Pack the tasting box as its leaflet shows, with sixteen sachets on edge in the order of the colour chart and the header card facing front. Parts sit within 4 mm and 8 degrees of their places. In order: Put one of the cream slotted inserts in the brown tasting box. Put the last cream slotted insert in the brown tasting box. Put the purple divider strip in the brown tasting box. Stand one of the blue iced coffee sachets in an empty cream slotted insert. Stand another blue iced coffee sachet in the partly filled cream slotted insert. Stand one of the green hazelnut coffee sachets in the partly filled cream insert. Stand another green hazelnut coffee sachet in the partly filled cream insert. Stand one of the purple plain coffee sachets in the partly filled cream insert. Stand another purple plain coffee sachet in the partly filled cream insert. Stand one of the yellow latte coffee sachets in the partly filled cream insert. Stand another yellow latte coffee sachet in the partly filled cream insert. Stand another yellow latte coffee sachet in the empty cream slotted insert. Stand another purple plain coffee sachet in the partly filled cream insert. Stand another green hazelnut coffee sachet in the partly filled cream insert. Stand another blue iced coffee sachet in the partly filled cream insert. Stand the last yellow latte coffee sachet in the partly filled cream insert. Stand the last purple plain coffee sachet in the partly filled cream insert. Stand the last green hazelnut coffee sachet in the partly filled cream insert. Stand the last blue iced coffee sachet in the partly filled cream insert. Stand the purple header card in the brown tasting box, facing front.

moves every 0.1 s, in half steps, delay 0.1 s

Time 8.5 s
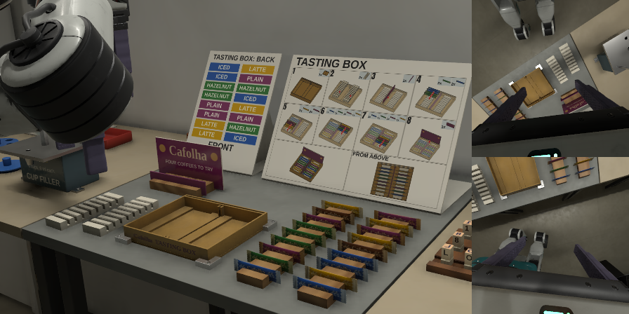C518 R446558443500600500551500414128e465521377 L440554532500600500449500586128e376506567

hold
B504500505
B511500515
B517500522
B514500518
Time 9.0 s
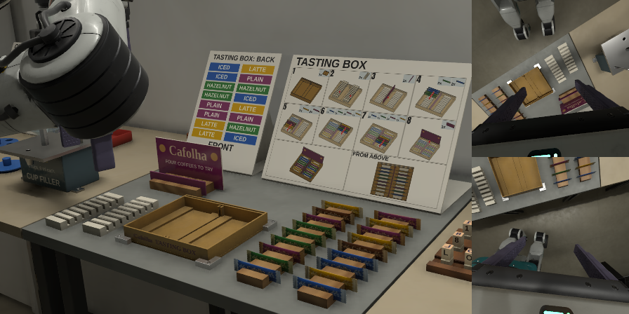C518 R449558447500600500553500415128e468521380 L440554536500600500447500585128e376506569

hold
B500500501
B500500501
B502500504
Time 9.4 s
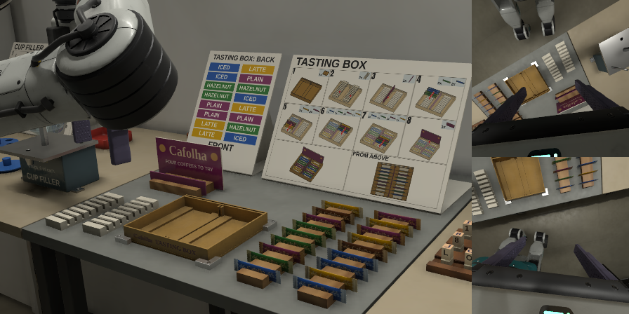C518 R451558450500600500555500417128e474521386 L440554539500600500445500583128e375506571

B504500505
B505500506
B506500507
B506500508
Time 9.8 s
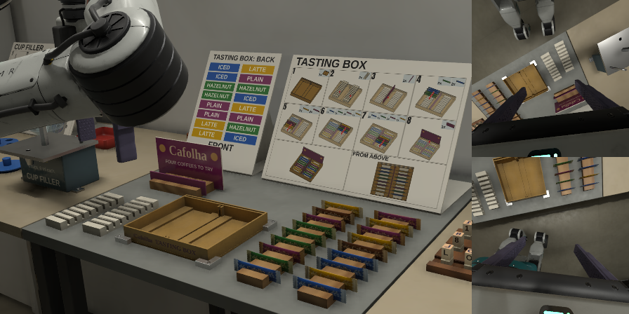C518 R453558453500600500557500418128e476521388 L441554542500600500443500582128e375506572

B507500509
B508500510
B508501511
B508501512
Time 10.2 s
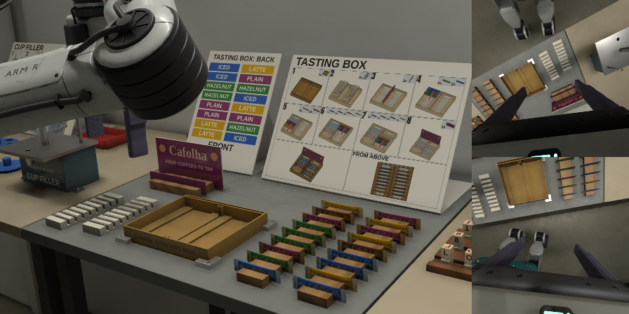C518 R456558458500600500559500419128e480521393 L441554546500600500441500581128e374506574

B509500512
B510500513
B510500513
B510500514
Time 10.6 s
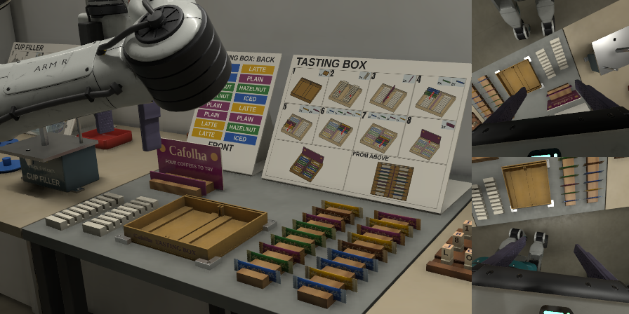C518 R459558464500600500562500422128e486521400 L441554552500600500438500578128e373506577

B511500514
B511500514
B511500514
B510500514
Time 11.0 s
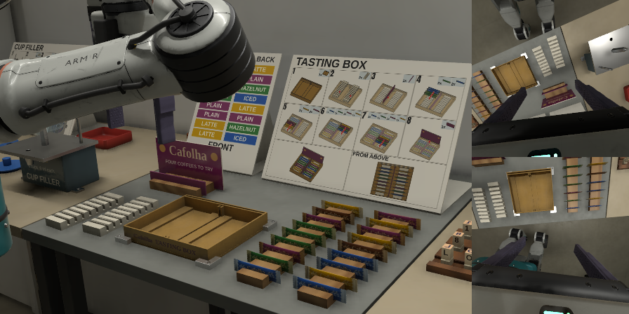C518 R462558471500600500565500424128e492521408 L440554558500600500435500576128e371506580

B510500514
B510500514
B510500514
B510500513
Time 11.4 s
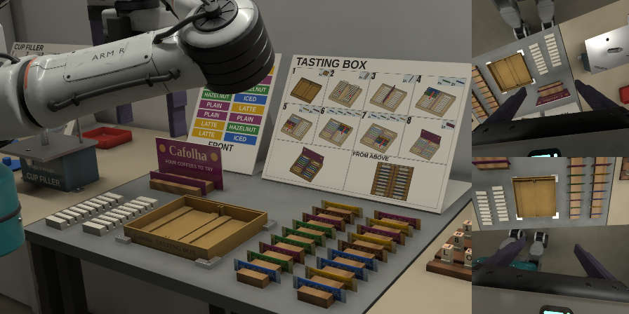C518 R465558478500600500569500427128e498521416 L439554564500600500431500573128e370506583

B509500512
B508500511
B508500511
B508501510
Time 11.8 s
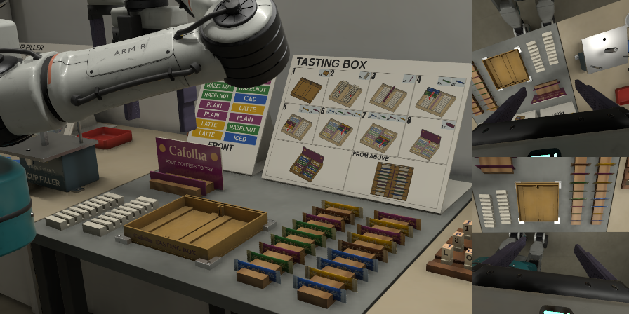C518 R467558484500600500571500430128e502521424 L438554569500600500429500570128e368506586

B507501509
B506500508
B505499507
B504500505
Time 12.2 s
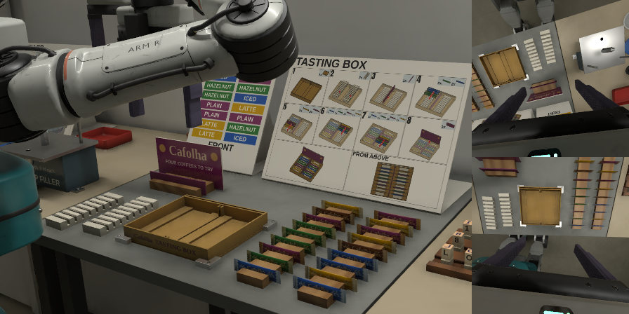C518 R469558489500600500573500432128e506521431 L438554573500600500427500568128e367506588

B503500504
B502500503
B502500502
hold
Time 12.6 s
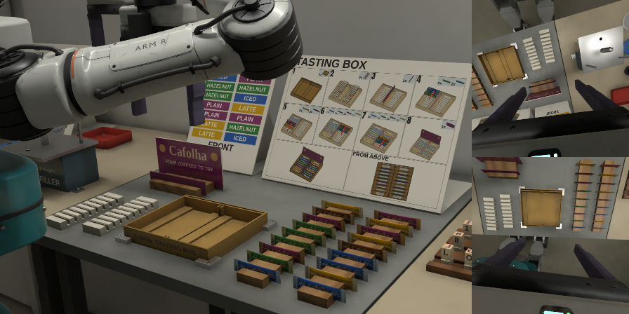C518 R470558491500600500574500433128e507521433 L437554574500600500426500567128e366506589

hold
hold
hold
hold
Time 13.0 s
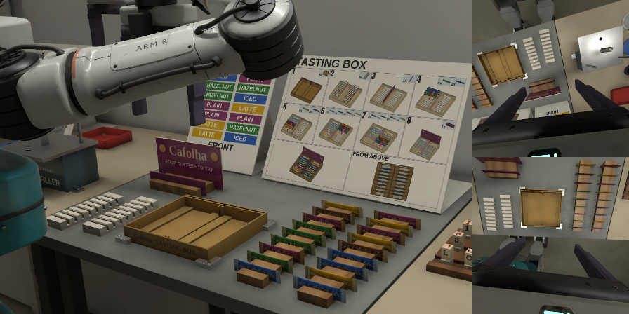C518 R470558491500600500574500433128e507521433 L437554574500600500426500567128e366506589

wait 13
R521502497500498500460e496498484 L484502482500500500460
R544504495500498500460e495496462 L468506465500498500460
R564508493500496500460e494500449 L453514448500498500460
R577516492500494500500e494510452 L443526441500498500500
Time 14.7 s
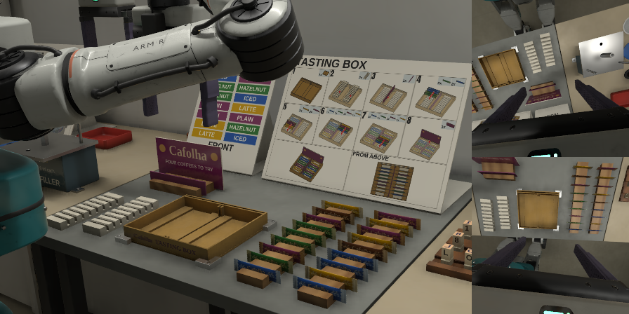C518 R478559490500600500575500434109e506520426 L431556568500600501425500567127e362506591

R581530491500496500461e495522459 L442544439499498501460
R581544491500496497500 L447562442499498501465
R573560493500494497500 L456578451499498501500
R560572494501494499500 L461586460499498501500
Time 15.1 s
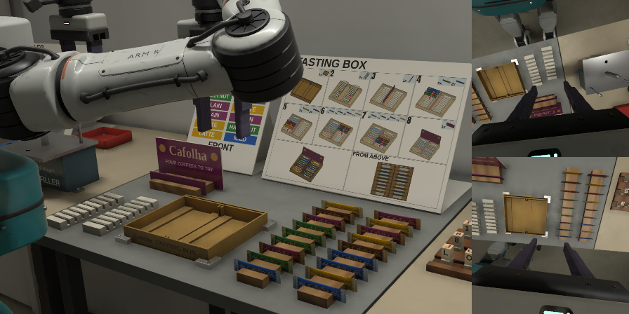C518 R495568488499600500578500437070e505526418 L420569555501600501424500565070e356510594

R547582495501494499500 L470592470499496501500
R534588496500494497500 L478596476e499536511
R520588498499494499500 L485600484499498501500e504538510
R513578499 L489600488e507546510
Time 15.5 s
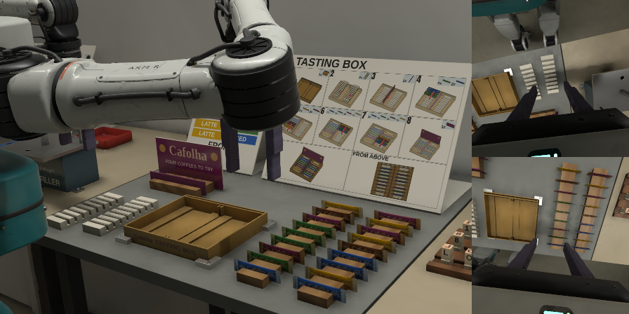C518 R503585487500600500580500440070e504531414 L415587550500600501423500564070e355516596

R506562500501496499500 L492596491499498499500e507546507
R500544500 L495588494
R500522500 L497570497500498500500
L500550500
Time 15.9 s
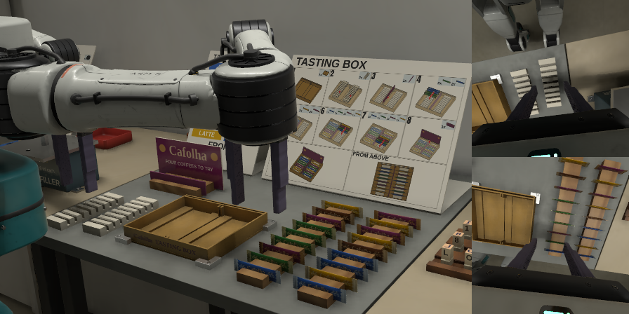C518 R504597487500600500582500443070e504535412 L413608549500600500422500563070e357526597

R500500500 L500526500
hold
R500500500
hold
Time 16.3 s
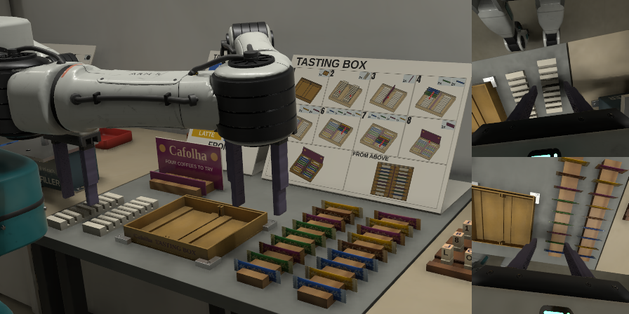C518 R504597487500600500582500442070e504535412 L413612549500600500422500563070e358530597

L501502501
L501512501
L500524500
L500528500
L500524500
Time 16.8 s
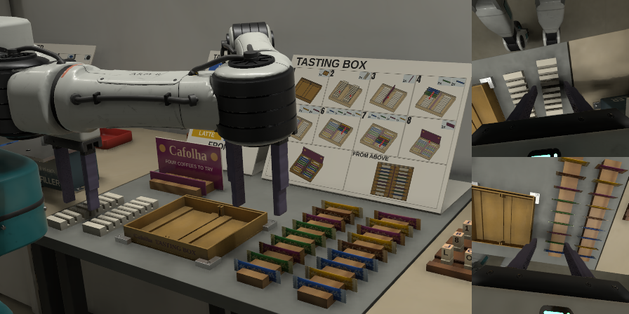C518 R504597487500600500582500442070e504535412 L413616549500600500422500563070e359531597

L500518500
L500512500
L500506500
hold
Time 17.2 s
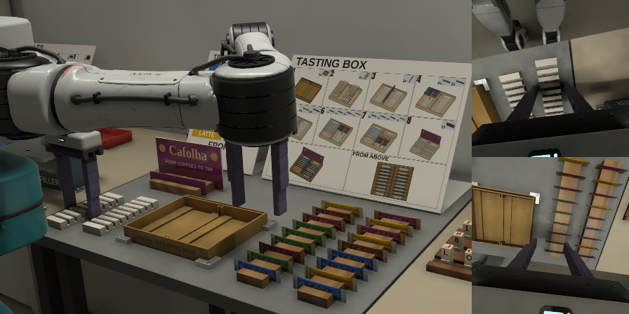C518 R504597487500600500582500442070e504535412 L413620549500600500422500563070e359534597

hold
L500500500499500499468
hold
hold
hold
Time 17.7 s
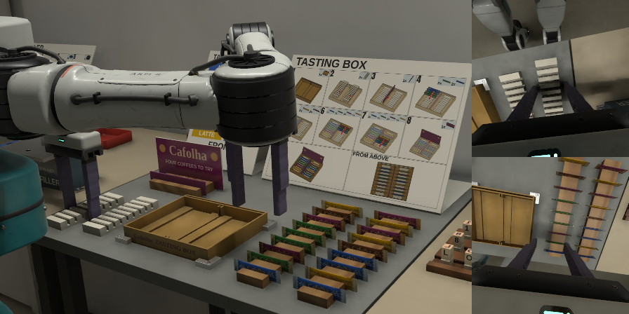C518 R504597487500600500582500442070e504535412 L413620549500600499422501562066e358534598

hold
hold
L500496500
L500476500
L504454499
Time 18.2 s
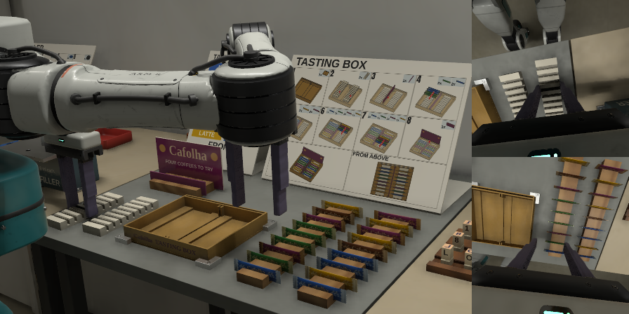C518 R504597487500600500582500442070e504535412 L413619549500600499422501563049e358533598

L525442488
L548442475501498501500
L574462462
L588486455500498500500e598490462
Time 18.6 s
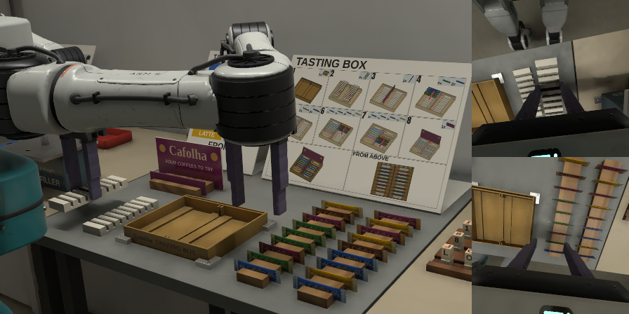C518 R504597487500600500582500442070e504535412 L419608546500600500421500562049e364528596

L594498452e597498455
L596500451500498497500e590504450
L596500451e583506446
L596500453500498497500e576504441
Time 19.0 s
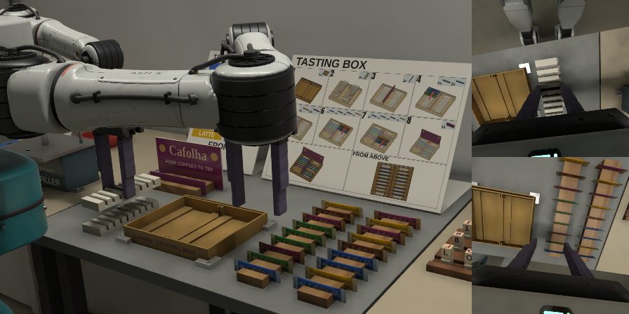C518 R504597487500600500582500442070e504535412 L439606535499600500421499561049e385527586

L591504455
L584508459500498497500
L561520472
L535528485
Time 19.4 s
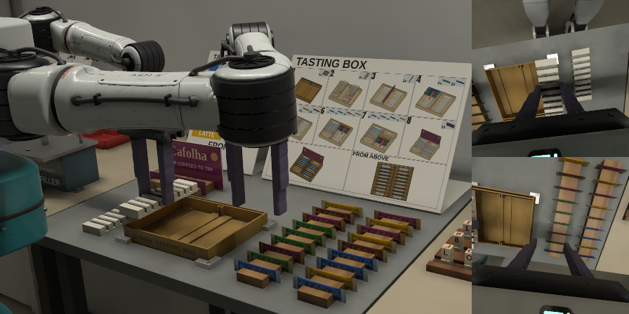C518 R504597487500600500582500442070e504535412 L460607524499600500420499560049e403530570

L514520495
hold
hold
hold
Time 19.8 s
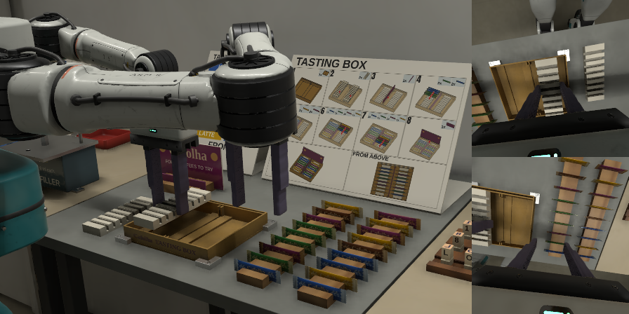C518 R504597487500600500582500442070e504535412 L463610523500600500420500560049e404532569

L501500501
hold
L500502500
L499504501500498500500
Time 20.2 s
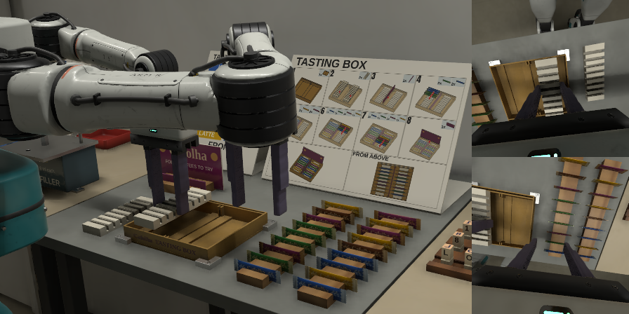C518 R504597487500600500582500442070e504535412 L463610523500600500420500560049e404532569

L499510501
L501516501
L500520500
L500520500
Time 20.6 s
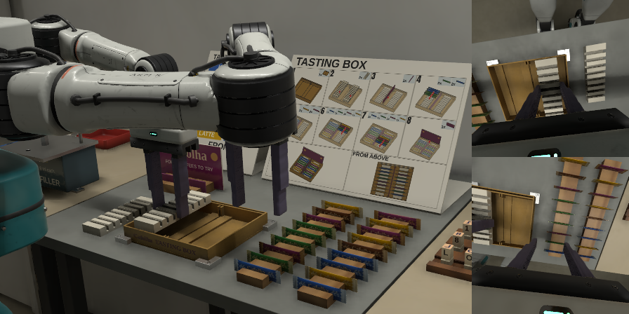C518 R504597487500600500582500442070e504535412 L463613523500600500419500559049e404533569

L501520499
L500518500
L500514500
L500510500
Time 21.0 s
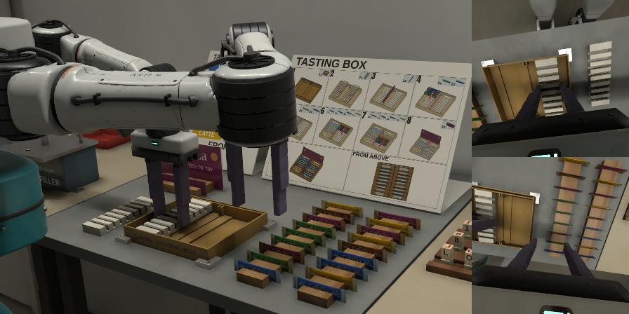C518 R504597487500600500582500442070e504535412 L463617523500600500419500559049e404535568

L500508500
hold
hold
L500500500501500499514
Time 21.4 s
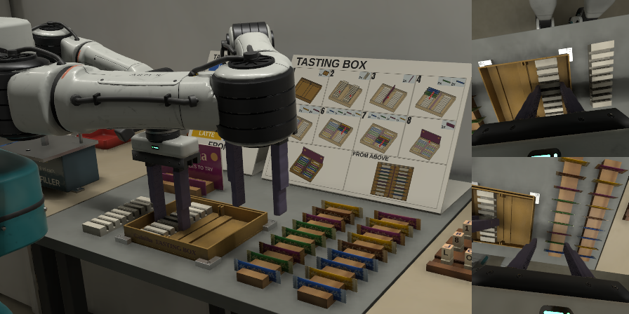C518 R504597487500600500582500442070e504535412 L463619523500600500419500559049e404536568

L500500500501500499511
L500502500500500500500
hold
L500500500
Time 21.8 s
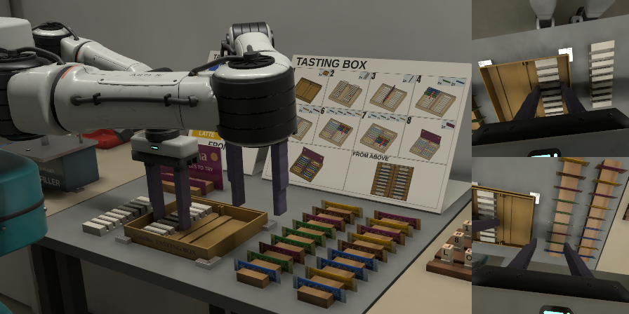C518 R504597487500600500582500442070e504535412 L463619523501600500419500559060e404536569

hold
L500496500
L500476500
L500452500500498500460
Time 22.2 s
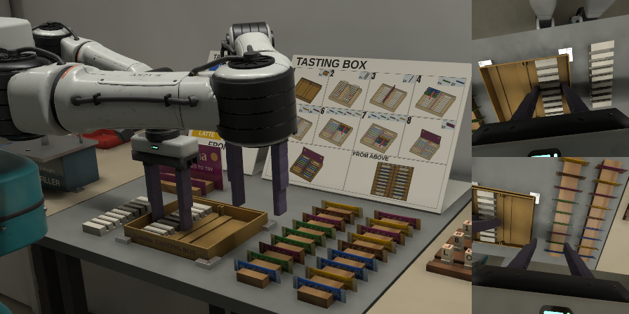C518 R504597487500600500582500442070e504535412 L463618523500600500419500559060e404536569

L498430504500486500500
L495416510497472500500
L490408522494466500500
R497500503 L484410533494464500500
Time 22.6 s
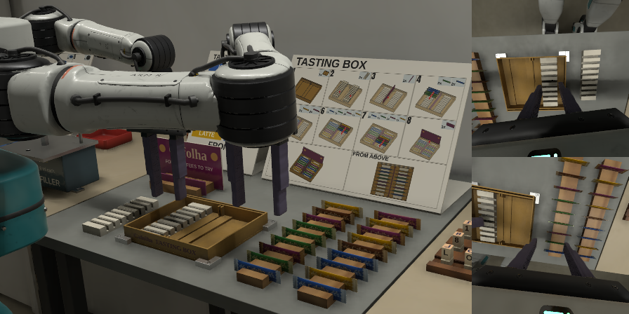C518 R504597487500600500582500442070e504535412 L462602525501600499412502547033e402528570

R479500516 L479420549496464501500
R458500531 L475430561496464501500
R437500547 L470442571496464501500
R422500557 L465454578497464500500
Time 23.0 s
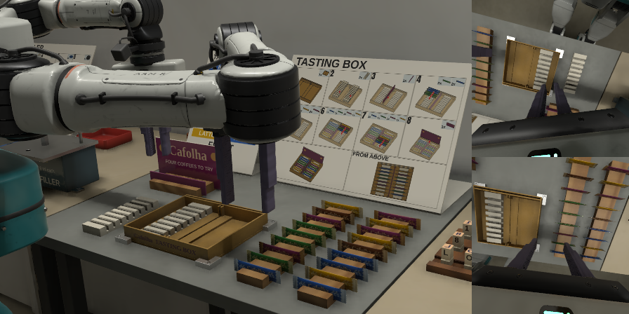C518 R498597491500600500582500442070e505536416 L457584536502600496402503521020e393520578

R414500563 L464466585497464500500
R411500565 L463476588496464501500
R409500567 L462484589496464501500
R411500565e499482606 L462488589496464498500e432496532
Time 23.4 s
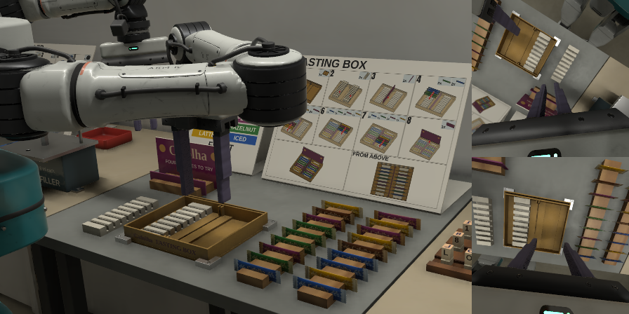C518 R479597506501600500582499442070e509536434 L449577555504600493400503493020e379517587

R412500567e489478607 L460494590496464498500e434498528
R412498567 L460498590496464501500
R411500565 L462502592496464501500
R411502565 L463500590497464500500
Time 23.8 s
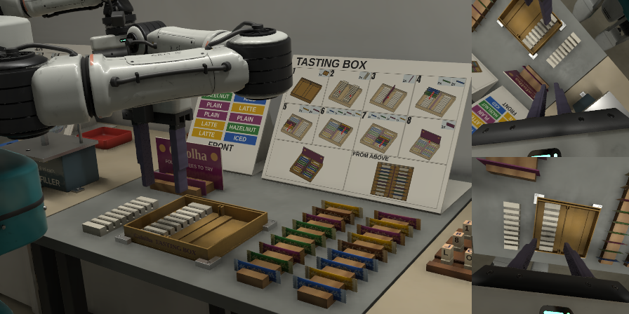C518 R457597522500600499582499442070e505533465 L440576578507599491408503462020e361518595

R411508565 L460500590497464500500
R414516563 L460500590497464500500
R427538553 L462500592497464500500
R441558543 L463500590497466500500
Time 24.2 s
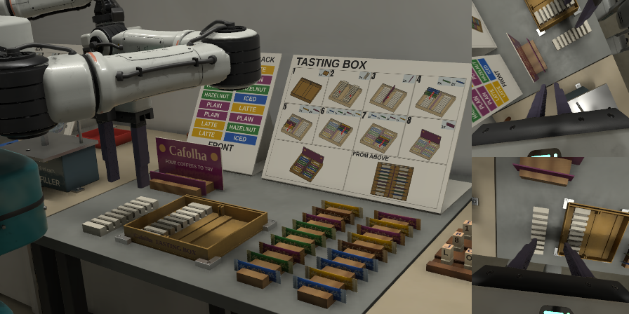C518 R440600534500600499582499442070e497534482 L432576595510599490419502441020e353520597

R466560525 L465502586497466500500
R488550511 L467502579497468500500e477502502
R500528503 L473506562499474501500e483498499
R501510499 L482506543500482500500
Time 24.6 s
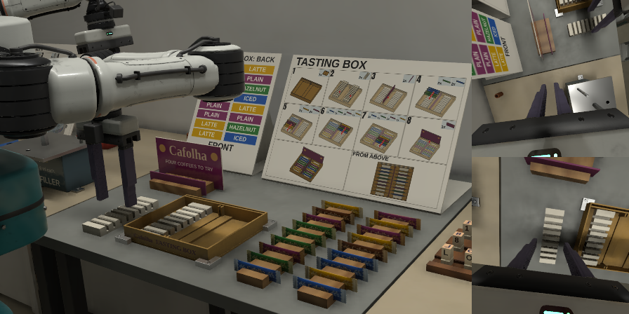C518 R434612539500600500582500442070e491541490 L424577615512599490438500422020e345521598

L492504521
L498502507
hold
hold
R500514500
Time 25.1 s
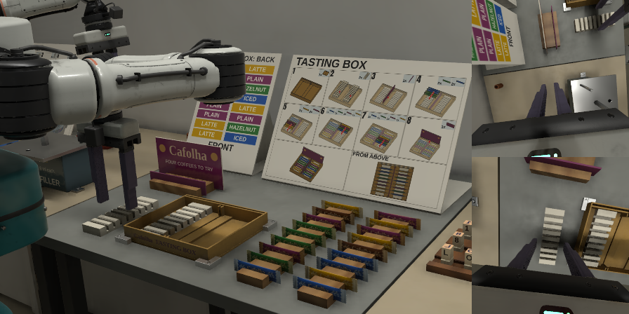C518 R434612539500600500582500442070e491541490 L423578618513599491441500419020e345522598

R500526500
R499530499
R499526499
R500520500
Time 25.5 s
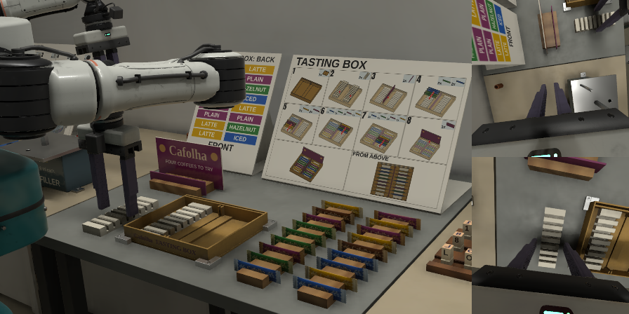C518 R434617539500600500582500442070e491544490 L423578618513599491441500419020e345522598

R500512503
R500506500
R500502500
hold
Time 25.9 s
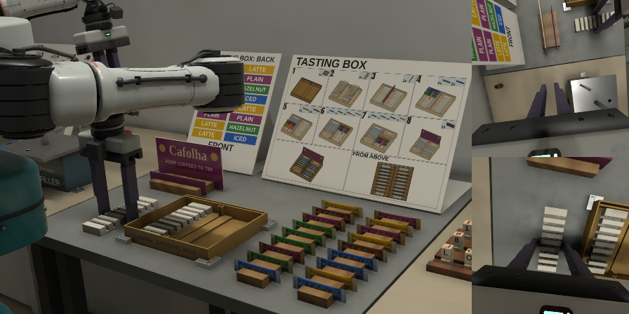C518 R434620539500600500582500442070e490545490 L423578618513599491441500419020e345522598

R500500500500500500468
hold
hold
hold
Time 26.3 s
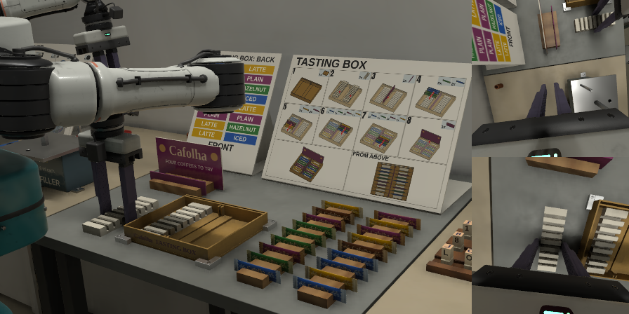C518 R434620539500600500582500442050e490545490 L423578618513599491441500419020e345522598

hold
hold
R500496500
R500476500
R504452499
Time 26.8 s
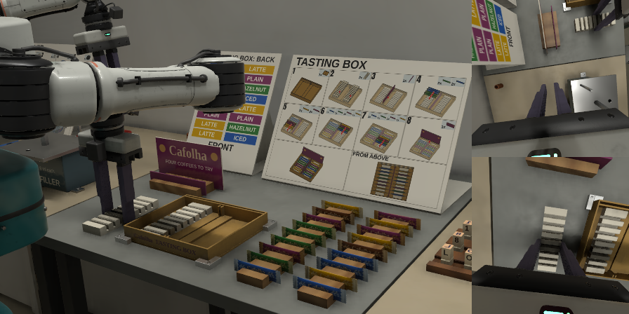C518 R434619539500600500582500442049e490545490 L423578618513599491441500419020e345522598

R525440486
R550442468
R573464455
R586486446e551482416
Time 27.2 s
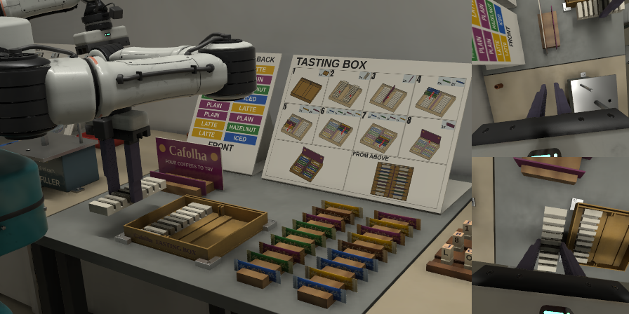C518 R441607534500600501582501442049e495539485 L423578618513599491441500419020e345522598

R593498442497502500500
R593500442
R593500442499502499500
R590500442
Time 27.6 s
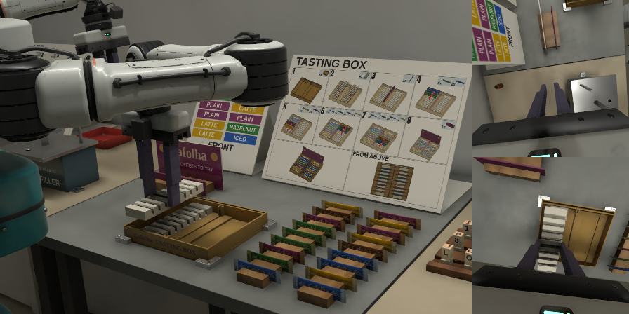C518 R462606522499600500581501442049e505537464 L423577618513599491441500419020e345522598

R587504445
R582508450
R560518465499502499500
R533526480
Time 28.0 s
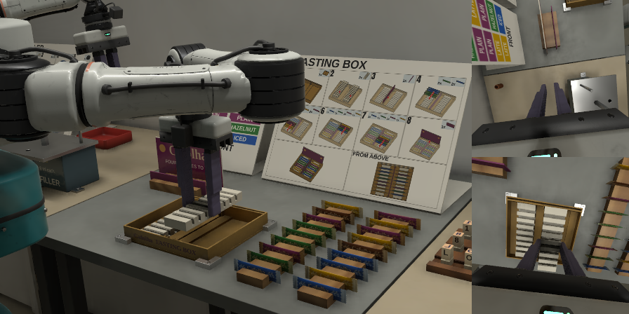C518 R480607510500600500581500441049e509537442 L423577618513599491441500419020e345522598

R515520492
hold
hold
R499500499
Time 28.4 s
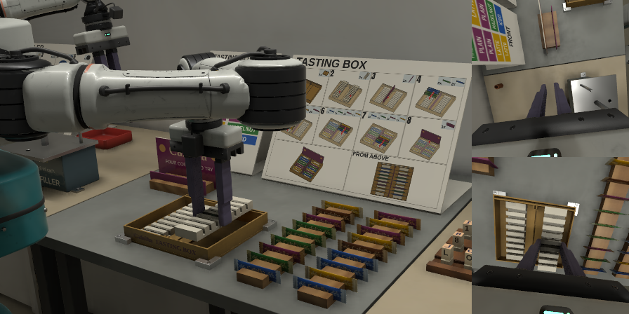C518 R483611508500600500580500441049e509539438 L423578618513599491441500419020e345522598

hold
R500502500
R499506501501500501500
R499514501
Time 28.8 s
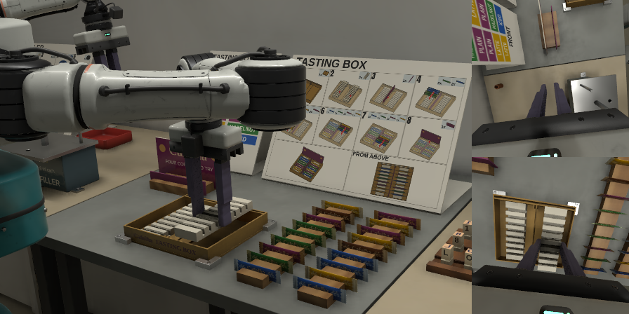C518 R483611508500600500580500441049e509539438 L423578618513599491441500419020e345522598

R500518500
R500520500
R500522500
R500520500
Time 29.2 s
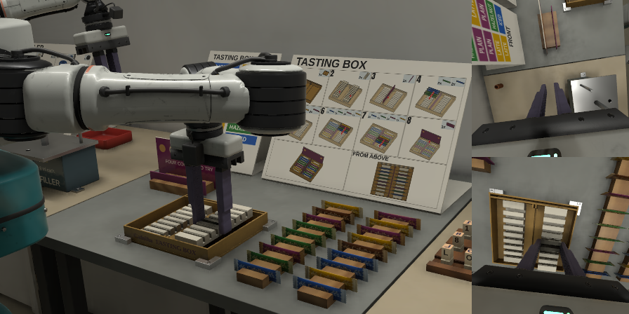C518 R482616508500600500580500441049e509541438 L423578618513599491441500419020e345522598

R500516500e500500500
R500512500
R500508500
R500506500
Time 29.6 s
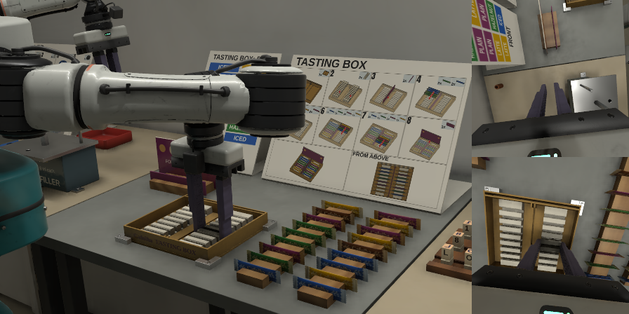C518 R482619508500600500580500441049e509541438 L423578618513599491441500419020e345521598

hold
hold
R500502500500500500514
R500502500500500500511
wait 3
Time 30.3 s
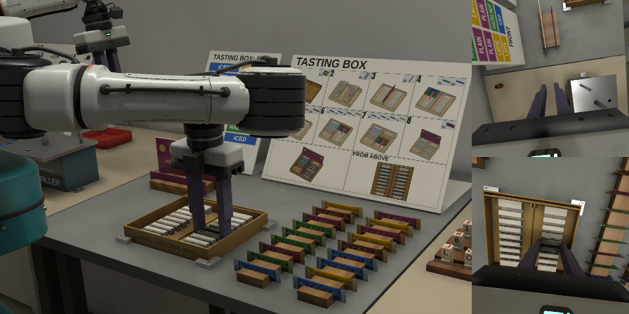C518 R482619508500600500581500441059e509542438 L423578618513599491441500419020e345522598

hold
R501488501
R500466500
R498448504500508500460
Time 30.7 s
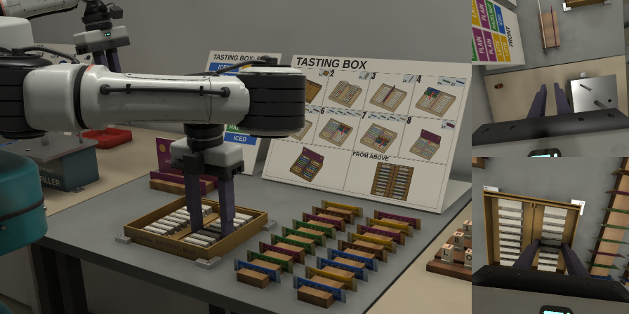C518 R483618508500600500580500441060e509541438 L423578618513599491441500419020e345522598

R495444513500522500460
R490452528500532500479
R485464543500536500500
R483476553500536500500
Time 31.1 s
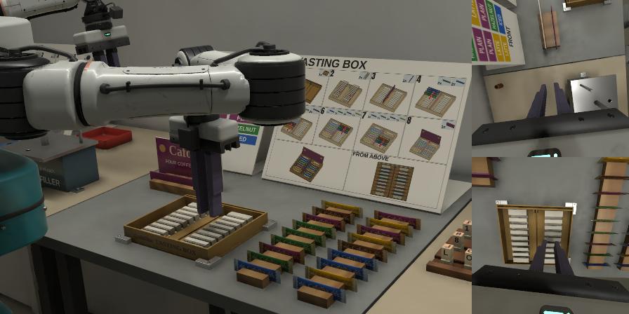C518 R481606513500600500569500427020e509537444 L423577618513599491441500419020e345522598

R480488559500536500500
R480494561500536500500
R480498561500536500500e489494565
R479500560500536500500e486494562
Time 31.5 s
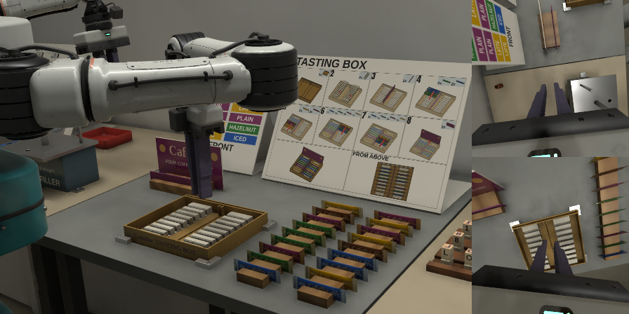C518 R477603524500600500549500413018e508536455 L423578618513599491441500419020e345522598

R479500560501536501500e483498559
R480502561503536500500
R480502561501536499500
R479500560500536500500
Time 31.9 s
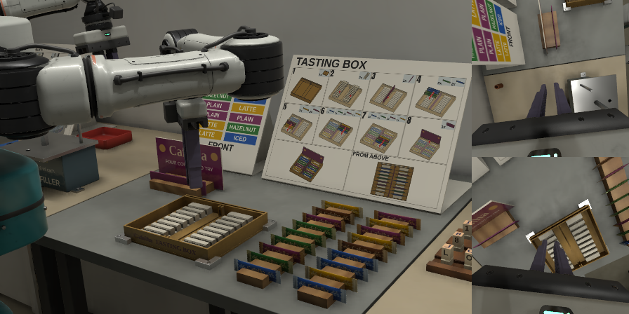C518 R473603537500600500523500403018e504535469 L423578618513599491441500419020e345521598

R479500560500536500500
R480500561501536499500
R480500561501536499500
R480500561503536500500
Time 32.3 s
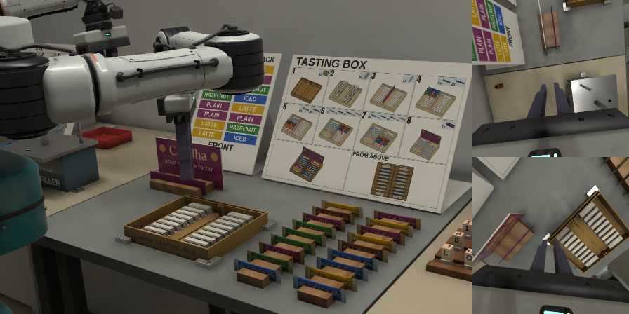C518 R468603551500600499495499400018e497536482 L423578618513599491441500419020e345521598

R480500561503536500500
R480500561501536499500
R479502560501536499500
R482506557503534500500
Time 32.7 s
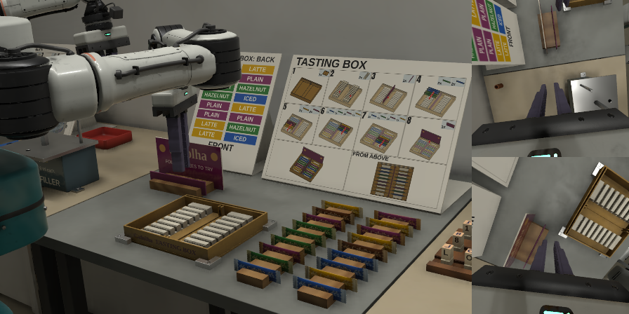C518 R464603564500600499467499406018e488536494 L423578618513599491441500419020e345521598

R483514553503532500500
R487522542501528499500
R493528522501520499500
R498522510501510499500
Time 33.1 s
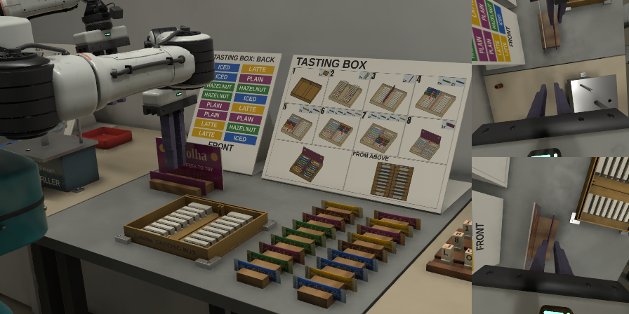C518 R460606575500600499445499416018e478537503 L423578618513599491441500419020e345521598

R500510503501504499500
hold
hold
hold
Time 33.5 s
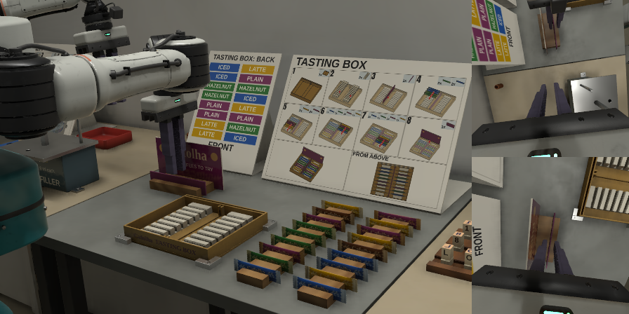C518 R460609577500600500441500419018e476539504 L423578618513599491441500419020e345521598

R500510500
R497522500
R497526500
R500522500
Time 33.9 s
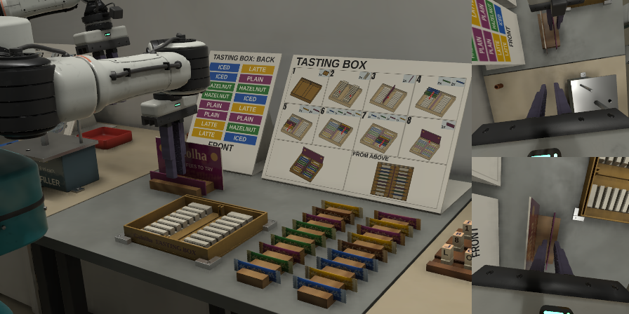C518 R460612577500600500441500419018e476540503 L423578618513599491441500419020e345521598

R500516500
R500510500
hold
hold
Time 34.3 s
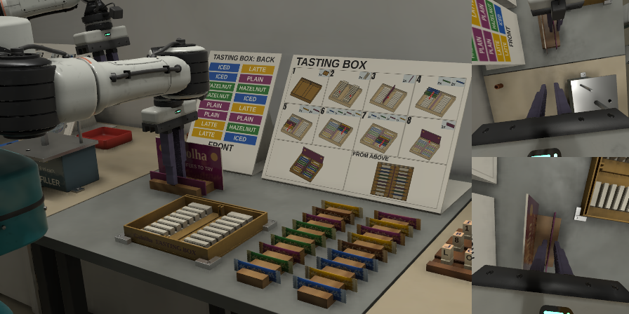C518 R460615577500600500441500419018e476542504 L423578618513599491441500419020e345521598

R500500500501502501482
hold
R500500500500500500500
hold
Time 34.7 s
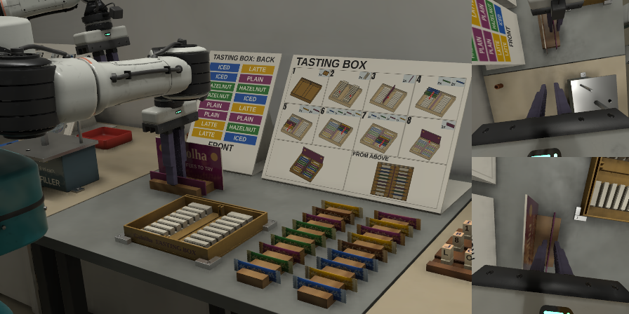C518 R460615577500600500440500420012e476542503 L423578618513599491441500419020e345521598

hold
hold
R499496499
R499476499
R500454497500498500500
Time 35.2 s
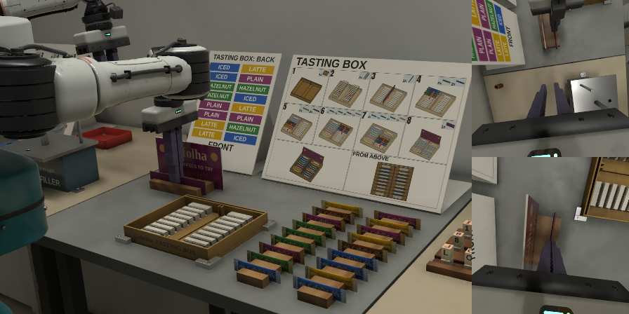C518 R460615577500600501441501419002e476542503 L423578618513599491441500419020e345521598

R503448489499486501500
R505458479500474500500
R509470465500468500500
R512482454500464500500
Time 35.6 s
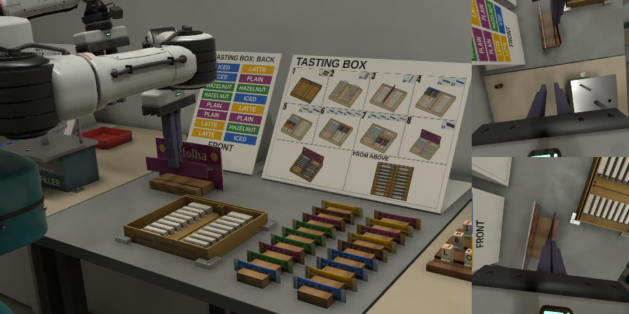C518 R460605573500600501452501412002e480537501 L423578618513599491441500419020e345521598

R514492450499464501500
R514498450497464500500
R511500450497462500500
R512500448497462500500
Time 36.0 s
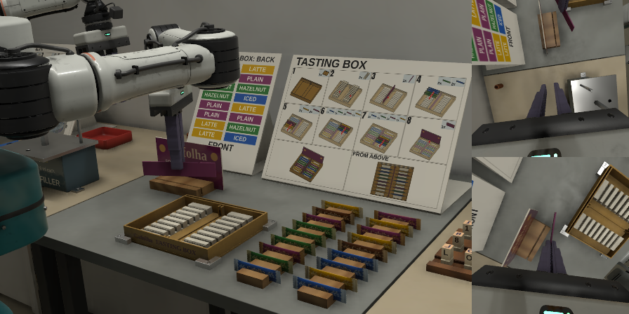C518 R463603562500600501478501402002e489536493 L423578618513599491441500419020e345522598

R512500448499464501500
R512500448499464501500
R512502448499464501500
R514502450497464500500
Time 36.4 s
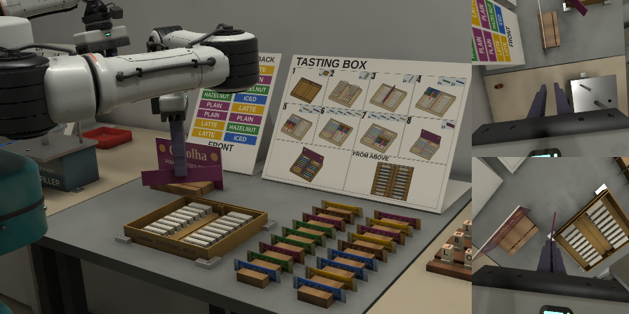C518 R466603551500600501507501400002e496536483 L423578618513599491441500419020e345522598

R514500450499464499500
R512498448500464500500
R512500448499464501500
R512500451497464500500
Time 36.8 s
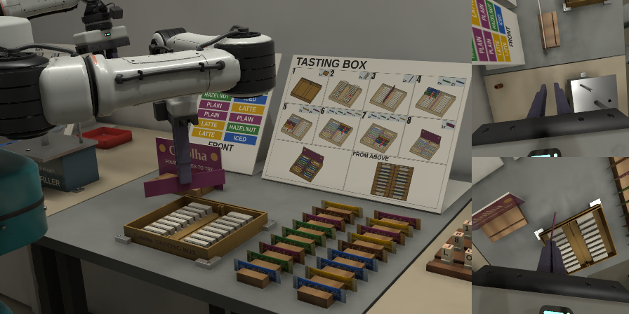C518 R469603540500600501534501406002e502536473 L423578618513599491441500419020e345522598

R512500451497464500500
R512500448500464500500
R512502448500464500500
R514504450499464501500
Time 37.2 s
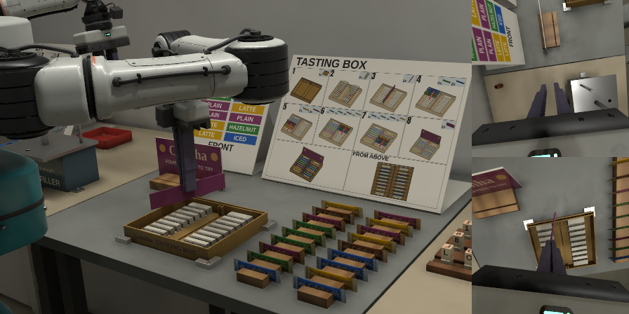C518 R471603528500600501559501419002e506536463 L423578618513599491441500419020e345522598

R512508454497464500500
R510512458499468499500
R506518471500476500500
R502520485499484501500
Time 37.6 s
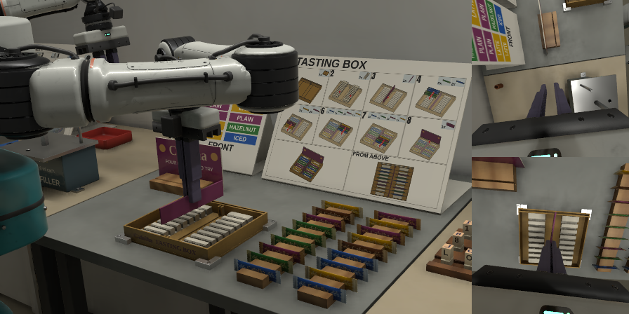C518 R474605519500600501578500437002e508537453 L423578618513599491441500419020e345522598

R500514494
hold
R501500501
hold
hold
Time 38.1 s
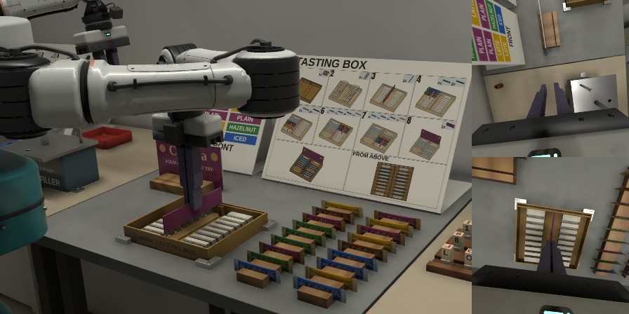C518 R474608518500600500580500441002e508538451 L423578618513599491441500419020e345521598

R500502500
R499506499
R499512499
R500516500
R500518500
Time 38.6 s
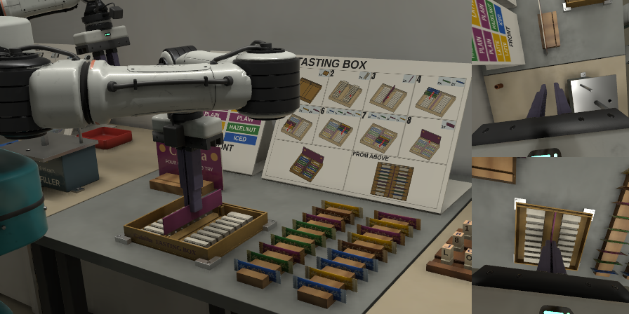C518 R474609517500600500580500441002e508539451 L423578618513599491441500419020e345521598

R500520500
R500520500
R500518500
R500514500
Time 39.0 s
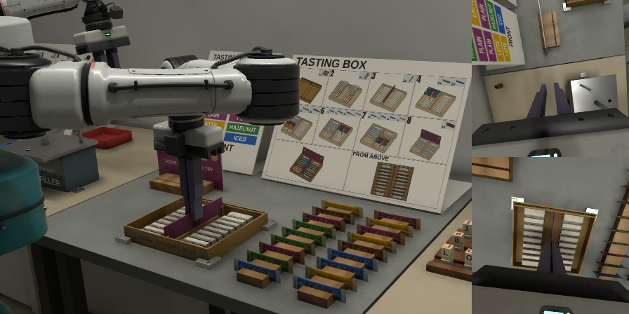C518 R474614518500600500580500441002e508541451 L423578618513599491441500419020e345521598

R500510500
R500506500
Re501492499
hold
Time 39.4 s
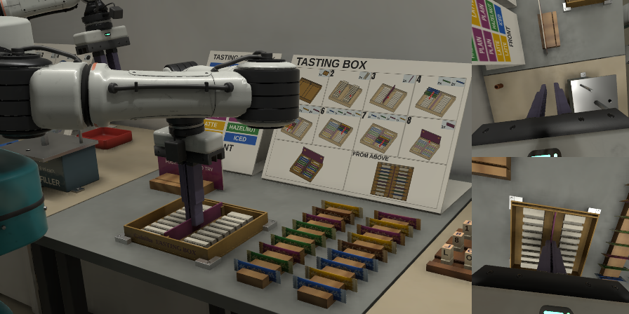C518 R474615518500600500580500441002e508542451 L423578618513599491441500419020e345521598

hold
R500502500500500500514
hold
hold
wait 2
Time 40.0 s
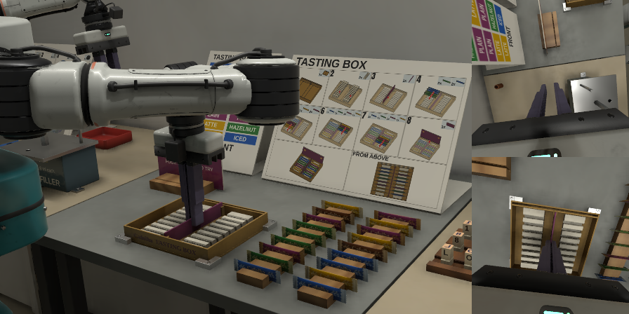C518 R474615518500600500580500441002e508541451 L423578618513599491441500419020e345522598

R500500500
R500496500 L503500497
R500482500 L518500487
R501466499 L537500475
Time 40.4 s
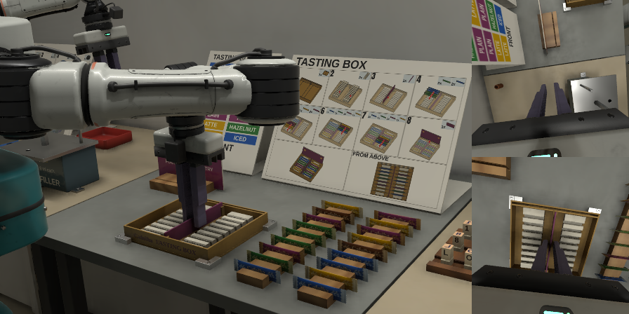C518 R474615517500600500580500441016e508540451 L424578617513599491441500419020e346521598

R510464493500510500500 L556500460
R523470487500520500500 L569500451
R538478476500530500500 L578500443
R550486468500536500500 L581500440
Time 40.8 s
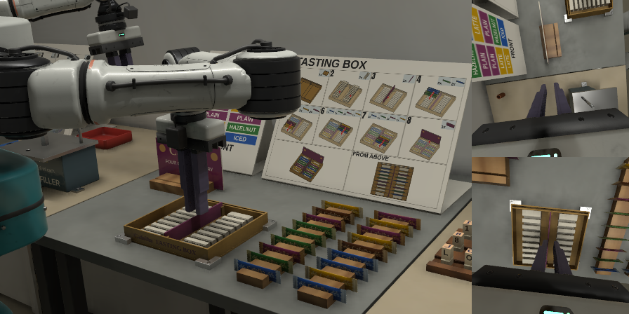C518 R477608515500600500574500433016e509537446 L437577608512599491441500420020e358521596

R555494466500536500500 L582500441
R558498466500536500500 L580502443
R560500465500538500500 L579512441
R558502463500538500500 L576524444
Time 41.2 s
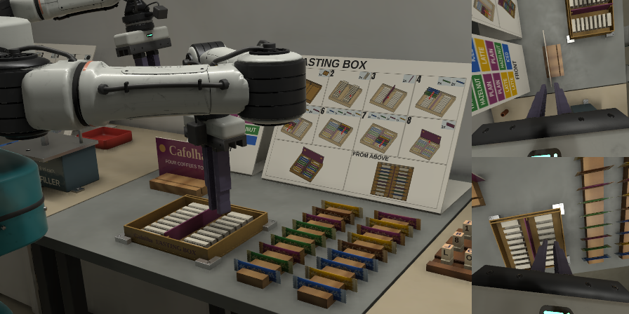C518 R488606509500600501555501417016e509537436 L452578596512599491441500419020e370520592

R557502464500538500500 L564542455
R557500464499538499500 L547558468
R558500466497536500500 L525556483e520522492
R558500466500536500500 L507544493e506516500
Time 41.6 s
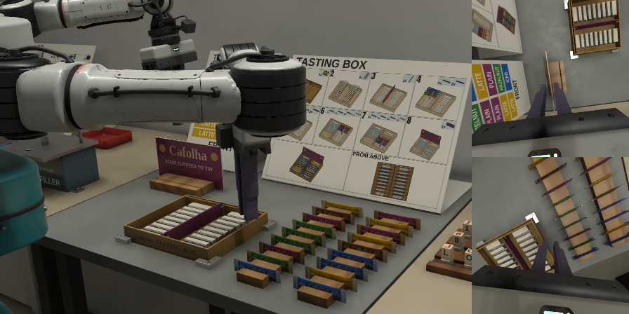C518 R501607501500600501528501404016e508537426 L466586586512599491441500419020e383524587

R557500464500538500500 L501524499e497508503
R558500463499538499500
R560500465499536499500
R558500466500536500500
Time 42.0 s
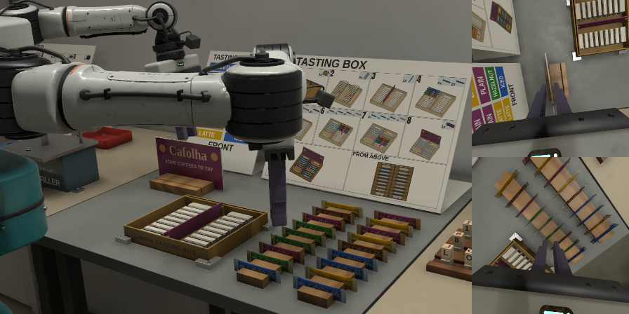C518 R514607493499600500500500400016e506537418 L467593585513599491441500419020e384526587

R557500464500538500500
R558500463500538497500
R557502464500536497500
R558504466500536500500
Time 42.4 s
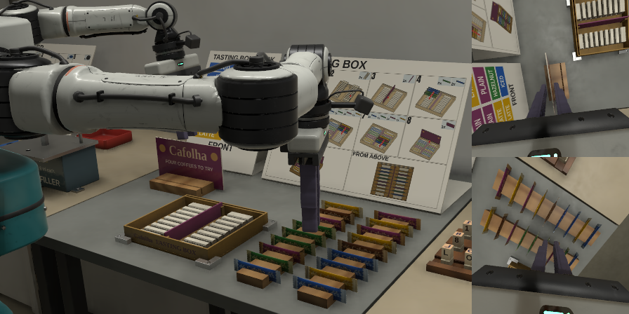C518 R528607484500600500469500405016e504537412 L467592585513599491441500419020e384526587

R554510467500536500500e499496493
R547516471499534499500e499496496
R532522482499524499500
R516526491500516500500
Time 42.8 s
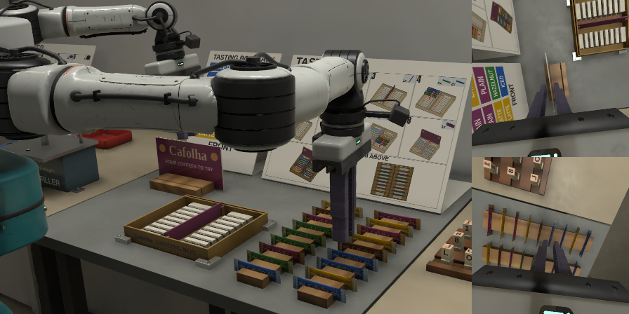C518 R538609478500600500447500415016e504537411 L467592585513599491441500419020e384526587

R504518496
R501506499
hold
hold
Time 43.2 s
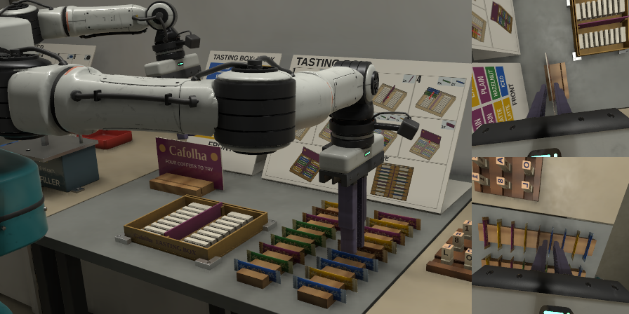C518 R540612476499600500441500419016e504538411 L467592585513599491441500419020e384526587

R500510500
R497520500
R497520500
R500514500
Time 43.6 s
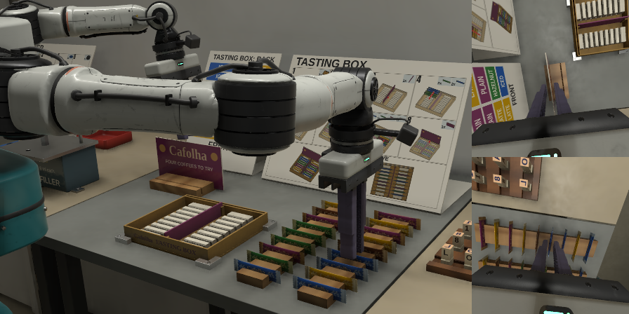C518 R540616476500600500441500419016e504538411 L467592585513599491441500419020e384526587

hold
hold
R501500501501500499491
hold
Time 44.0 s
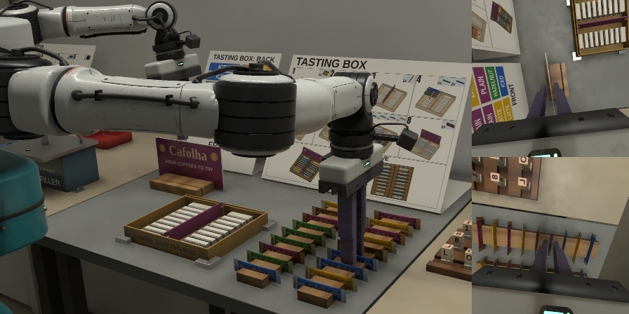C518 R540617476500600500441500419016e504539412 L467592585513599491441500419020e384526587

R500500500
hold
R500500500500500500497
hold
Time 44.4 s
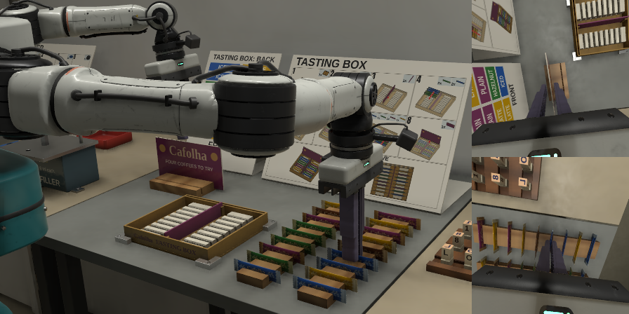C518 R540617476500600501441501419004e503539411 L467592585513599491441500419020e384526587

R500496500
R500476500500500500509
R496454504
R475446520
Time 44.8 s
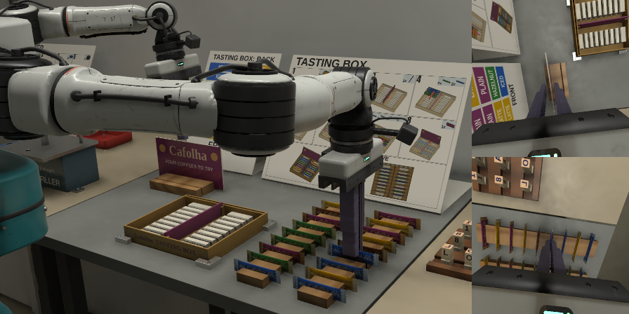C518 R540613476500600501441501419003e503538411 L467592585513599491441500419020e384526587

R456450540
R438468557
R428488566499500501500
R422498571
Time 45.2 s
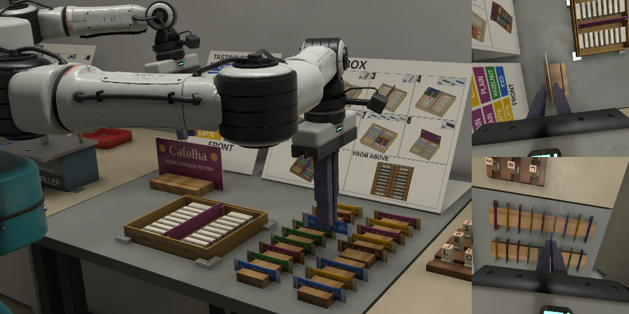C518 R529604486501600500441501419004e504536414 L467592585513599491441500419020e384526587

R422500571e515496552
R422500571e514492554
R422500571
R423500570
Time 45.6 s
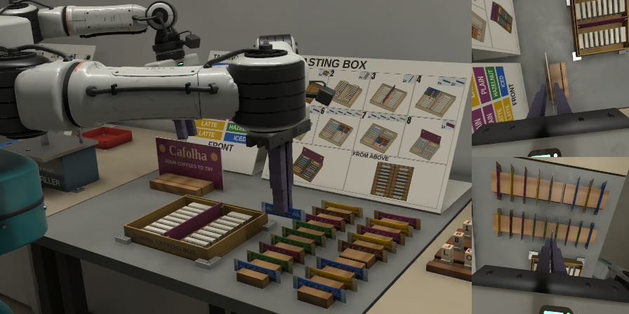C518 R512604502500600500441500419004e508536425 L467593585513599491441500419020e384526587

R423500570
R420500570
R422500571
R423500570
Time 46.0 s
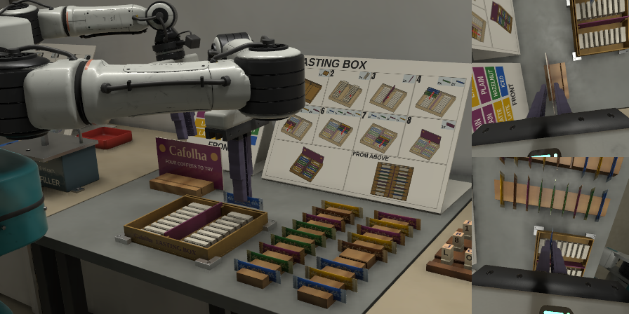C518 R495604518500600500441500419004e509536442 L467592585513599491441500419020e384526587

R423500570e488496584
R426504567
R434506561
R453516543
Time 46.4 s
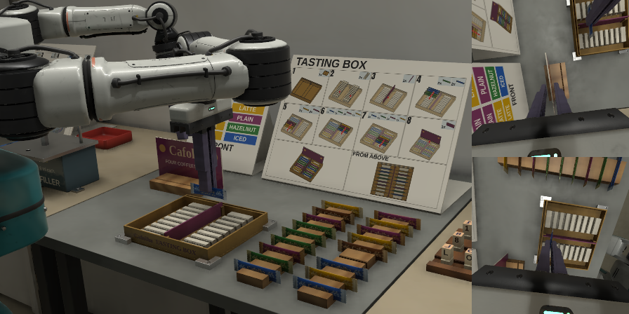C518 R478605533500600500441500419004e506536461 L467592585513599491441500419020e384526587

R472524526
R488518511
hold
hold
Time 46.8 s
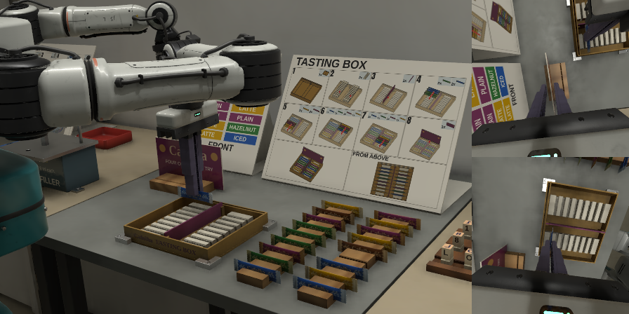C518 R473608538500600500441500419004e504538469 L467592585513599491441500419020e384526587

hold
R500508500
R501518501
R503522500
R501520499
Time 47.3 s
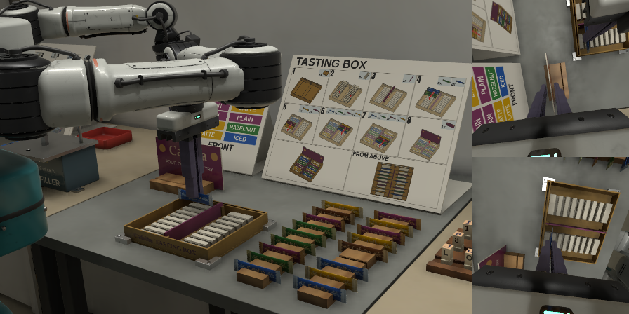C518 R473610538500600500441500419004e504539469 L467592585513599491441500419020e384526587

R500518500
R500516500
R500512500
R500510500500500500515
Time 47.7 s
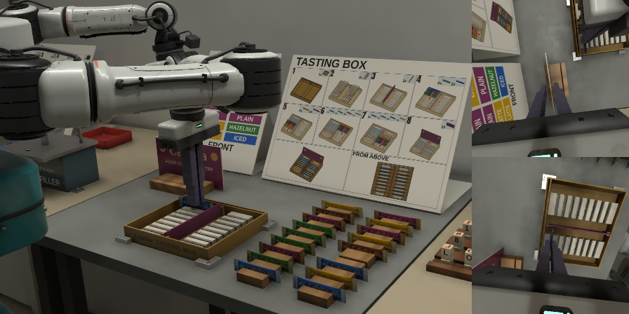C518 R473614538500600500441500419004e503541469 L467592585513599491441500419020e384526587

R500506500500500500504
hold
hold
hold
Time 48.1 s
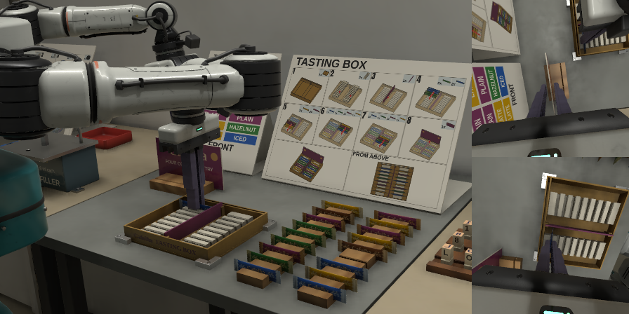C518 R473615538500600500441500419014e503542469 L467592585513599491441500419020e384526587

hold
hold
R500484500
R503470497
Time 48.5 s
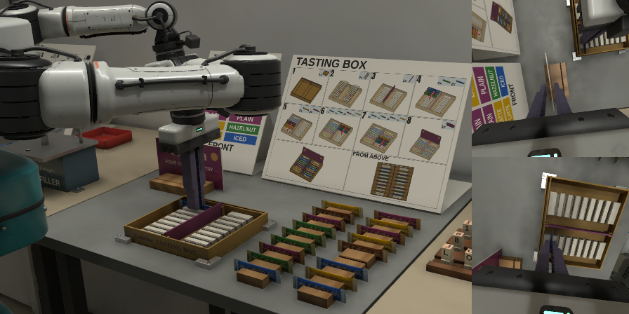C518 R473615538500600500441500419006e503542469 L467592585513599491441500419020e384526587

R515462484
R530464465500500500510
R551476443
R567490428
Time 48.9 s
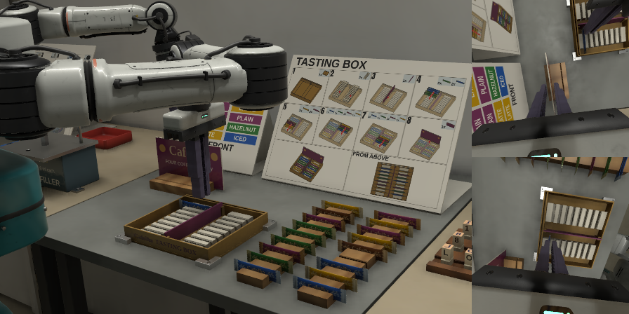C518 R478607532500600501441501419006e505538464 L467592585513599491441500419020e384526587

R573498420
R573500417e510492407
R573500417
R573500420
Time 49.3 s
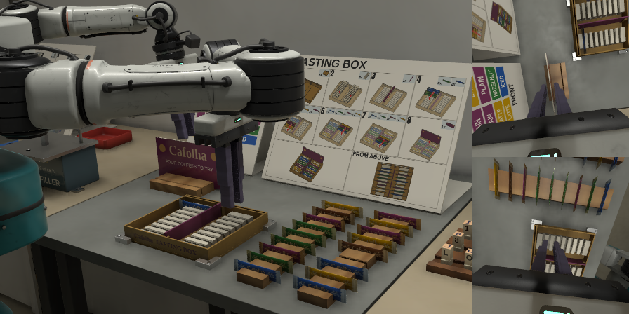C518 R496607512500600501441501419016e509537438 L467592585513599491441500419020e384526587

R575502418
R575500418
R573500417
R575500418
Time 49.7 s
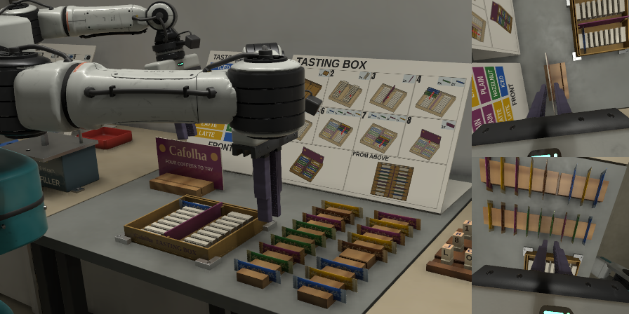C518 R510607497500600501441501419016e507537423 L467592585513599491441500419020e384526587

R573500420
R573502420
R570506423
R563512429
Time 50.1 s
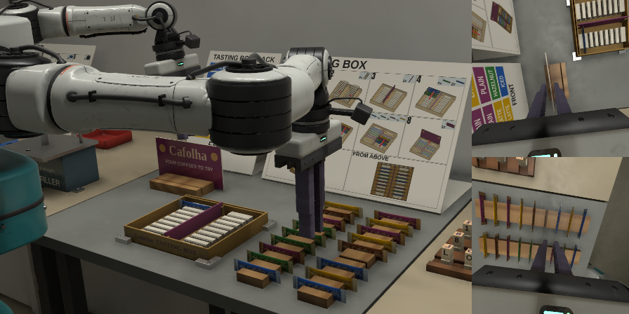C518 R526607479500600501441500419016e502537409 L467592585513599491441500419020e384526587

R545522451
R527530473
R512522489
hold
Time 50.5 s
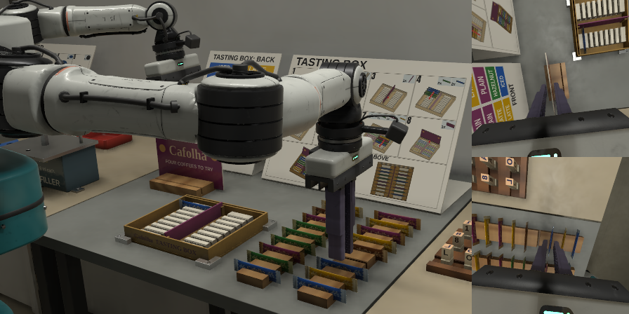C518 R535612469500600500441500419016e500537403 L467592585513599491441500419020e384526587

hold
hold
hold
R497510500
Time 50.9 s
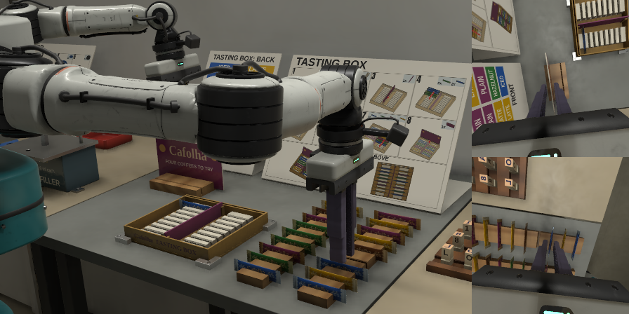C518 R535612469500600500441500419016e500537403 L467592585513599491441500419020e384526587

R497520500
R499520499
R500514500
hold
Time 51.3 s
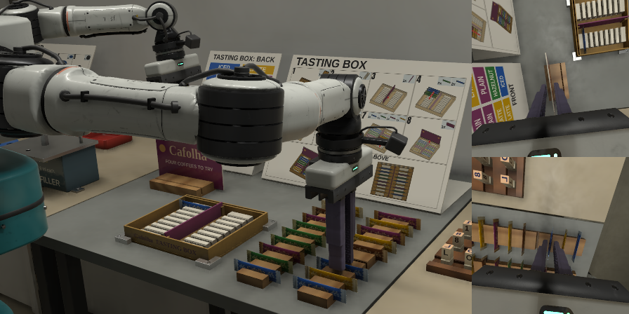C518 R535616469500600500441500419016e500538403 L467592585513599491441500419020e384526587

R501502501
R501500501500500500490
hold
hold
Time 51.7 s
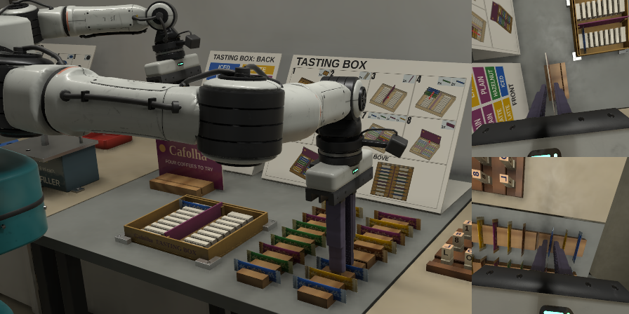C518 R535616469500600500441500419016e500538403 L467592585513599491441500419020e384526587

hold
hold
hold
R500496500
R500476500
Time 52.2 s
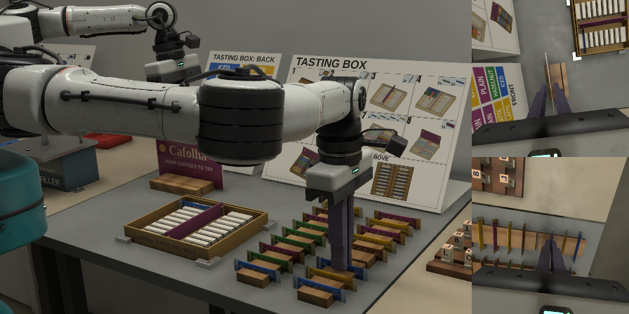C518 R535616469500600500441500419004e500538403 L467592585513599491441500419020e384526587

R497456503
R478446520
R457450542
R439468561501500499500e516490526
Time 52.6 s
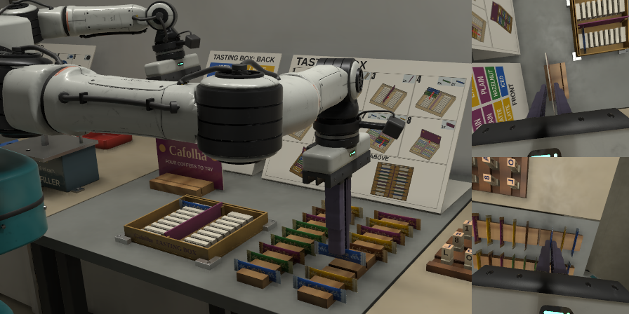C518 R533608471500600500441500419004e500537403 L467592585513599491441500419020e384526587

R430488572e518494535
R427498575501500499500e522498545
R424500574e522500553
R424500574503500500500e520500560
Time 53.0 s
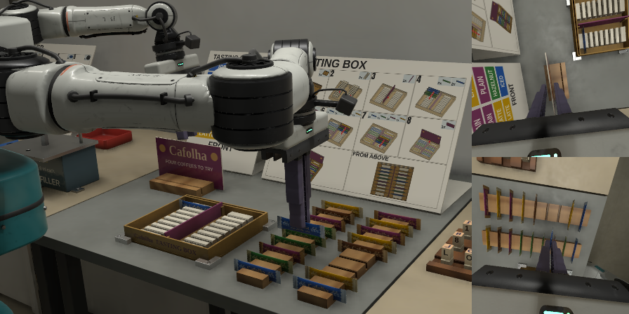C518 R518604486502600501441502419004e503536411 L467593585513599491441500419020e384526587

R424502574e520500566
R424502574503500500500
R426500576
R426500576
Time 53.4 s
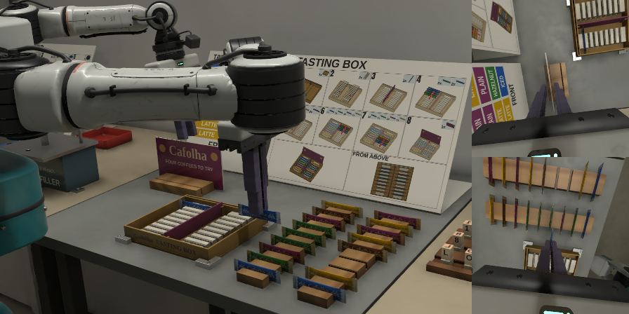C518 R502604502502600502441503419004e508536426 L467592585513599491441500419020e384526587

R426500576503500500500
R424498574
R426500573504498499500e492496592
R430502572
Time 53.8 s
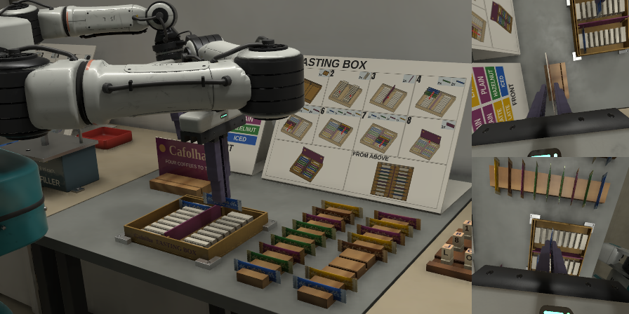C518 R485604519503600503441504419004e509537446 L467592585513599491441500419020e384526587

R438506565
R454518545
R472524526501500499500
R488516511
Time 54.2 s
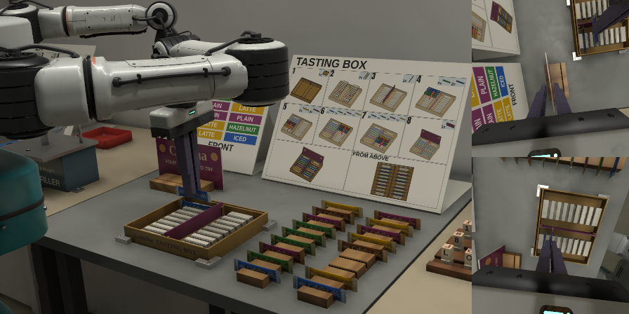C518 R472606533503600504441505419004e506537464 L467592585513599491441500419020e384526587

hold
R500500500501500501500
hold
R500502500
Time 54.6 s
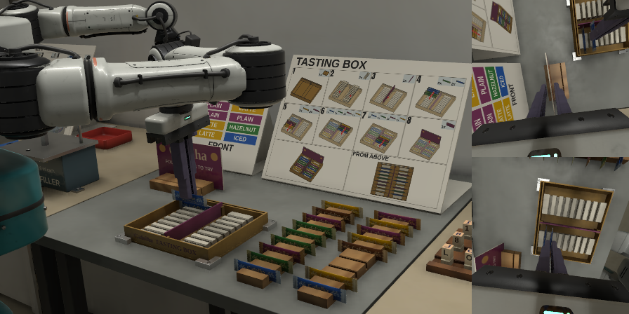C518 R470608534504600505441506419004e505538465 L467592585513599491441500419020e384526587

R501508501
R501516501
R500520500
R500520500
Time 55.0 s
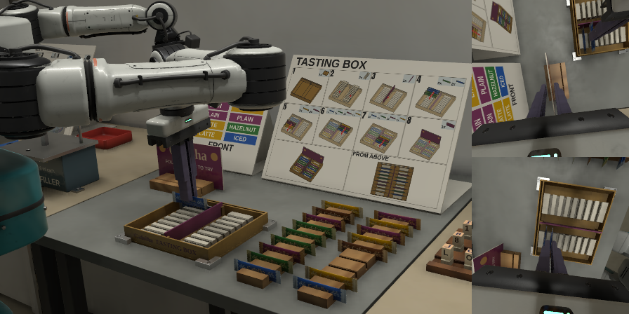C518 R470610534503600505441506419004e505539465 L467592585513599491441500419020e384526587

R500520500
R500518500
R500512500
R500508500500500500504
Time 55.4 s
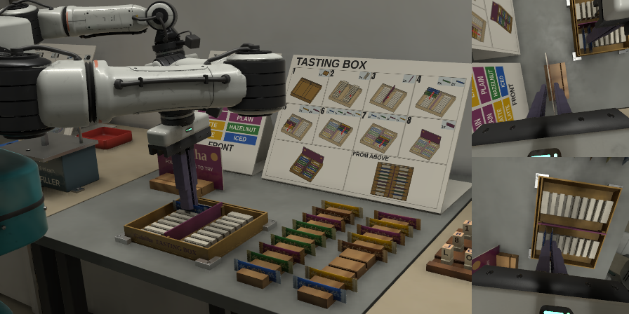C518 R470614534503600505441506419004e505541465 L467592585513599491441500419020e384526587

hold
R500502500
hold
hold
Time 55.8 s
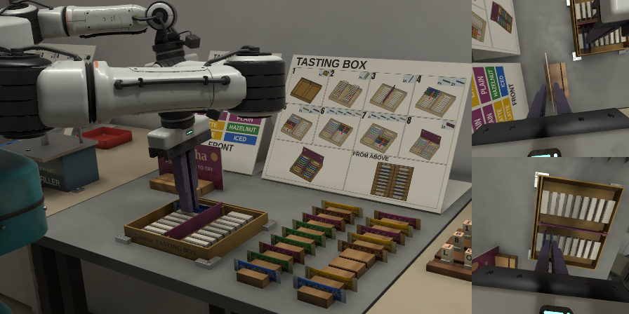C518 R470615534503600505441506419006e505542465 L467592585513599491441500419020e384526587

hold
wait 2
R500486500
R503470497
R519462491
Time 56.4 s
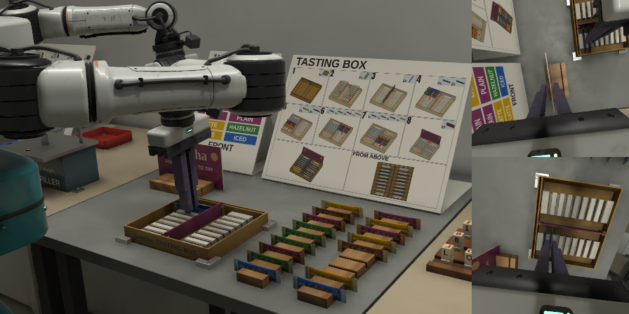C518 R470613534503600505441506419006e505541465 L467592585513599491441500419020e384526587

R539464483500500500509
R565478470499500501500
R585490463497500503500
R594496458
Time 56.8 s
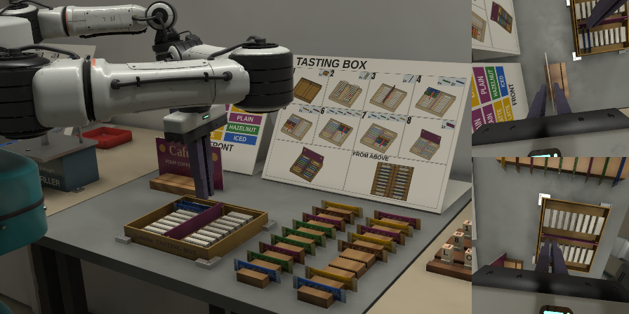C518 R481607529503600504441505419012e507538458 L467592585513599491441500419020e384526587

R595498456497500500500
R595500456497500500500e505492446
R595502456496500501500
R595500456
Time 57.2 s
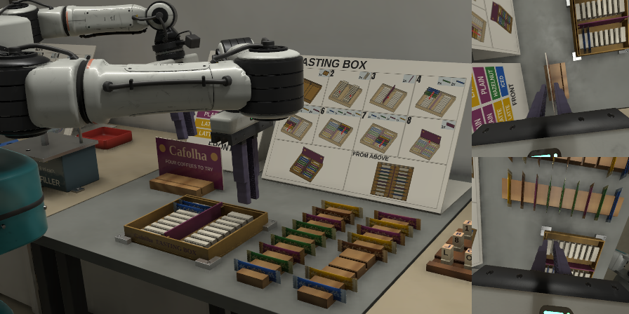C518 R502607520502600503441503419015e509537444 L467592585513599491441500419020e384526587

R594502458499502501500
R590506459499502501500
R580512463497500500500
R555522477
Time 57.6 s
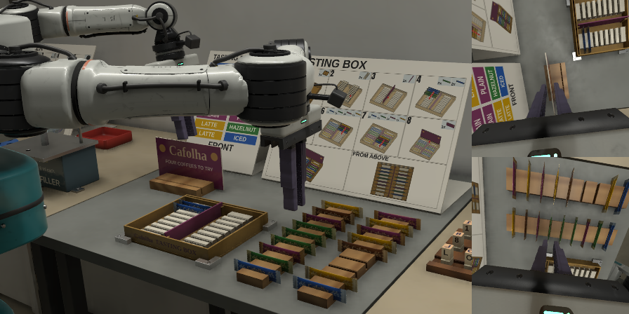C518 R522608510500600501441501419015e509537436 L467592585513599491441500419020e384526587

R530530489
R512522495
hold
hold
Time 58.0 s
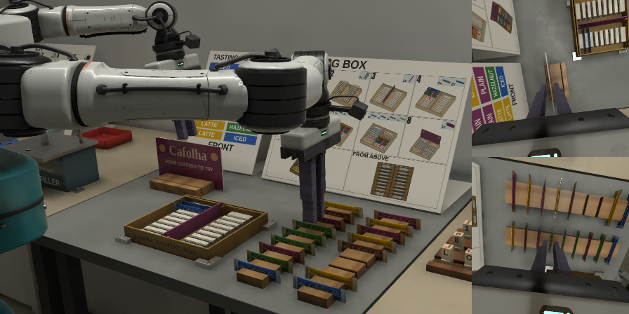C518 R528612508500600500441500419015e509539435 L467592585513599491441500419020e384526587

R500510500
R499520499
R499522499
R500514500
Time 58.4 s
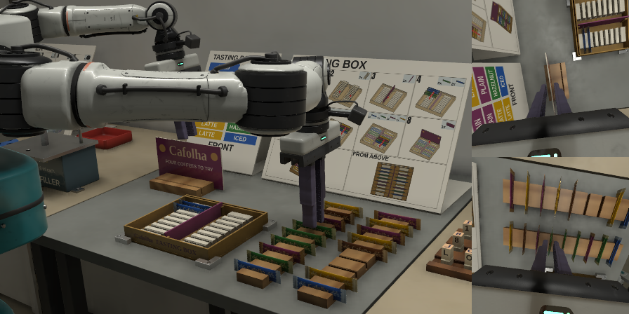C518 R528616507500600500441500419015e509540435 L467592585513599491441500419020e384526587

R500506500
R500502500
R500502500500500500491
hold
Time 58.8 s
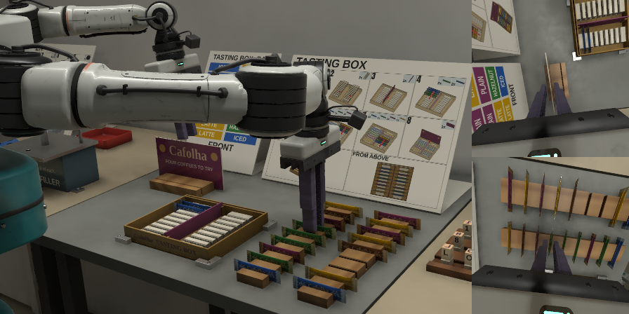C518 R528616507500600500441501419015e509540435 L467592585513599491441500419020e384526587

hold
hold
hold
hold
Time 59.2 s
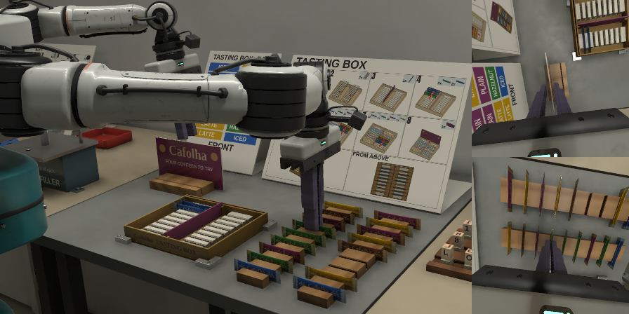C518 R528617507500600500441500419004e509541435 L467592585513599491441500419020e384526587

R500496500
R500476500
R496456501
R474446510
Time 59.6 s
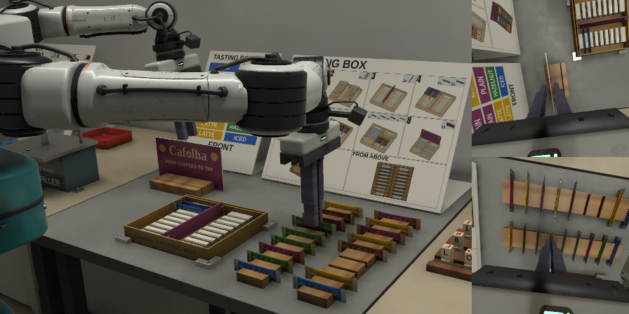C518 R528613507500600500441501419004e509540435 L467592585513599491441500419020e384526587

R450448519
R426466529501500499500e502482511
R411486533
R405496535503500500500
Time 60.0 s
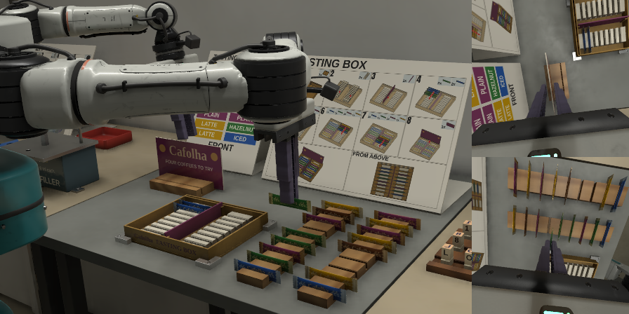C518 R513604513502600501441502419004e509536437 L467593585513599491441500419020e384526587

R405500538
R403502537501500499500
R405500535
R405500535503498500500
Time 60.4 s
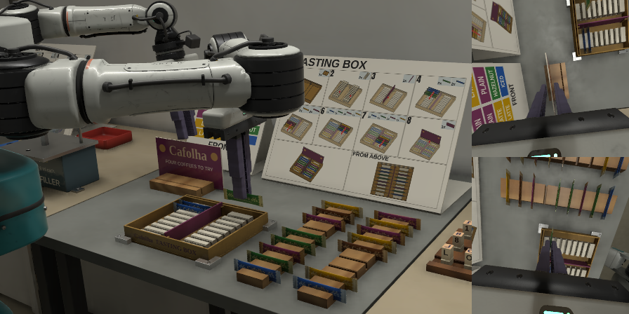C518 R492604521503600503441504419004e509536447 L467592585513599491441500419020e384526587

R406502537
R409504534503500500500e490494563
R419508530e486496559
R444516521
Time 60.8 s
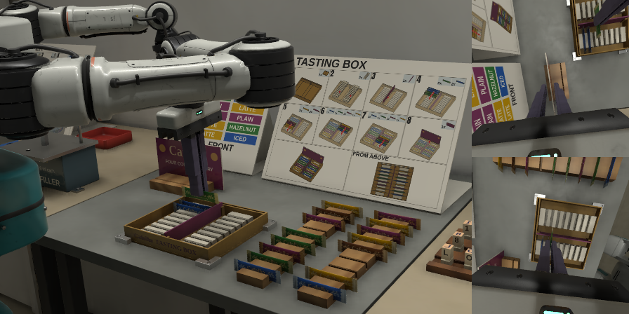C518 R474605528504600504441506419004e507536457 L467593585513599491441500419020e384526587

R467522511
R486516505503500500500
hold
hold
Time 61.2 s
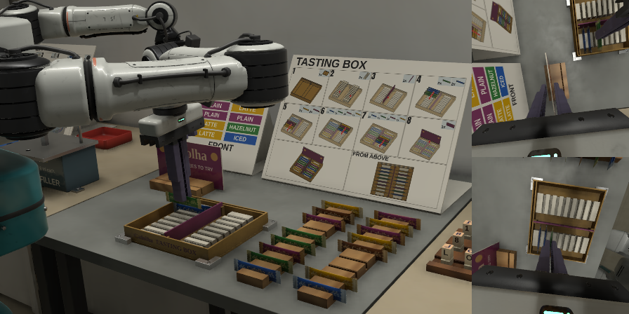C518 R468608531504600505441506419004e505537464 L467592585513599491441500419020e384526587

hold
R500510500
R499518499
R501520499
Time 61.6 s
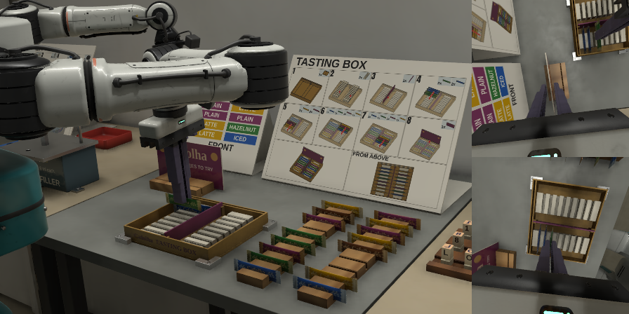C518 R468610530503600505441506419004e506539463 L467592585513599491441500419020e384526587

R500520500
R500518500
R500516500
R500512500
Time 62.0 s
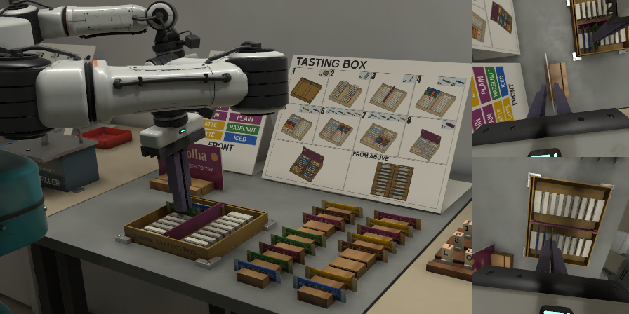C518 R468614530503600505441506419004e505540463 L467592585513599491441500419020e384526587

R500510500499500499504
hold
hold
hold
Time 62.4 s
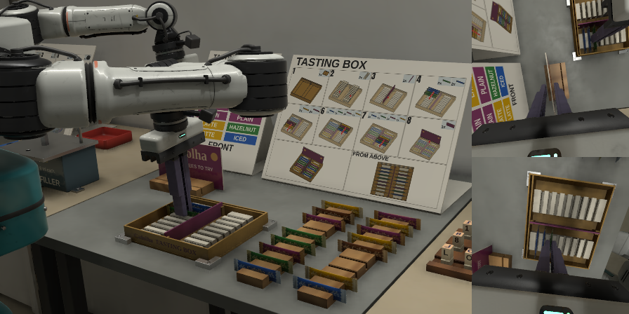C518 R468615530504600505441506419007e505541464 L467592585513599491441500419020e384526587

hold
hold
R500486500
R503470497
R516464488
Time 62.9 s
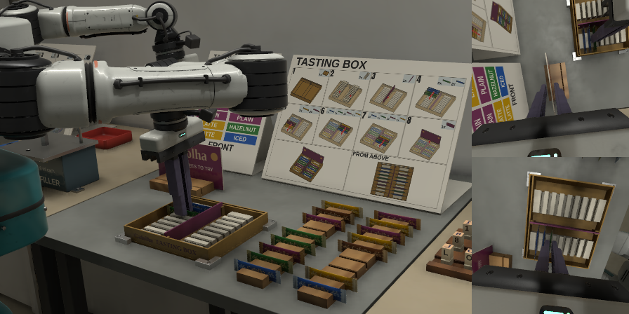C518 R468614530504600505441506419007e505541464 L467592585513599491441500419020e384526587

R534466475499500501503
R556476460497500503500
R573490447
R581498440497500503500
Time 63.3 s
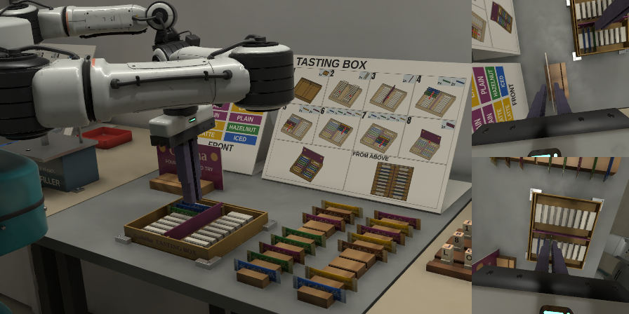C518 R475607525503600504441505419009e508537456 L467592585513599491441500419020e384526587

R582500439
R582500439
R582500439496500501507
R582500439e495490435
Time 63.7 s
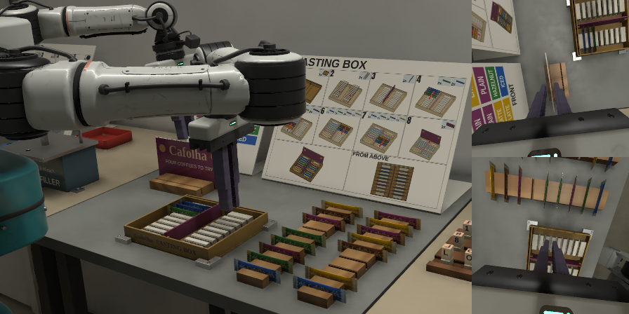C518 R495607510502600503441503419016e509537432 L467592585513599491441500419020e384526587

R581502440
R578506443499500501500
R569512448
R547522465497502500500
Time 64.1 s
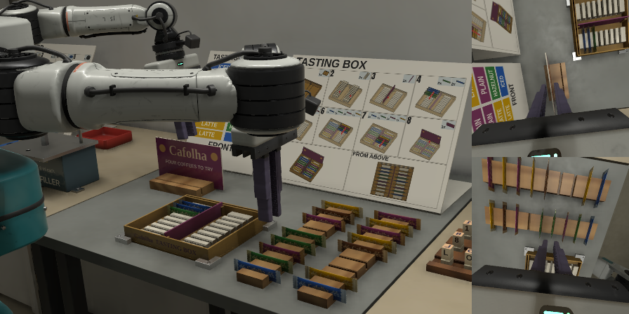C518 R511607498500600501441501419016e507536422 L467592585513599491441500419020e384526587

R525530483
R510522493
hold
hold
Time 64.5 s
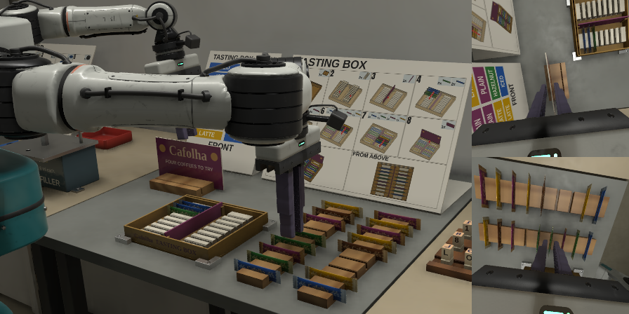C518 R518612493500600500441500419016e506538419 L467592585513599491441500419020e384526587

hold
R499510499
R499520499
R499520499
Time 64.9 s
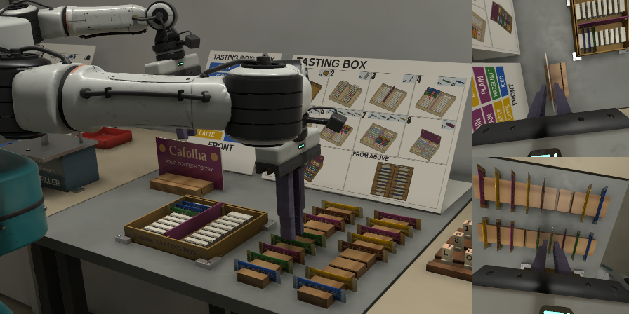C518 R517614493500600500441500419016e506538419 L467592585513599491441500419020e384526587

R499512501
R500506500
hold
R500502500
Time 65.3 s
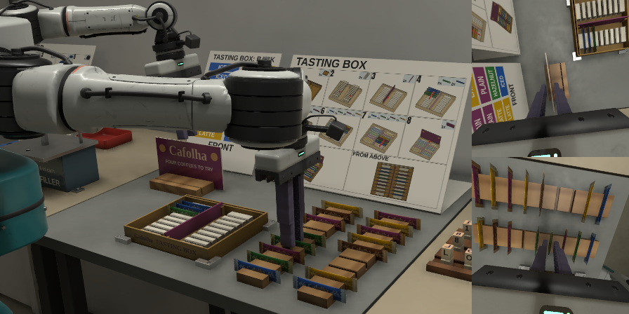C518 R517616493500600500441500420016e506539419 L467592585513599491441500419020e384526587

R500500500500498500490
R500500500
hold
hold
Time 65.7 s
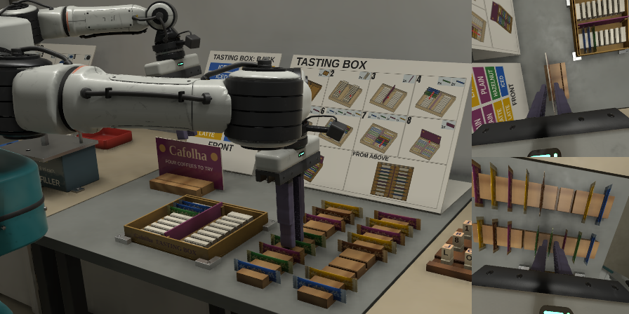C518 R517616493500600500441500419016e506539419 L467592585513599491441500419020e384526587

hold
hold
R500496500
R500478500
R497458503
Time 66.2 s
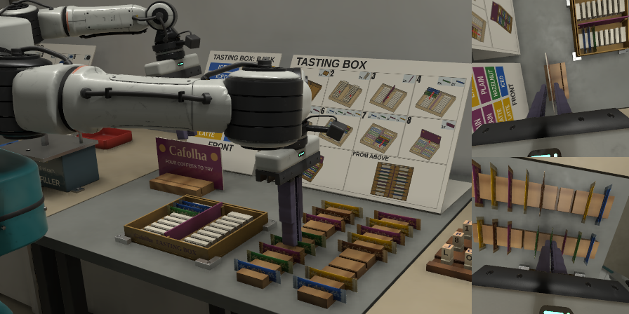C518 R517616493500600500441500419004e506539419 L467592585513599491441500419020e384526587

R478448515
R458448528
R437466541501500499500
R423486549e511492544
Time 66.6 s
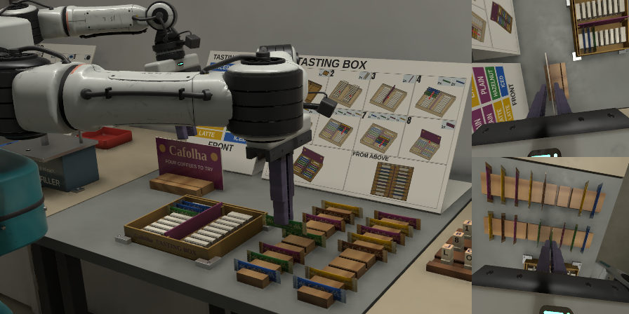C518 R513606496501600501441501419004e507537421 L467592585513599491441500419020e384526587

R417498554501500499500e512494557
R415500556503500500500e508498563
R417500554503500500500e505500565
R417500554503500500500e504500570
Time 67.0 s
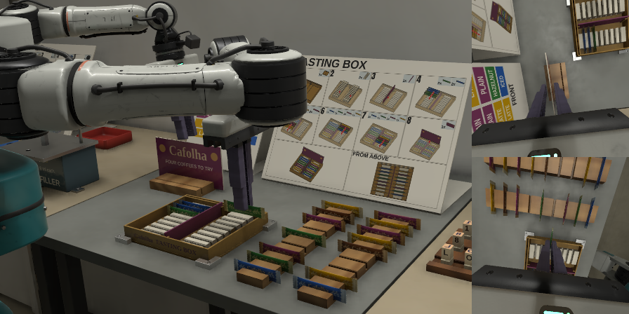C518 R495604507502600502441503419004e509535433 L467593585513599491441500419020e384526587

R415500553503500500500e498500578
R417500551501500499500
R423504549503500497500
R430508545
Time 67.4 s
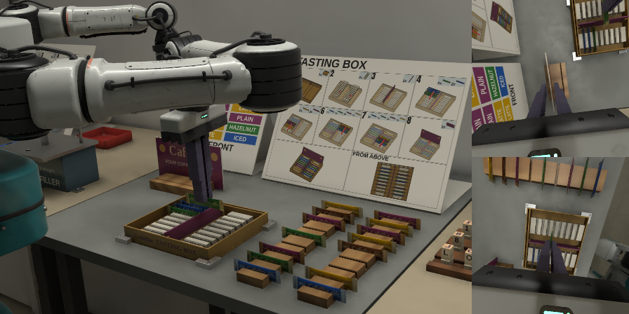C518 R477604519503600503441504419004e509535450 L467592585513599491441500419020e384526587

R450516532
R472522520501498501500
R488516508
hold
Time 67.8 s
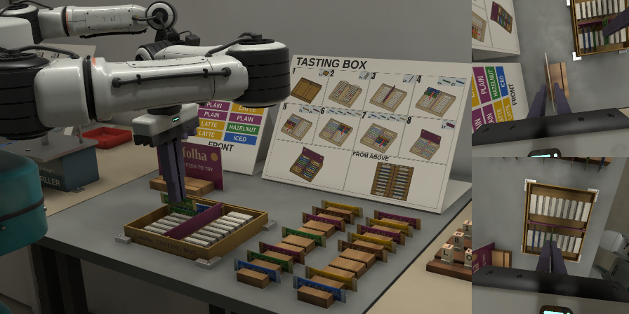C518 R465607527504600504442506419004e506537462 L467592585513599491441500419020e384526587

R500502500
hold
R500502500
R500508500
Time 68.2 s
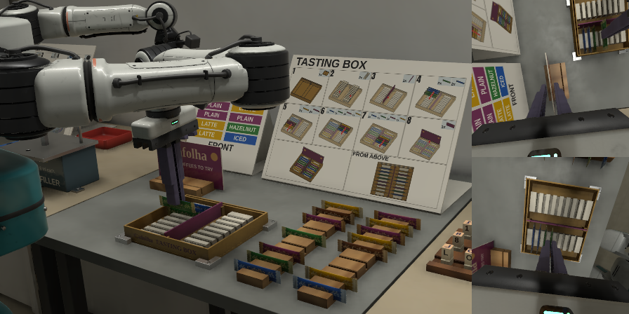C518 R465608527504600505442506419004e506538462 L467592585513599491441500419020e384526587

R500516497
R501520499
R500520500
R500518500
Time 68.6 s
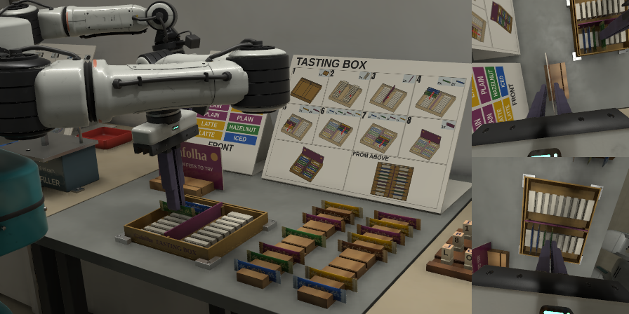C518 R465611527503600505442506419004e506539462 L467592585513599491441500419020e384526587

R500516500
R500512500
R500510500501500499504
hold
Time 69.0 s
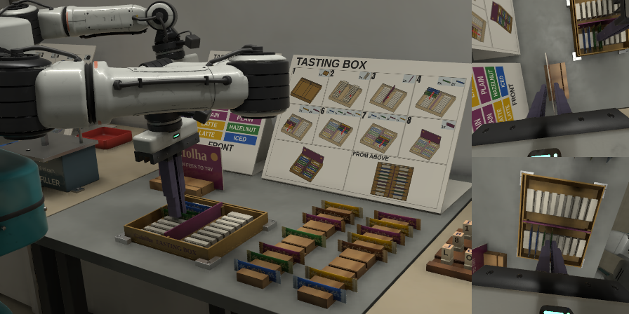C518 R465615527503600505442506419004e506541462 L467592585513599491441500419020e384526587

R500502500
hold
hold
hold
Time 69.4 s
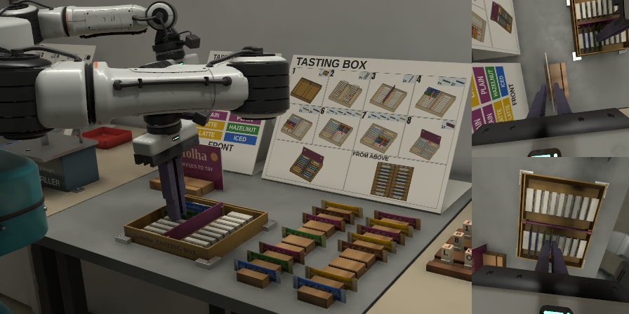C518 R465615527504600505442507419006e506542462 L467592585513599491441500419020e384526587

hold
hold
R500484500
R503470500
R517464498499500501500
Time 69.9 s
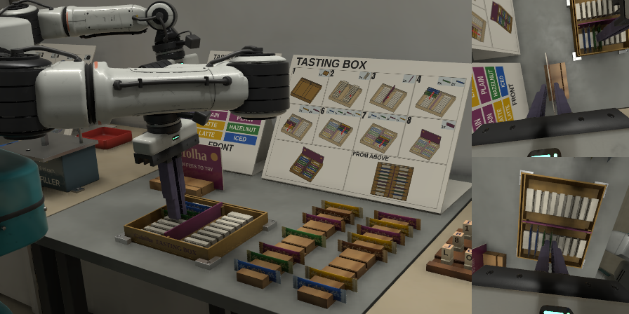C518 R465614527504600505442506419006e506541462 L467592585513599491441500419020e384526587

R537466493499500501510
R566476489499502501500
R584488485
R594496484497500503500e509488451
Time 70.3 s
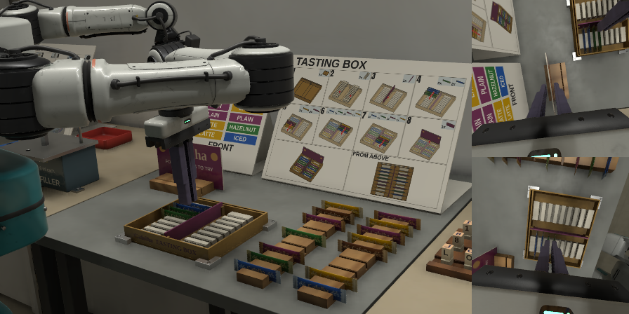C518 R473607525503600504441506419006e507538456 L467592585513599491441500419020e384526587

R597500485e506490456
R597500485
R597500482497500500500
R597500482
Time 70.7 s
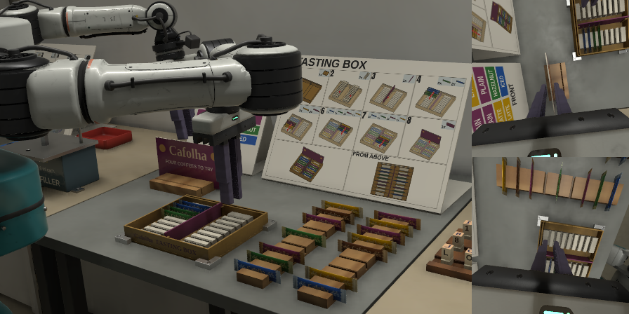C518 R494607522502600503441504419016e509536446 L467593585513599491441500419020e384526587

R596502483
R597500485499500501500
R597500485
R590506486499502499500
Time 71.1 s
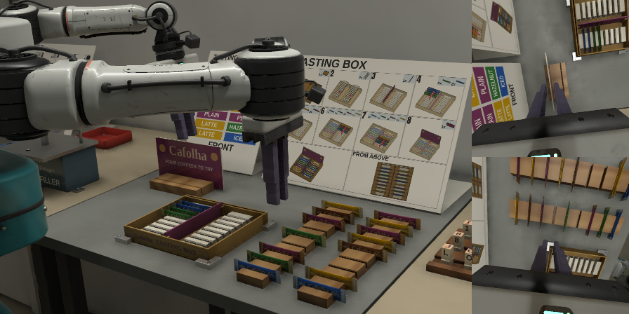C518 R516607518500600501441501419016e509537442 L467592585513599491441500419020e384526587

R578514488499502499500
R553524493499500499500
R527530497499500499500
R510520499
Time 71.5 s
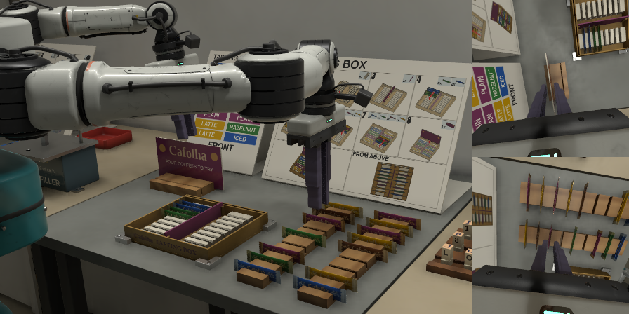C518 R532610515499600500441500419016e509538443 L467592585513599491441500419020e384526587

hold
hold
hold
R500510500
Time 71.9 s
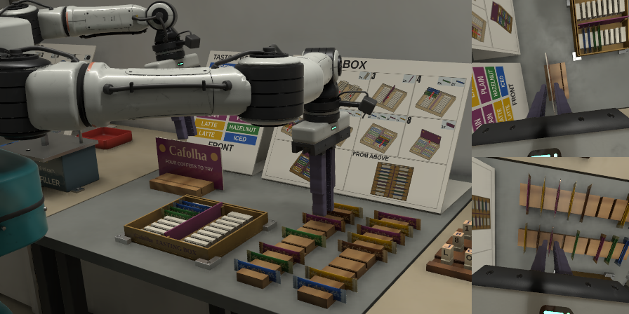C518 R534612515500600500441500419016e509539444 L467592585513599491441500419020e384526587

R500520500
R500522500
R499514501
R499508499
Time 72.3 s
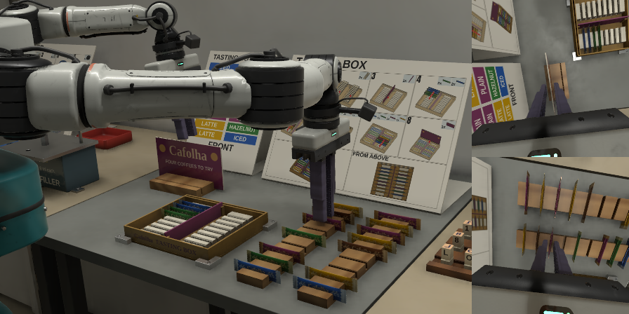C518 R534616515500600500441500419016e509541444 L467592585513599491441500419020e384526587

hold
R500500500
R499500501500500500490
hold
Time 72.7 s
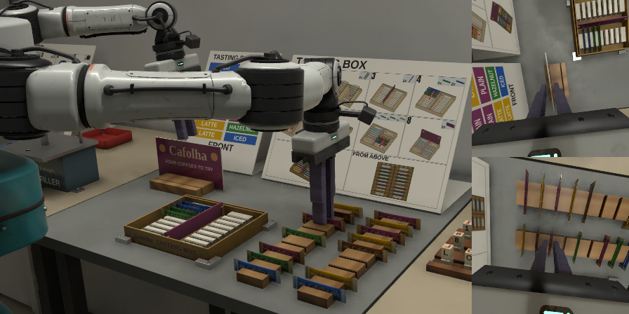C518 R533617515500600500441500419016e509541444 L467592585513599491441500419020e384526587

R500500500
hold
hold
hold
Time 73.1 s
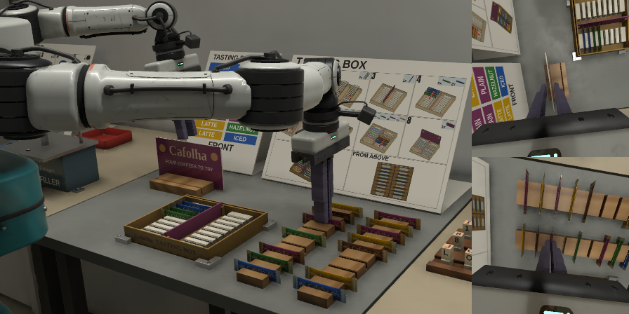C518 R533617515500600500441500419004e509541444 L467592585513599491441500419020e384526587

R500496500
R500474500
R496452501
R466444504
R433450507501500499500
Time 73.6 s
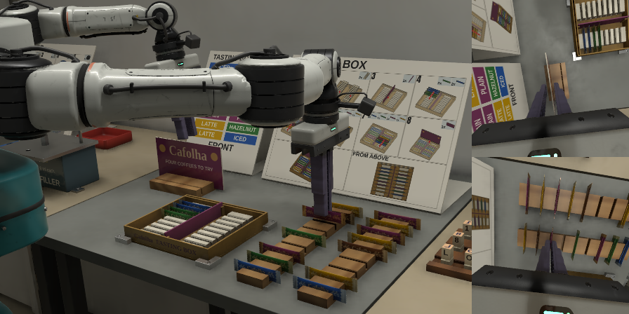C518 R533611515500600500441500420004e509539444 L467592585513599491441500419020e384526587

R412468510e501482486
R399488511501498499500e502490493
R390500513e500498503
R389502512501500501500e499502511
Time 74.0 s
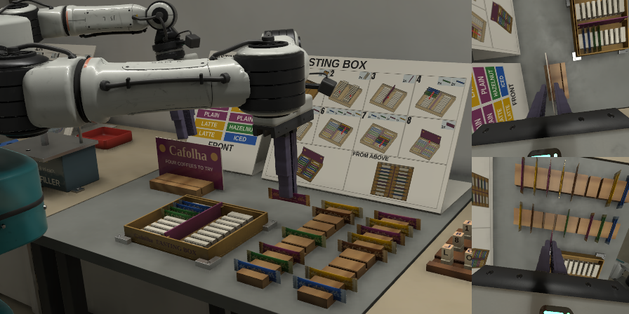C518 R515604517502600502441503419004e509535441 L467592585513599491441500419020e384526587

R390500513501500501500e499500520
R390500513503500500500e499500531
R389500512e497498538
R391502511
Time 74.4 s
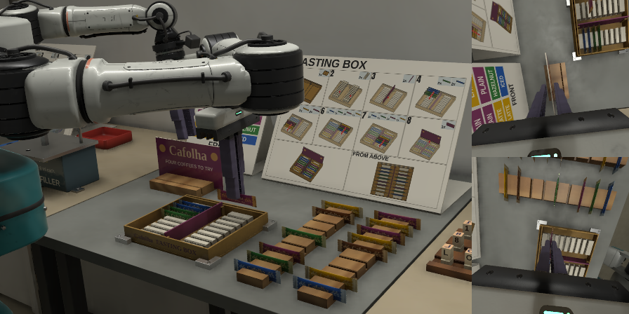C518 R491604520503600503441504419004e509535445 L467592585513599491441500419020e384526587

R396504511500500500500
R405508511503500500500
R430516510
R459524505
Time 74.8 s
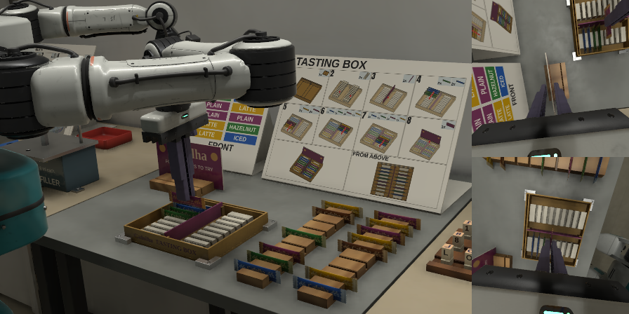C518 R468605522504600504441506419004e507536457 L467592585513599491441500419020e384526587

R483518502
R494506500
hold
hold
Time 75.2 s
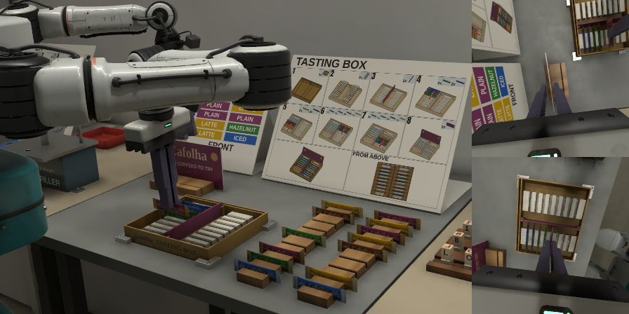C518 R462608523503600505441506419004e506538461 L467592585513599491441500419020e384526587

R500508500
R500516500
R500520500
R500520500
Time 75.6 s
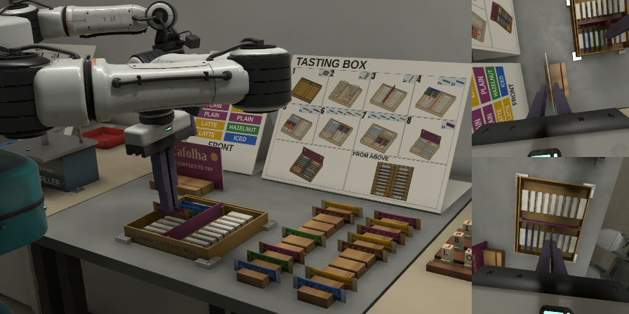C518 R462610523503600505441506419004e506539461 L467592585513599491441500419020e384526587

R500518500
R500516500
R500512500
R500510500501500499504
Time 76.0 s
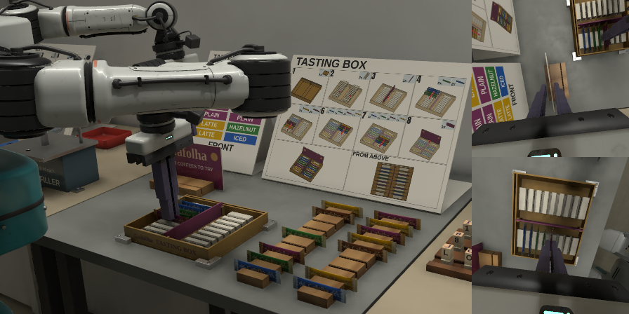C518 R462614523503600505441506419004e506541461 L467592585513599491441500419020e384526587

hold
hold
hold
hold
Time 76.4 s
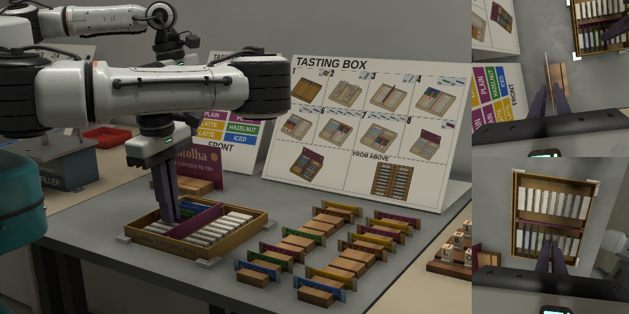C518 R462615523504600505441507419006e506541461 L467592585513599491441500419020e384526587

hold
R500486500
R504470499
R520464495499500501500
R542466489499500501509
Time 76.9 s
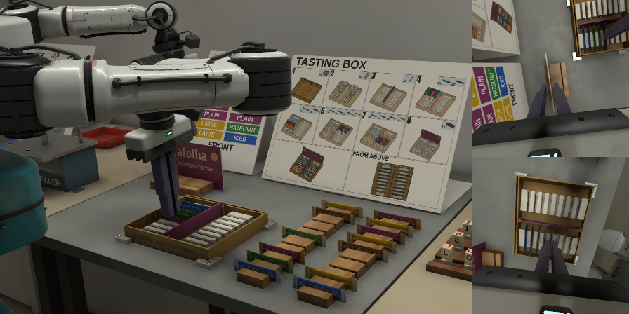C518 R463611523504600505441507419006e506540460 L467592585513599491441500419020e384526587

R569478483
R590490477497500500500
R597496473e509490435
R599498475499500501500e506488438
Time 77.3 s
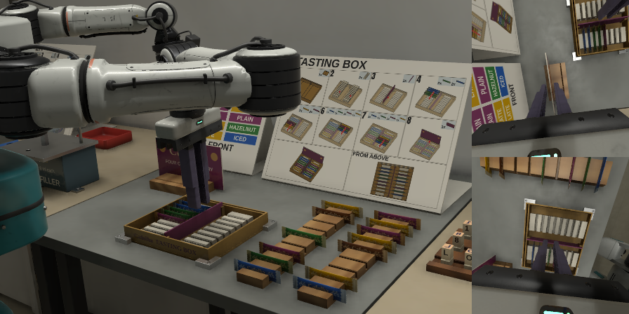C518 R479607519503600504441505419015e509537450 L467592585513599491441500419020e384526587

R599500475499500501500e502494446
R600500473
R600502473497500500500
R600500473
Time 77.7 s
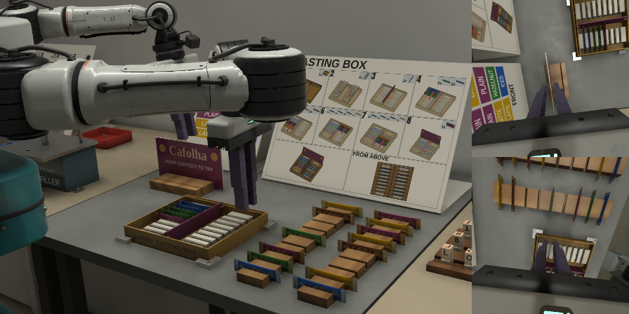C518 R501607513502600503441503419015e509536437 L467592585513599491441500419020e384526587

R600500473
R600500473499500499500
R599500475
R600500476497500500500
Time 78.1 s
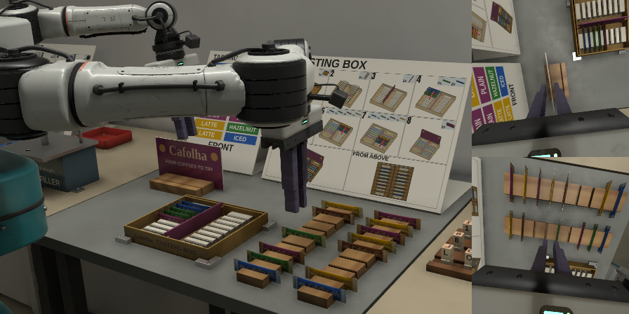C518 R523607507501600502441502419015e509536432 L467592585513599491441500419020e384526587

R600500476
R599500475
R595506476
R584514480499502499500
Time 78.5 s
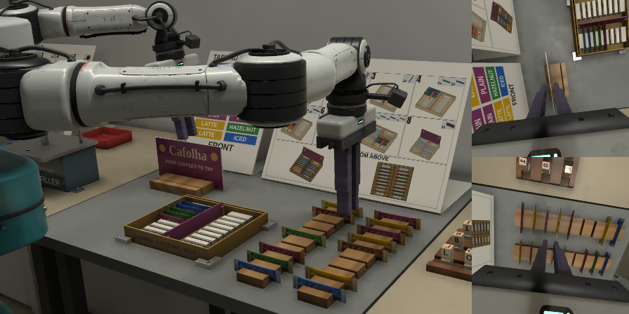C518 R545607501500600501441501419015e509537434 L467592585513599491441500419020e384526587

R556524487
R530530494499500499500
R513520499
hold
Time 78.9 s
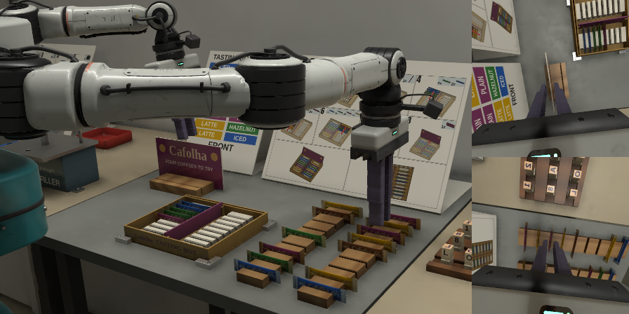C518 R556612498499600500441500419015e509539440 L467592585513599491441500419020e384526587

hold
hold
R500510500
R500520500
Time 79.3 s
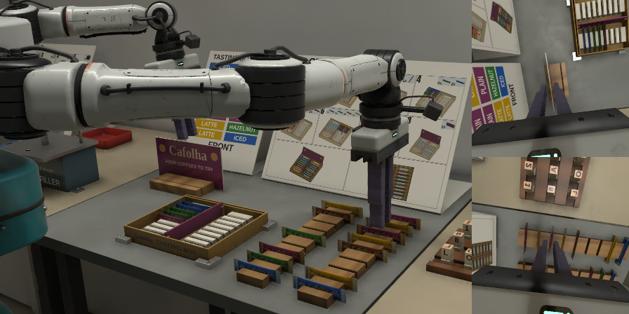C518 R556612498500600500441500419015e509539440 L467592585513599491441500419020e384526587

R500522500
R500516500
hold
hold
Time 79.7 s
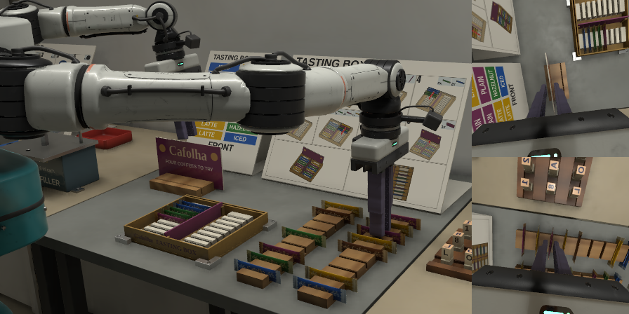C518 R556617498500600500441500419015e509541440 L467592585513599491441500419020e384526587

R500500500500500500491
hold
hold
hold
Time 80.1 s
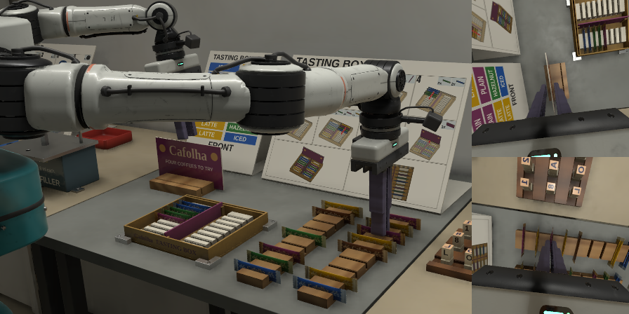C518 R556616498500600500441500419004e509541440 L467592585513599491441500419020e384526587

R500496500
R500478500
R496456501
R473446506
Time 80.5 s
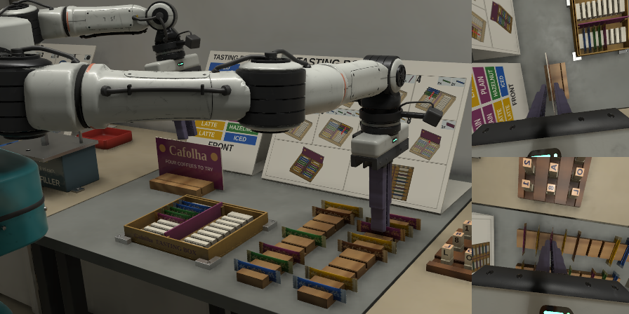C518 R556613498500600500441500419004e509540440 L467592585513599491441500419020e384526587

R447448510501500499500e501474469
R423466516e500482462
R407486520501500501500e497494470
R401498522501498501500e497498479
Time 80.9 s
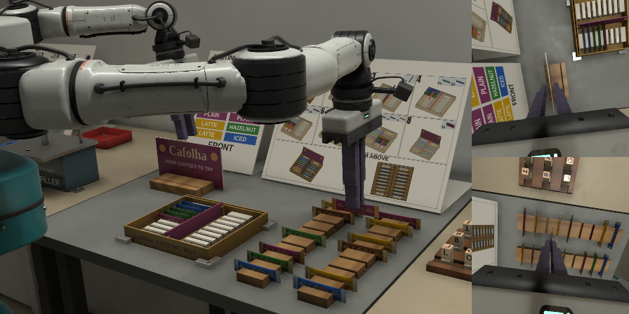C518 R543604501502600501441502419004e509535434 L467592585513599491441500419020e384526587

R400500521e498496486
R397502521501500501500
R398502522
R400500524501500501500
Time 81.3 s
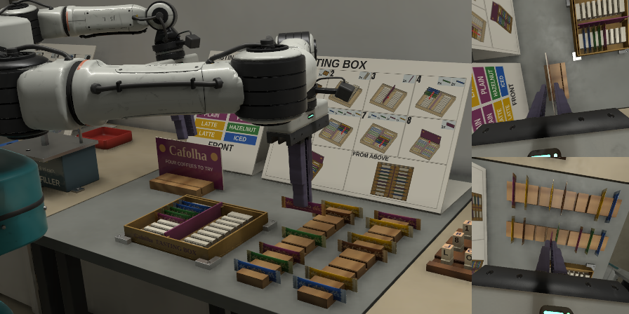C518 R521604506502600502441503419004e509535430 L467592585513599491441500419020e384526587

R398500522
R400500521501500501500
R400502521503500500500
R400502521
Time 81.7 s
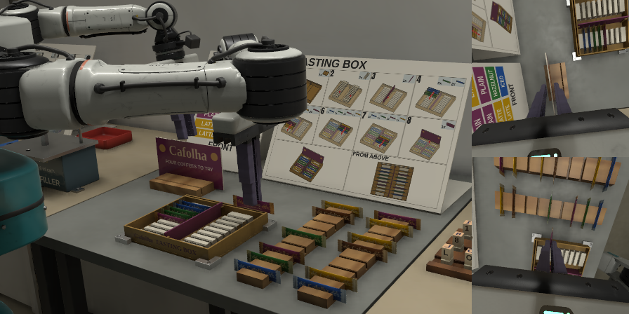C518 R499604511503600503441504419004e509535434 L467592585513599491441500419020e384526587

R398500522e503494551
R400500524500500500500e499494561
R401500522e497496562
R407504520501500501500
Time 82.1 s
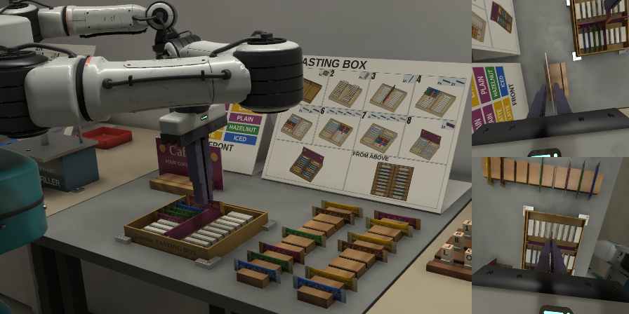C518 R476604516504600504441505419004e509535445 L467593585513599491441500419020e384526587

R416506517
R439516513
R464524508500498500500
R486518502
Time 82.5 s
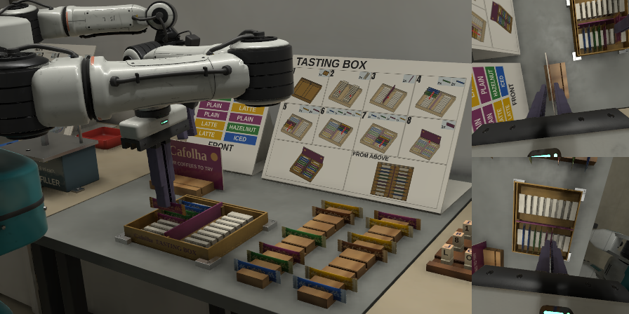C518 R461607519504600504441506419004e507536458 L467592585513599491441500419020e384526587

R496504501501500501500
hold
hold
R501510499
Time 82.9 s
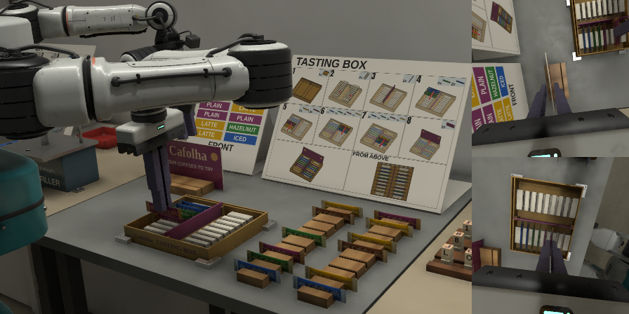C518 R460608519503600505442506419004e507537460 L467592585513599491441500419020e384526587

R501518499
R501520499
R500520500
R500518500501500499500
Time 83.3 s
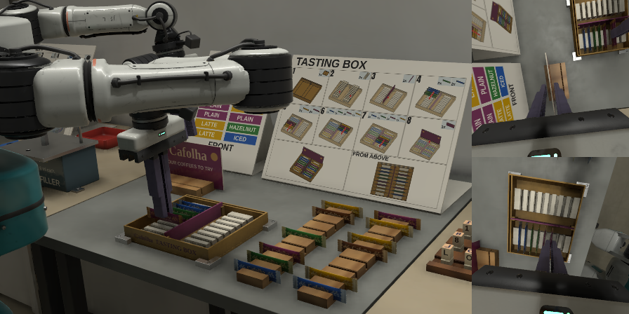C518 R460612519503600505442506419004e507539459 L467592585513599491441500419020e384526587

R500516500
R500512500
R500510500500500500504
hold
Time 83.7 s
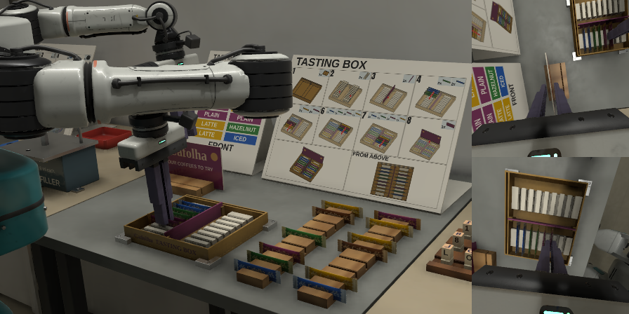C518 R460615519504600505442506419004e507541459 L467592585513599491441500419020e384526587

hold
hold
hold
hold
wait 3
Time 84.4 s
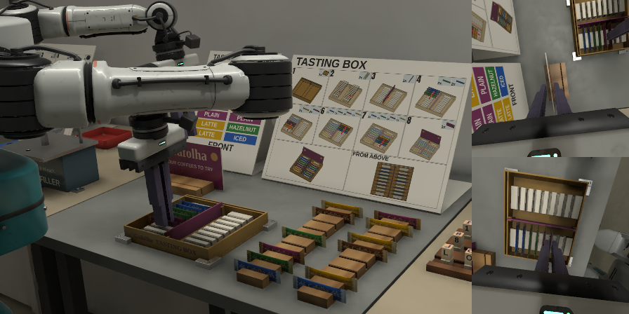C518 R460615519504600505442506419007e507541459 L467592585513599491441500419020e384526587

hold
R500486500
R504472499
R523464498
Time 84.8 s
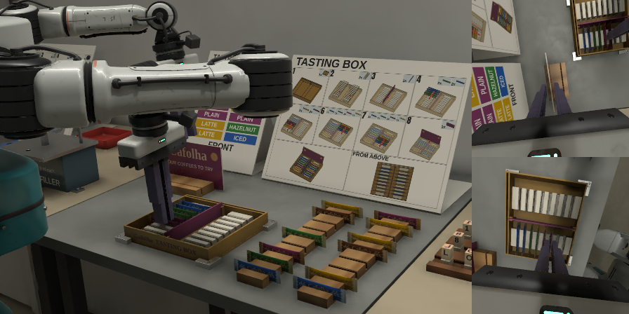C518 R460613519504600505442506419007e507540459 L467592585513599491441500419020e384526587

R546464494499500501503
R574476489
R595490489499500501500
R605498488
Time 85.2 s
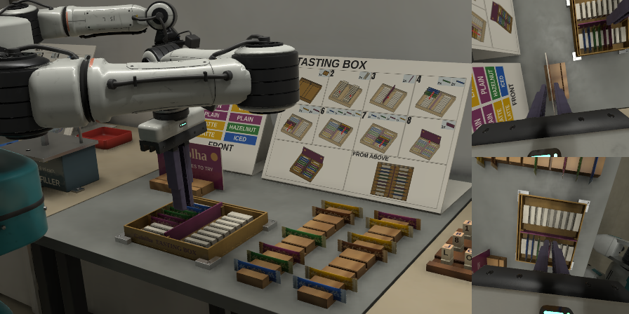C518 R475607517503600505442505419009e509537448 L467592585513599491441500419020e384526587

R607500486497500500500
R608500485e502494455
R608500485e500492465
R608500485499502501500
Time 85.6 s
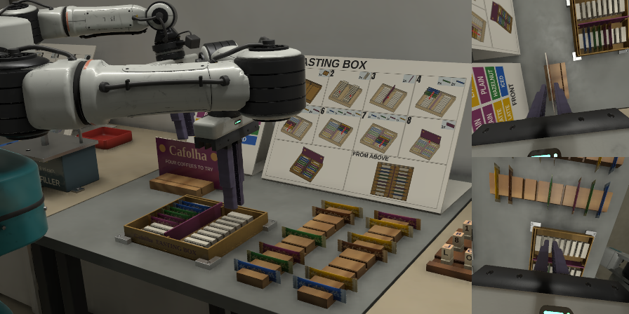C518 R496607514502600503442504419009e509536440 L467592585513599491441500419020e384526587

R607500486
R607500486499500499500
R608500485499500499500
R607500486499500499500
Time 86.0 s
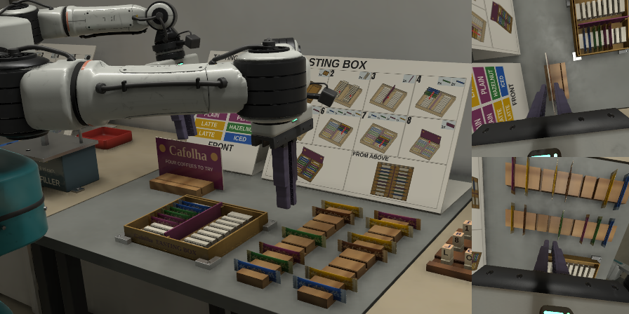C518 R520607511501600502441502419009e509536435 L467592585513599491441500419020e384526587

R607500486499500499507
R608500488499500499500
R607500489499500499500
R601506489499500499500
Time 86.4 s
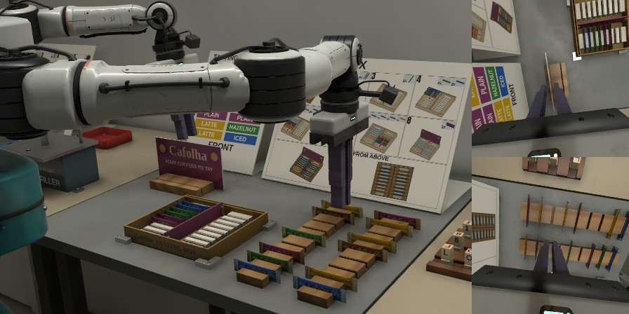C518 R544607508500600501441501419009e509537439 L467592585513599491441500419020e384526587

R591512490499500499500
R564524493
R536530497
R516522499
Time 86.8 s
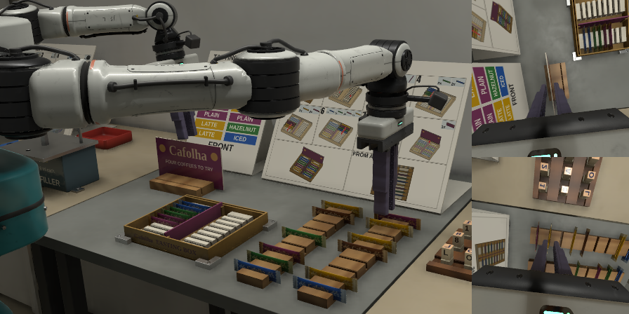C518 R560610505499600500441500419016e508538451 L467592585513599491441500419020e384526587

hold
R501500501499500499500
hold
hold
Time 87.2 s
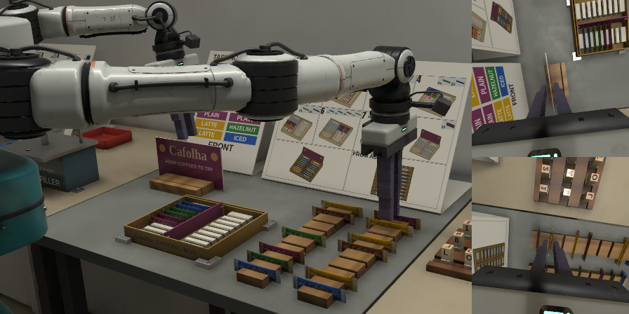C518 R561612506500600500441500419016e508539453 L467592585513599491441500419020e384526587

R500512500
R500522500
R499522501
R499514501
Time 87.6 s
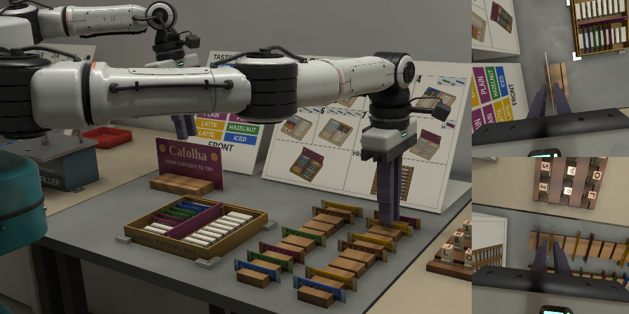C518 R561615505500600500441500419016e508541453 L467592585513599491441500419020e384526587

R500508500
hold
hold
R499500501500500500490
hold
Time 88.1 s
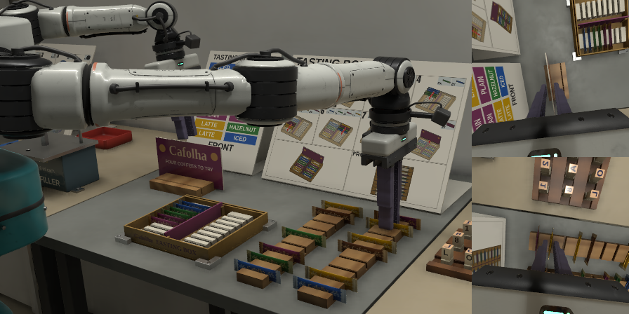C518 R561617506500600500441500419016e508541453 L467592585513599491441500419020e384526587

hold
hold
R500496500
R500474500
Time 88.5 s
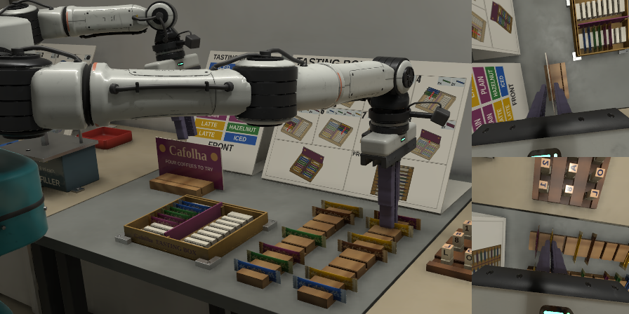C518 R561617506500600500441500419004e508541453 L467592585513599491441500419020e384526587

R494452500
R470444503
R439450504501500499500
R415468507e506480435
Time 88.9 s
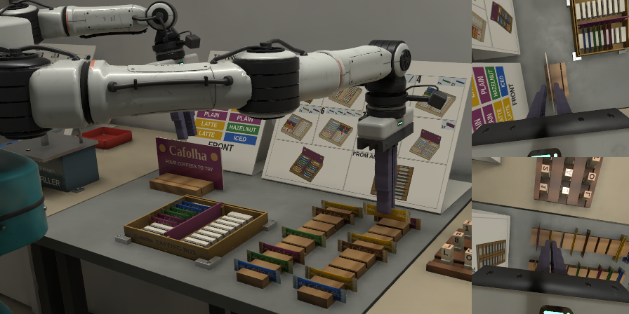C518 R558608506500600500441500419004e509538450 L467592585513599491441500419020e384526587

R399488508e503488443
R392498509501500501500e499496457
R391502511e497498467
R391502511501500501500
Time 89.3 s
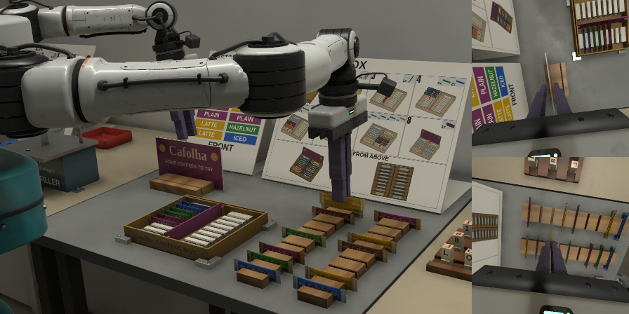C518 R535604508502600501441503419004e509535435 L467593585513599491441500419020e384526587

R391502511
R392500509501500501500
R392502509
R391502511501500501500
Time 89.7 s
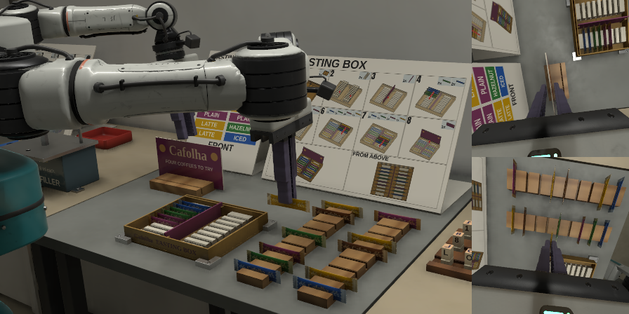C518 R514604510503600502441504419004e509535433 L467592585513599491441500419020e384526587

R391502511
R391500511501500501500
R393500511e500492538
R393500511501500501500e499494550
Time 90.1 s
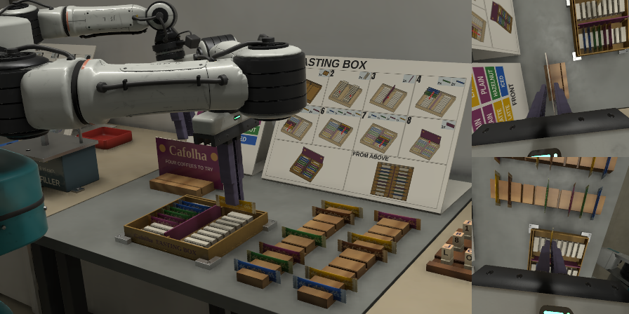C518 R490604512503600503441505419004e509535438 L467592585513599491441500419020e384526587

R393500511e496502561
R398504509501498501500e494502562
R408508509
R433516507500500500500
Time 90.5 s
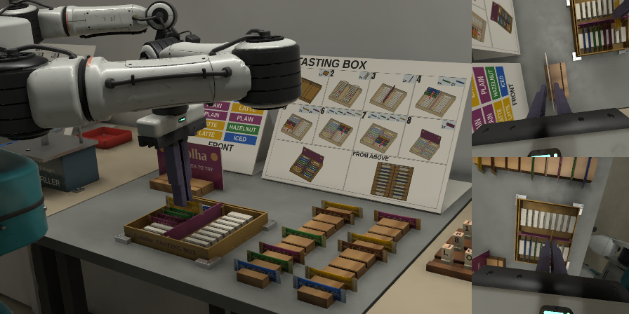C518 R467604515504600504442506419004e508534451 L467592585513599491441500419020e384526587

R460524504
R483518502501500501500
R494506500
hold
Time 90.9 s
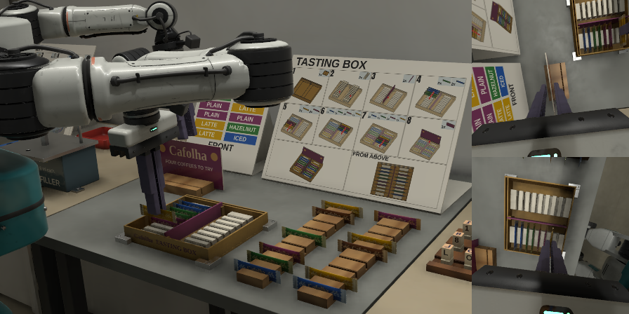C518 R457608516504600504442506419004e507536459 L467592585513599491441500419020e384526587

hold
R500508500
R500518500
R500520500
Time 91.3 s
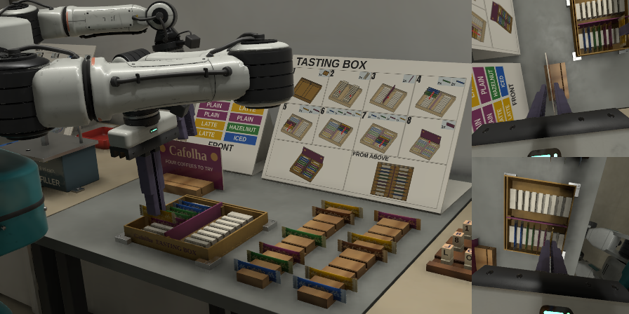C518 R457609516504600505442506419004e507537459 L467592585513599491441500419020e384526587

R500520500
R500518500
R500516500
R500512500
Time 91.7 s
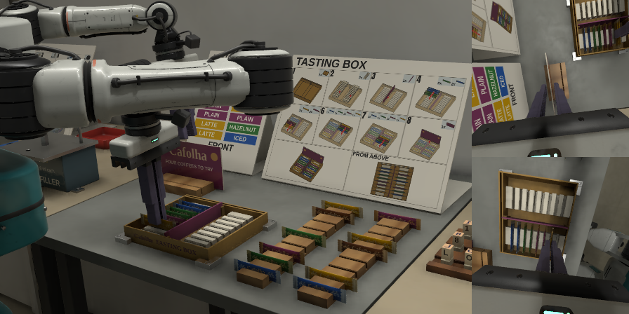C518 R457613516503600505442506419004e507539459 L467592585513599491441500419020e384526587

R500510500500500500504
hold
hold
hold
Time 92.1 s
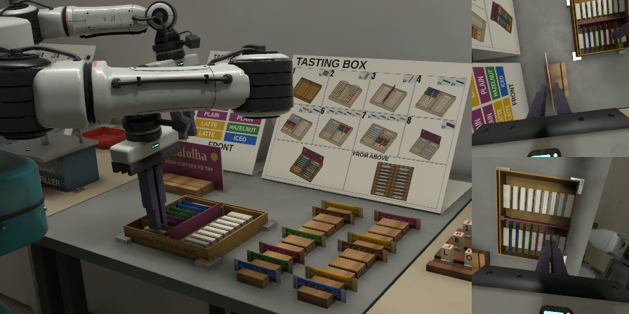C518 R457615516503600505442506419006e507540459 L467592585513599491441500419020e384526587

hold
hold
R500486500
R503470497
R518464487
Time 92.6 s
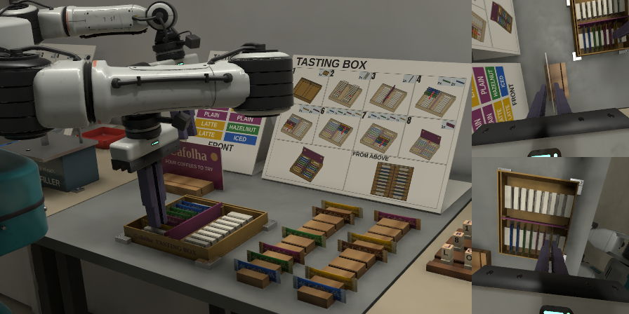C518 R457613516503600505442506419006e507540459 L467592585513599491441500419020e384526587

R537466472500500500510
R562476455499500501500
R578490443
R585498439499500501500
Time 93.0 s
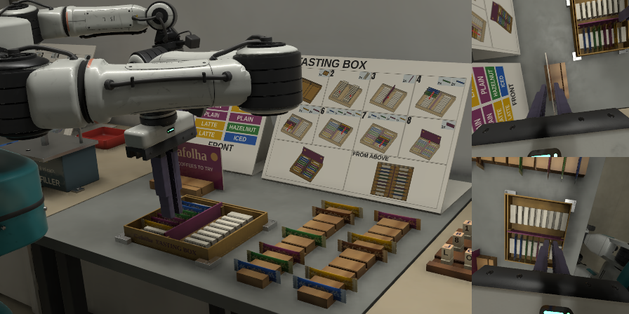C518 R467607508503600505441505419016e509536447 L467592585513599491441500419020e384526587

R586500437497500500500e494494392
R588500436497500500500e485494397
R588500436497500500500e479498403
R587500435e474500415
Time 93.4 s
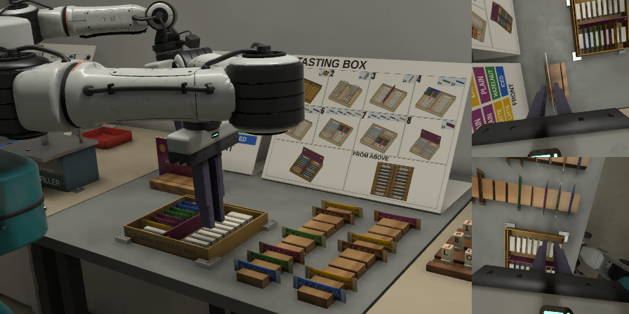C518 R486607494502600504441504419016e507536422 L467592585513599491441500419020e384526587

R588500436496500501500e474500427
R588500436e473500438
R588500436497502500500
R585500436
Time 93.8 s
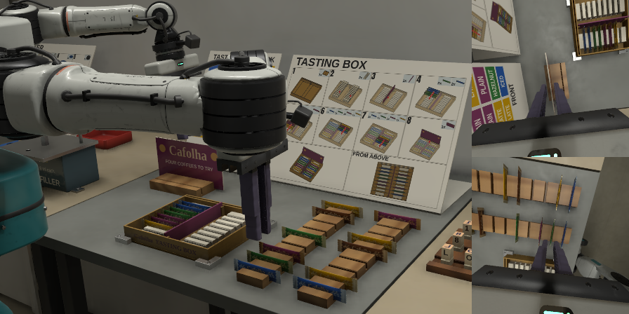C518 R506607480501600502441502419016e501536405 L467592585513599491441500419020e384526587

R585502436497500500500
R583506440
R576512447497500500500
R553522463
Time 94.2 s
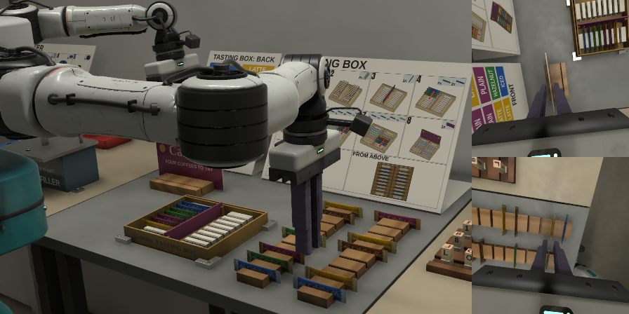C518 R524608466500600501441501419016e496536397 L467592585513599491441500419020e384526587

R528530480
R512522492
hold
hold
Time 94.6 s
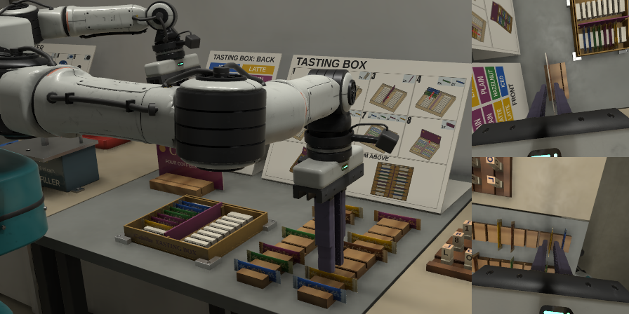C518 R530612462500600500441500419016e495536396 L467592585513599491441500419020e384526587

hold
hold
hold
R500510500
R497520500
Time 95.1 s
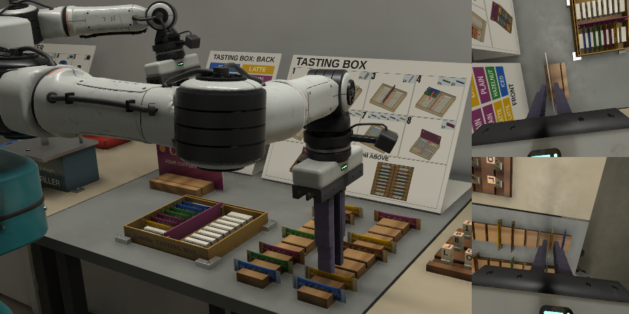C518 R530612462500600500441500419016e495536396 L467592585513599491441500419020e384526587

R499520499
R500514500
R500508500
hold
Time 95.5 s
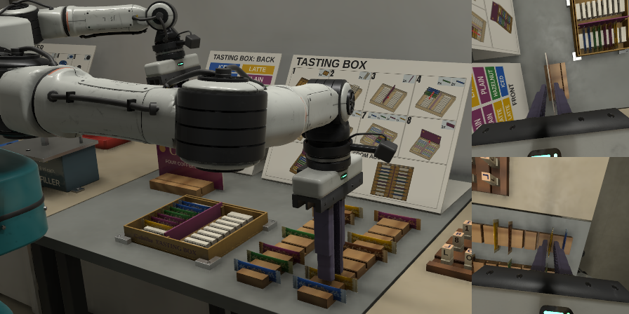C518 R529616462500600500441500419016e495537396 L467592585513599491441500419020e384526587

hold
R500500500500500500490
hold
hold
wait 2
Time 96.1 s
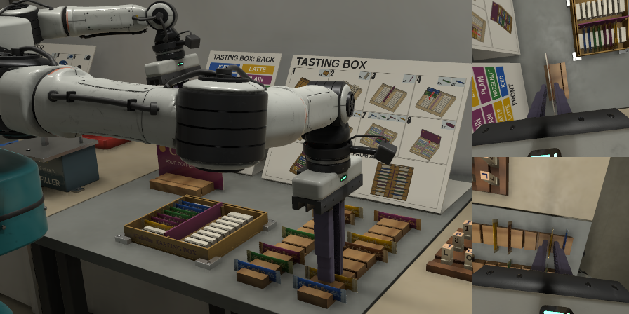C518 R529616462500600500441500419013e495537396 L467592585513599491441500419020e384526587

hold
R500496500
R500476500
R496456501
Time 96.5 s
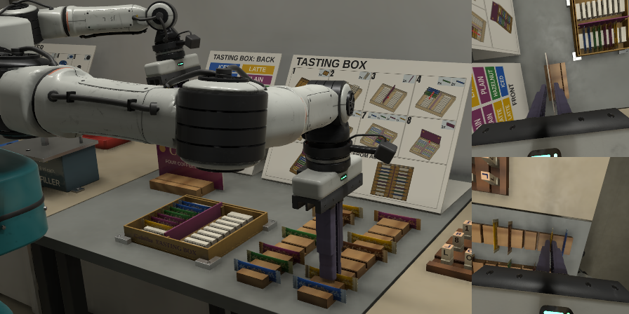C518 R529616462500600500441500419004e495537396 L467592585513599491441500419020e384526587

R475446517
R452448533501500499500
R431468546
R418488553
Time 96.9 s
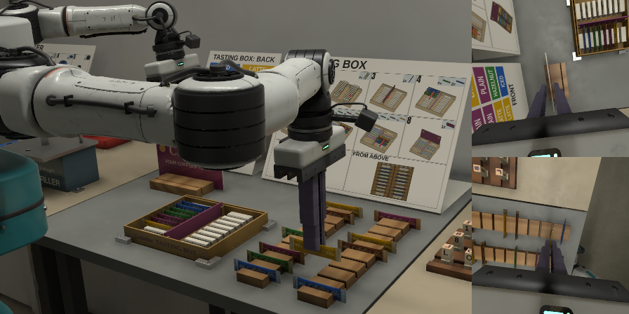C518 R522605467501600501441502419004e495536396 L467592585513599491441500419020e384526587

R412498558501500501500
R412500558503500500500e522494536 Le500502500
R412500558e526492547
R412500558e528494558
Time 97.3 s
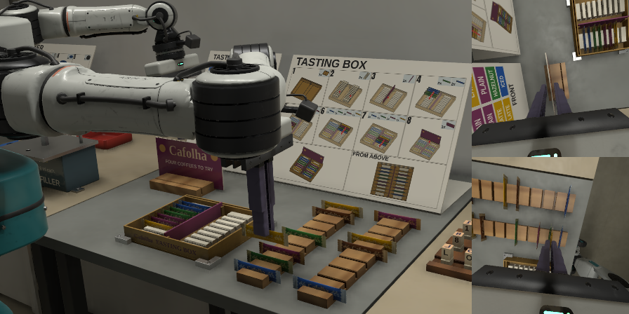C518 R503604480502600502441503419004e499535402 L467592585513599491441500419020e384526587

R411502557501500501500
R414500557503500500500
R414500557
R412500558503500500500
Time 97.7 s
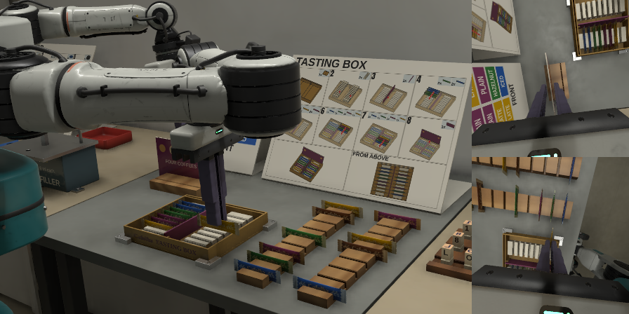C518 R484604492503600503441504419004e506535417 L467592585513599491441500419020e384526587

R412500558e514492607
R414502557503500500500
R418504556
R426508549503498500500
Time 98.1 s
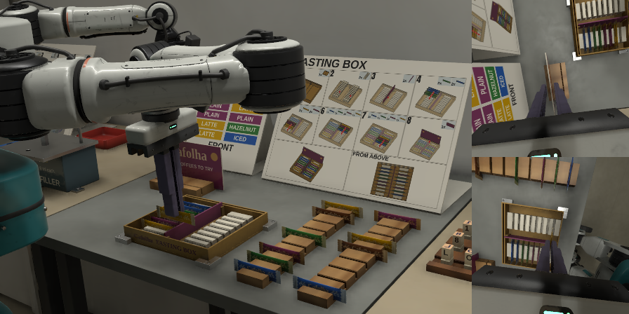C518 R465604505504600504441505419004e509534441 L467592585513599491441500419020e384527587

R446516536
R468522521
R487516509
hold
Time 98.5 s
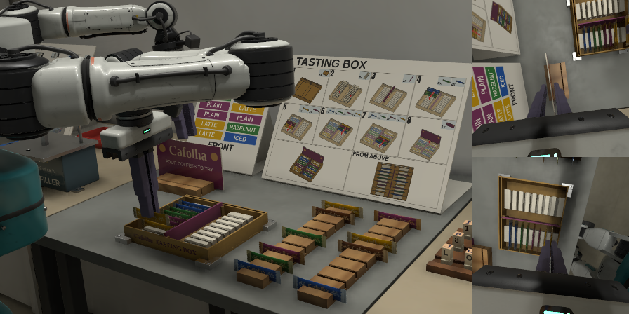C518 R454608512504600504442506419004e507536458 L467592585513599491441500419020e384526587

hold
hold
R500508500
R501518499
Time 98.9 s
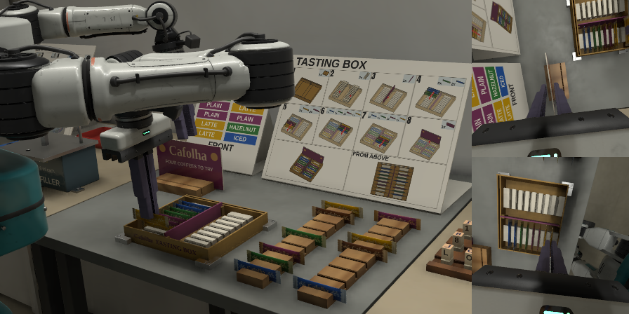C518 R454608512504600505442506419004e507536458 L467592585513599491441500419020e384526587

R501520499
R500520500
R499518499
R500516500
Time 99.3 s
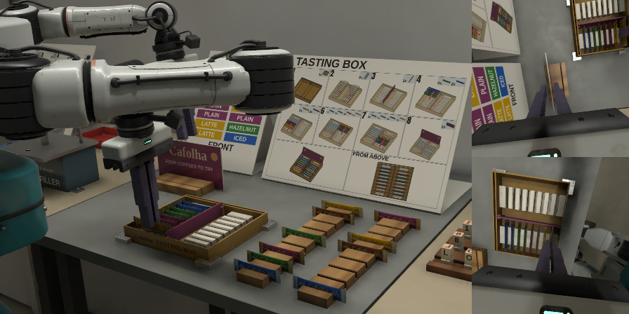C518 R454613512503600505442506419004e507539458 L467592585513599491441500419020e384526587

R500512500
R500510500500500500504
hold
hold
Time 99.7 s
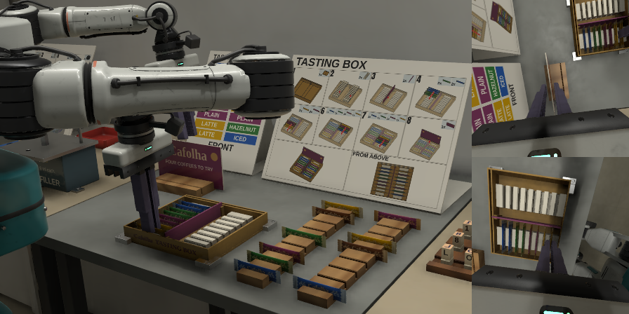C518 R454615512504600505442506419004e507540458 L467592585513599491441500419020e384526587

hold
hold
hold
hold
R500486500
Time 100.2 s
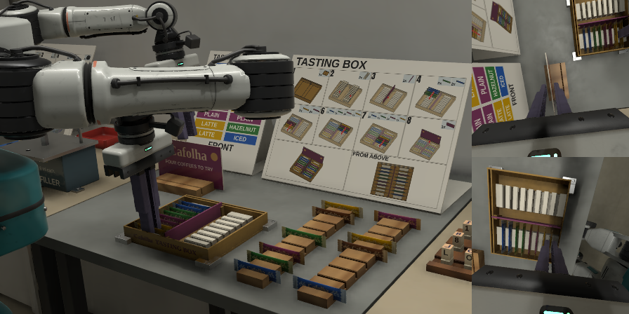C518 R454615512504600505442506419006e507540458 L467592585513599491441500419020e384526587

R503470500
R521462505
R546466509500500500503
R576478515499502501500
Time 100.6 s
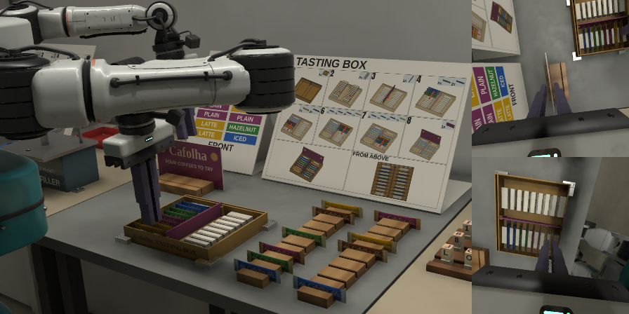C518 R456610512504600505442506419006e507538456 L467592585513599491441500419020e384526587

R595490519e508488455
R605496520499500501500e506492459
R608500521e503498470
R608502521497500500500e502500485
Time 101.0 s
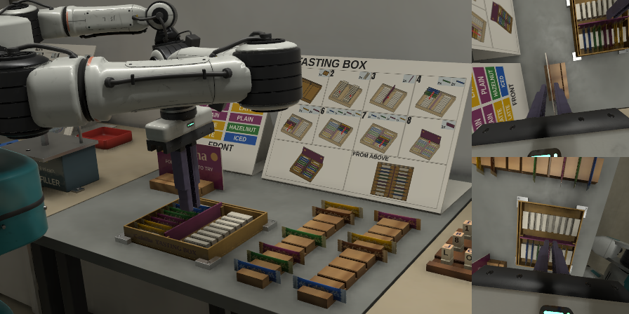C518 R479607516502600504441504419009e509535445 L467592585513599491441500419020e384526587

R607500522e499500493
R607500522e499498499
R607500522500500500500
R608500523
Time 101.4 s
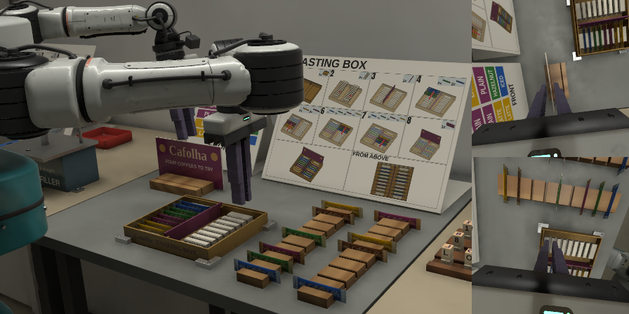C518 R502607521501600502441503419009e509535445 L467593585513599491441500419020e384526587

R608500523499500499507
R607500522499500499500
R607500522499500499500
R601504522499500499500
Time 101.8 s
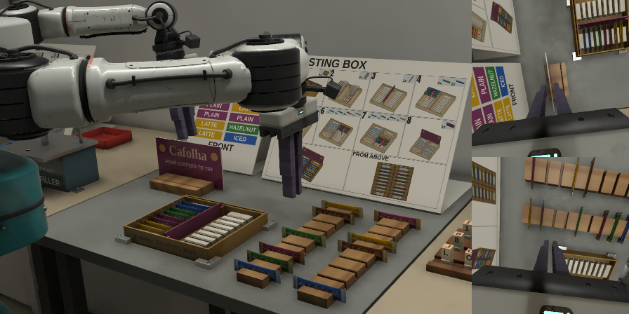C518 R523607525500600501441501419016e508536451 L467592585513599491441500419020e384526587

R592512521499500499500
R566524516
R535530509
R513522505
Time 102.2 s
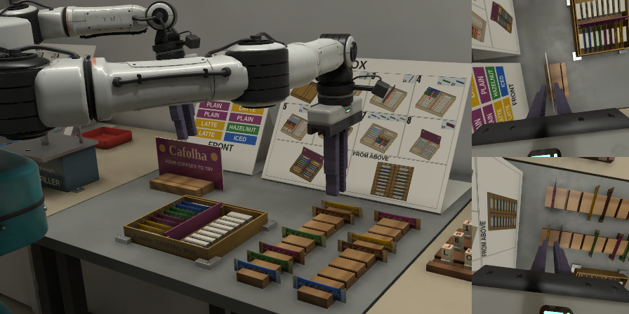C518 R542609529499600500441499419016e505538464 L467592585513599491441500419020e384526587

R504508502
hold
hold
R500510503
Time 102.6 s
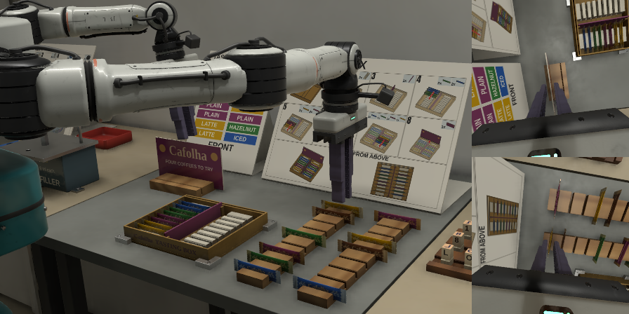C518 R544612529500600500441500419016e505539465 L467592585513599491441500419020e384526587

R500520503
R499522501
R500516500
R500508500
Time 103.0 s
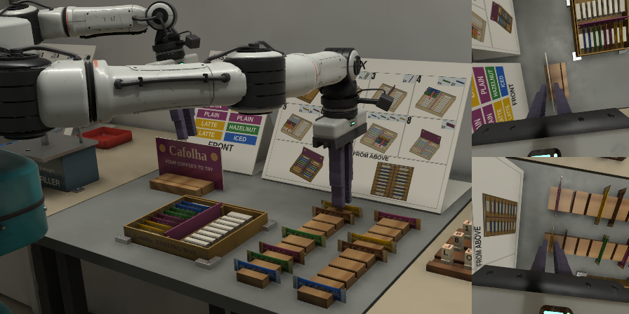C518 R544615529500600500441500419016e505541466 L467592585513599491441500419020e384526587

hold
hold
R500500500500500500490
hold
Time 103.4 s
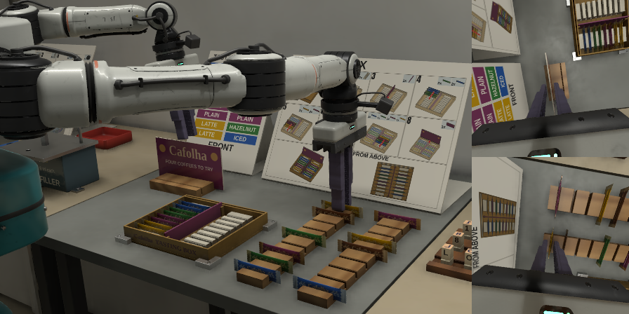C518 R544617529500600500441500419016e505541466 L467592585513599491441500419020e384526587

hold
hold
R500496500
R500478500
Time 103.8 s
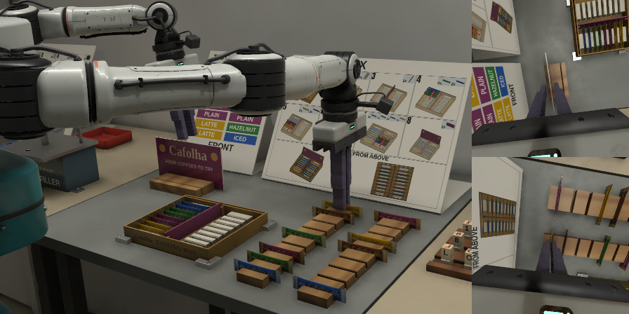C518 R544617529500600500441500419004e505541466 L467592585513599491441500419020e384526587

R497458500
R476446497
R449448492
R426466487
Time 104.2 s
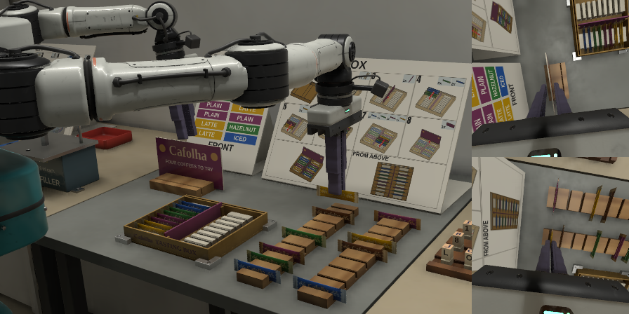C518 R540607529501600500441501419004e506537463 L467592585513599491441500419020e384526587

R409486486
R401498487
R399500487
R399500487e502492479
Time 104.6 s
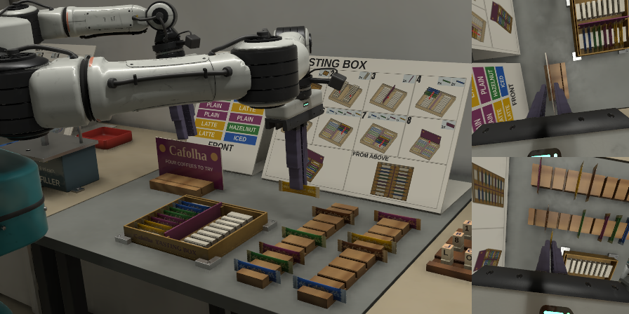C518 R521604526501600500441501419004e508535453 L467592585513599491441500419020e384526587

R400502486
R406504486
R416510488
R439518493
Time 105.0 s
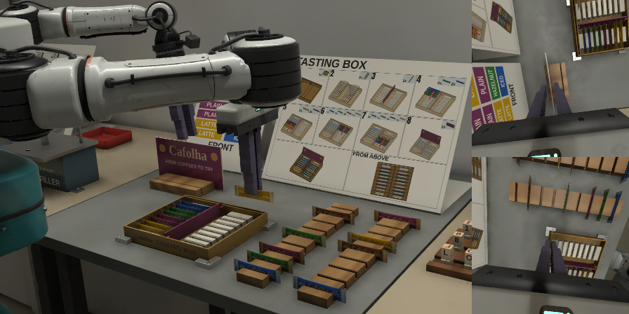C518 R500604523501600501441501419004e509534449 L467592585513599491441500419020e384527587

R463524495
R485518498
hold
hold
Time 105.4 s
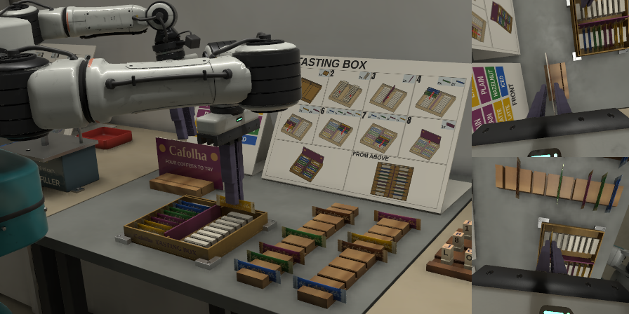C518 R493608523501600500441501419004e509536449 L467592585513599491441500419020e384527587

hold
R500508500499500501500
R500518500
R500522500
R501520501
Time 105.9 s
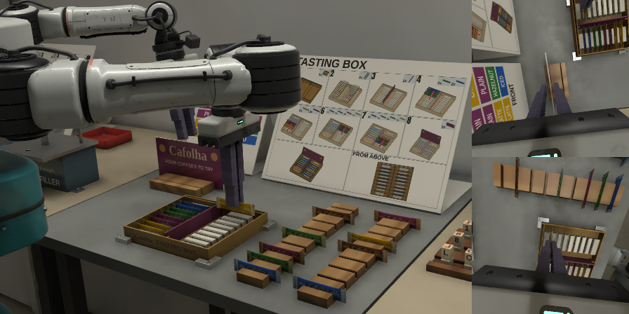C518 R493610523500600499441500419004e509537450 L467592585513599491441500419020e384527587

R501518501
R500516500
R500512500
R500510500501500499504
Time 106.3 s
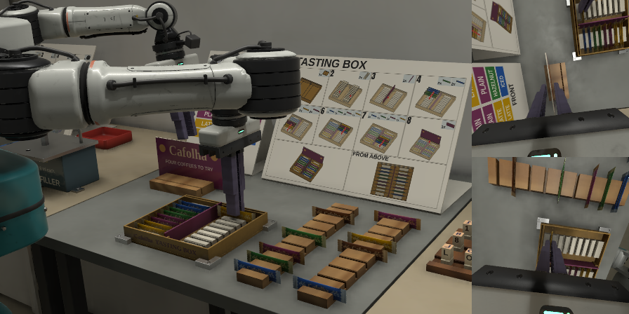C518 R493614523500600500441500419004e509538450 L467592585513599491441500419020e384527587

hold
hold
hold
hold
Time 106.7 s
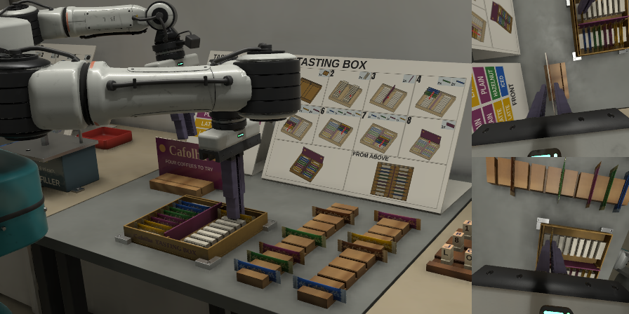C518 R493615523500600500441500419006e509539450 L467592585513599491441500419020e384527587

hold
hold
R500486500
R503470500
R520462498
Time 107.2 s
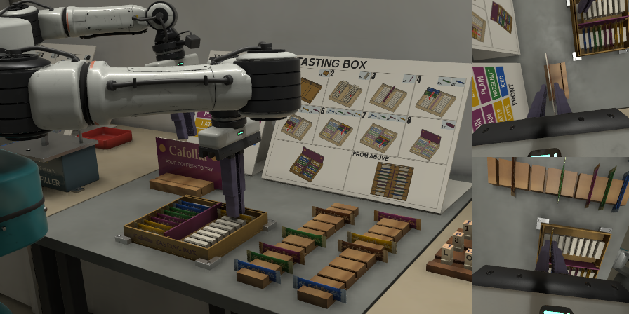C518 R493612523500600500441500419006e509538449 L467592585513599491441500419020e384527587

R541466495500500500510
R570478490501500499500
R591490487503500497500
R601496486
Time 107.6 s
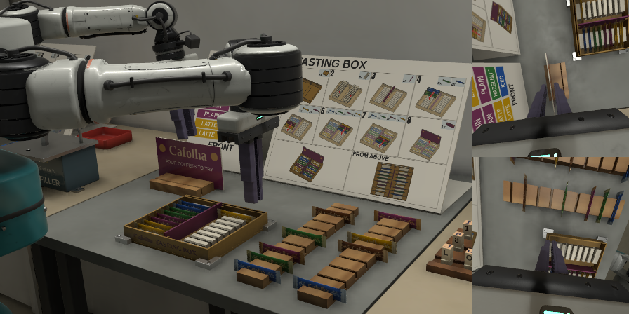C518 R505607521501600501441501419006e509536446 L467592585513599491441500419020e384527587

R601498486503500497500
R601500486503500497500e502496490
R604500486503500497500e500496500
R604500486503500497500e500498506
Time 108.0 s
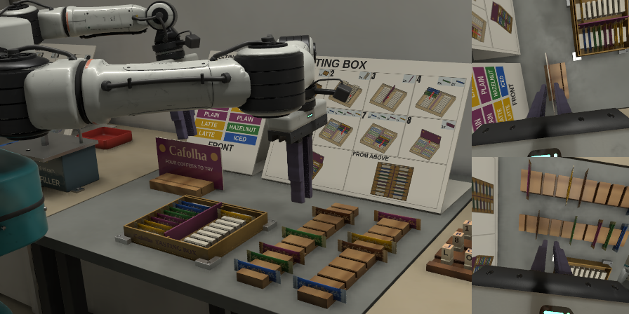C518 R527607518502600503441503419016e509536443 L467592585513599491441500419020e384526587

R602502488503500497500
R602500488503500494500
R602500488
R597506487502500496500
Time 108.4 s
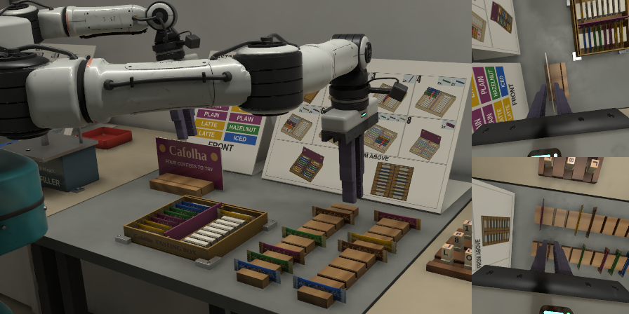C518 R550607515503600505441506419016e509536446 L467592585513599491441500419020e384526587

R587512491503500497500
R560522494502500496500
R531530499502500496500
R513522502
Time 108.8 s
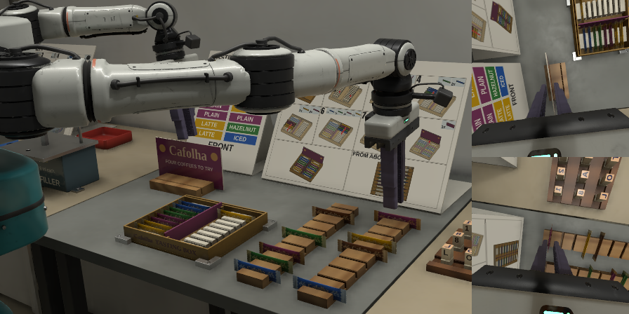C518 R566611512504600507441508419016e507539458 L467592585513599491441500419020e384526587

hold
hold
R500500500
R500502500
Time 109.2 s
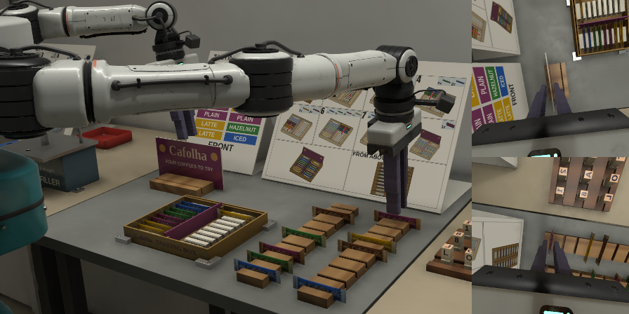C518 R567612513505600507441509419016e507540458 L467592585513599491441500419020e384526587

R500510500
R500520500
R500520500
R500514500
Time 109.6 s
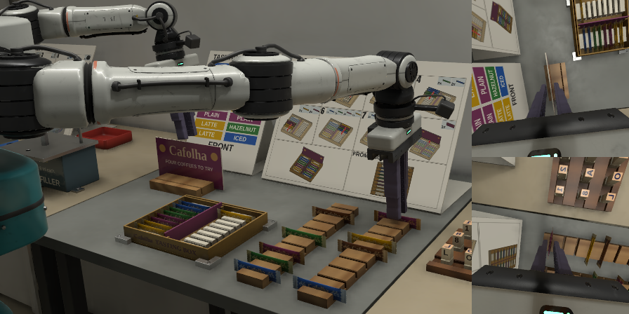C518 R567615513505600507441509419016e507541459 L467592585513599491441500419020e384526587

R500508500
hold
hold
R500500500500502500490
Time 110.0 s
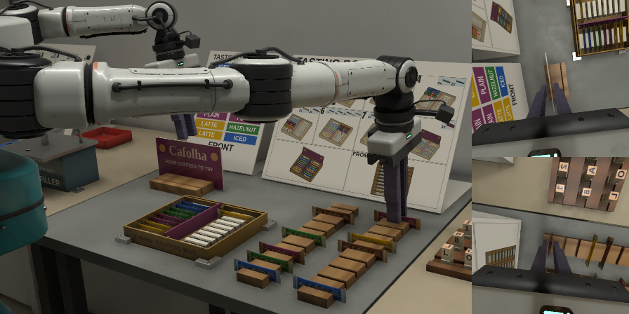C518 R567617513505600507441509419016e507542459 L467592585513599491441500419020e384526587

hold
hold
hold
hold
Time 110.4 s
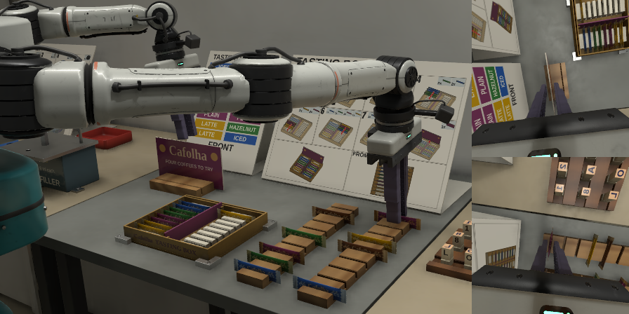C518 R567617513505600507441509420010e507542459 L467592585513599491441500419020e384526587

hold
R500496500
R500476500
R496456501
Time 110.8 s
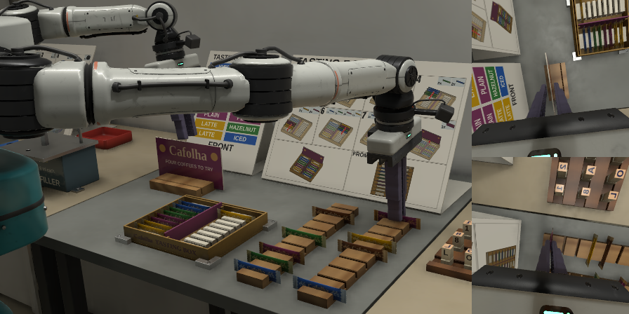C518 R567616513505600507441509420004e507541459 L467592585513599491441500419020e384526587

R473446503
R445448505
R420466505
R405486506499500501500
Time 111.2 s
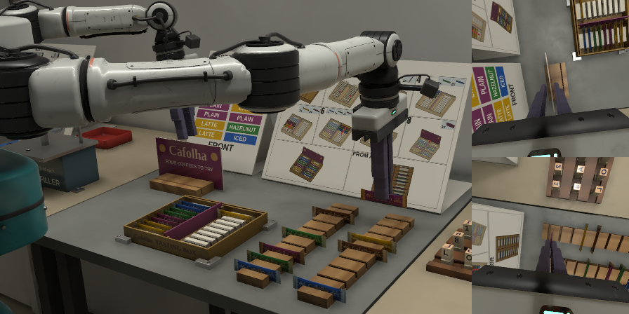C518 R558605513506600507441509420004e508536451 L467592585513599491441500419020e384526587

R396498508
R396502508
R396502508498500504500
R395502507
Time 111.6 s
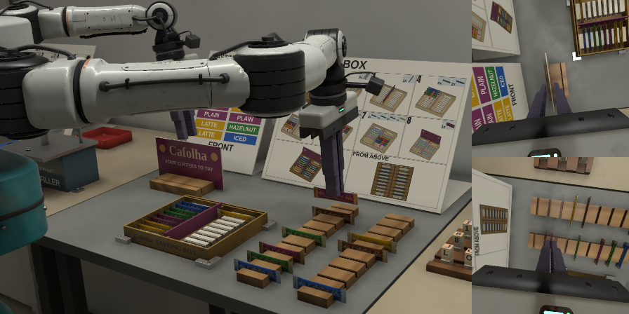C518 R536604515506600507441509420004e509535440 L467592585513599491441500419020e384526587

R393502508e499492493 Le500500500
R395502509
R396500508
R398502507497498503500
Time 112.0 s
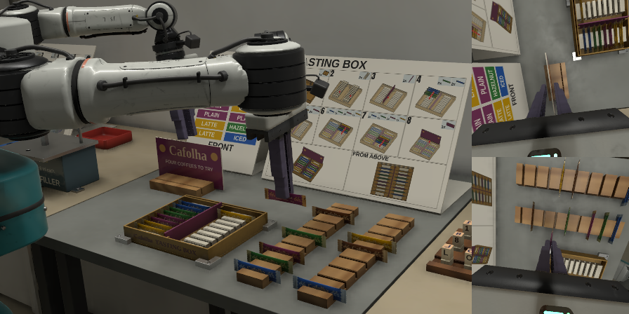C518 R513604517505600506441508420004e509534438 L467592585513599491441500419020e384526587

R402504508
R412508510
R437518506500500503500
R463524501
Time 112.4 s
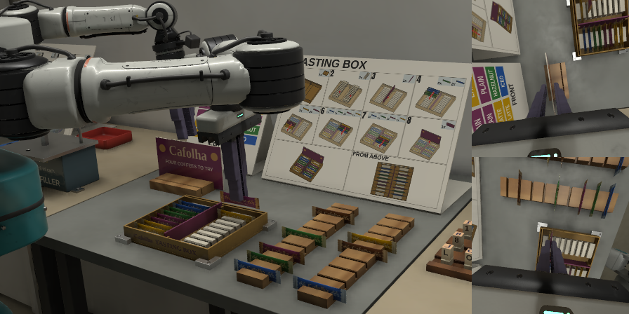C518 R493605519505600505442507419004e509534442 L467592585513599491441500419020e384526587

R484516501
R496506501
hold
hold
R500508500
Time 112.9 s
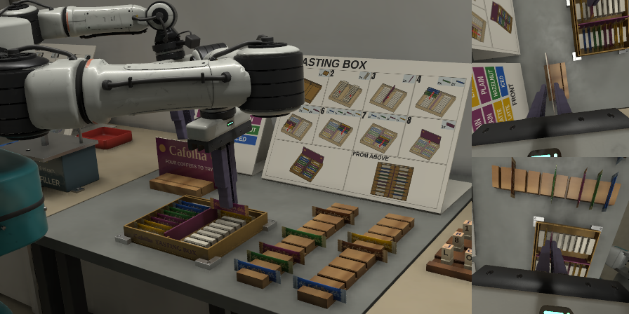C518 R490608519504600505441506419004e509536444 L467592585513599491441500419020e384526587

R500518500
R500522500
R500520500
R500518500
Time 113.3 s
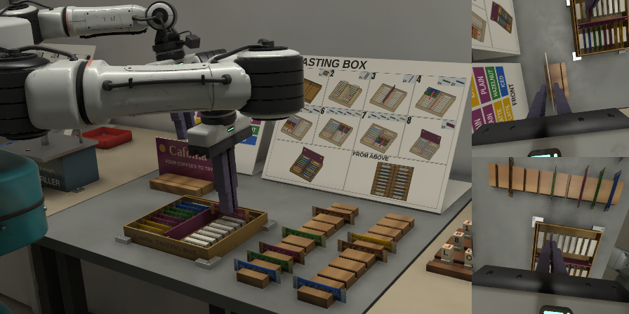C518 R490611519504600505441506419004e509537444 L467592585513599491441500419020e384526587

R500516500
R500512500
R500510500500500500504
hold
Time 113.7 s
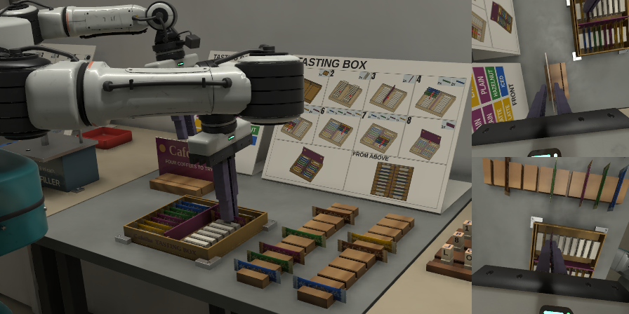C518 R490615519504600505441506419004e509539444 L467592585513599491441500419020e384526587

hold
hold
hold
hold
R500486500
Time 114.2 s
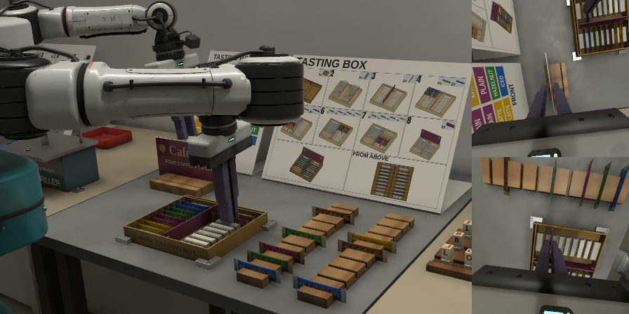C518 R490615519504600505441506419006e509539444 L467592585513599491441500419020e384526587

R503470497
R516462491499500501500
R535464482497500503503
R557478467e502484460
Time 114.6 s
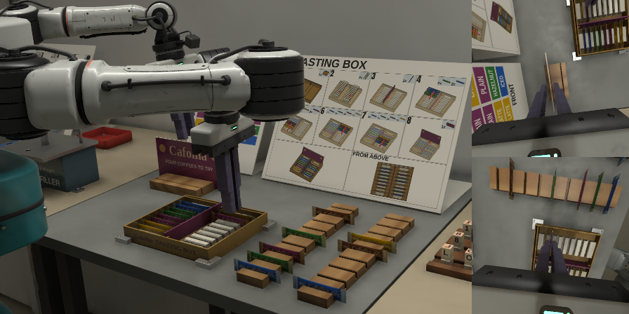C518 R493609518503600505441505419006e509537443 L467592585513599491441500419020e384526587

R574490457497500503500
R584496453
R586500452496500501500
R580506454496502501500
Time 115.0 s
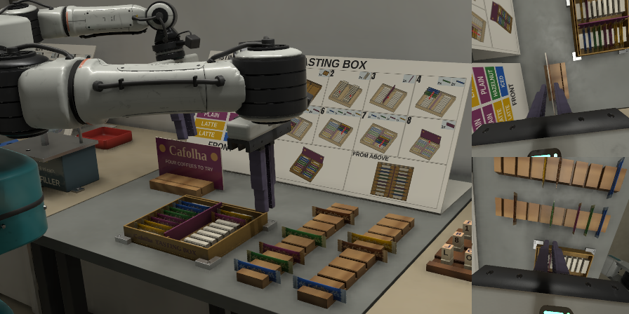C518 R512607507501600502441502419009e509535430 L467592585513599491441500419020e384526587

R571514459496502501507
R548524472
R525528486
R510520496499500499500
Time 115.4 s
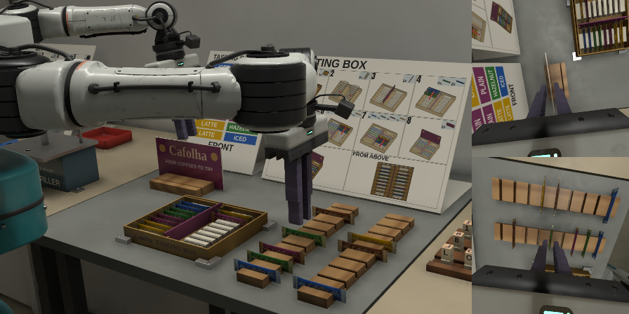C518 R522611500500600500441500420016e508537427 L467592585513599491441500419020e384526587

hold
R500500500
hold
R500502500
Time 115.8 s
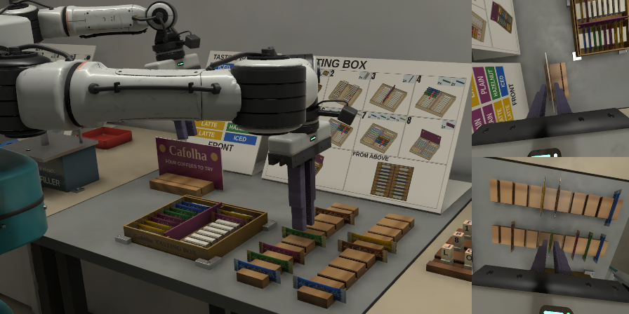C518 R523612500500600500441500420016e508537427 L467592585513599491441500419020e384526587

R499510499
R499520499
R499520499
R499514501
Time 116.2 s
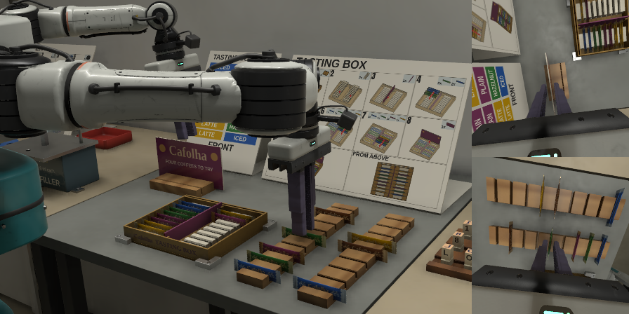C518 R523615500500600500441500420016e508538427 L467592585513599491441500419020e384526587

R500508500
hold
hold
R500498500501500501490
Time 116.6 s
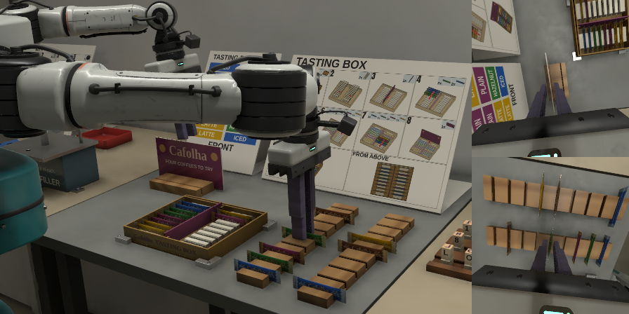C518 R523617500500600500441500420016e508539427 L467592585513599491441500419020e384526587

hold
R500500500500500500500
hold
R500498500
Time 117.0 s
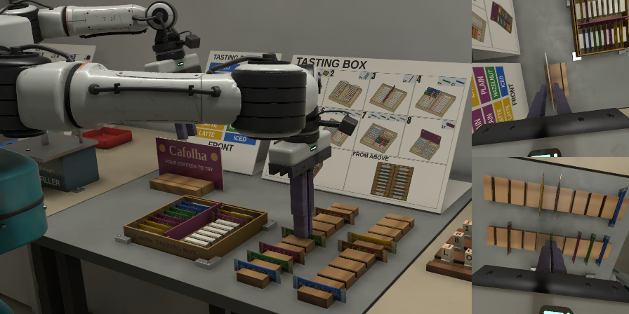C518 R523616500500600500441500420004e508539427 L467592585513599491441500419020e384526587

R500480500
R497460503
R480448510501500499500
R457446518
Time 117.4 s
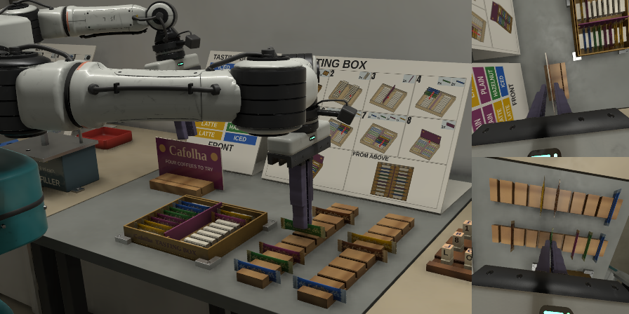C518 R522611500500600500441500420004e508537427 L467592585513599491441500419020e384526587

R435464527501500499500e502482514 Le500502500
R419486536503500497500e503484524
R413496538503500497500e504496531
R412500537e505502536
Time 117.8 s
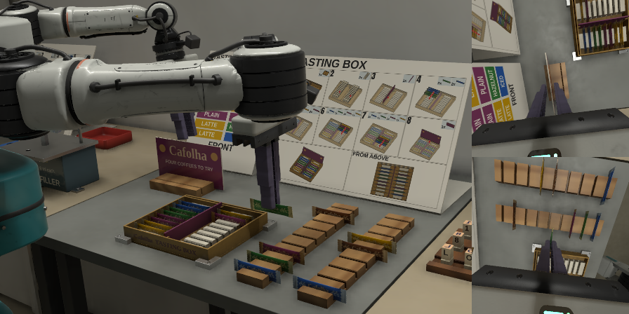C518 R507604507502600502441503419004e508534429 L467593585513599491441500419020e384527587

R418504534503500500500e502500544
R428508531504500499500
R449516522
R471522513
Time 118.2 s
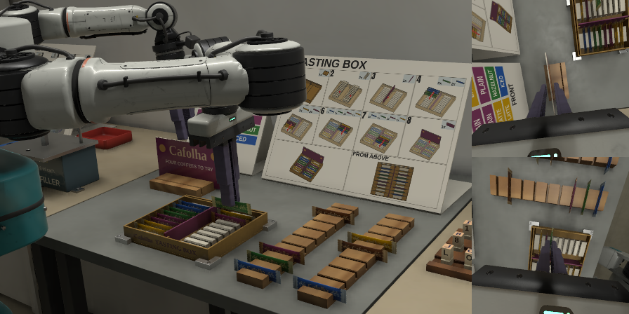C518 R490605514504600504441506419004e509534438 L467593585513599491441500419020e384527587

R487518504
R496506501
L500500500
hold
hold
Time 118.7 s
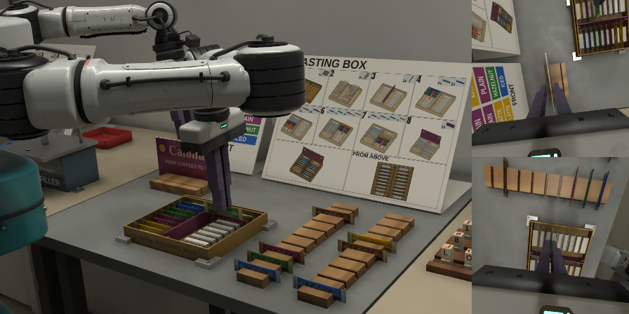C518 R488608515504600505441506420004e509535441 L467592585513599491441500419020e384526587

R501508499
R501516499
R500520500
R500520500
R500520500
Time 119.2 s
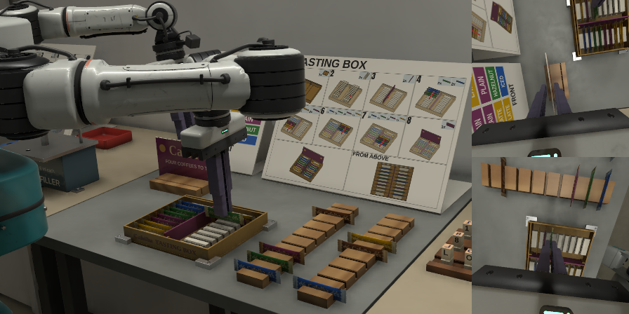C518 R488611515503600505441506420004e509537441 L467592585513599491441500419020e384526587

R500516500
R500512500
R500510500500500500504
hold
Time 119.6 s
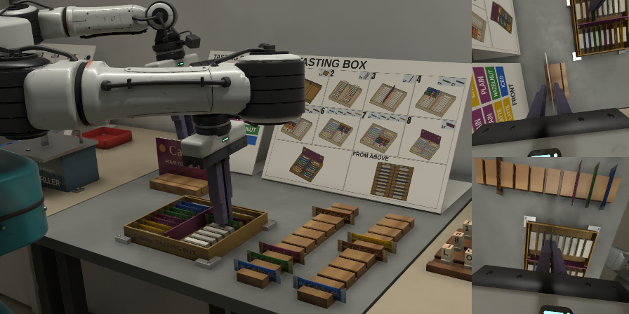C518 R488614515503600504441506420004e509538441 L467592585513599491441500419020e384526587

hold
hold
hold
hold
R501486501
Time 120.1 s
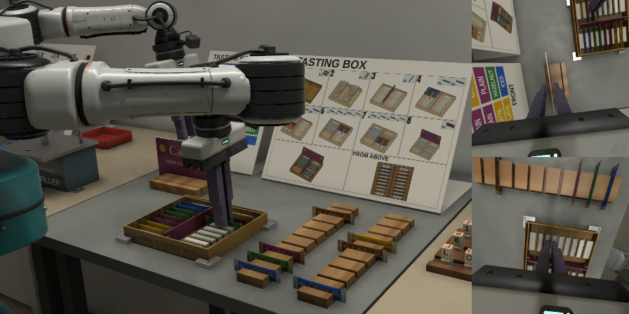C518 R488615515503600504441506420006e509538441 L467592585513599491441500419020e384526587

R501470499
R509464483
R520466466500500500510
R535476444499500501500
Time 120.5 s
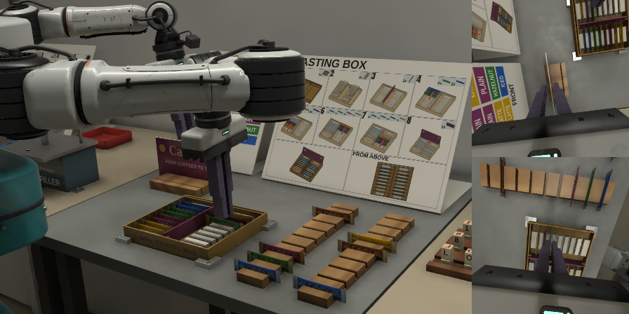C518 R489610514504600505441506420006e509536439 L467592585513599491441500419020e384526587

R546490426
R549498417497500503500
R551500413
R552500415
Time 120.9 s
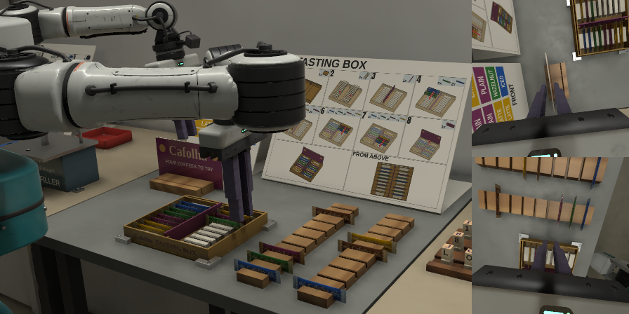C518 R498607499503600504441505419016e507536422 L467592585513599491441500419020e384527587

R552500415497500500500
R551500416496500501500
R552500415
R552500415496500501500
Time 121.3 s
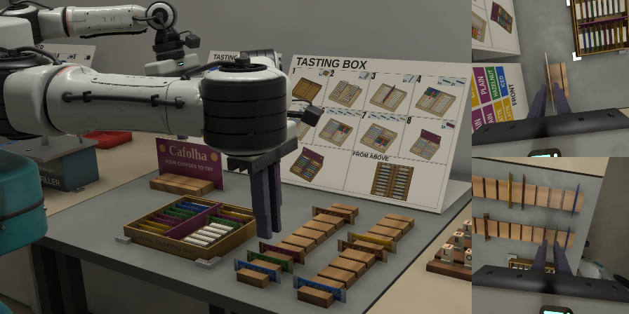C518 R509607480502600503441503419016e500536403 L467592585513599491441500419020e384527587

R551502416
R547506421
R543514431499500501500
R528524453
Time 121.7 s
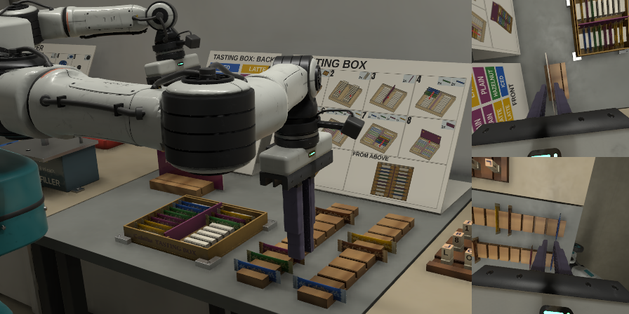C518 R520607462501600501441501419016e492536391 L467592585513599491441500419020e384527587

R515528475497500500500
R508518490
R501506499
hold
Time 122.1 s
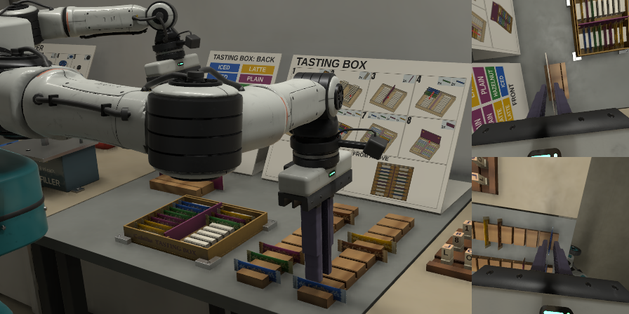C518 R524612455500600500441500419016e489536389 L467592585513599491441500419020e384526587

hold
R500512500
R500522500
R499522499
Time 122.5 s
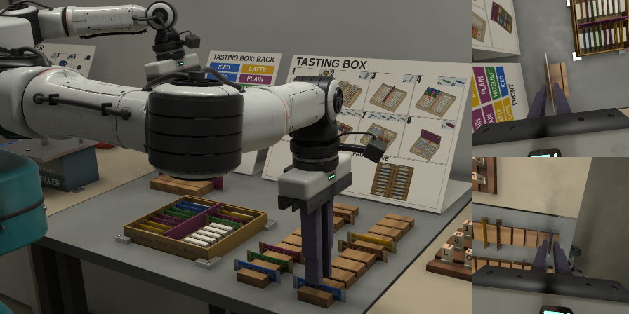C518 R524615455500600500441500419016e490536389 L467592585513599491441500419020e384526587

R500514500
hold
R500502500
R500500500500500500490
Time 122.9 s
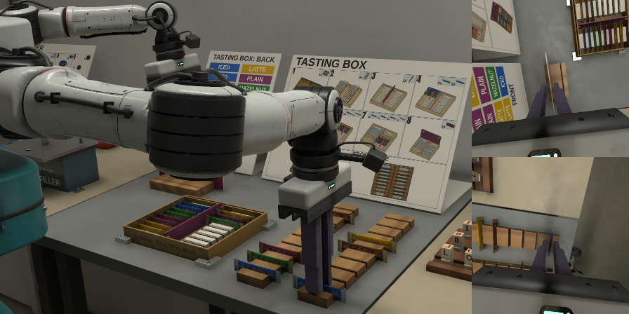C518 R524616455500600500441500419016e490536389 L467592585513599491441500419020e384526587

hold
R500500500
hold
R500496500
R500476500
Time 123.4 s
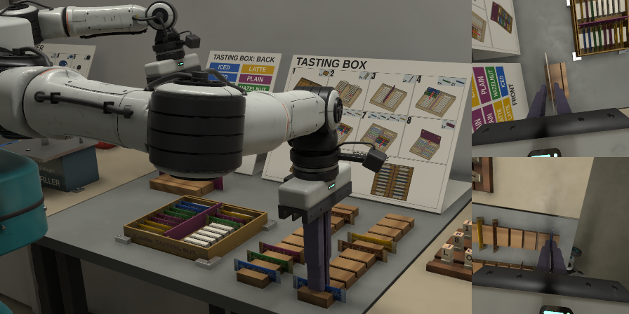C518 R524616455500600500441500419004e490536389 L467592585513599491441500419020e384526587

R497454506
R483446526501500499500
R465448551
R451468571501500499500
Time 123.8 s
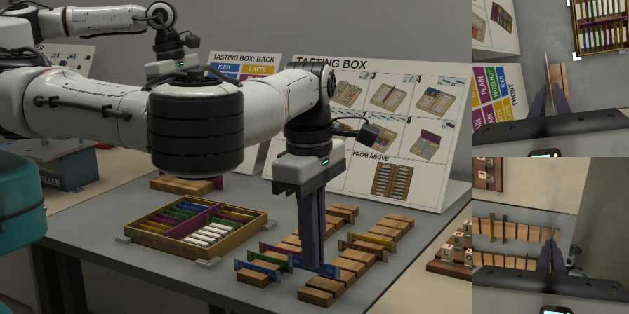C518 R521607458501600501441501419004e490536389 L467592585513599491441500419020e384526587

R444488584
R439500588503500500500e540494558 Le501500499
R438502589
R439498588501500499500
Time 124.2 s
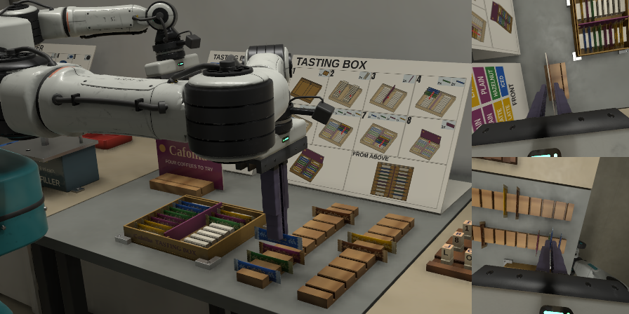C518 R509604477502600502441503419004e497535399 L467592585513599491441500419020e384526587

R437500588501500499500
R439500588504500499500
R439502588
R442504585503500500500
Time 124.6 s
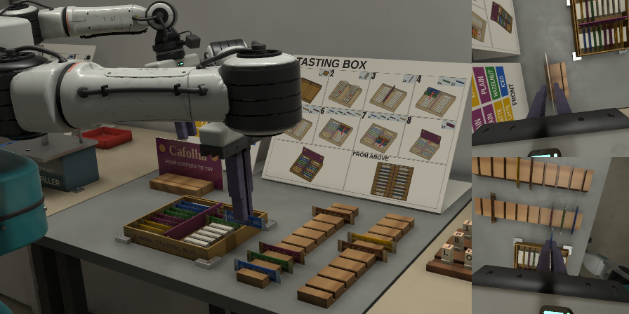C518 R496604496503600503441504419004e506535418 L467592585513599491441500419020e384526587

R448506577504500499500e511498590
R464516555e506498560
R477522532
R491516514
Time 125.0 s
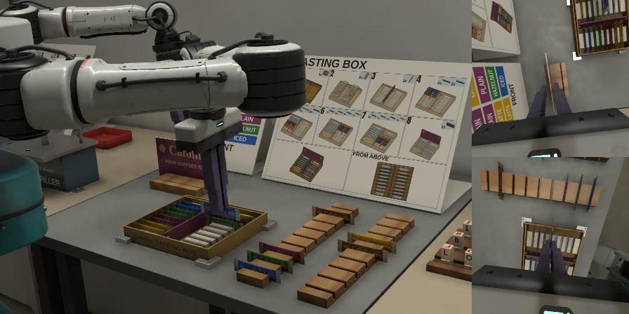C518 R486607511504600504441506419004e509534436 L467593585513599491441500419020e384527587

R498506504
hold
hold
R499508499
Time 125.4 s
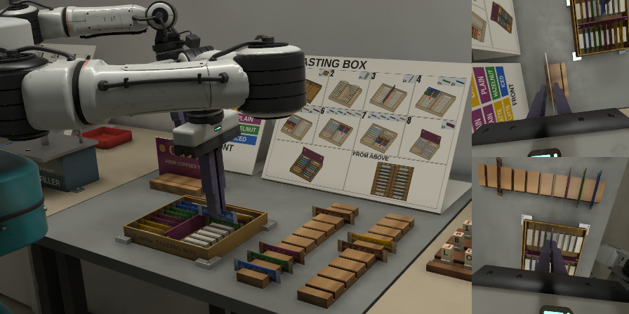C518 R485608512504600505441506419004e509535438 L467592585513599491441500419020e384527587

R499516499
R501520499
R501520499
R500520500
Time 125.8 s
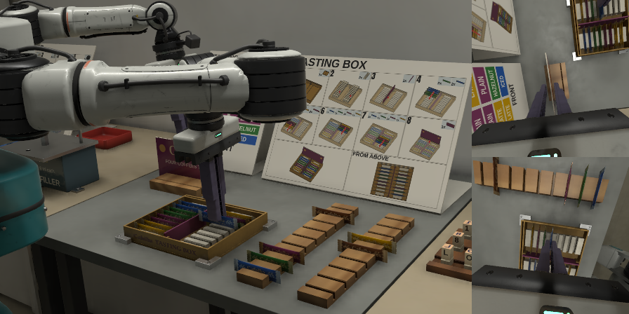C518 R485611512504600505441506419004e509536438 L467592585513599491441500419020e384527587

R500516500
R500512500
R500510500500500500504
hold
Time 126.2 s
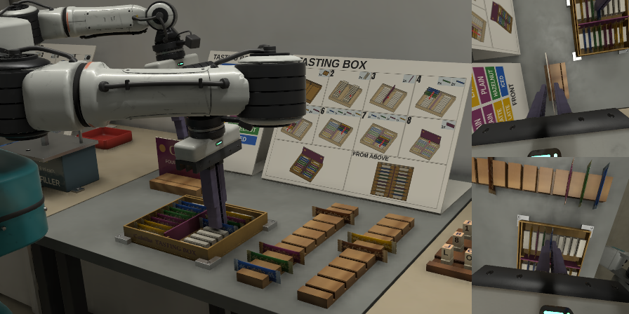C518 R485615511504600505441506419004e509538438 L467592585513599491441500419020e384527587

hold
hold
hold
hold
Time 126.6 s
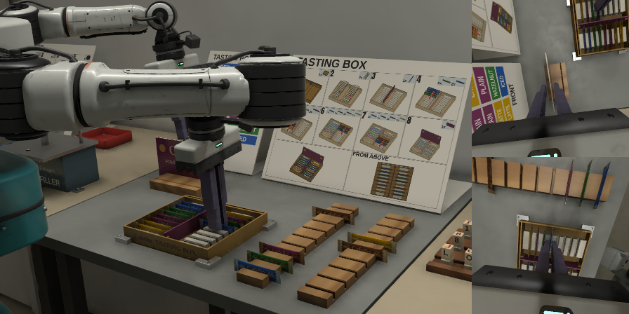C518 R485615511504600505441506419006e509538439 L467592585513599491441500419020e384527587

hold
R500486500
R503470500
R517464495
R536466489499500501510
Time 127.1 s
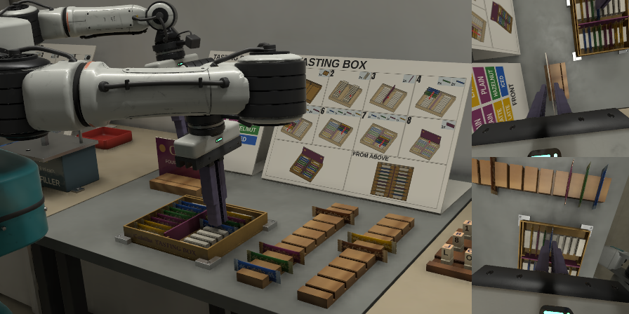C518 R485612512504600505441506419006e509537438 L467592585513599491441500419020e384527587

R562476482
R582490474499500501500
R590498472
R593500472497500500500
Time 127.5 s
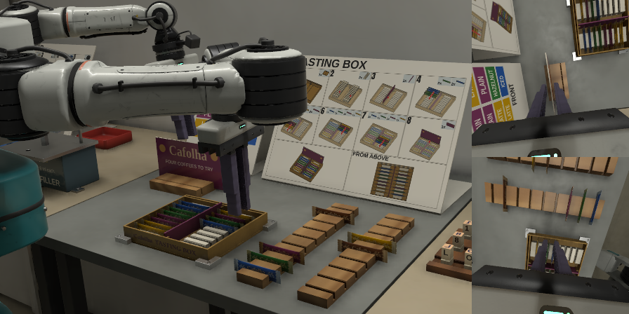C518 R498607508503600504441505419016e509535431 L467592585513599491441500419020e384527587

R593500472497500500500
R592500470497500500500e498496483
R592500470497500500500e499494490
R593500472e500498497
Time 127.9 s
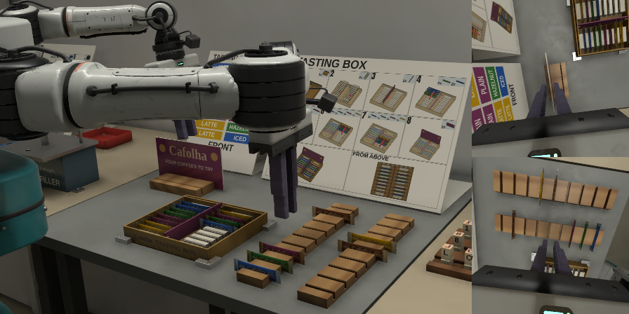C518 R518607501501600502441503419016e508535425 L467592585513599491441500419020e384526587

R593500472497500500500e500502503
R592500473e502502511
R586506476e505502514
R576514477499502499500e503504519
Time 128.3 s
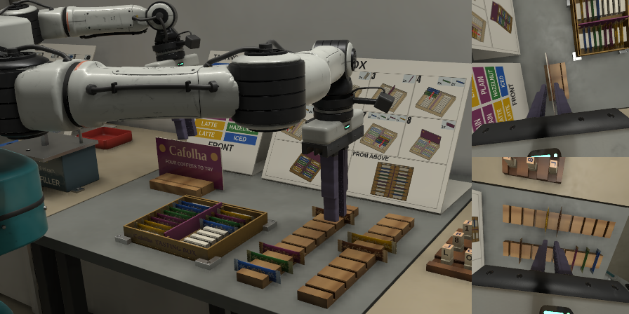C518 R541607494500600501441501419016e508536427 L467592585513599491441500419020e384526587

R550524484497502500500e502506517
R526528493
R511520498
hold
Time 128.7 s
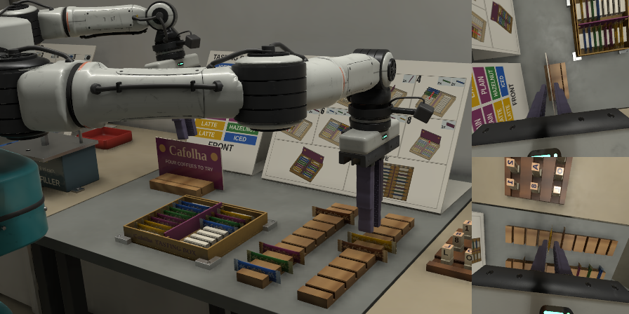C518 R550611491499600500441499420016e508537429 L467592585513599491441500419020e384526587

hold
hold
R499510501
R497520500
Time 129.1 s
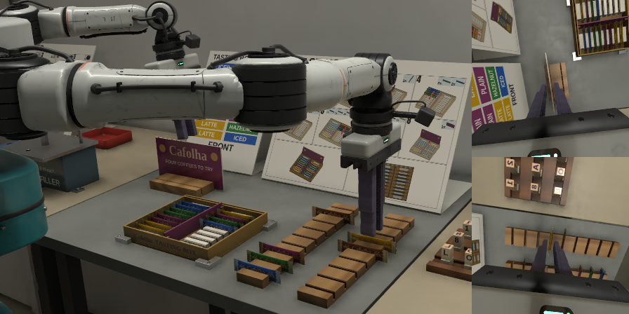C518 R551612491500600500441500420016e508537430 L467592585513599491441500419020e384526587

R499522499
R500516500
hold
R500502500
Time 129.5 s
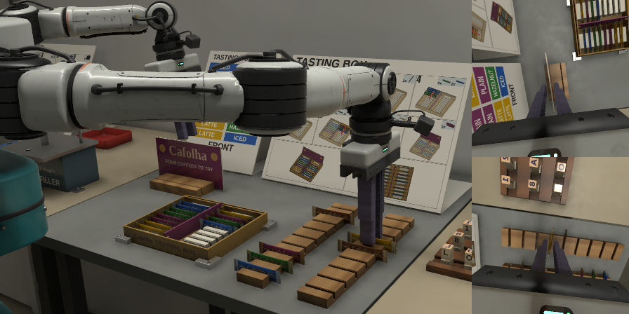C518 R551616491500600500441500420016e508538430 L467592585513599491441500419020e384526587

R500500500500498500490
hold
hold
hold
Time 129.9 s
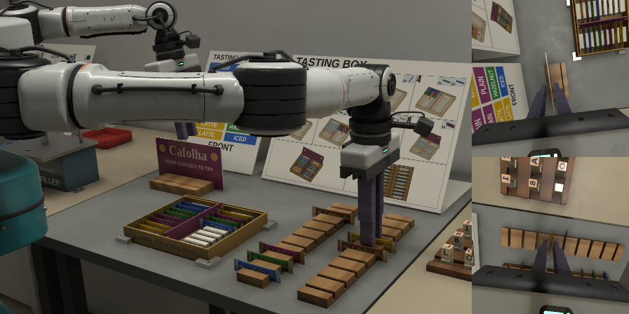C518 R550616491500600500441500419004e508539430 L467592585513599491441500419020e384526587

R500496500
R500476500
R496454501
R470444509501502499500
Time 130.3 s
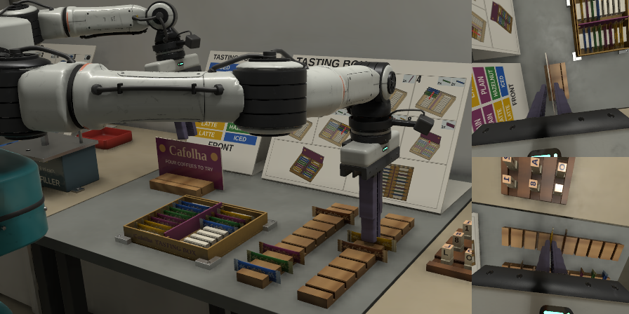C518 R550614491500600500441500419004e508538429 L467592585513599491441500419020e384526587

R438448516
R414466519501500499500
R400488524503500500500
R394500526503500500500
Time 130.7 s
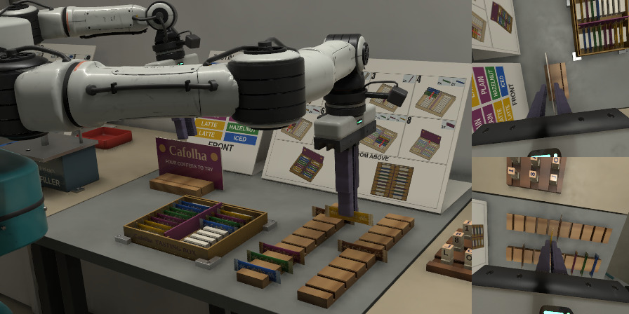C518 R539604494502600501441502419004e508535424 L467592585513599491441500419020e384526587

R393502528e499496499
R394502526501500501500e501494504
R393500528e504496516
R394502526503500500500
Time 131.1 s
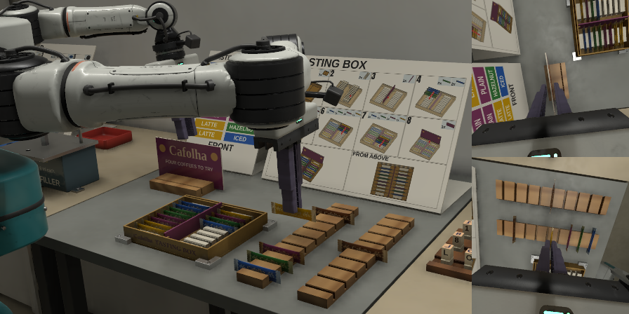C518 R516604500503600503441504419004e507534423 L467592585513599491441500419020e384526587

R394502526
R397504524
R407508523501498501500
R434516517
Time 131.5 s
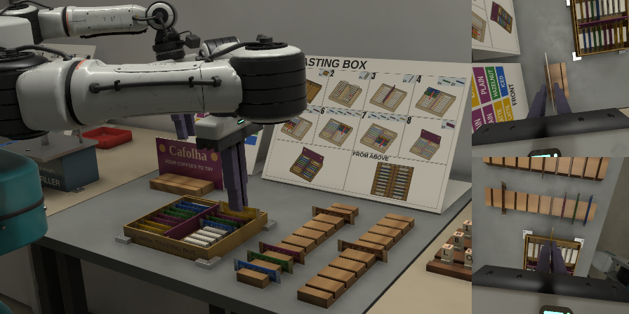C518 R492604505504600504441505420004e508534430 L467592585513599491441500419020e384526587

R460522509501500501500
R481518503
hold
hold
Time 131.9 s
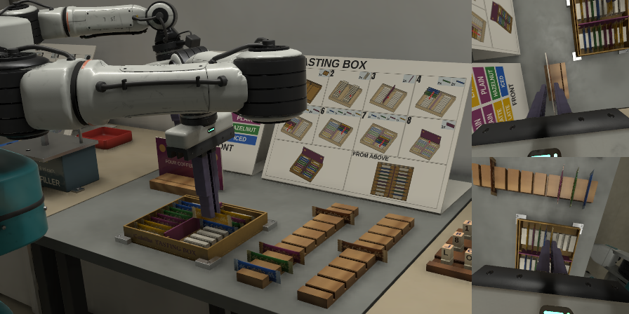C518 R482608508504600505441506419004e509536436 L467592585513599491441500419020e384526587

hold
R500508500
R500516500
R500520500
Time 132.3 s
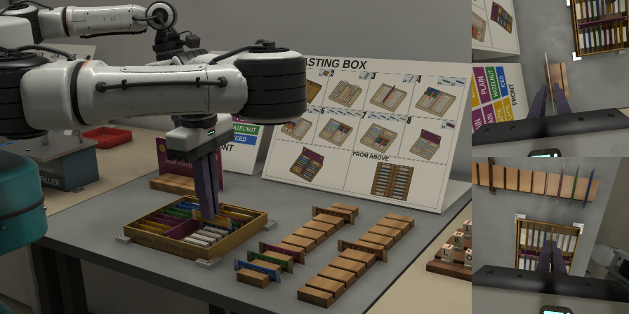C518 R482609508503600505441506419004e509536436 L467592585513599491441500419020e384526587

R500520500
R500518500e500500503
R500516500
R500512500501500499500
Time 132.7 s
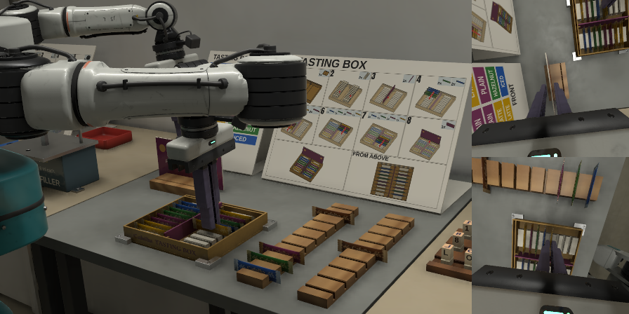C518 R482614508503600505441506419004e509537436 L467592585513599491441500419020e384526587

R500510500501500499504
R500506500500500500500
hold
hold
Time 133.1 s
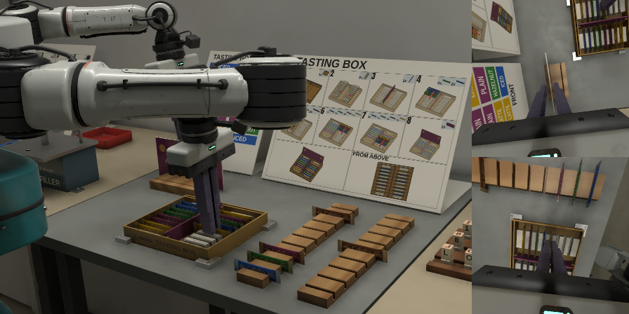C518 R482615508504600505441506419004e509538436 L467592585513599491441500419020e384526587

hold
hold
hold
R500484500
R503470497
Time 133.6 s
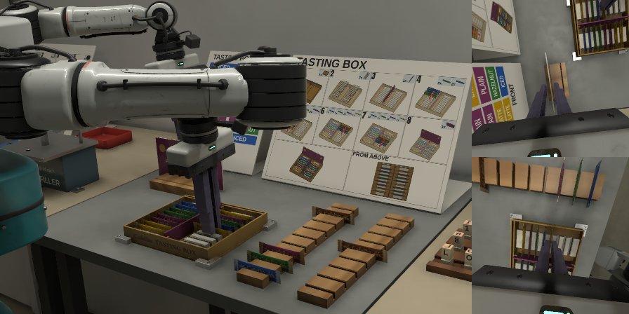C518 R482615508504600505441506419006e509538436 L467592585513599491441500419020e384526587

R515464489
R531466477499500501503
R551478461497500503500
R570490449494500503500
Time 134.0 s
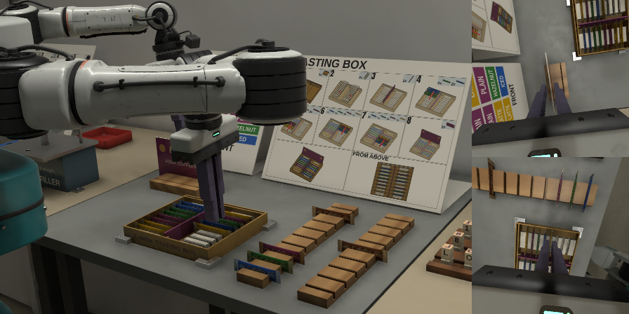C518 R486608505503600505441506419006e509535432 L467592585513599491441500419020e384526587

R579496444
R579500441497500503500
R573508444497500503500
R564514452496500501507
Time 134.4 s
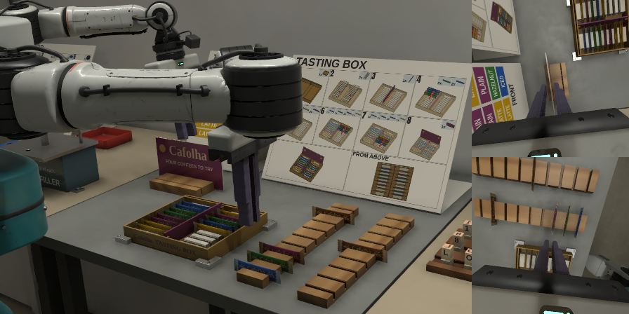C518 R502607493501600502441503419009e506535417 L467592585513599491441500419020e384526587

R544524468
R523528484497502500500
R510520493
hold
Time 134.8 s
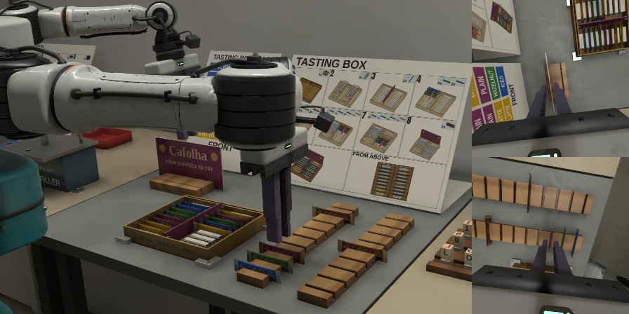C518 R512611486500600500441500419016e504537411 L467592585513599491441500419020e384526587

hold
hold
R497510500
R497520500
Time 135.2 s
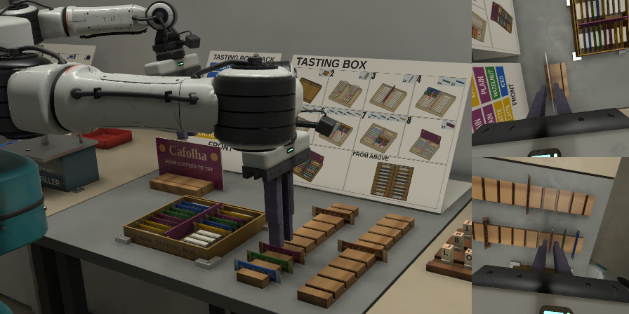C518 R512612486500600500441500420016e504537412 L467592585513599491441500419020e384526587

R499520499500498500500
R500514500
R500508500
hold
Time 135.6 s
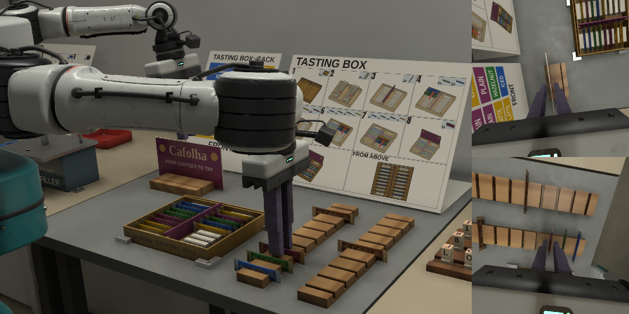C518 R512616486500600500441500419016e504538412 L467592585513599491441500419020e384526587

hold
R500500500500500500490
hold
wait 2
R500496500
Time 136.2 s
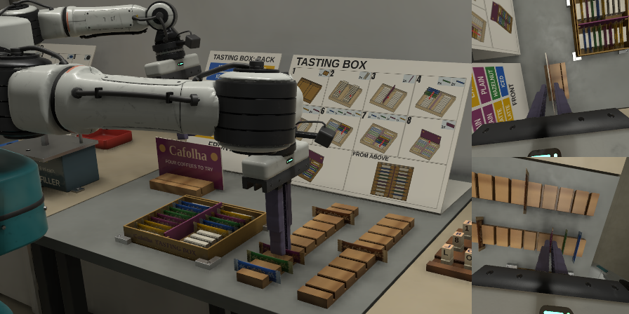C518 R512617486500600500441500419004e504538412 L467592585513599491441500419020e384526587

R500480500
R497460503e499484496 Le500502500
R483448511501500499500
R462446521501500499500
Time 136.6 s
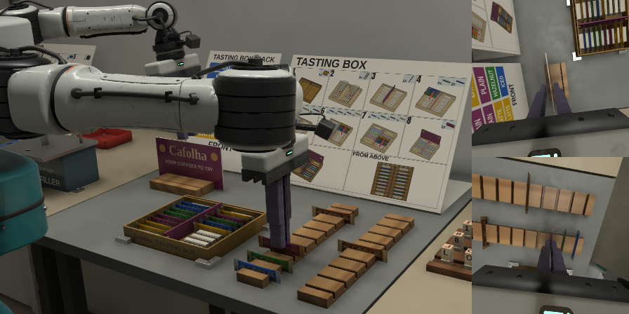C518 R512612486500600500441500419004e504536411 L467592585513599491441500419020e384527587

R440464535503500497500
R426484543
R419496547503500500500
R417500546504500499500
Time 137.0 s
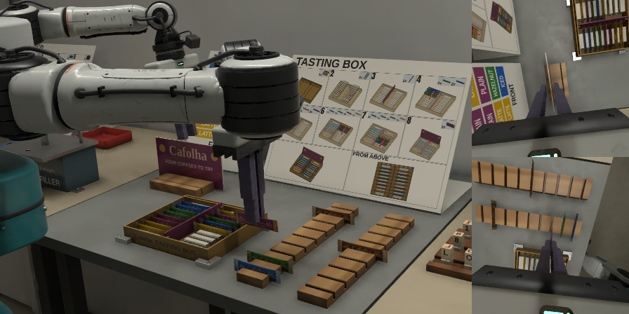C518 R500604493502600502441503419004e506535417 L467592585513599491441500419020e384527587

R423504543e513494559
R432510538503500500500
R453518529503500500500
R474522516
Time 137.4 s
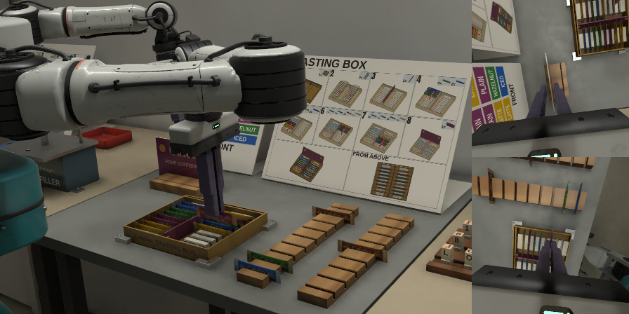C518 R482605503504600504441506419004e509534432 L467592585513599491441500419020e384527587

R488516505
hold
R500500500
hold
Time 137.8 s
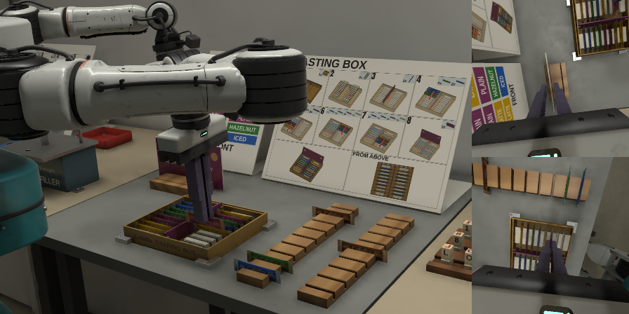C518 R480608504504600505441506419004e509535433 L467592585513599491441500419020e384527587

hold
R500508500
R500516497
R500520497
R500520500
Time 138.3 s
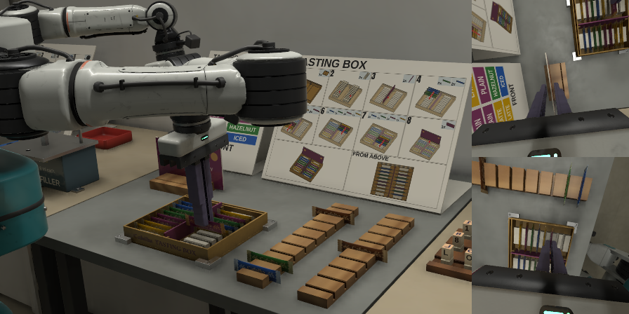C518 R480610504503600505441506419004e509536433 L467592585513599491441500419020e384527587

R500518500
R500516500
R500514500
R500510500501500499504
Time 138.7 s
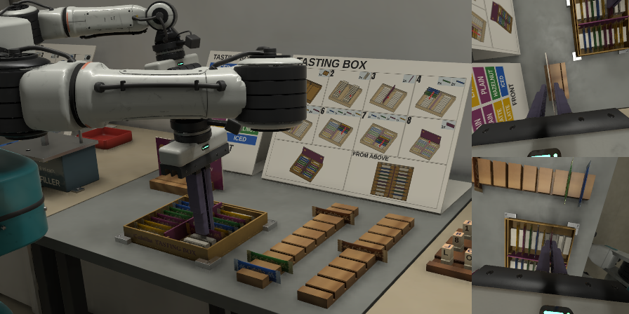C518 R480614504503600505441506419004e509538433 L467592585513599491441500419020e384527587

hold
R500500500500500500500
R500500500
hold
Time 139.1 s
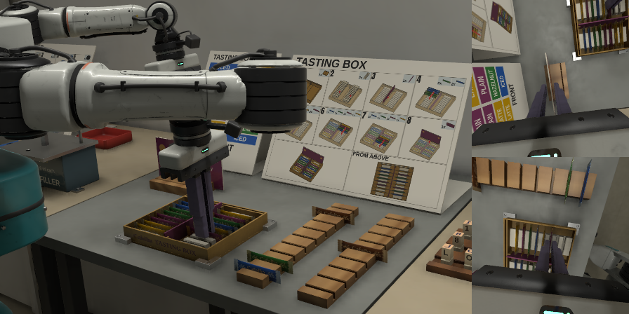C518 R480615504504600505441506419006e509538433 L467592585513599491441500419020e384527587

hold
hold
hold
R500486500
R501470499
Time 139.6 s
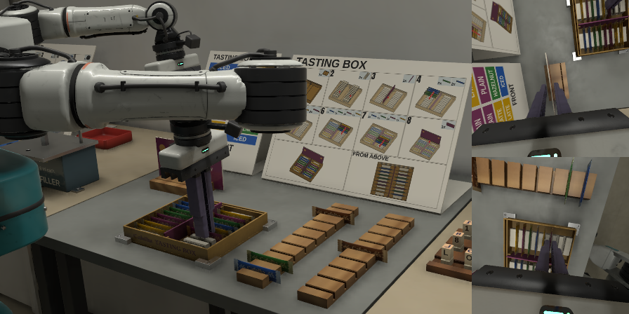C518 R480615504504600505441506419006e509538433 L467592585513599491441500419020e384527587

R513464488
R530466473499500501510
R547478454497500503500
R562490441494500503500
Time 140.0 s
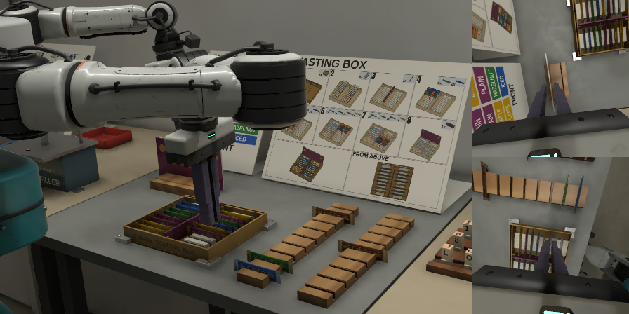C518 R484607500503600505441506419006e508536428 L467592585513599491441500419020e384527587

R571496435
R572500434497500503500
R567508437496500504500
R561514445
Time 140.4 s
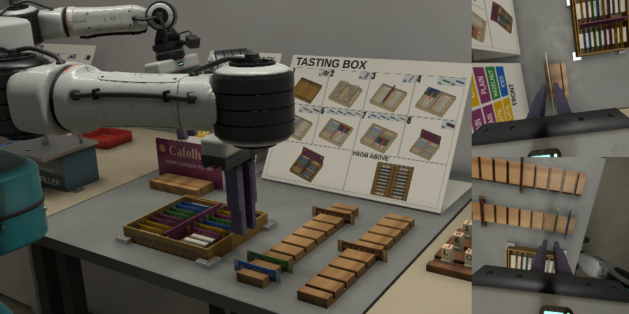C518 R501607484500600502441502419016e502536408 L467592585513599491441500419020e384527587

R541524462497500500500
R522528480
R507520493
R501506499
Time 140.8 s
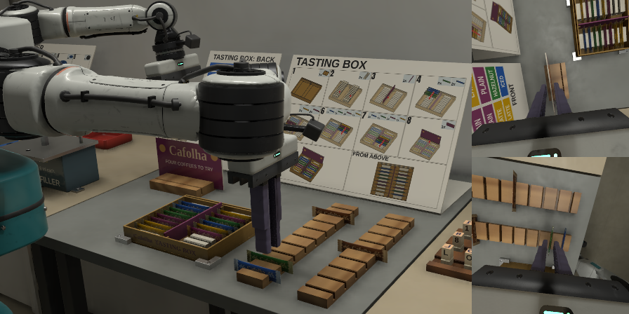C518 R507612478500600501441501419016e500537404 L467592585513599491441500419020e384527587

hold
hold
R500510500
R500522500
R500522500
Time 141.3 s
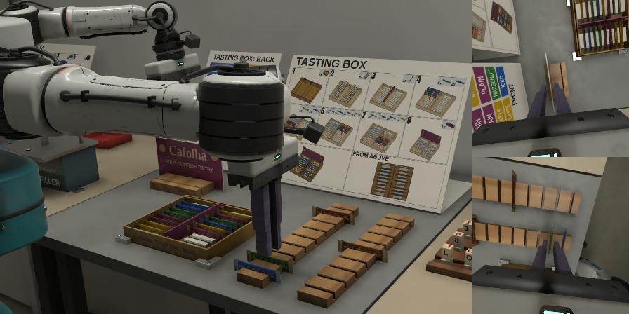C518 R507613478500600501441501419016e500537404 L467592585513599491441500419020e384527587

R500514500
R500508500
hold
R500500500
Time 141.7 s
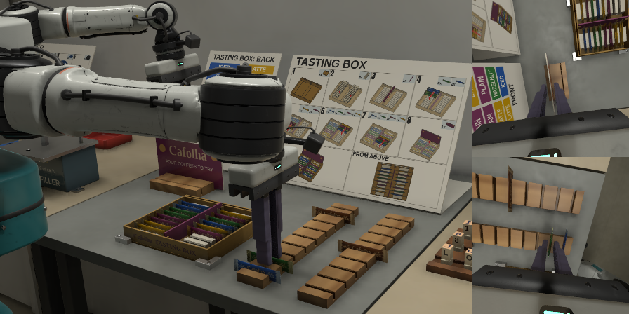C518 R507617478500600501441501419016e500538404 L467592585513599491441500419020e384527587

R500498500500500500490
hold
R500500500
hold
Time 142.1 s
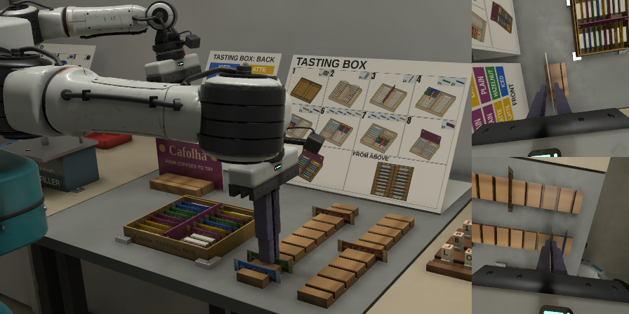C518 R507616478500600501441501419004e500538404 L467592585513599491441500419020e384527587

R500498500
R500480500
R497460503e503486500
R482448513
R466446525501500499500
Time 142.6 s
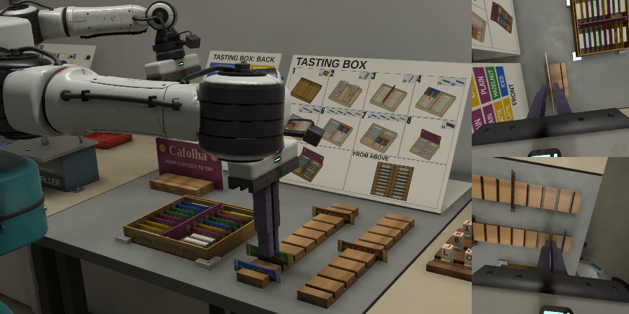C518 R506610479500600501441501419004e500536404 L467592585513599491441500419020e384526587

R446464539503500497500
R430484551
R424496556501500499500
R424500556503500497500e522494572
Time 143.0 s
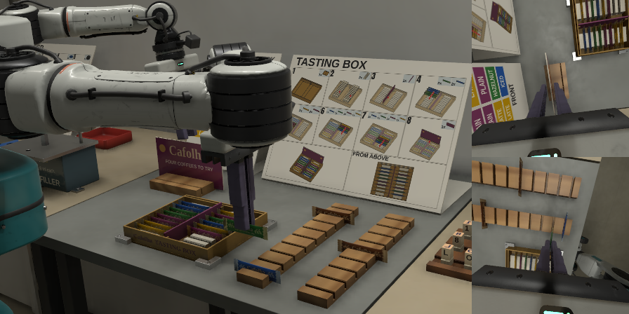C518 R496604487502600502441503419004e503535411 L467592585513599491441500419020e384526587

R428504552e521494573
R438508545503500500500e515500567
R457518533503500500500e509504549
R476524519503500500500
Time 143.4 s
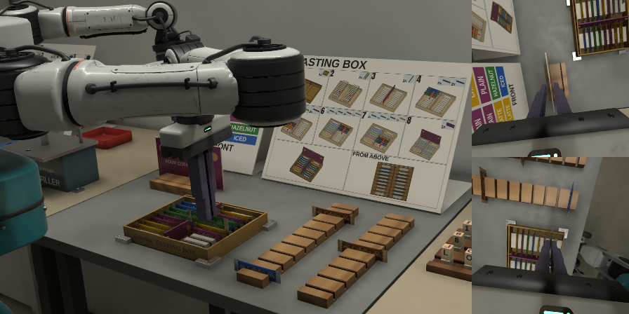C518 R479605499504600504441505419004e508534429 L467592585513599491441500419020e384526587

R490516507
R496504501
hold
hold
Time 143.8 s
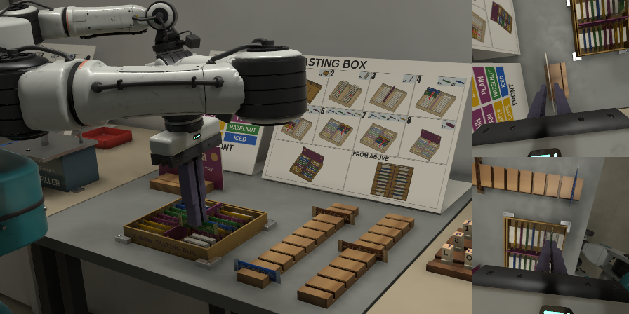C518 R477608501504600505441506419004e509535431 L467592585513599491441500419020e384527587

R500508500
R500518500
R501522499
R500520497
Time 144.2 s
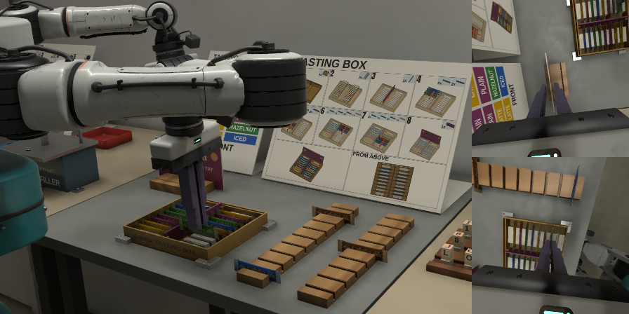C518 R477611501504600505441506419004e509537431 L467592585513599491441500419020e384527587

R500518500
R500516500
R500514500
R500510500500500500504
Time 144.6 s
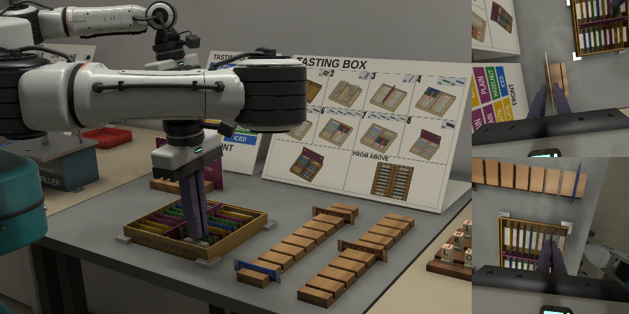C518 R477614500504600505441506419004e509538431 L467592585513599491441500419020e384527587

hold
hold
hold
hold
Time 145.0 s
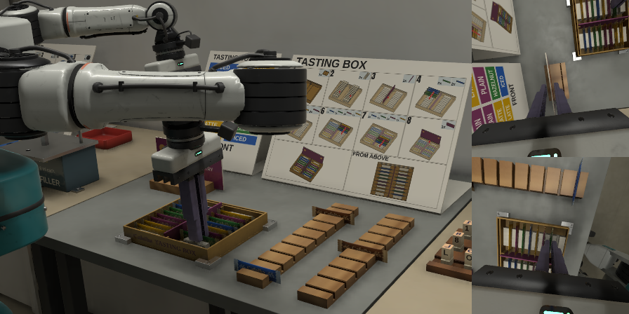C518 R477615501504600505441506419006e509538431 L467592585513599491441500419020e384527587

hold
hold
R500486500
R503472497
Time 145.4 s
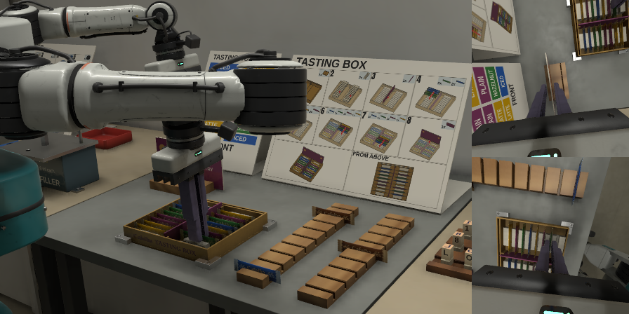C518 R477615500504600505441506419006e509538431 L467592585513599491441500419020e384527587

R513464485
R526466469499500501509
R543476450497500503500
R557488435497500503500
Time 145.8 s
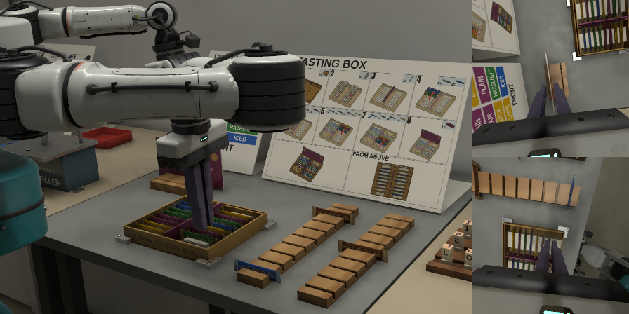C518 R481608496503600504441505419006e508536425 L467592585513599491441500419020e384527587

R563496426497500503500
R564502422496500501500
R561508428494500503500
R554514437
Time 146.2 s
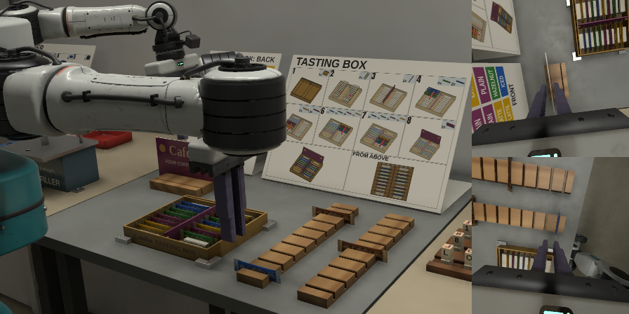C518 R496607478500600502441502419015e499536401 L467592585513599491441500419020e384527587

R536522456497500500500
R519528477497500500500
R508520490
hold
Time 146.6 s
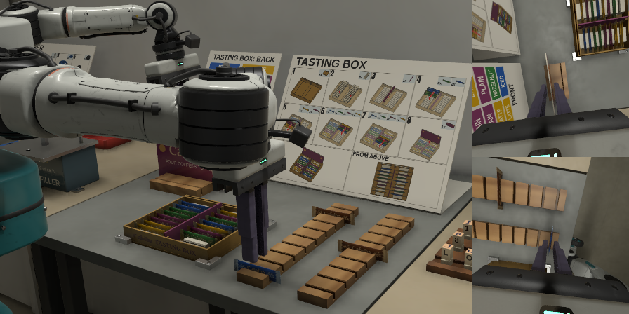C518 R501612471500600500441500419015e496536397 L467592585513599491441500419020e384527587

R500500500
hold
R500502500
R500510500
R500520500
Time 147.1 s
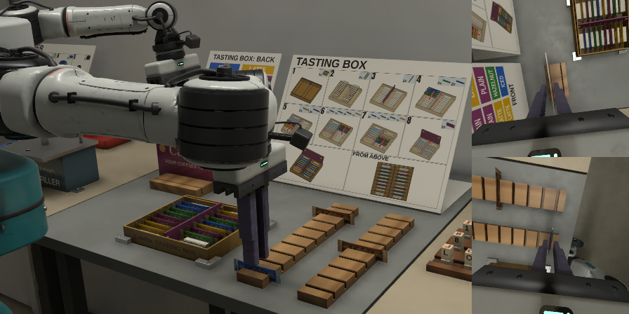C518 R502613471500600500441500419015e496537397 L467592585513599491441500419020e384527587

R499520501
R500514500
R500508500
hold
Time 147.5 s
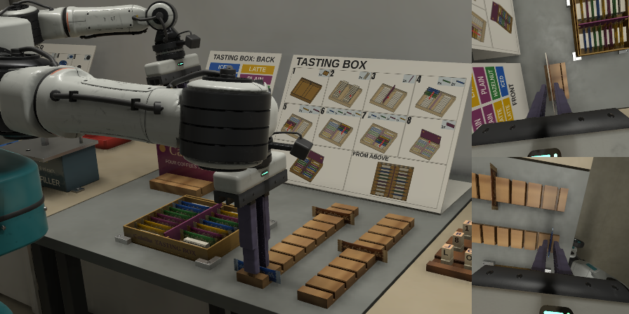C518 R502616471500600500441500419015e496537397 L467592585513599491441500419020e384527587

hold
R500500500500500500491
hold
hold
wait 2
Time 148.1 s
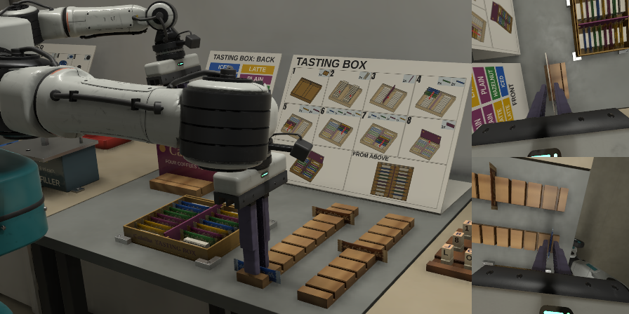C518 R502617471500600500441500419005e496537397 L467592585513599491441500419020e384527587

hold
R500496500
R500480500
R497460503
R484448515501500499500
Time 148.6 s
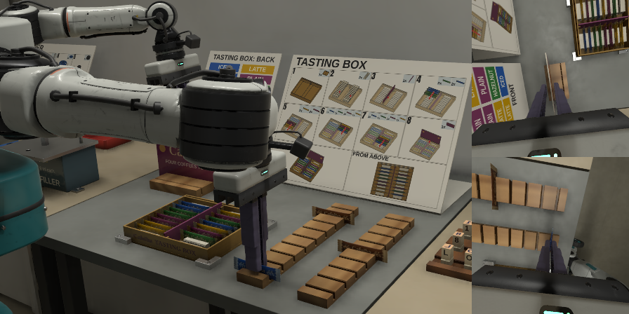C518 R502615471500600500441500419004e496537397 L467592585513599491441500419020e384527587

R467446530
R451464547501500499500e525488542 Le500502500
R438486559503500497500
R432496565503500497500
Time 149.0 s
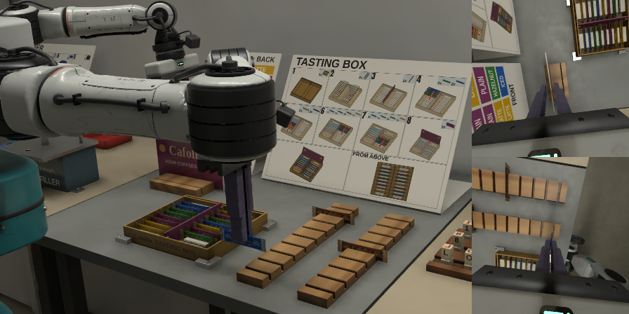C518 R493604479502600502441502419004e501535405 L467592585513599491441500419020e384527587

R431500563504500499500
R435504559
R444508554503500500500
R460516539503500500500
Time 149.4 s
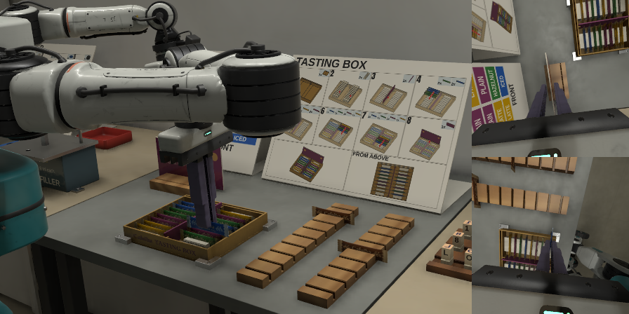C518 R479605493503600504441505419004e507535424 L467592585513599491441500419020e384527587

R476522522503500500500e504504534
R491516508e501500513
hold
hold
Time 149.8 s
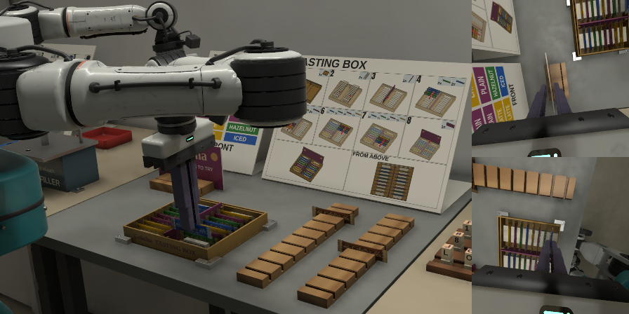C518 R474608497504600504441506420004e508535428 L467592585513599491441500419020e384527587

R500500500
R500502500 L500502500
R500508500 L500518500
R500516497 L501536499499500501500
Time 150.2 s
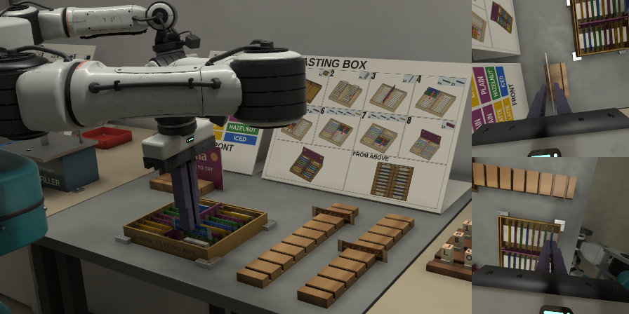C518 R474608497503600505441506420004e508535428 L467593585513599491441500419020e384527587

R499520499 L500548500
R500520500 L500552500
R500518500 L500546500
R500516500 L500540500
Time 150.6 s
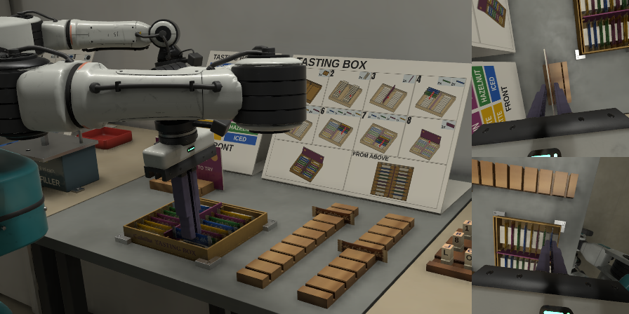C518 R474613497503600505441506420004e508537428 L467603585512599490441499419020e384532587

R500514500 L500528500
R500510500 L500520500
R500506500
hold
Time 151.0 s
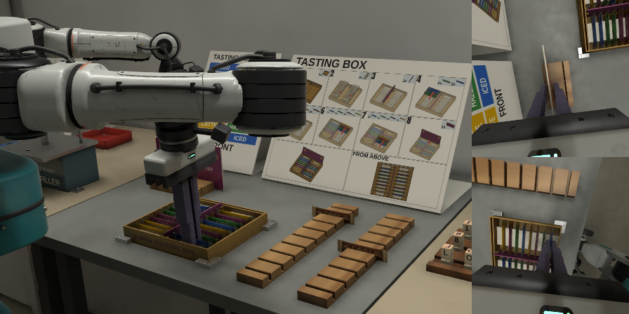C518 R474615497503600505441506420004e508538428 L467609585512599490441499419020e385535587

hold
R500500500500500500504 L500500500500500500480
hold
hold
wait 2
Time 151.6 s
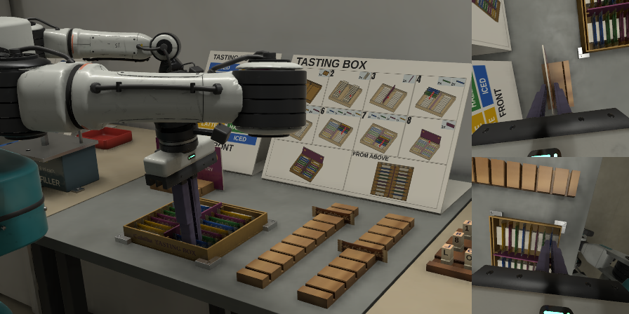C518 R474615497503600505441506420007e508538428 L467609585512599490441499419020e385535587

hold
hold
hold
R500486500 L500478500e497482500
R501468499 L502454496
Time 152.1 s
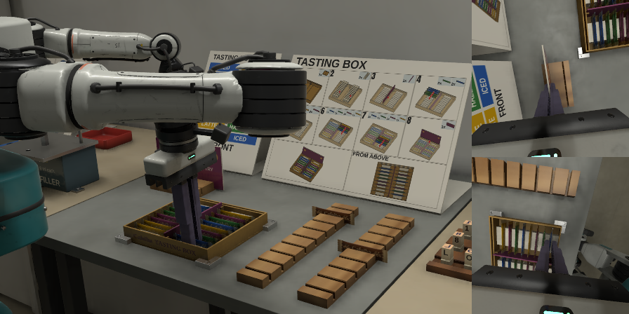C518 R474615497503600505441506420007e508538428 L467609585512599490441499419002e384534587

R504450496 L510442475
R512438492497500500540 L521448449
R536430486497500500540 L532464425
R562434476497500503540 L538486411
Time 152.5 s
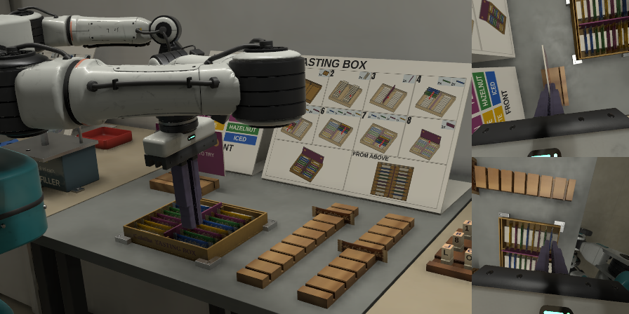C518 R476605496504600505441506420007e508534426 L470598579512599490441499419002e386529585

R582452466497500503540 L541498403
R592472462497500503527 L541500403
R598488459496500501500 L540500404
R598496459496500501500 L540500404
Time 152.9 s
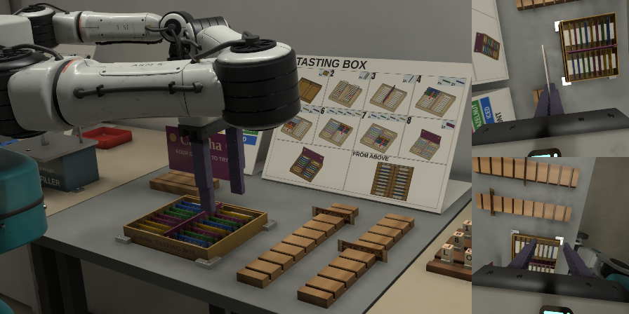C518 R495594488501600503441503419070e503532411 L479596556512599490441499419002e399527575

R597502461 L540502410
R589506464497500500500 L535508419
R568510473 L522520442
R545514481 L513526467500500497500
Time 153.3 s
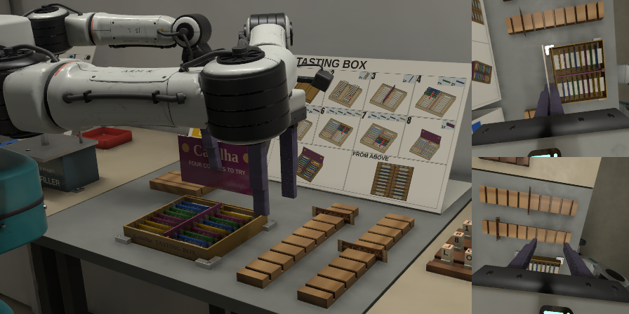C518 R513594481500600501441500419070e501533406 L486597539512599490441499419002e406528566

R522512491499500499500 L505516487
L503504497
R501500501
L500500500
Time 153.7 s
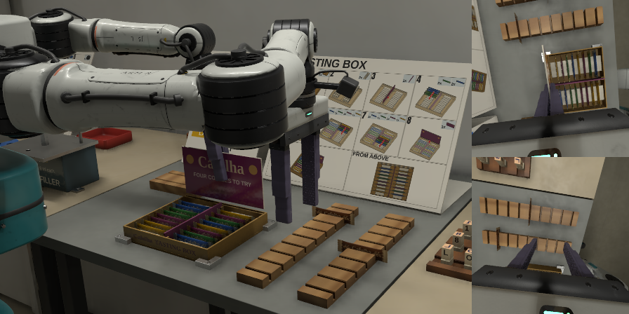C518 R519596478500600500441500419070e501534405 L488601535513599491441500419002e408530563

hold
L497504500
L497508500
hold
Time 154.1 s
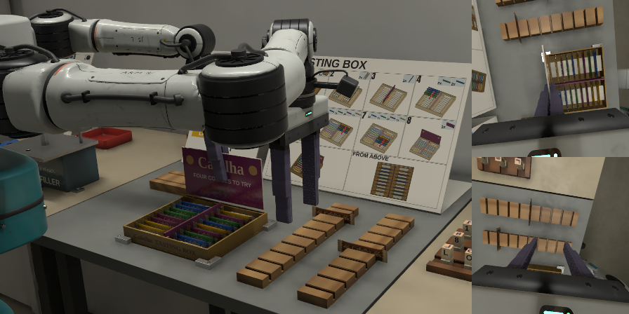C518 R519596478500600500441500419070e501534405 L488601534513599490441500419002e408530563

L500502500
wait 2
L499504499
L499510499
L500518500
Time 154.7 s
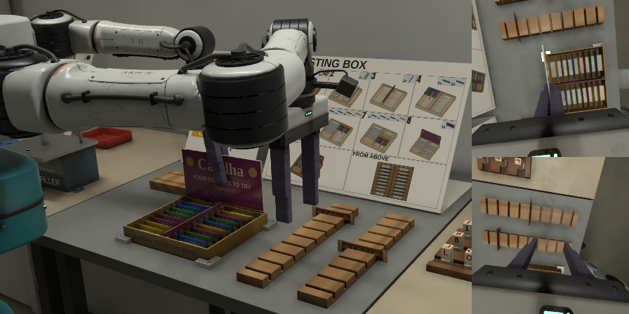C518 R519596478500600500441500419070e501534405 L488602534513599490441500419002e408531564

L500520500
L500522500
L500520500
L500516500
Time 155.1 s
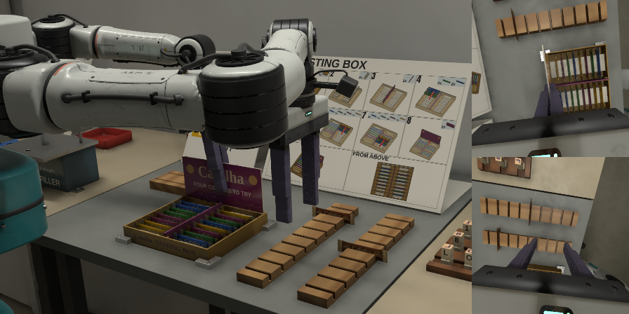C518 R519596478500600500441500419070e501534405 L488606534513599490441500419002e408533564

L500510500
hold
hold
L501500501500500500514
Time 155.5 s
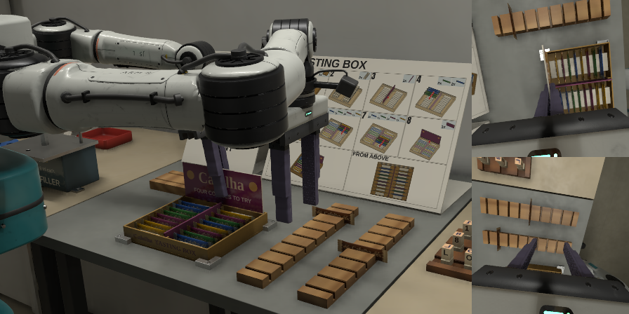C518 R519596478500600500441500419070e501534405 L488609534513599491441500419002e408534563

hold
hold
hold
hold
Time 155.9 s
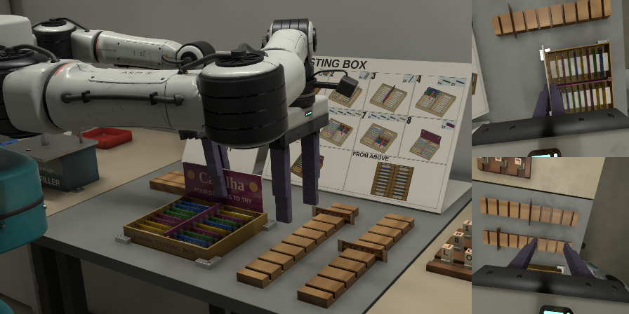C518 R519596478500600500441500419070e501534405 L488609535513599491441500419016e408534563

hold
L500496500
L500476500
L500452500
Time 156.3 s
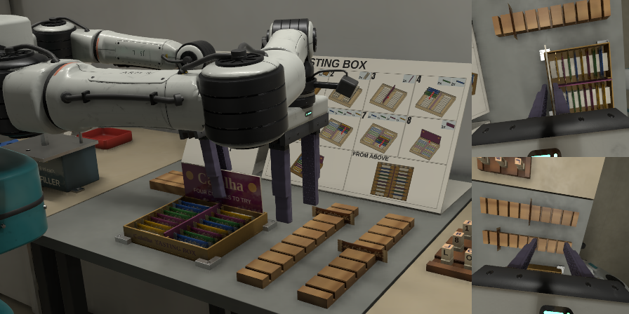C518 R519596478500600500441500419070e501534405 L488608534513599490441500419016e408534563

L500428500
L496412498500500500540
L485404495500498500540
L469408487499500501540
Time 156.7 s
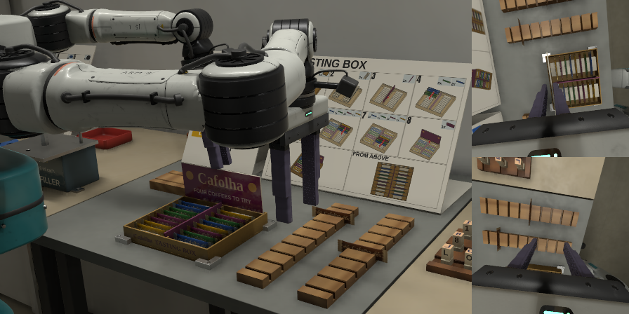C518 R519596478500600500441500419070e501534405 L487591534513599491441500419016e407526564

L443430476500500503540e468448524
Re499498499 L422458465501500501540
L412482463500500500533
L417498465
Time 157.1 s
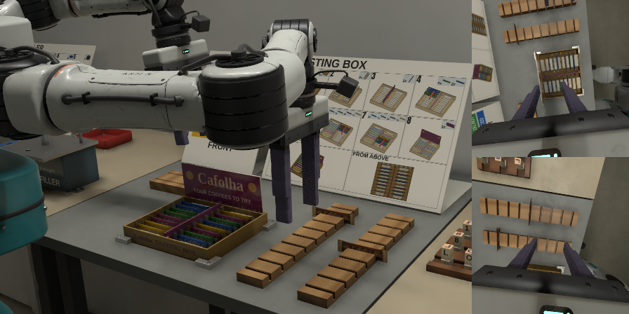C518 R519596478500600500441500419070e501534405 L474578528514599491441501419056e400515569

L436512472
L457518480
L478514490
hold
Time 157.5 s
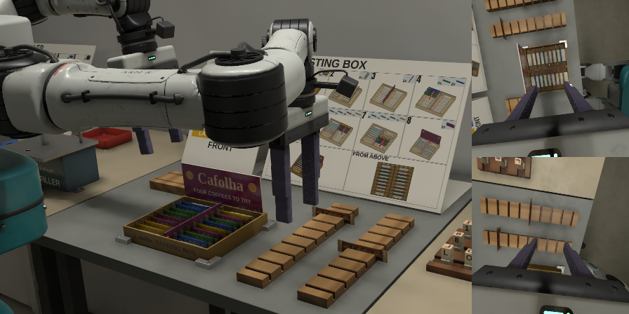C518 R519596478500600500441500419070e501533405 L461580523514599491441501419070e393513576

hold
hold
hold
hold
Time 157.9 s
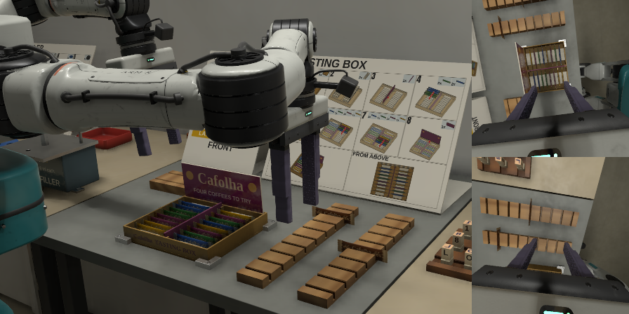C518 R519596478500600500441500419070e501533405 L461580523513599491441500419070e393513576

hold
hold
hold
hold
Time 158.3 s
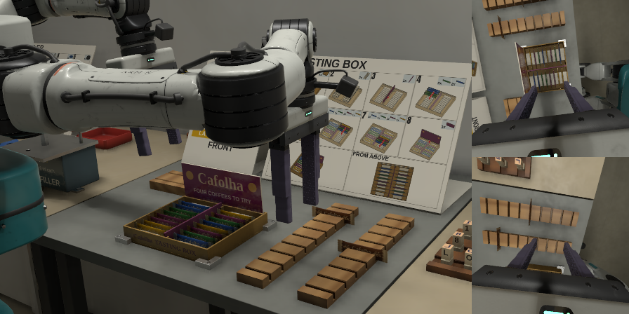C518 R519596478500600500441500419070e501533405 L461580523513599491441500419070e393513576

hold
hold
hold
hold
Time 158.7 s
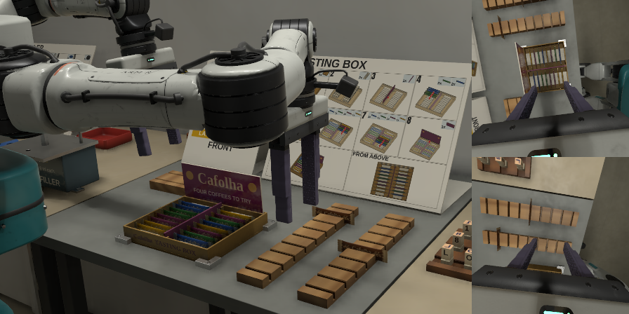C518 R519596478500600500441500419070e501533405 L461580523513599491441500419070e393513576

done
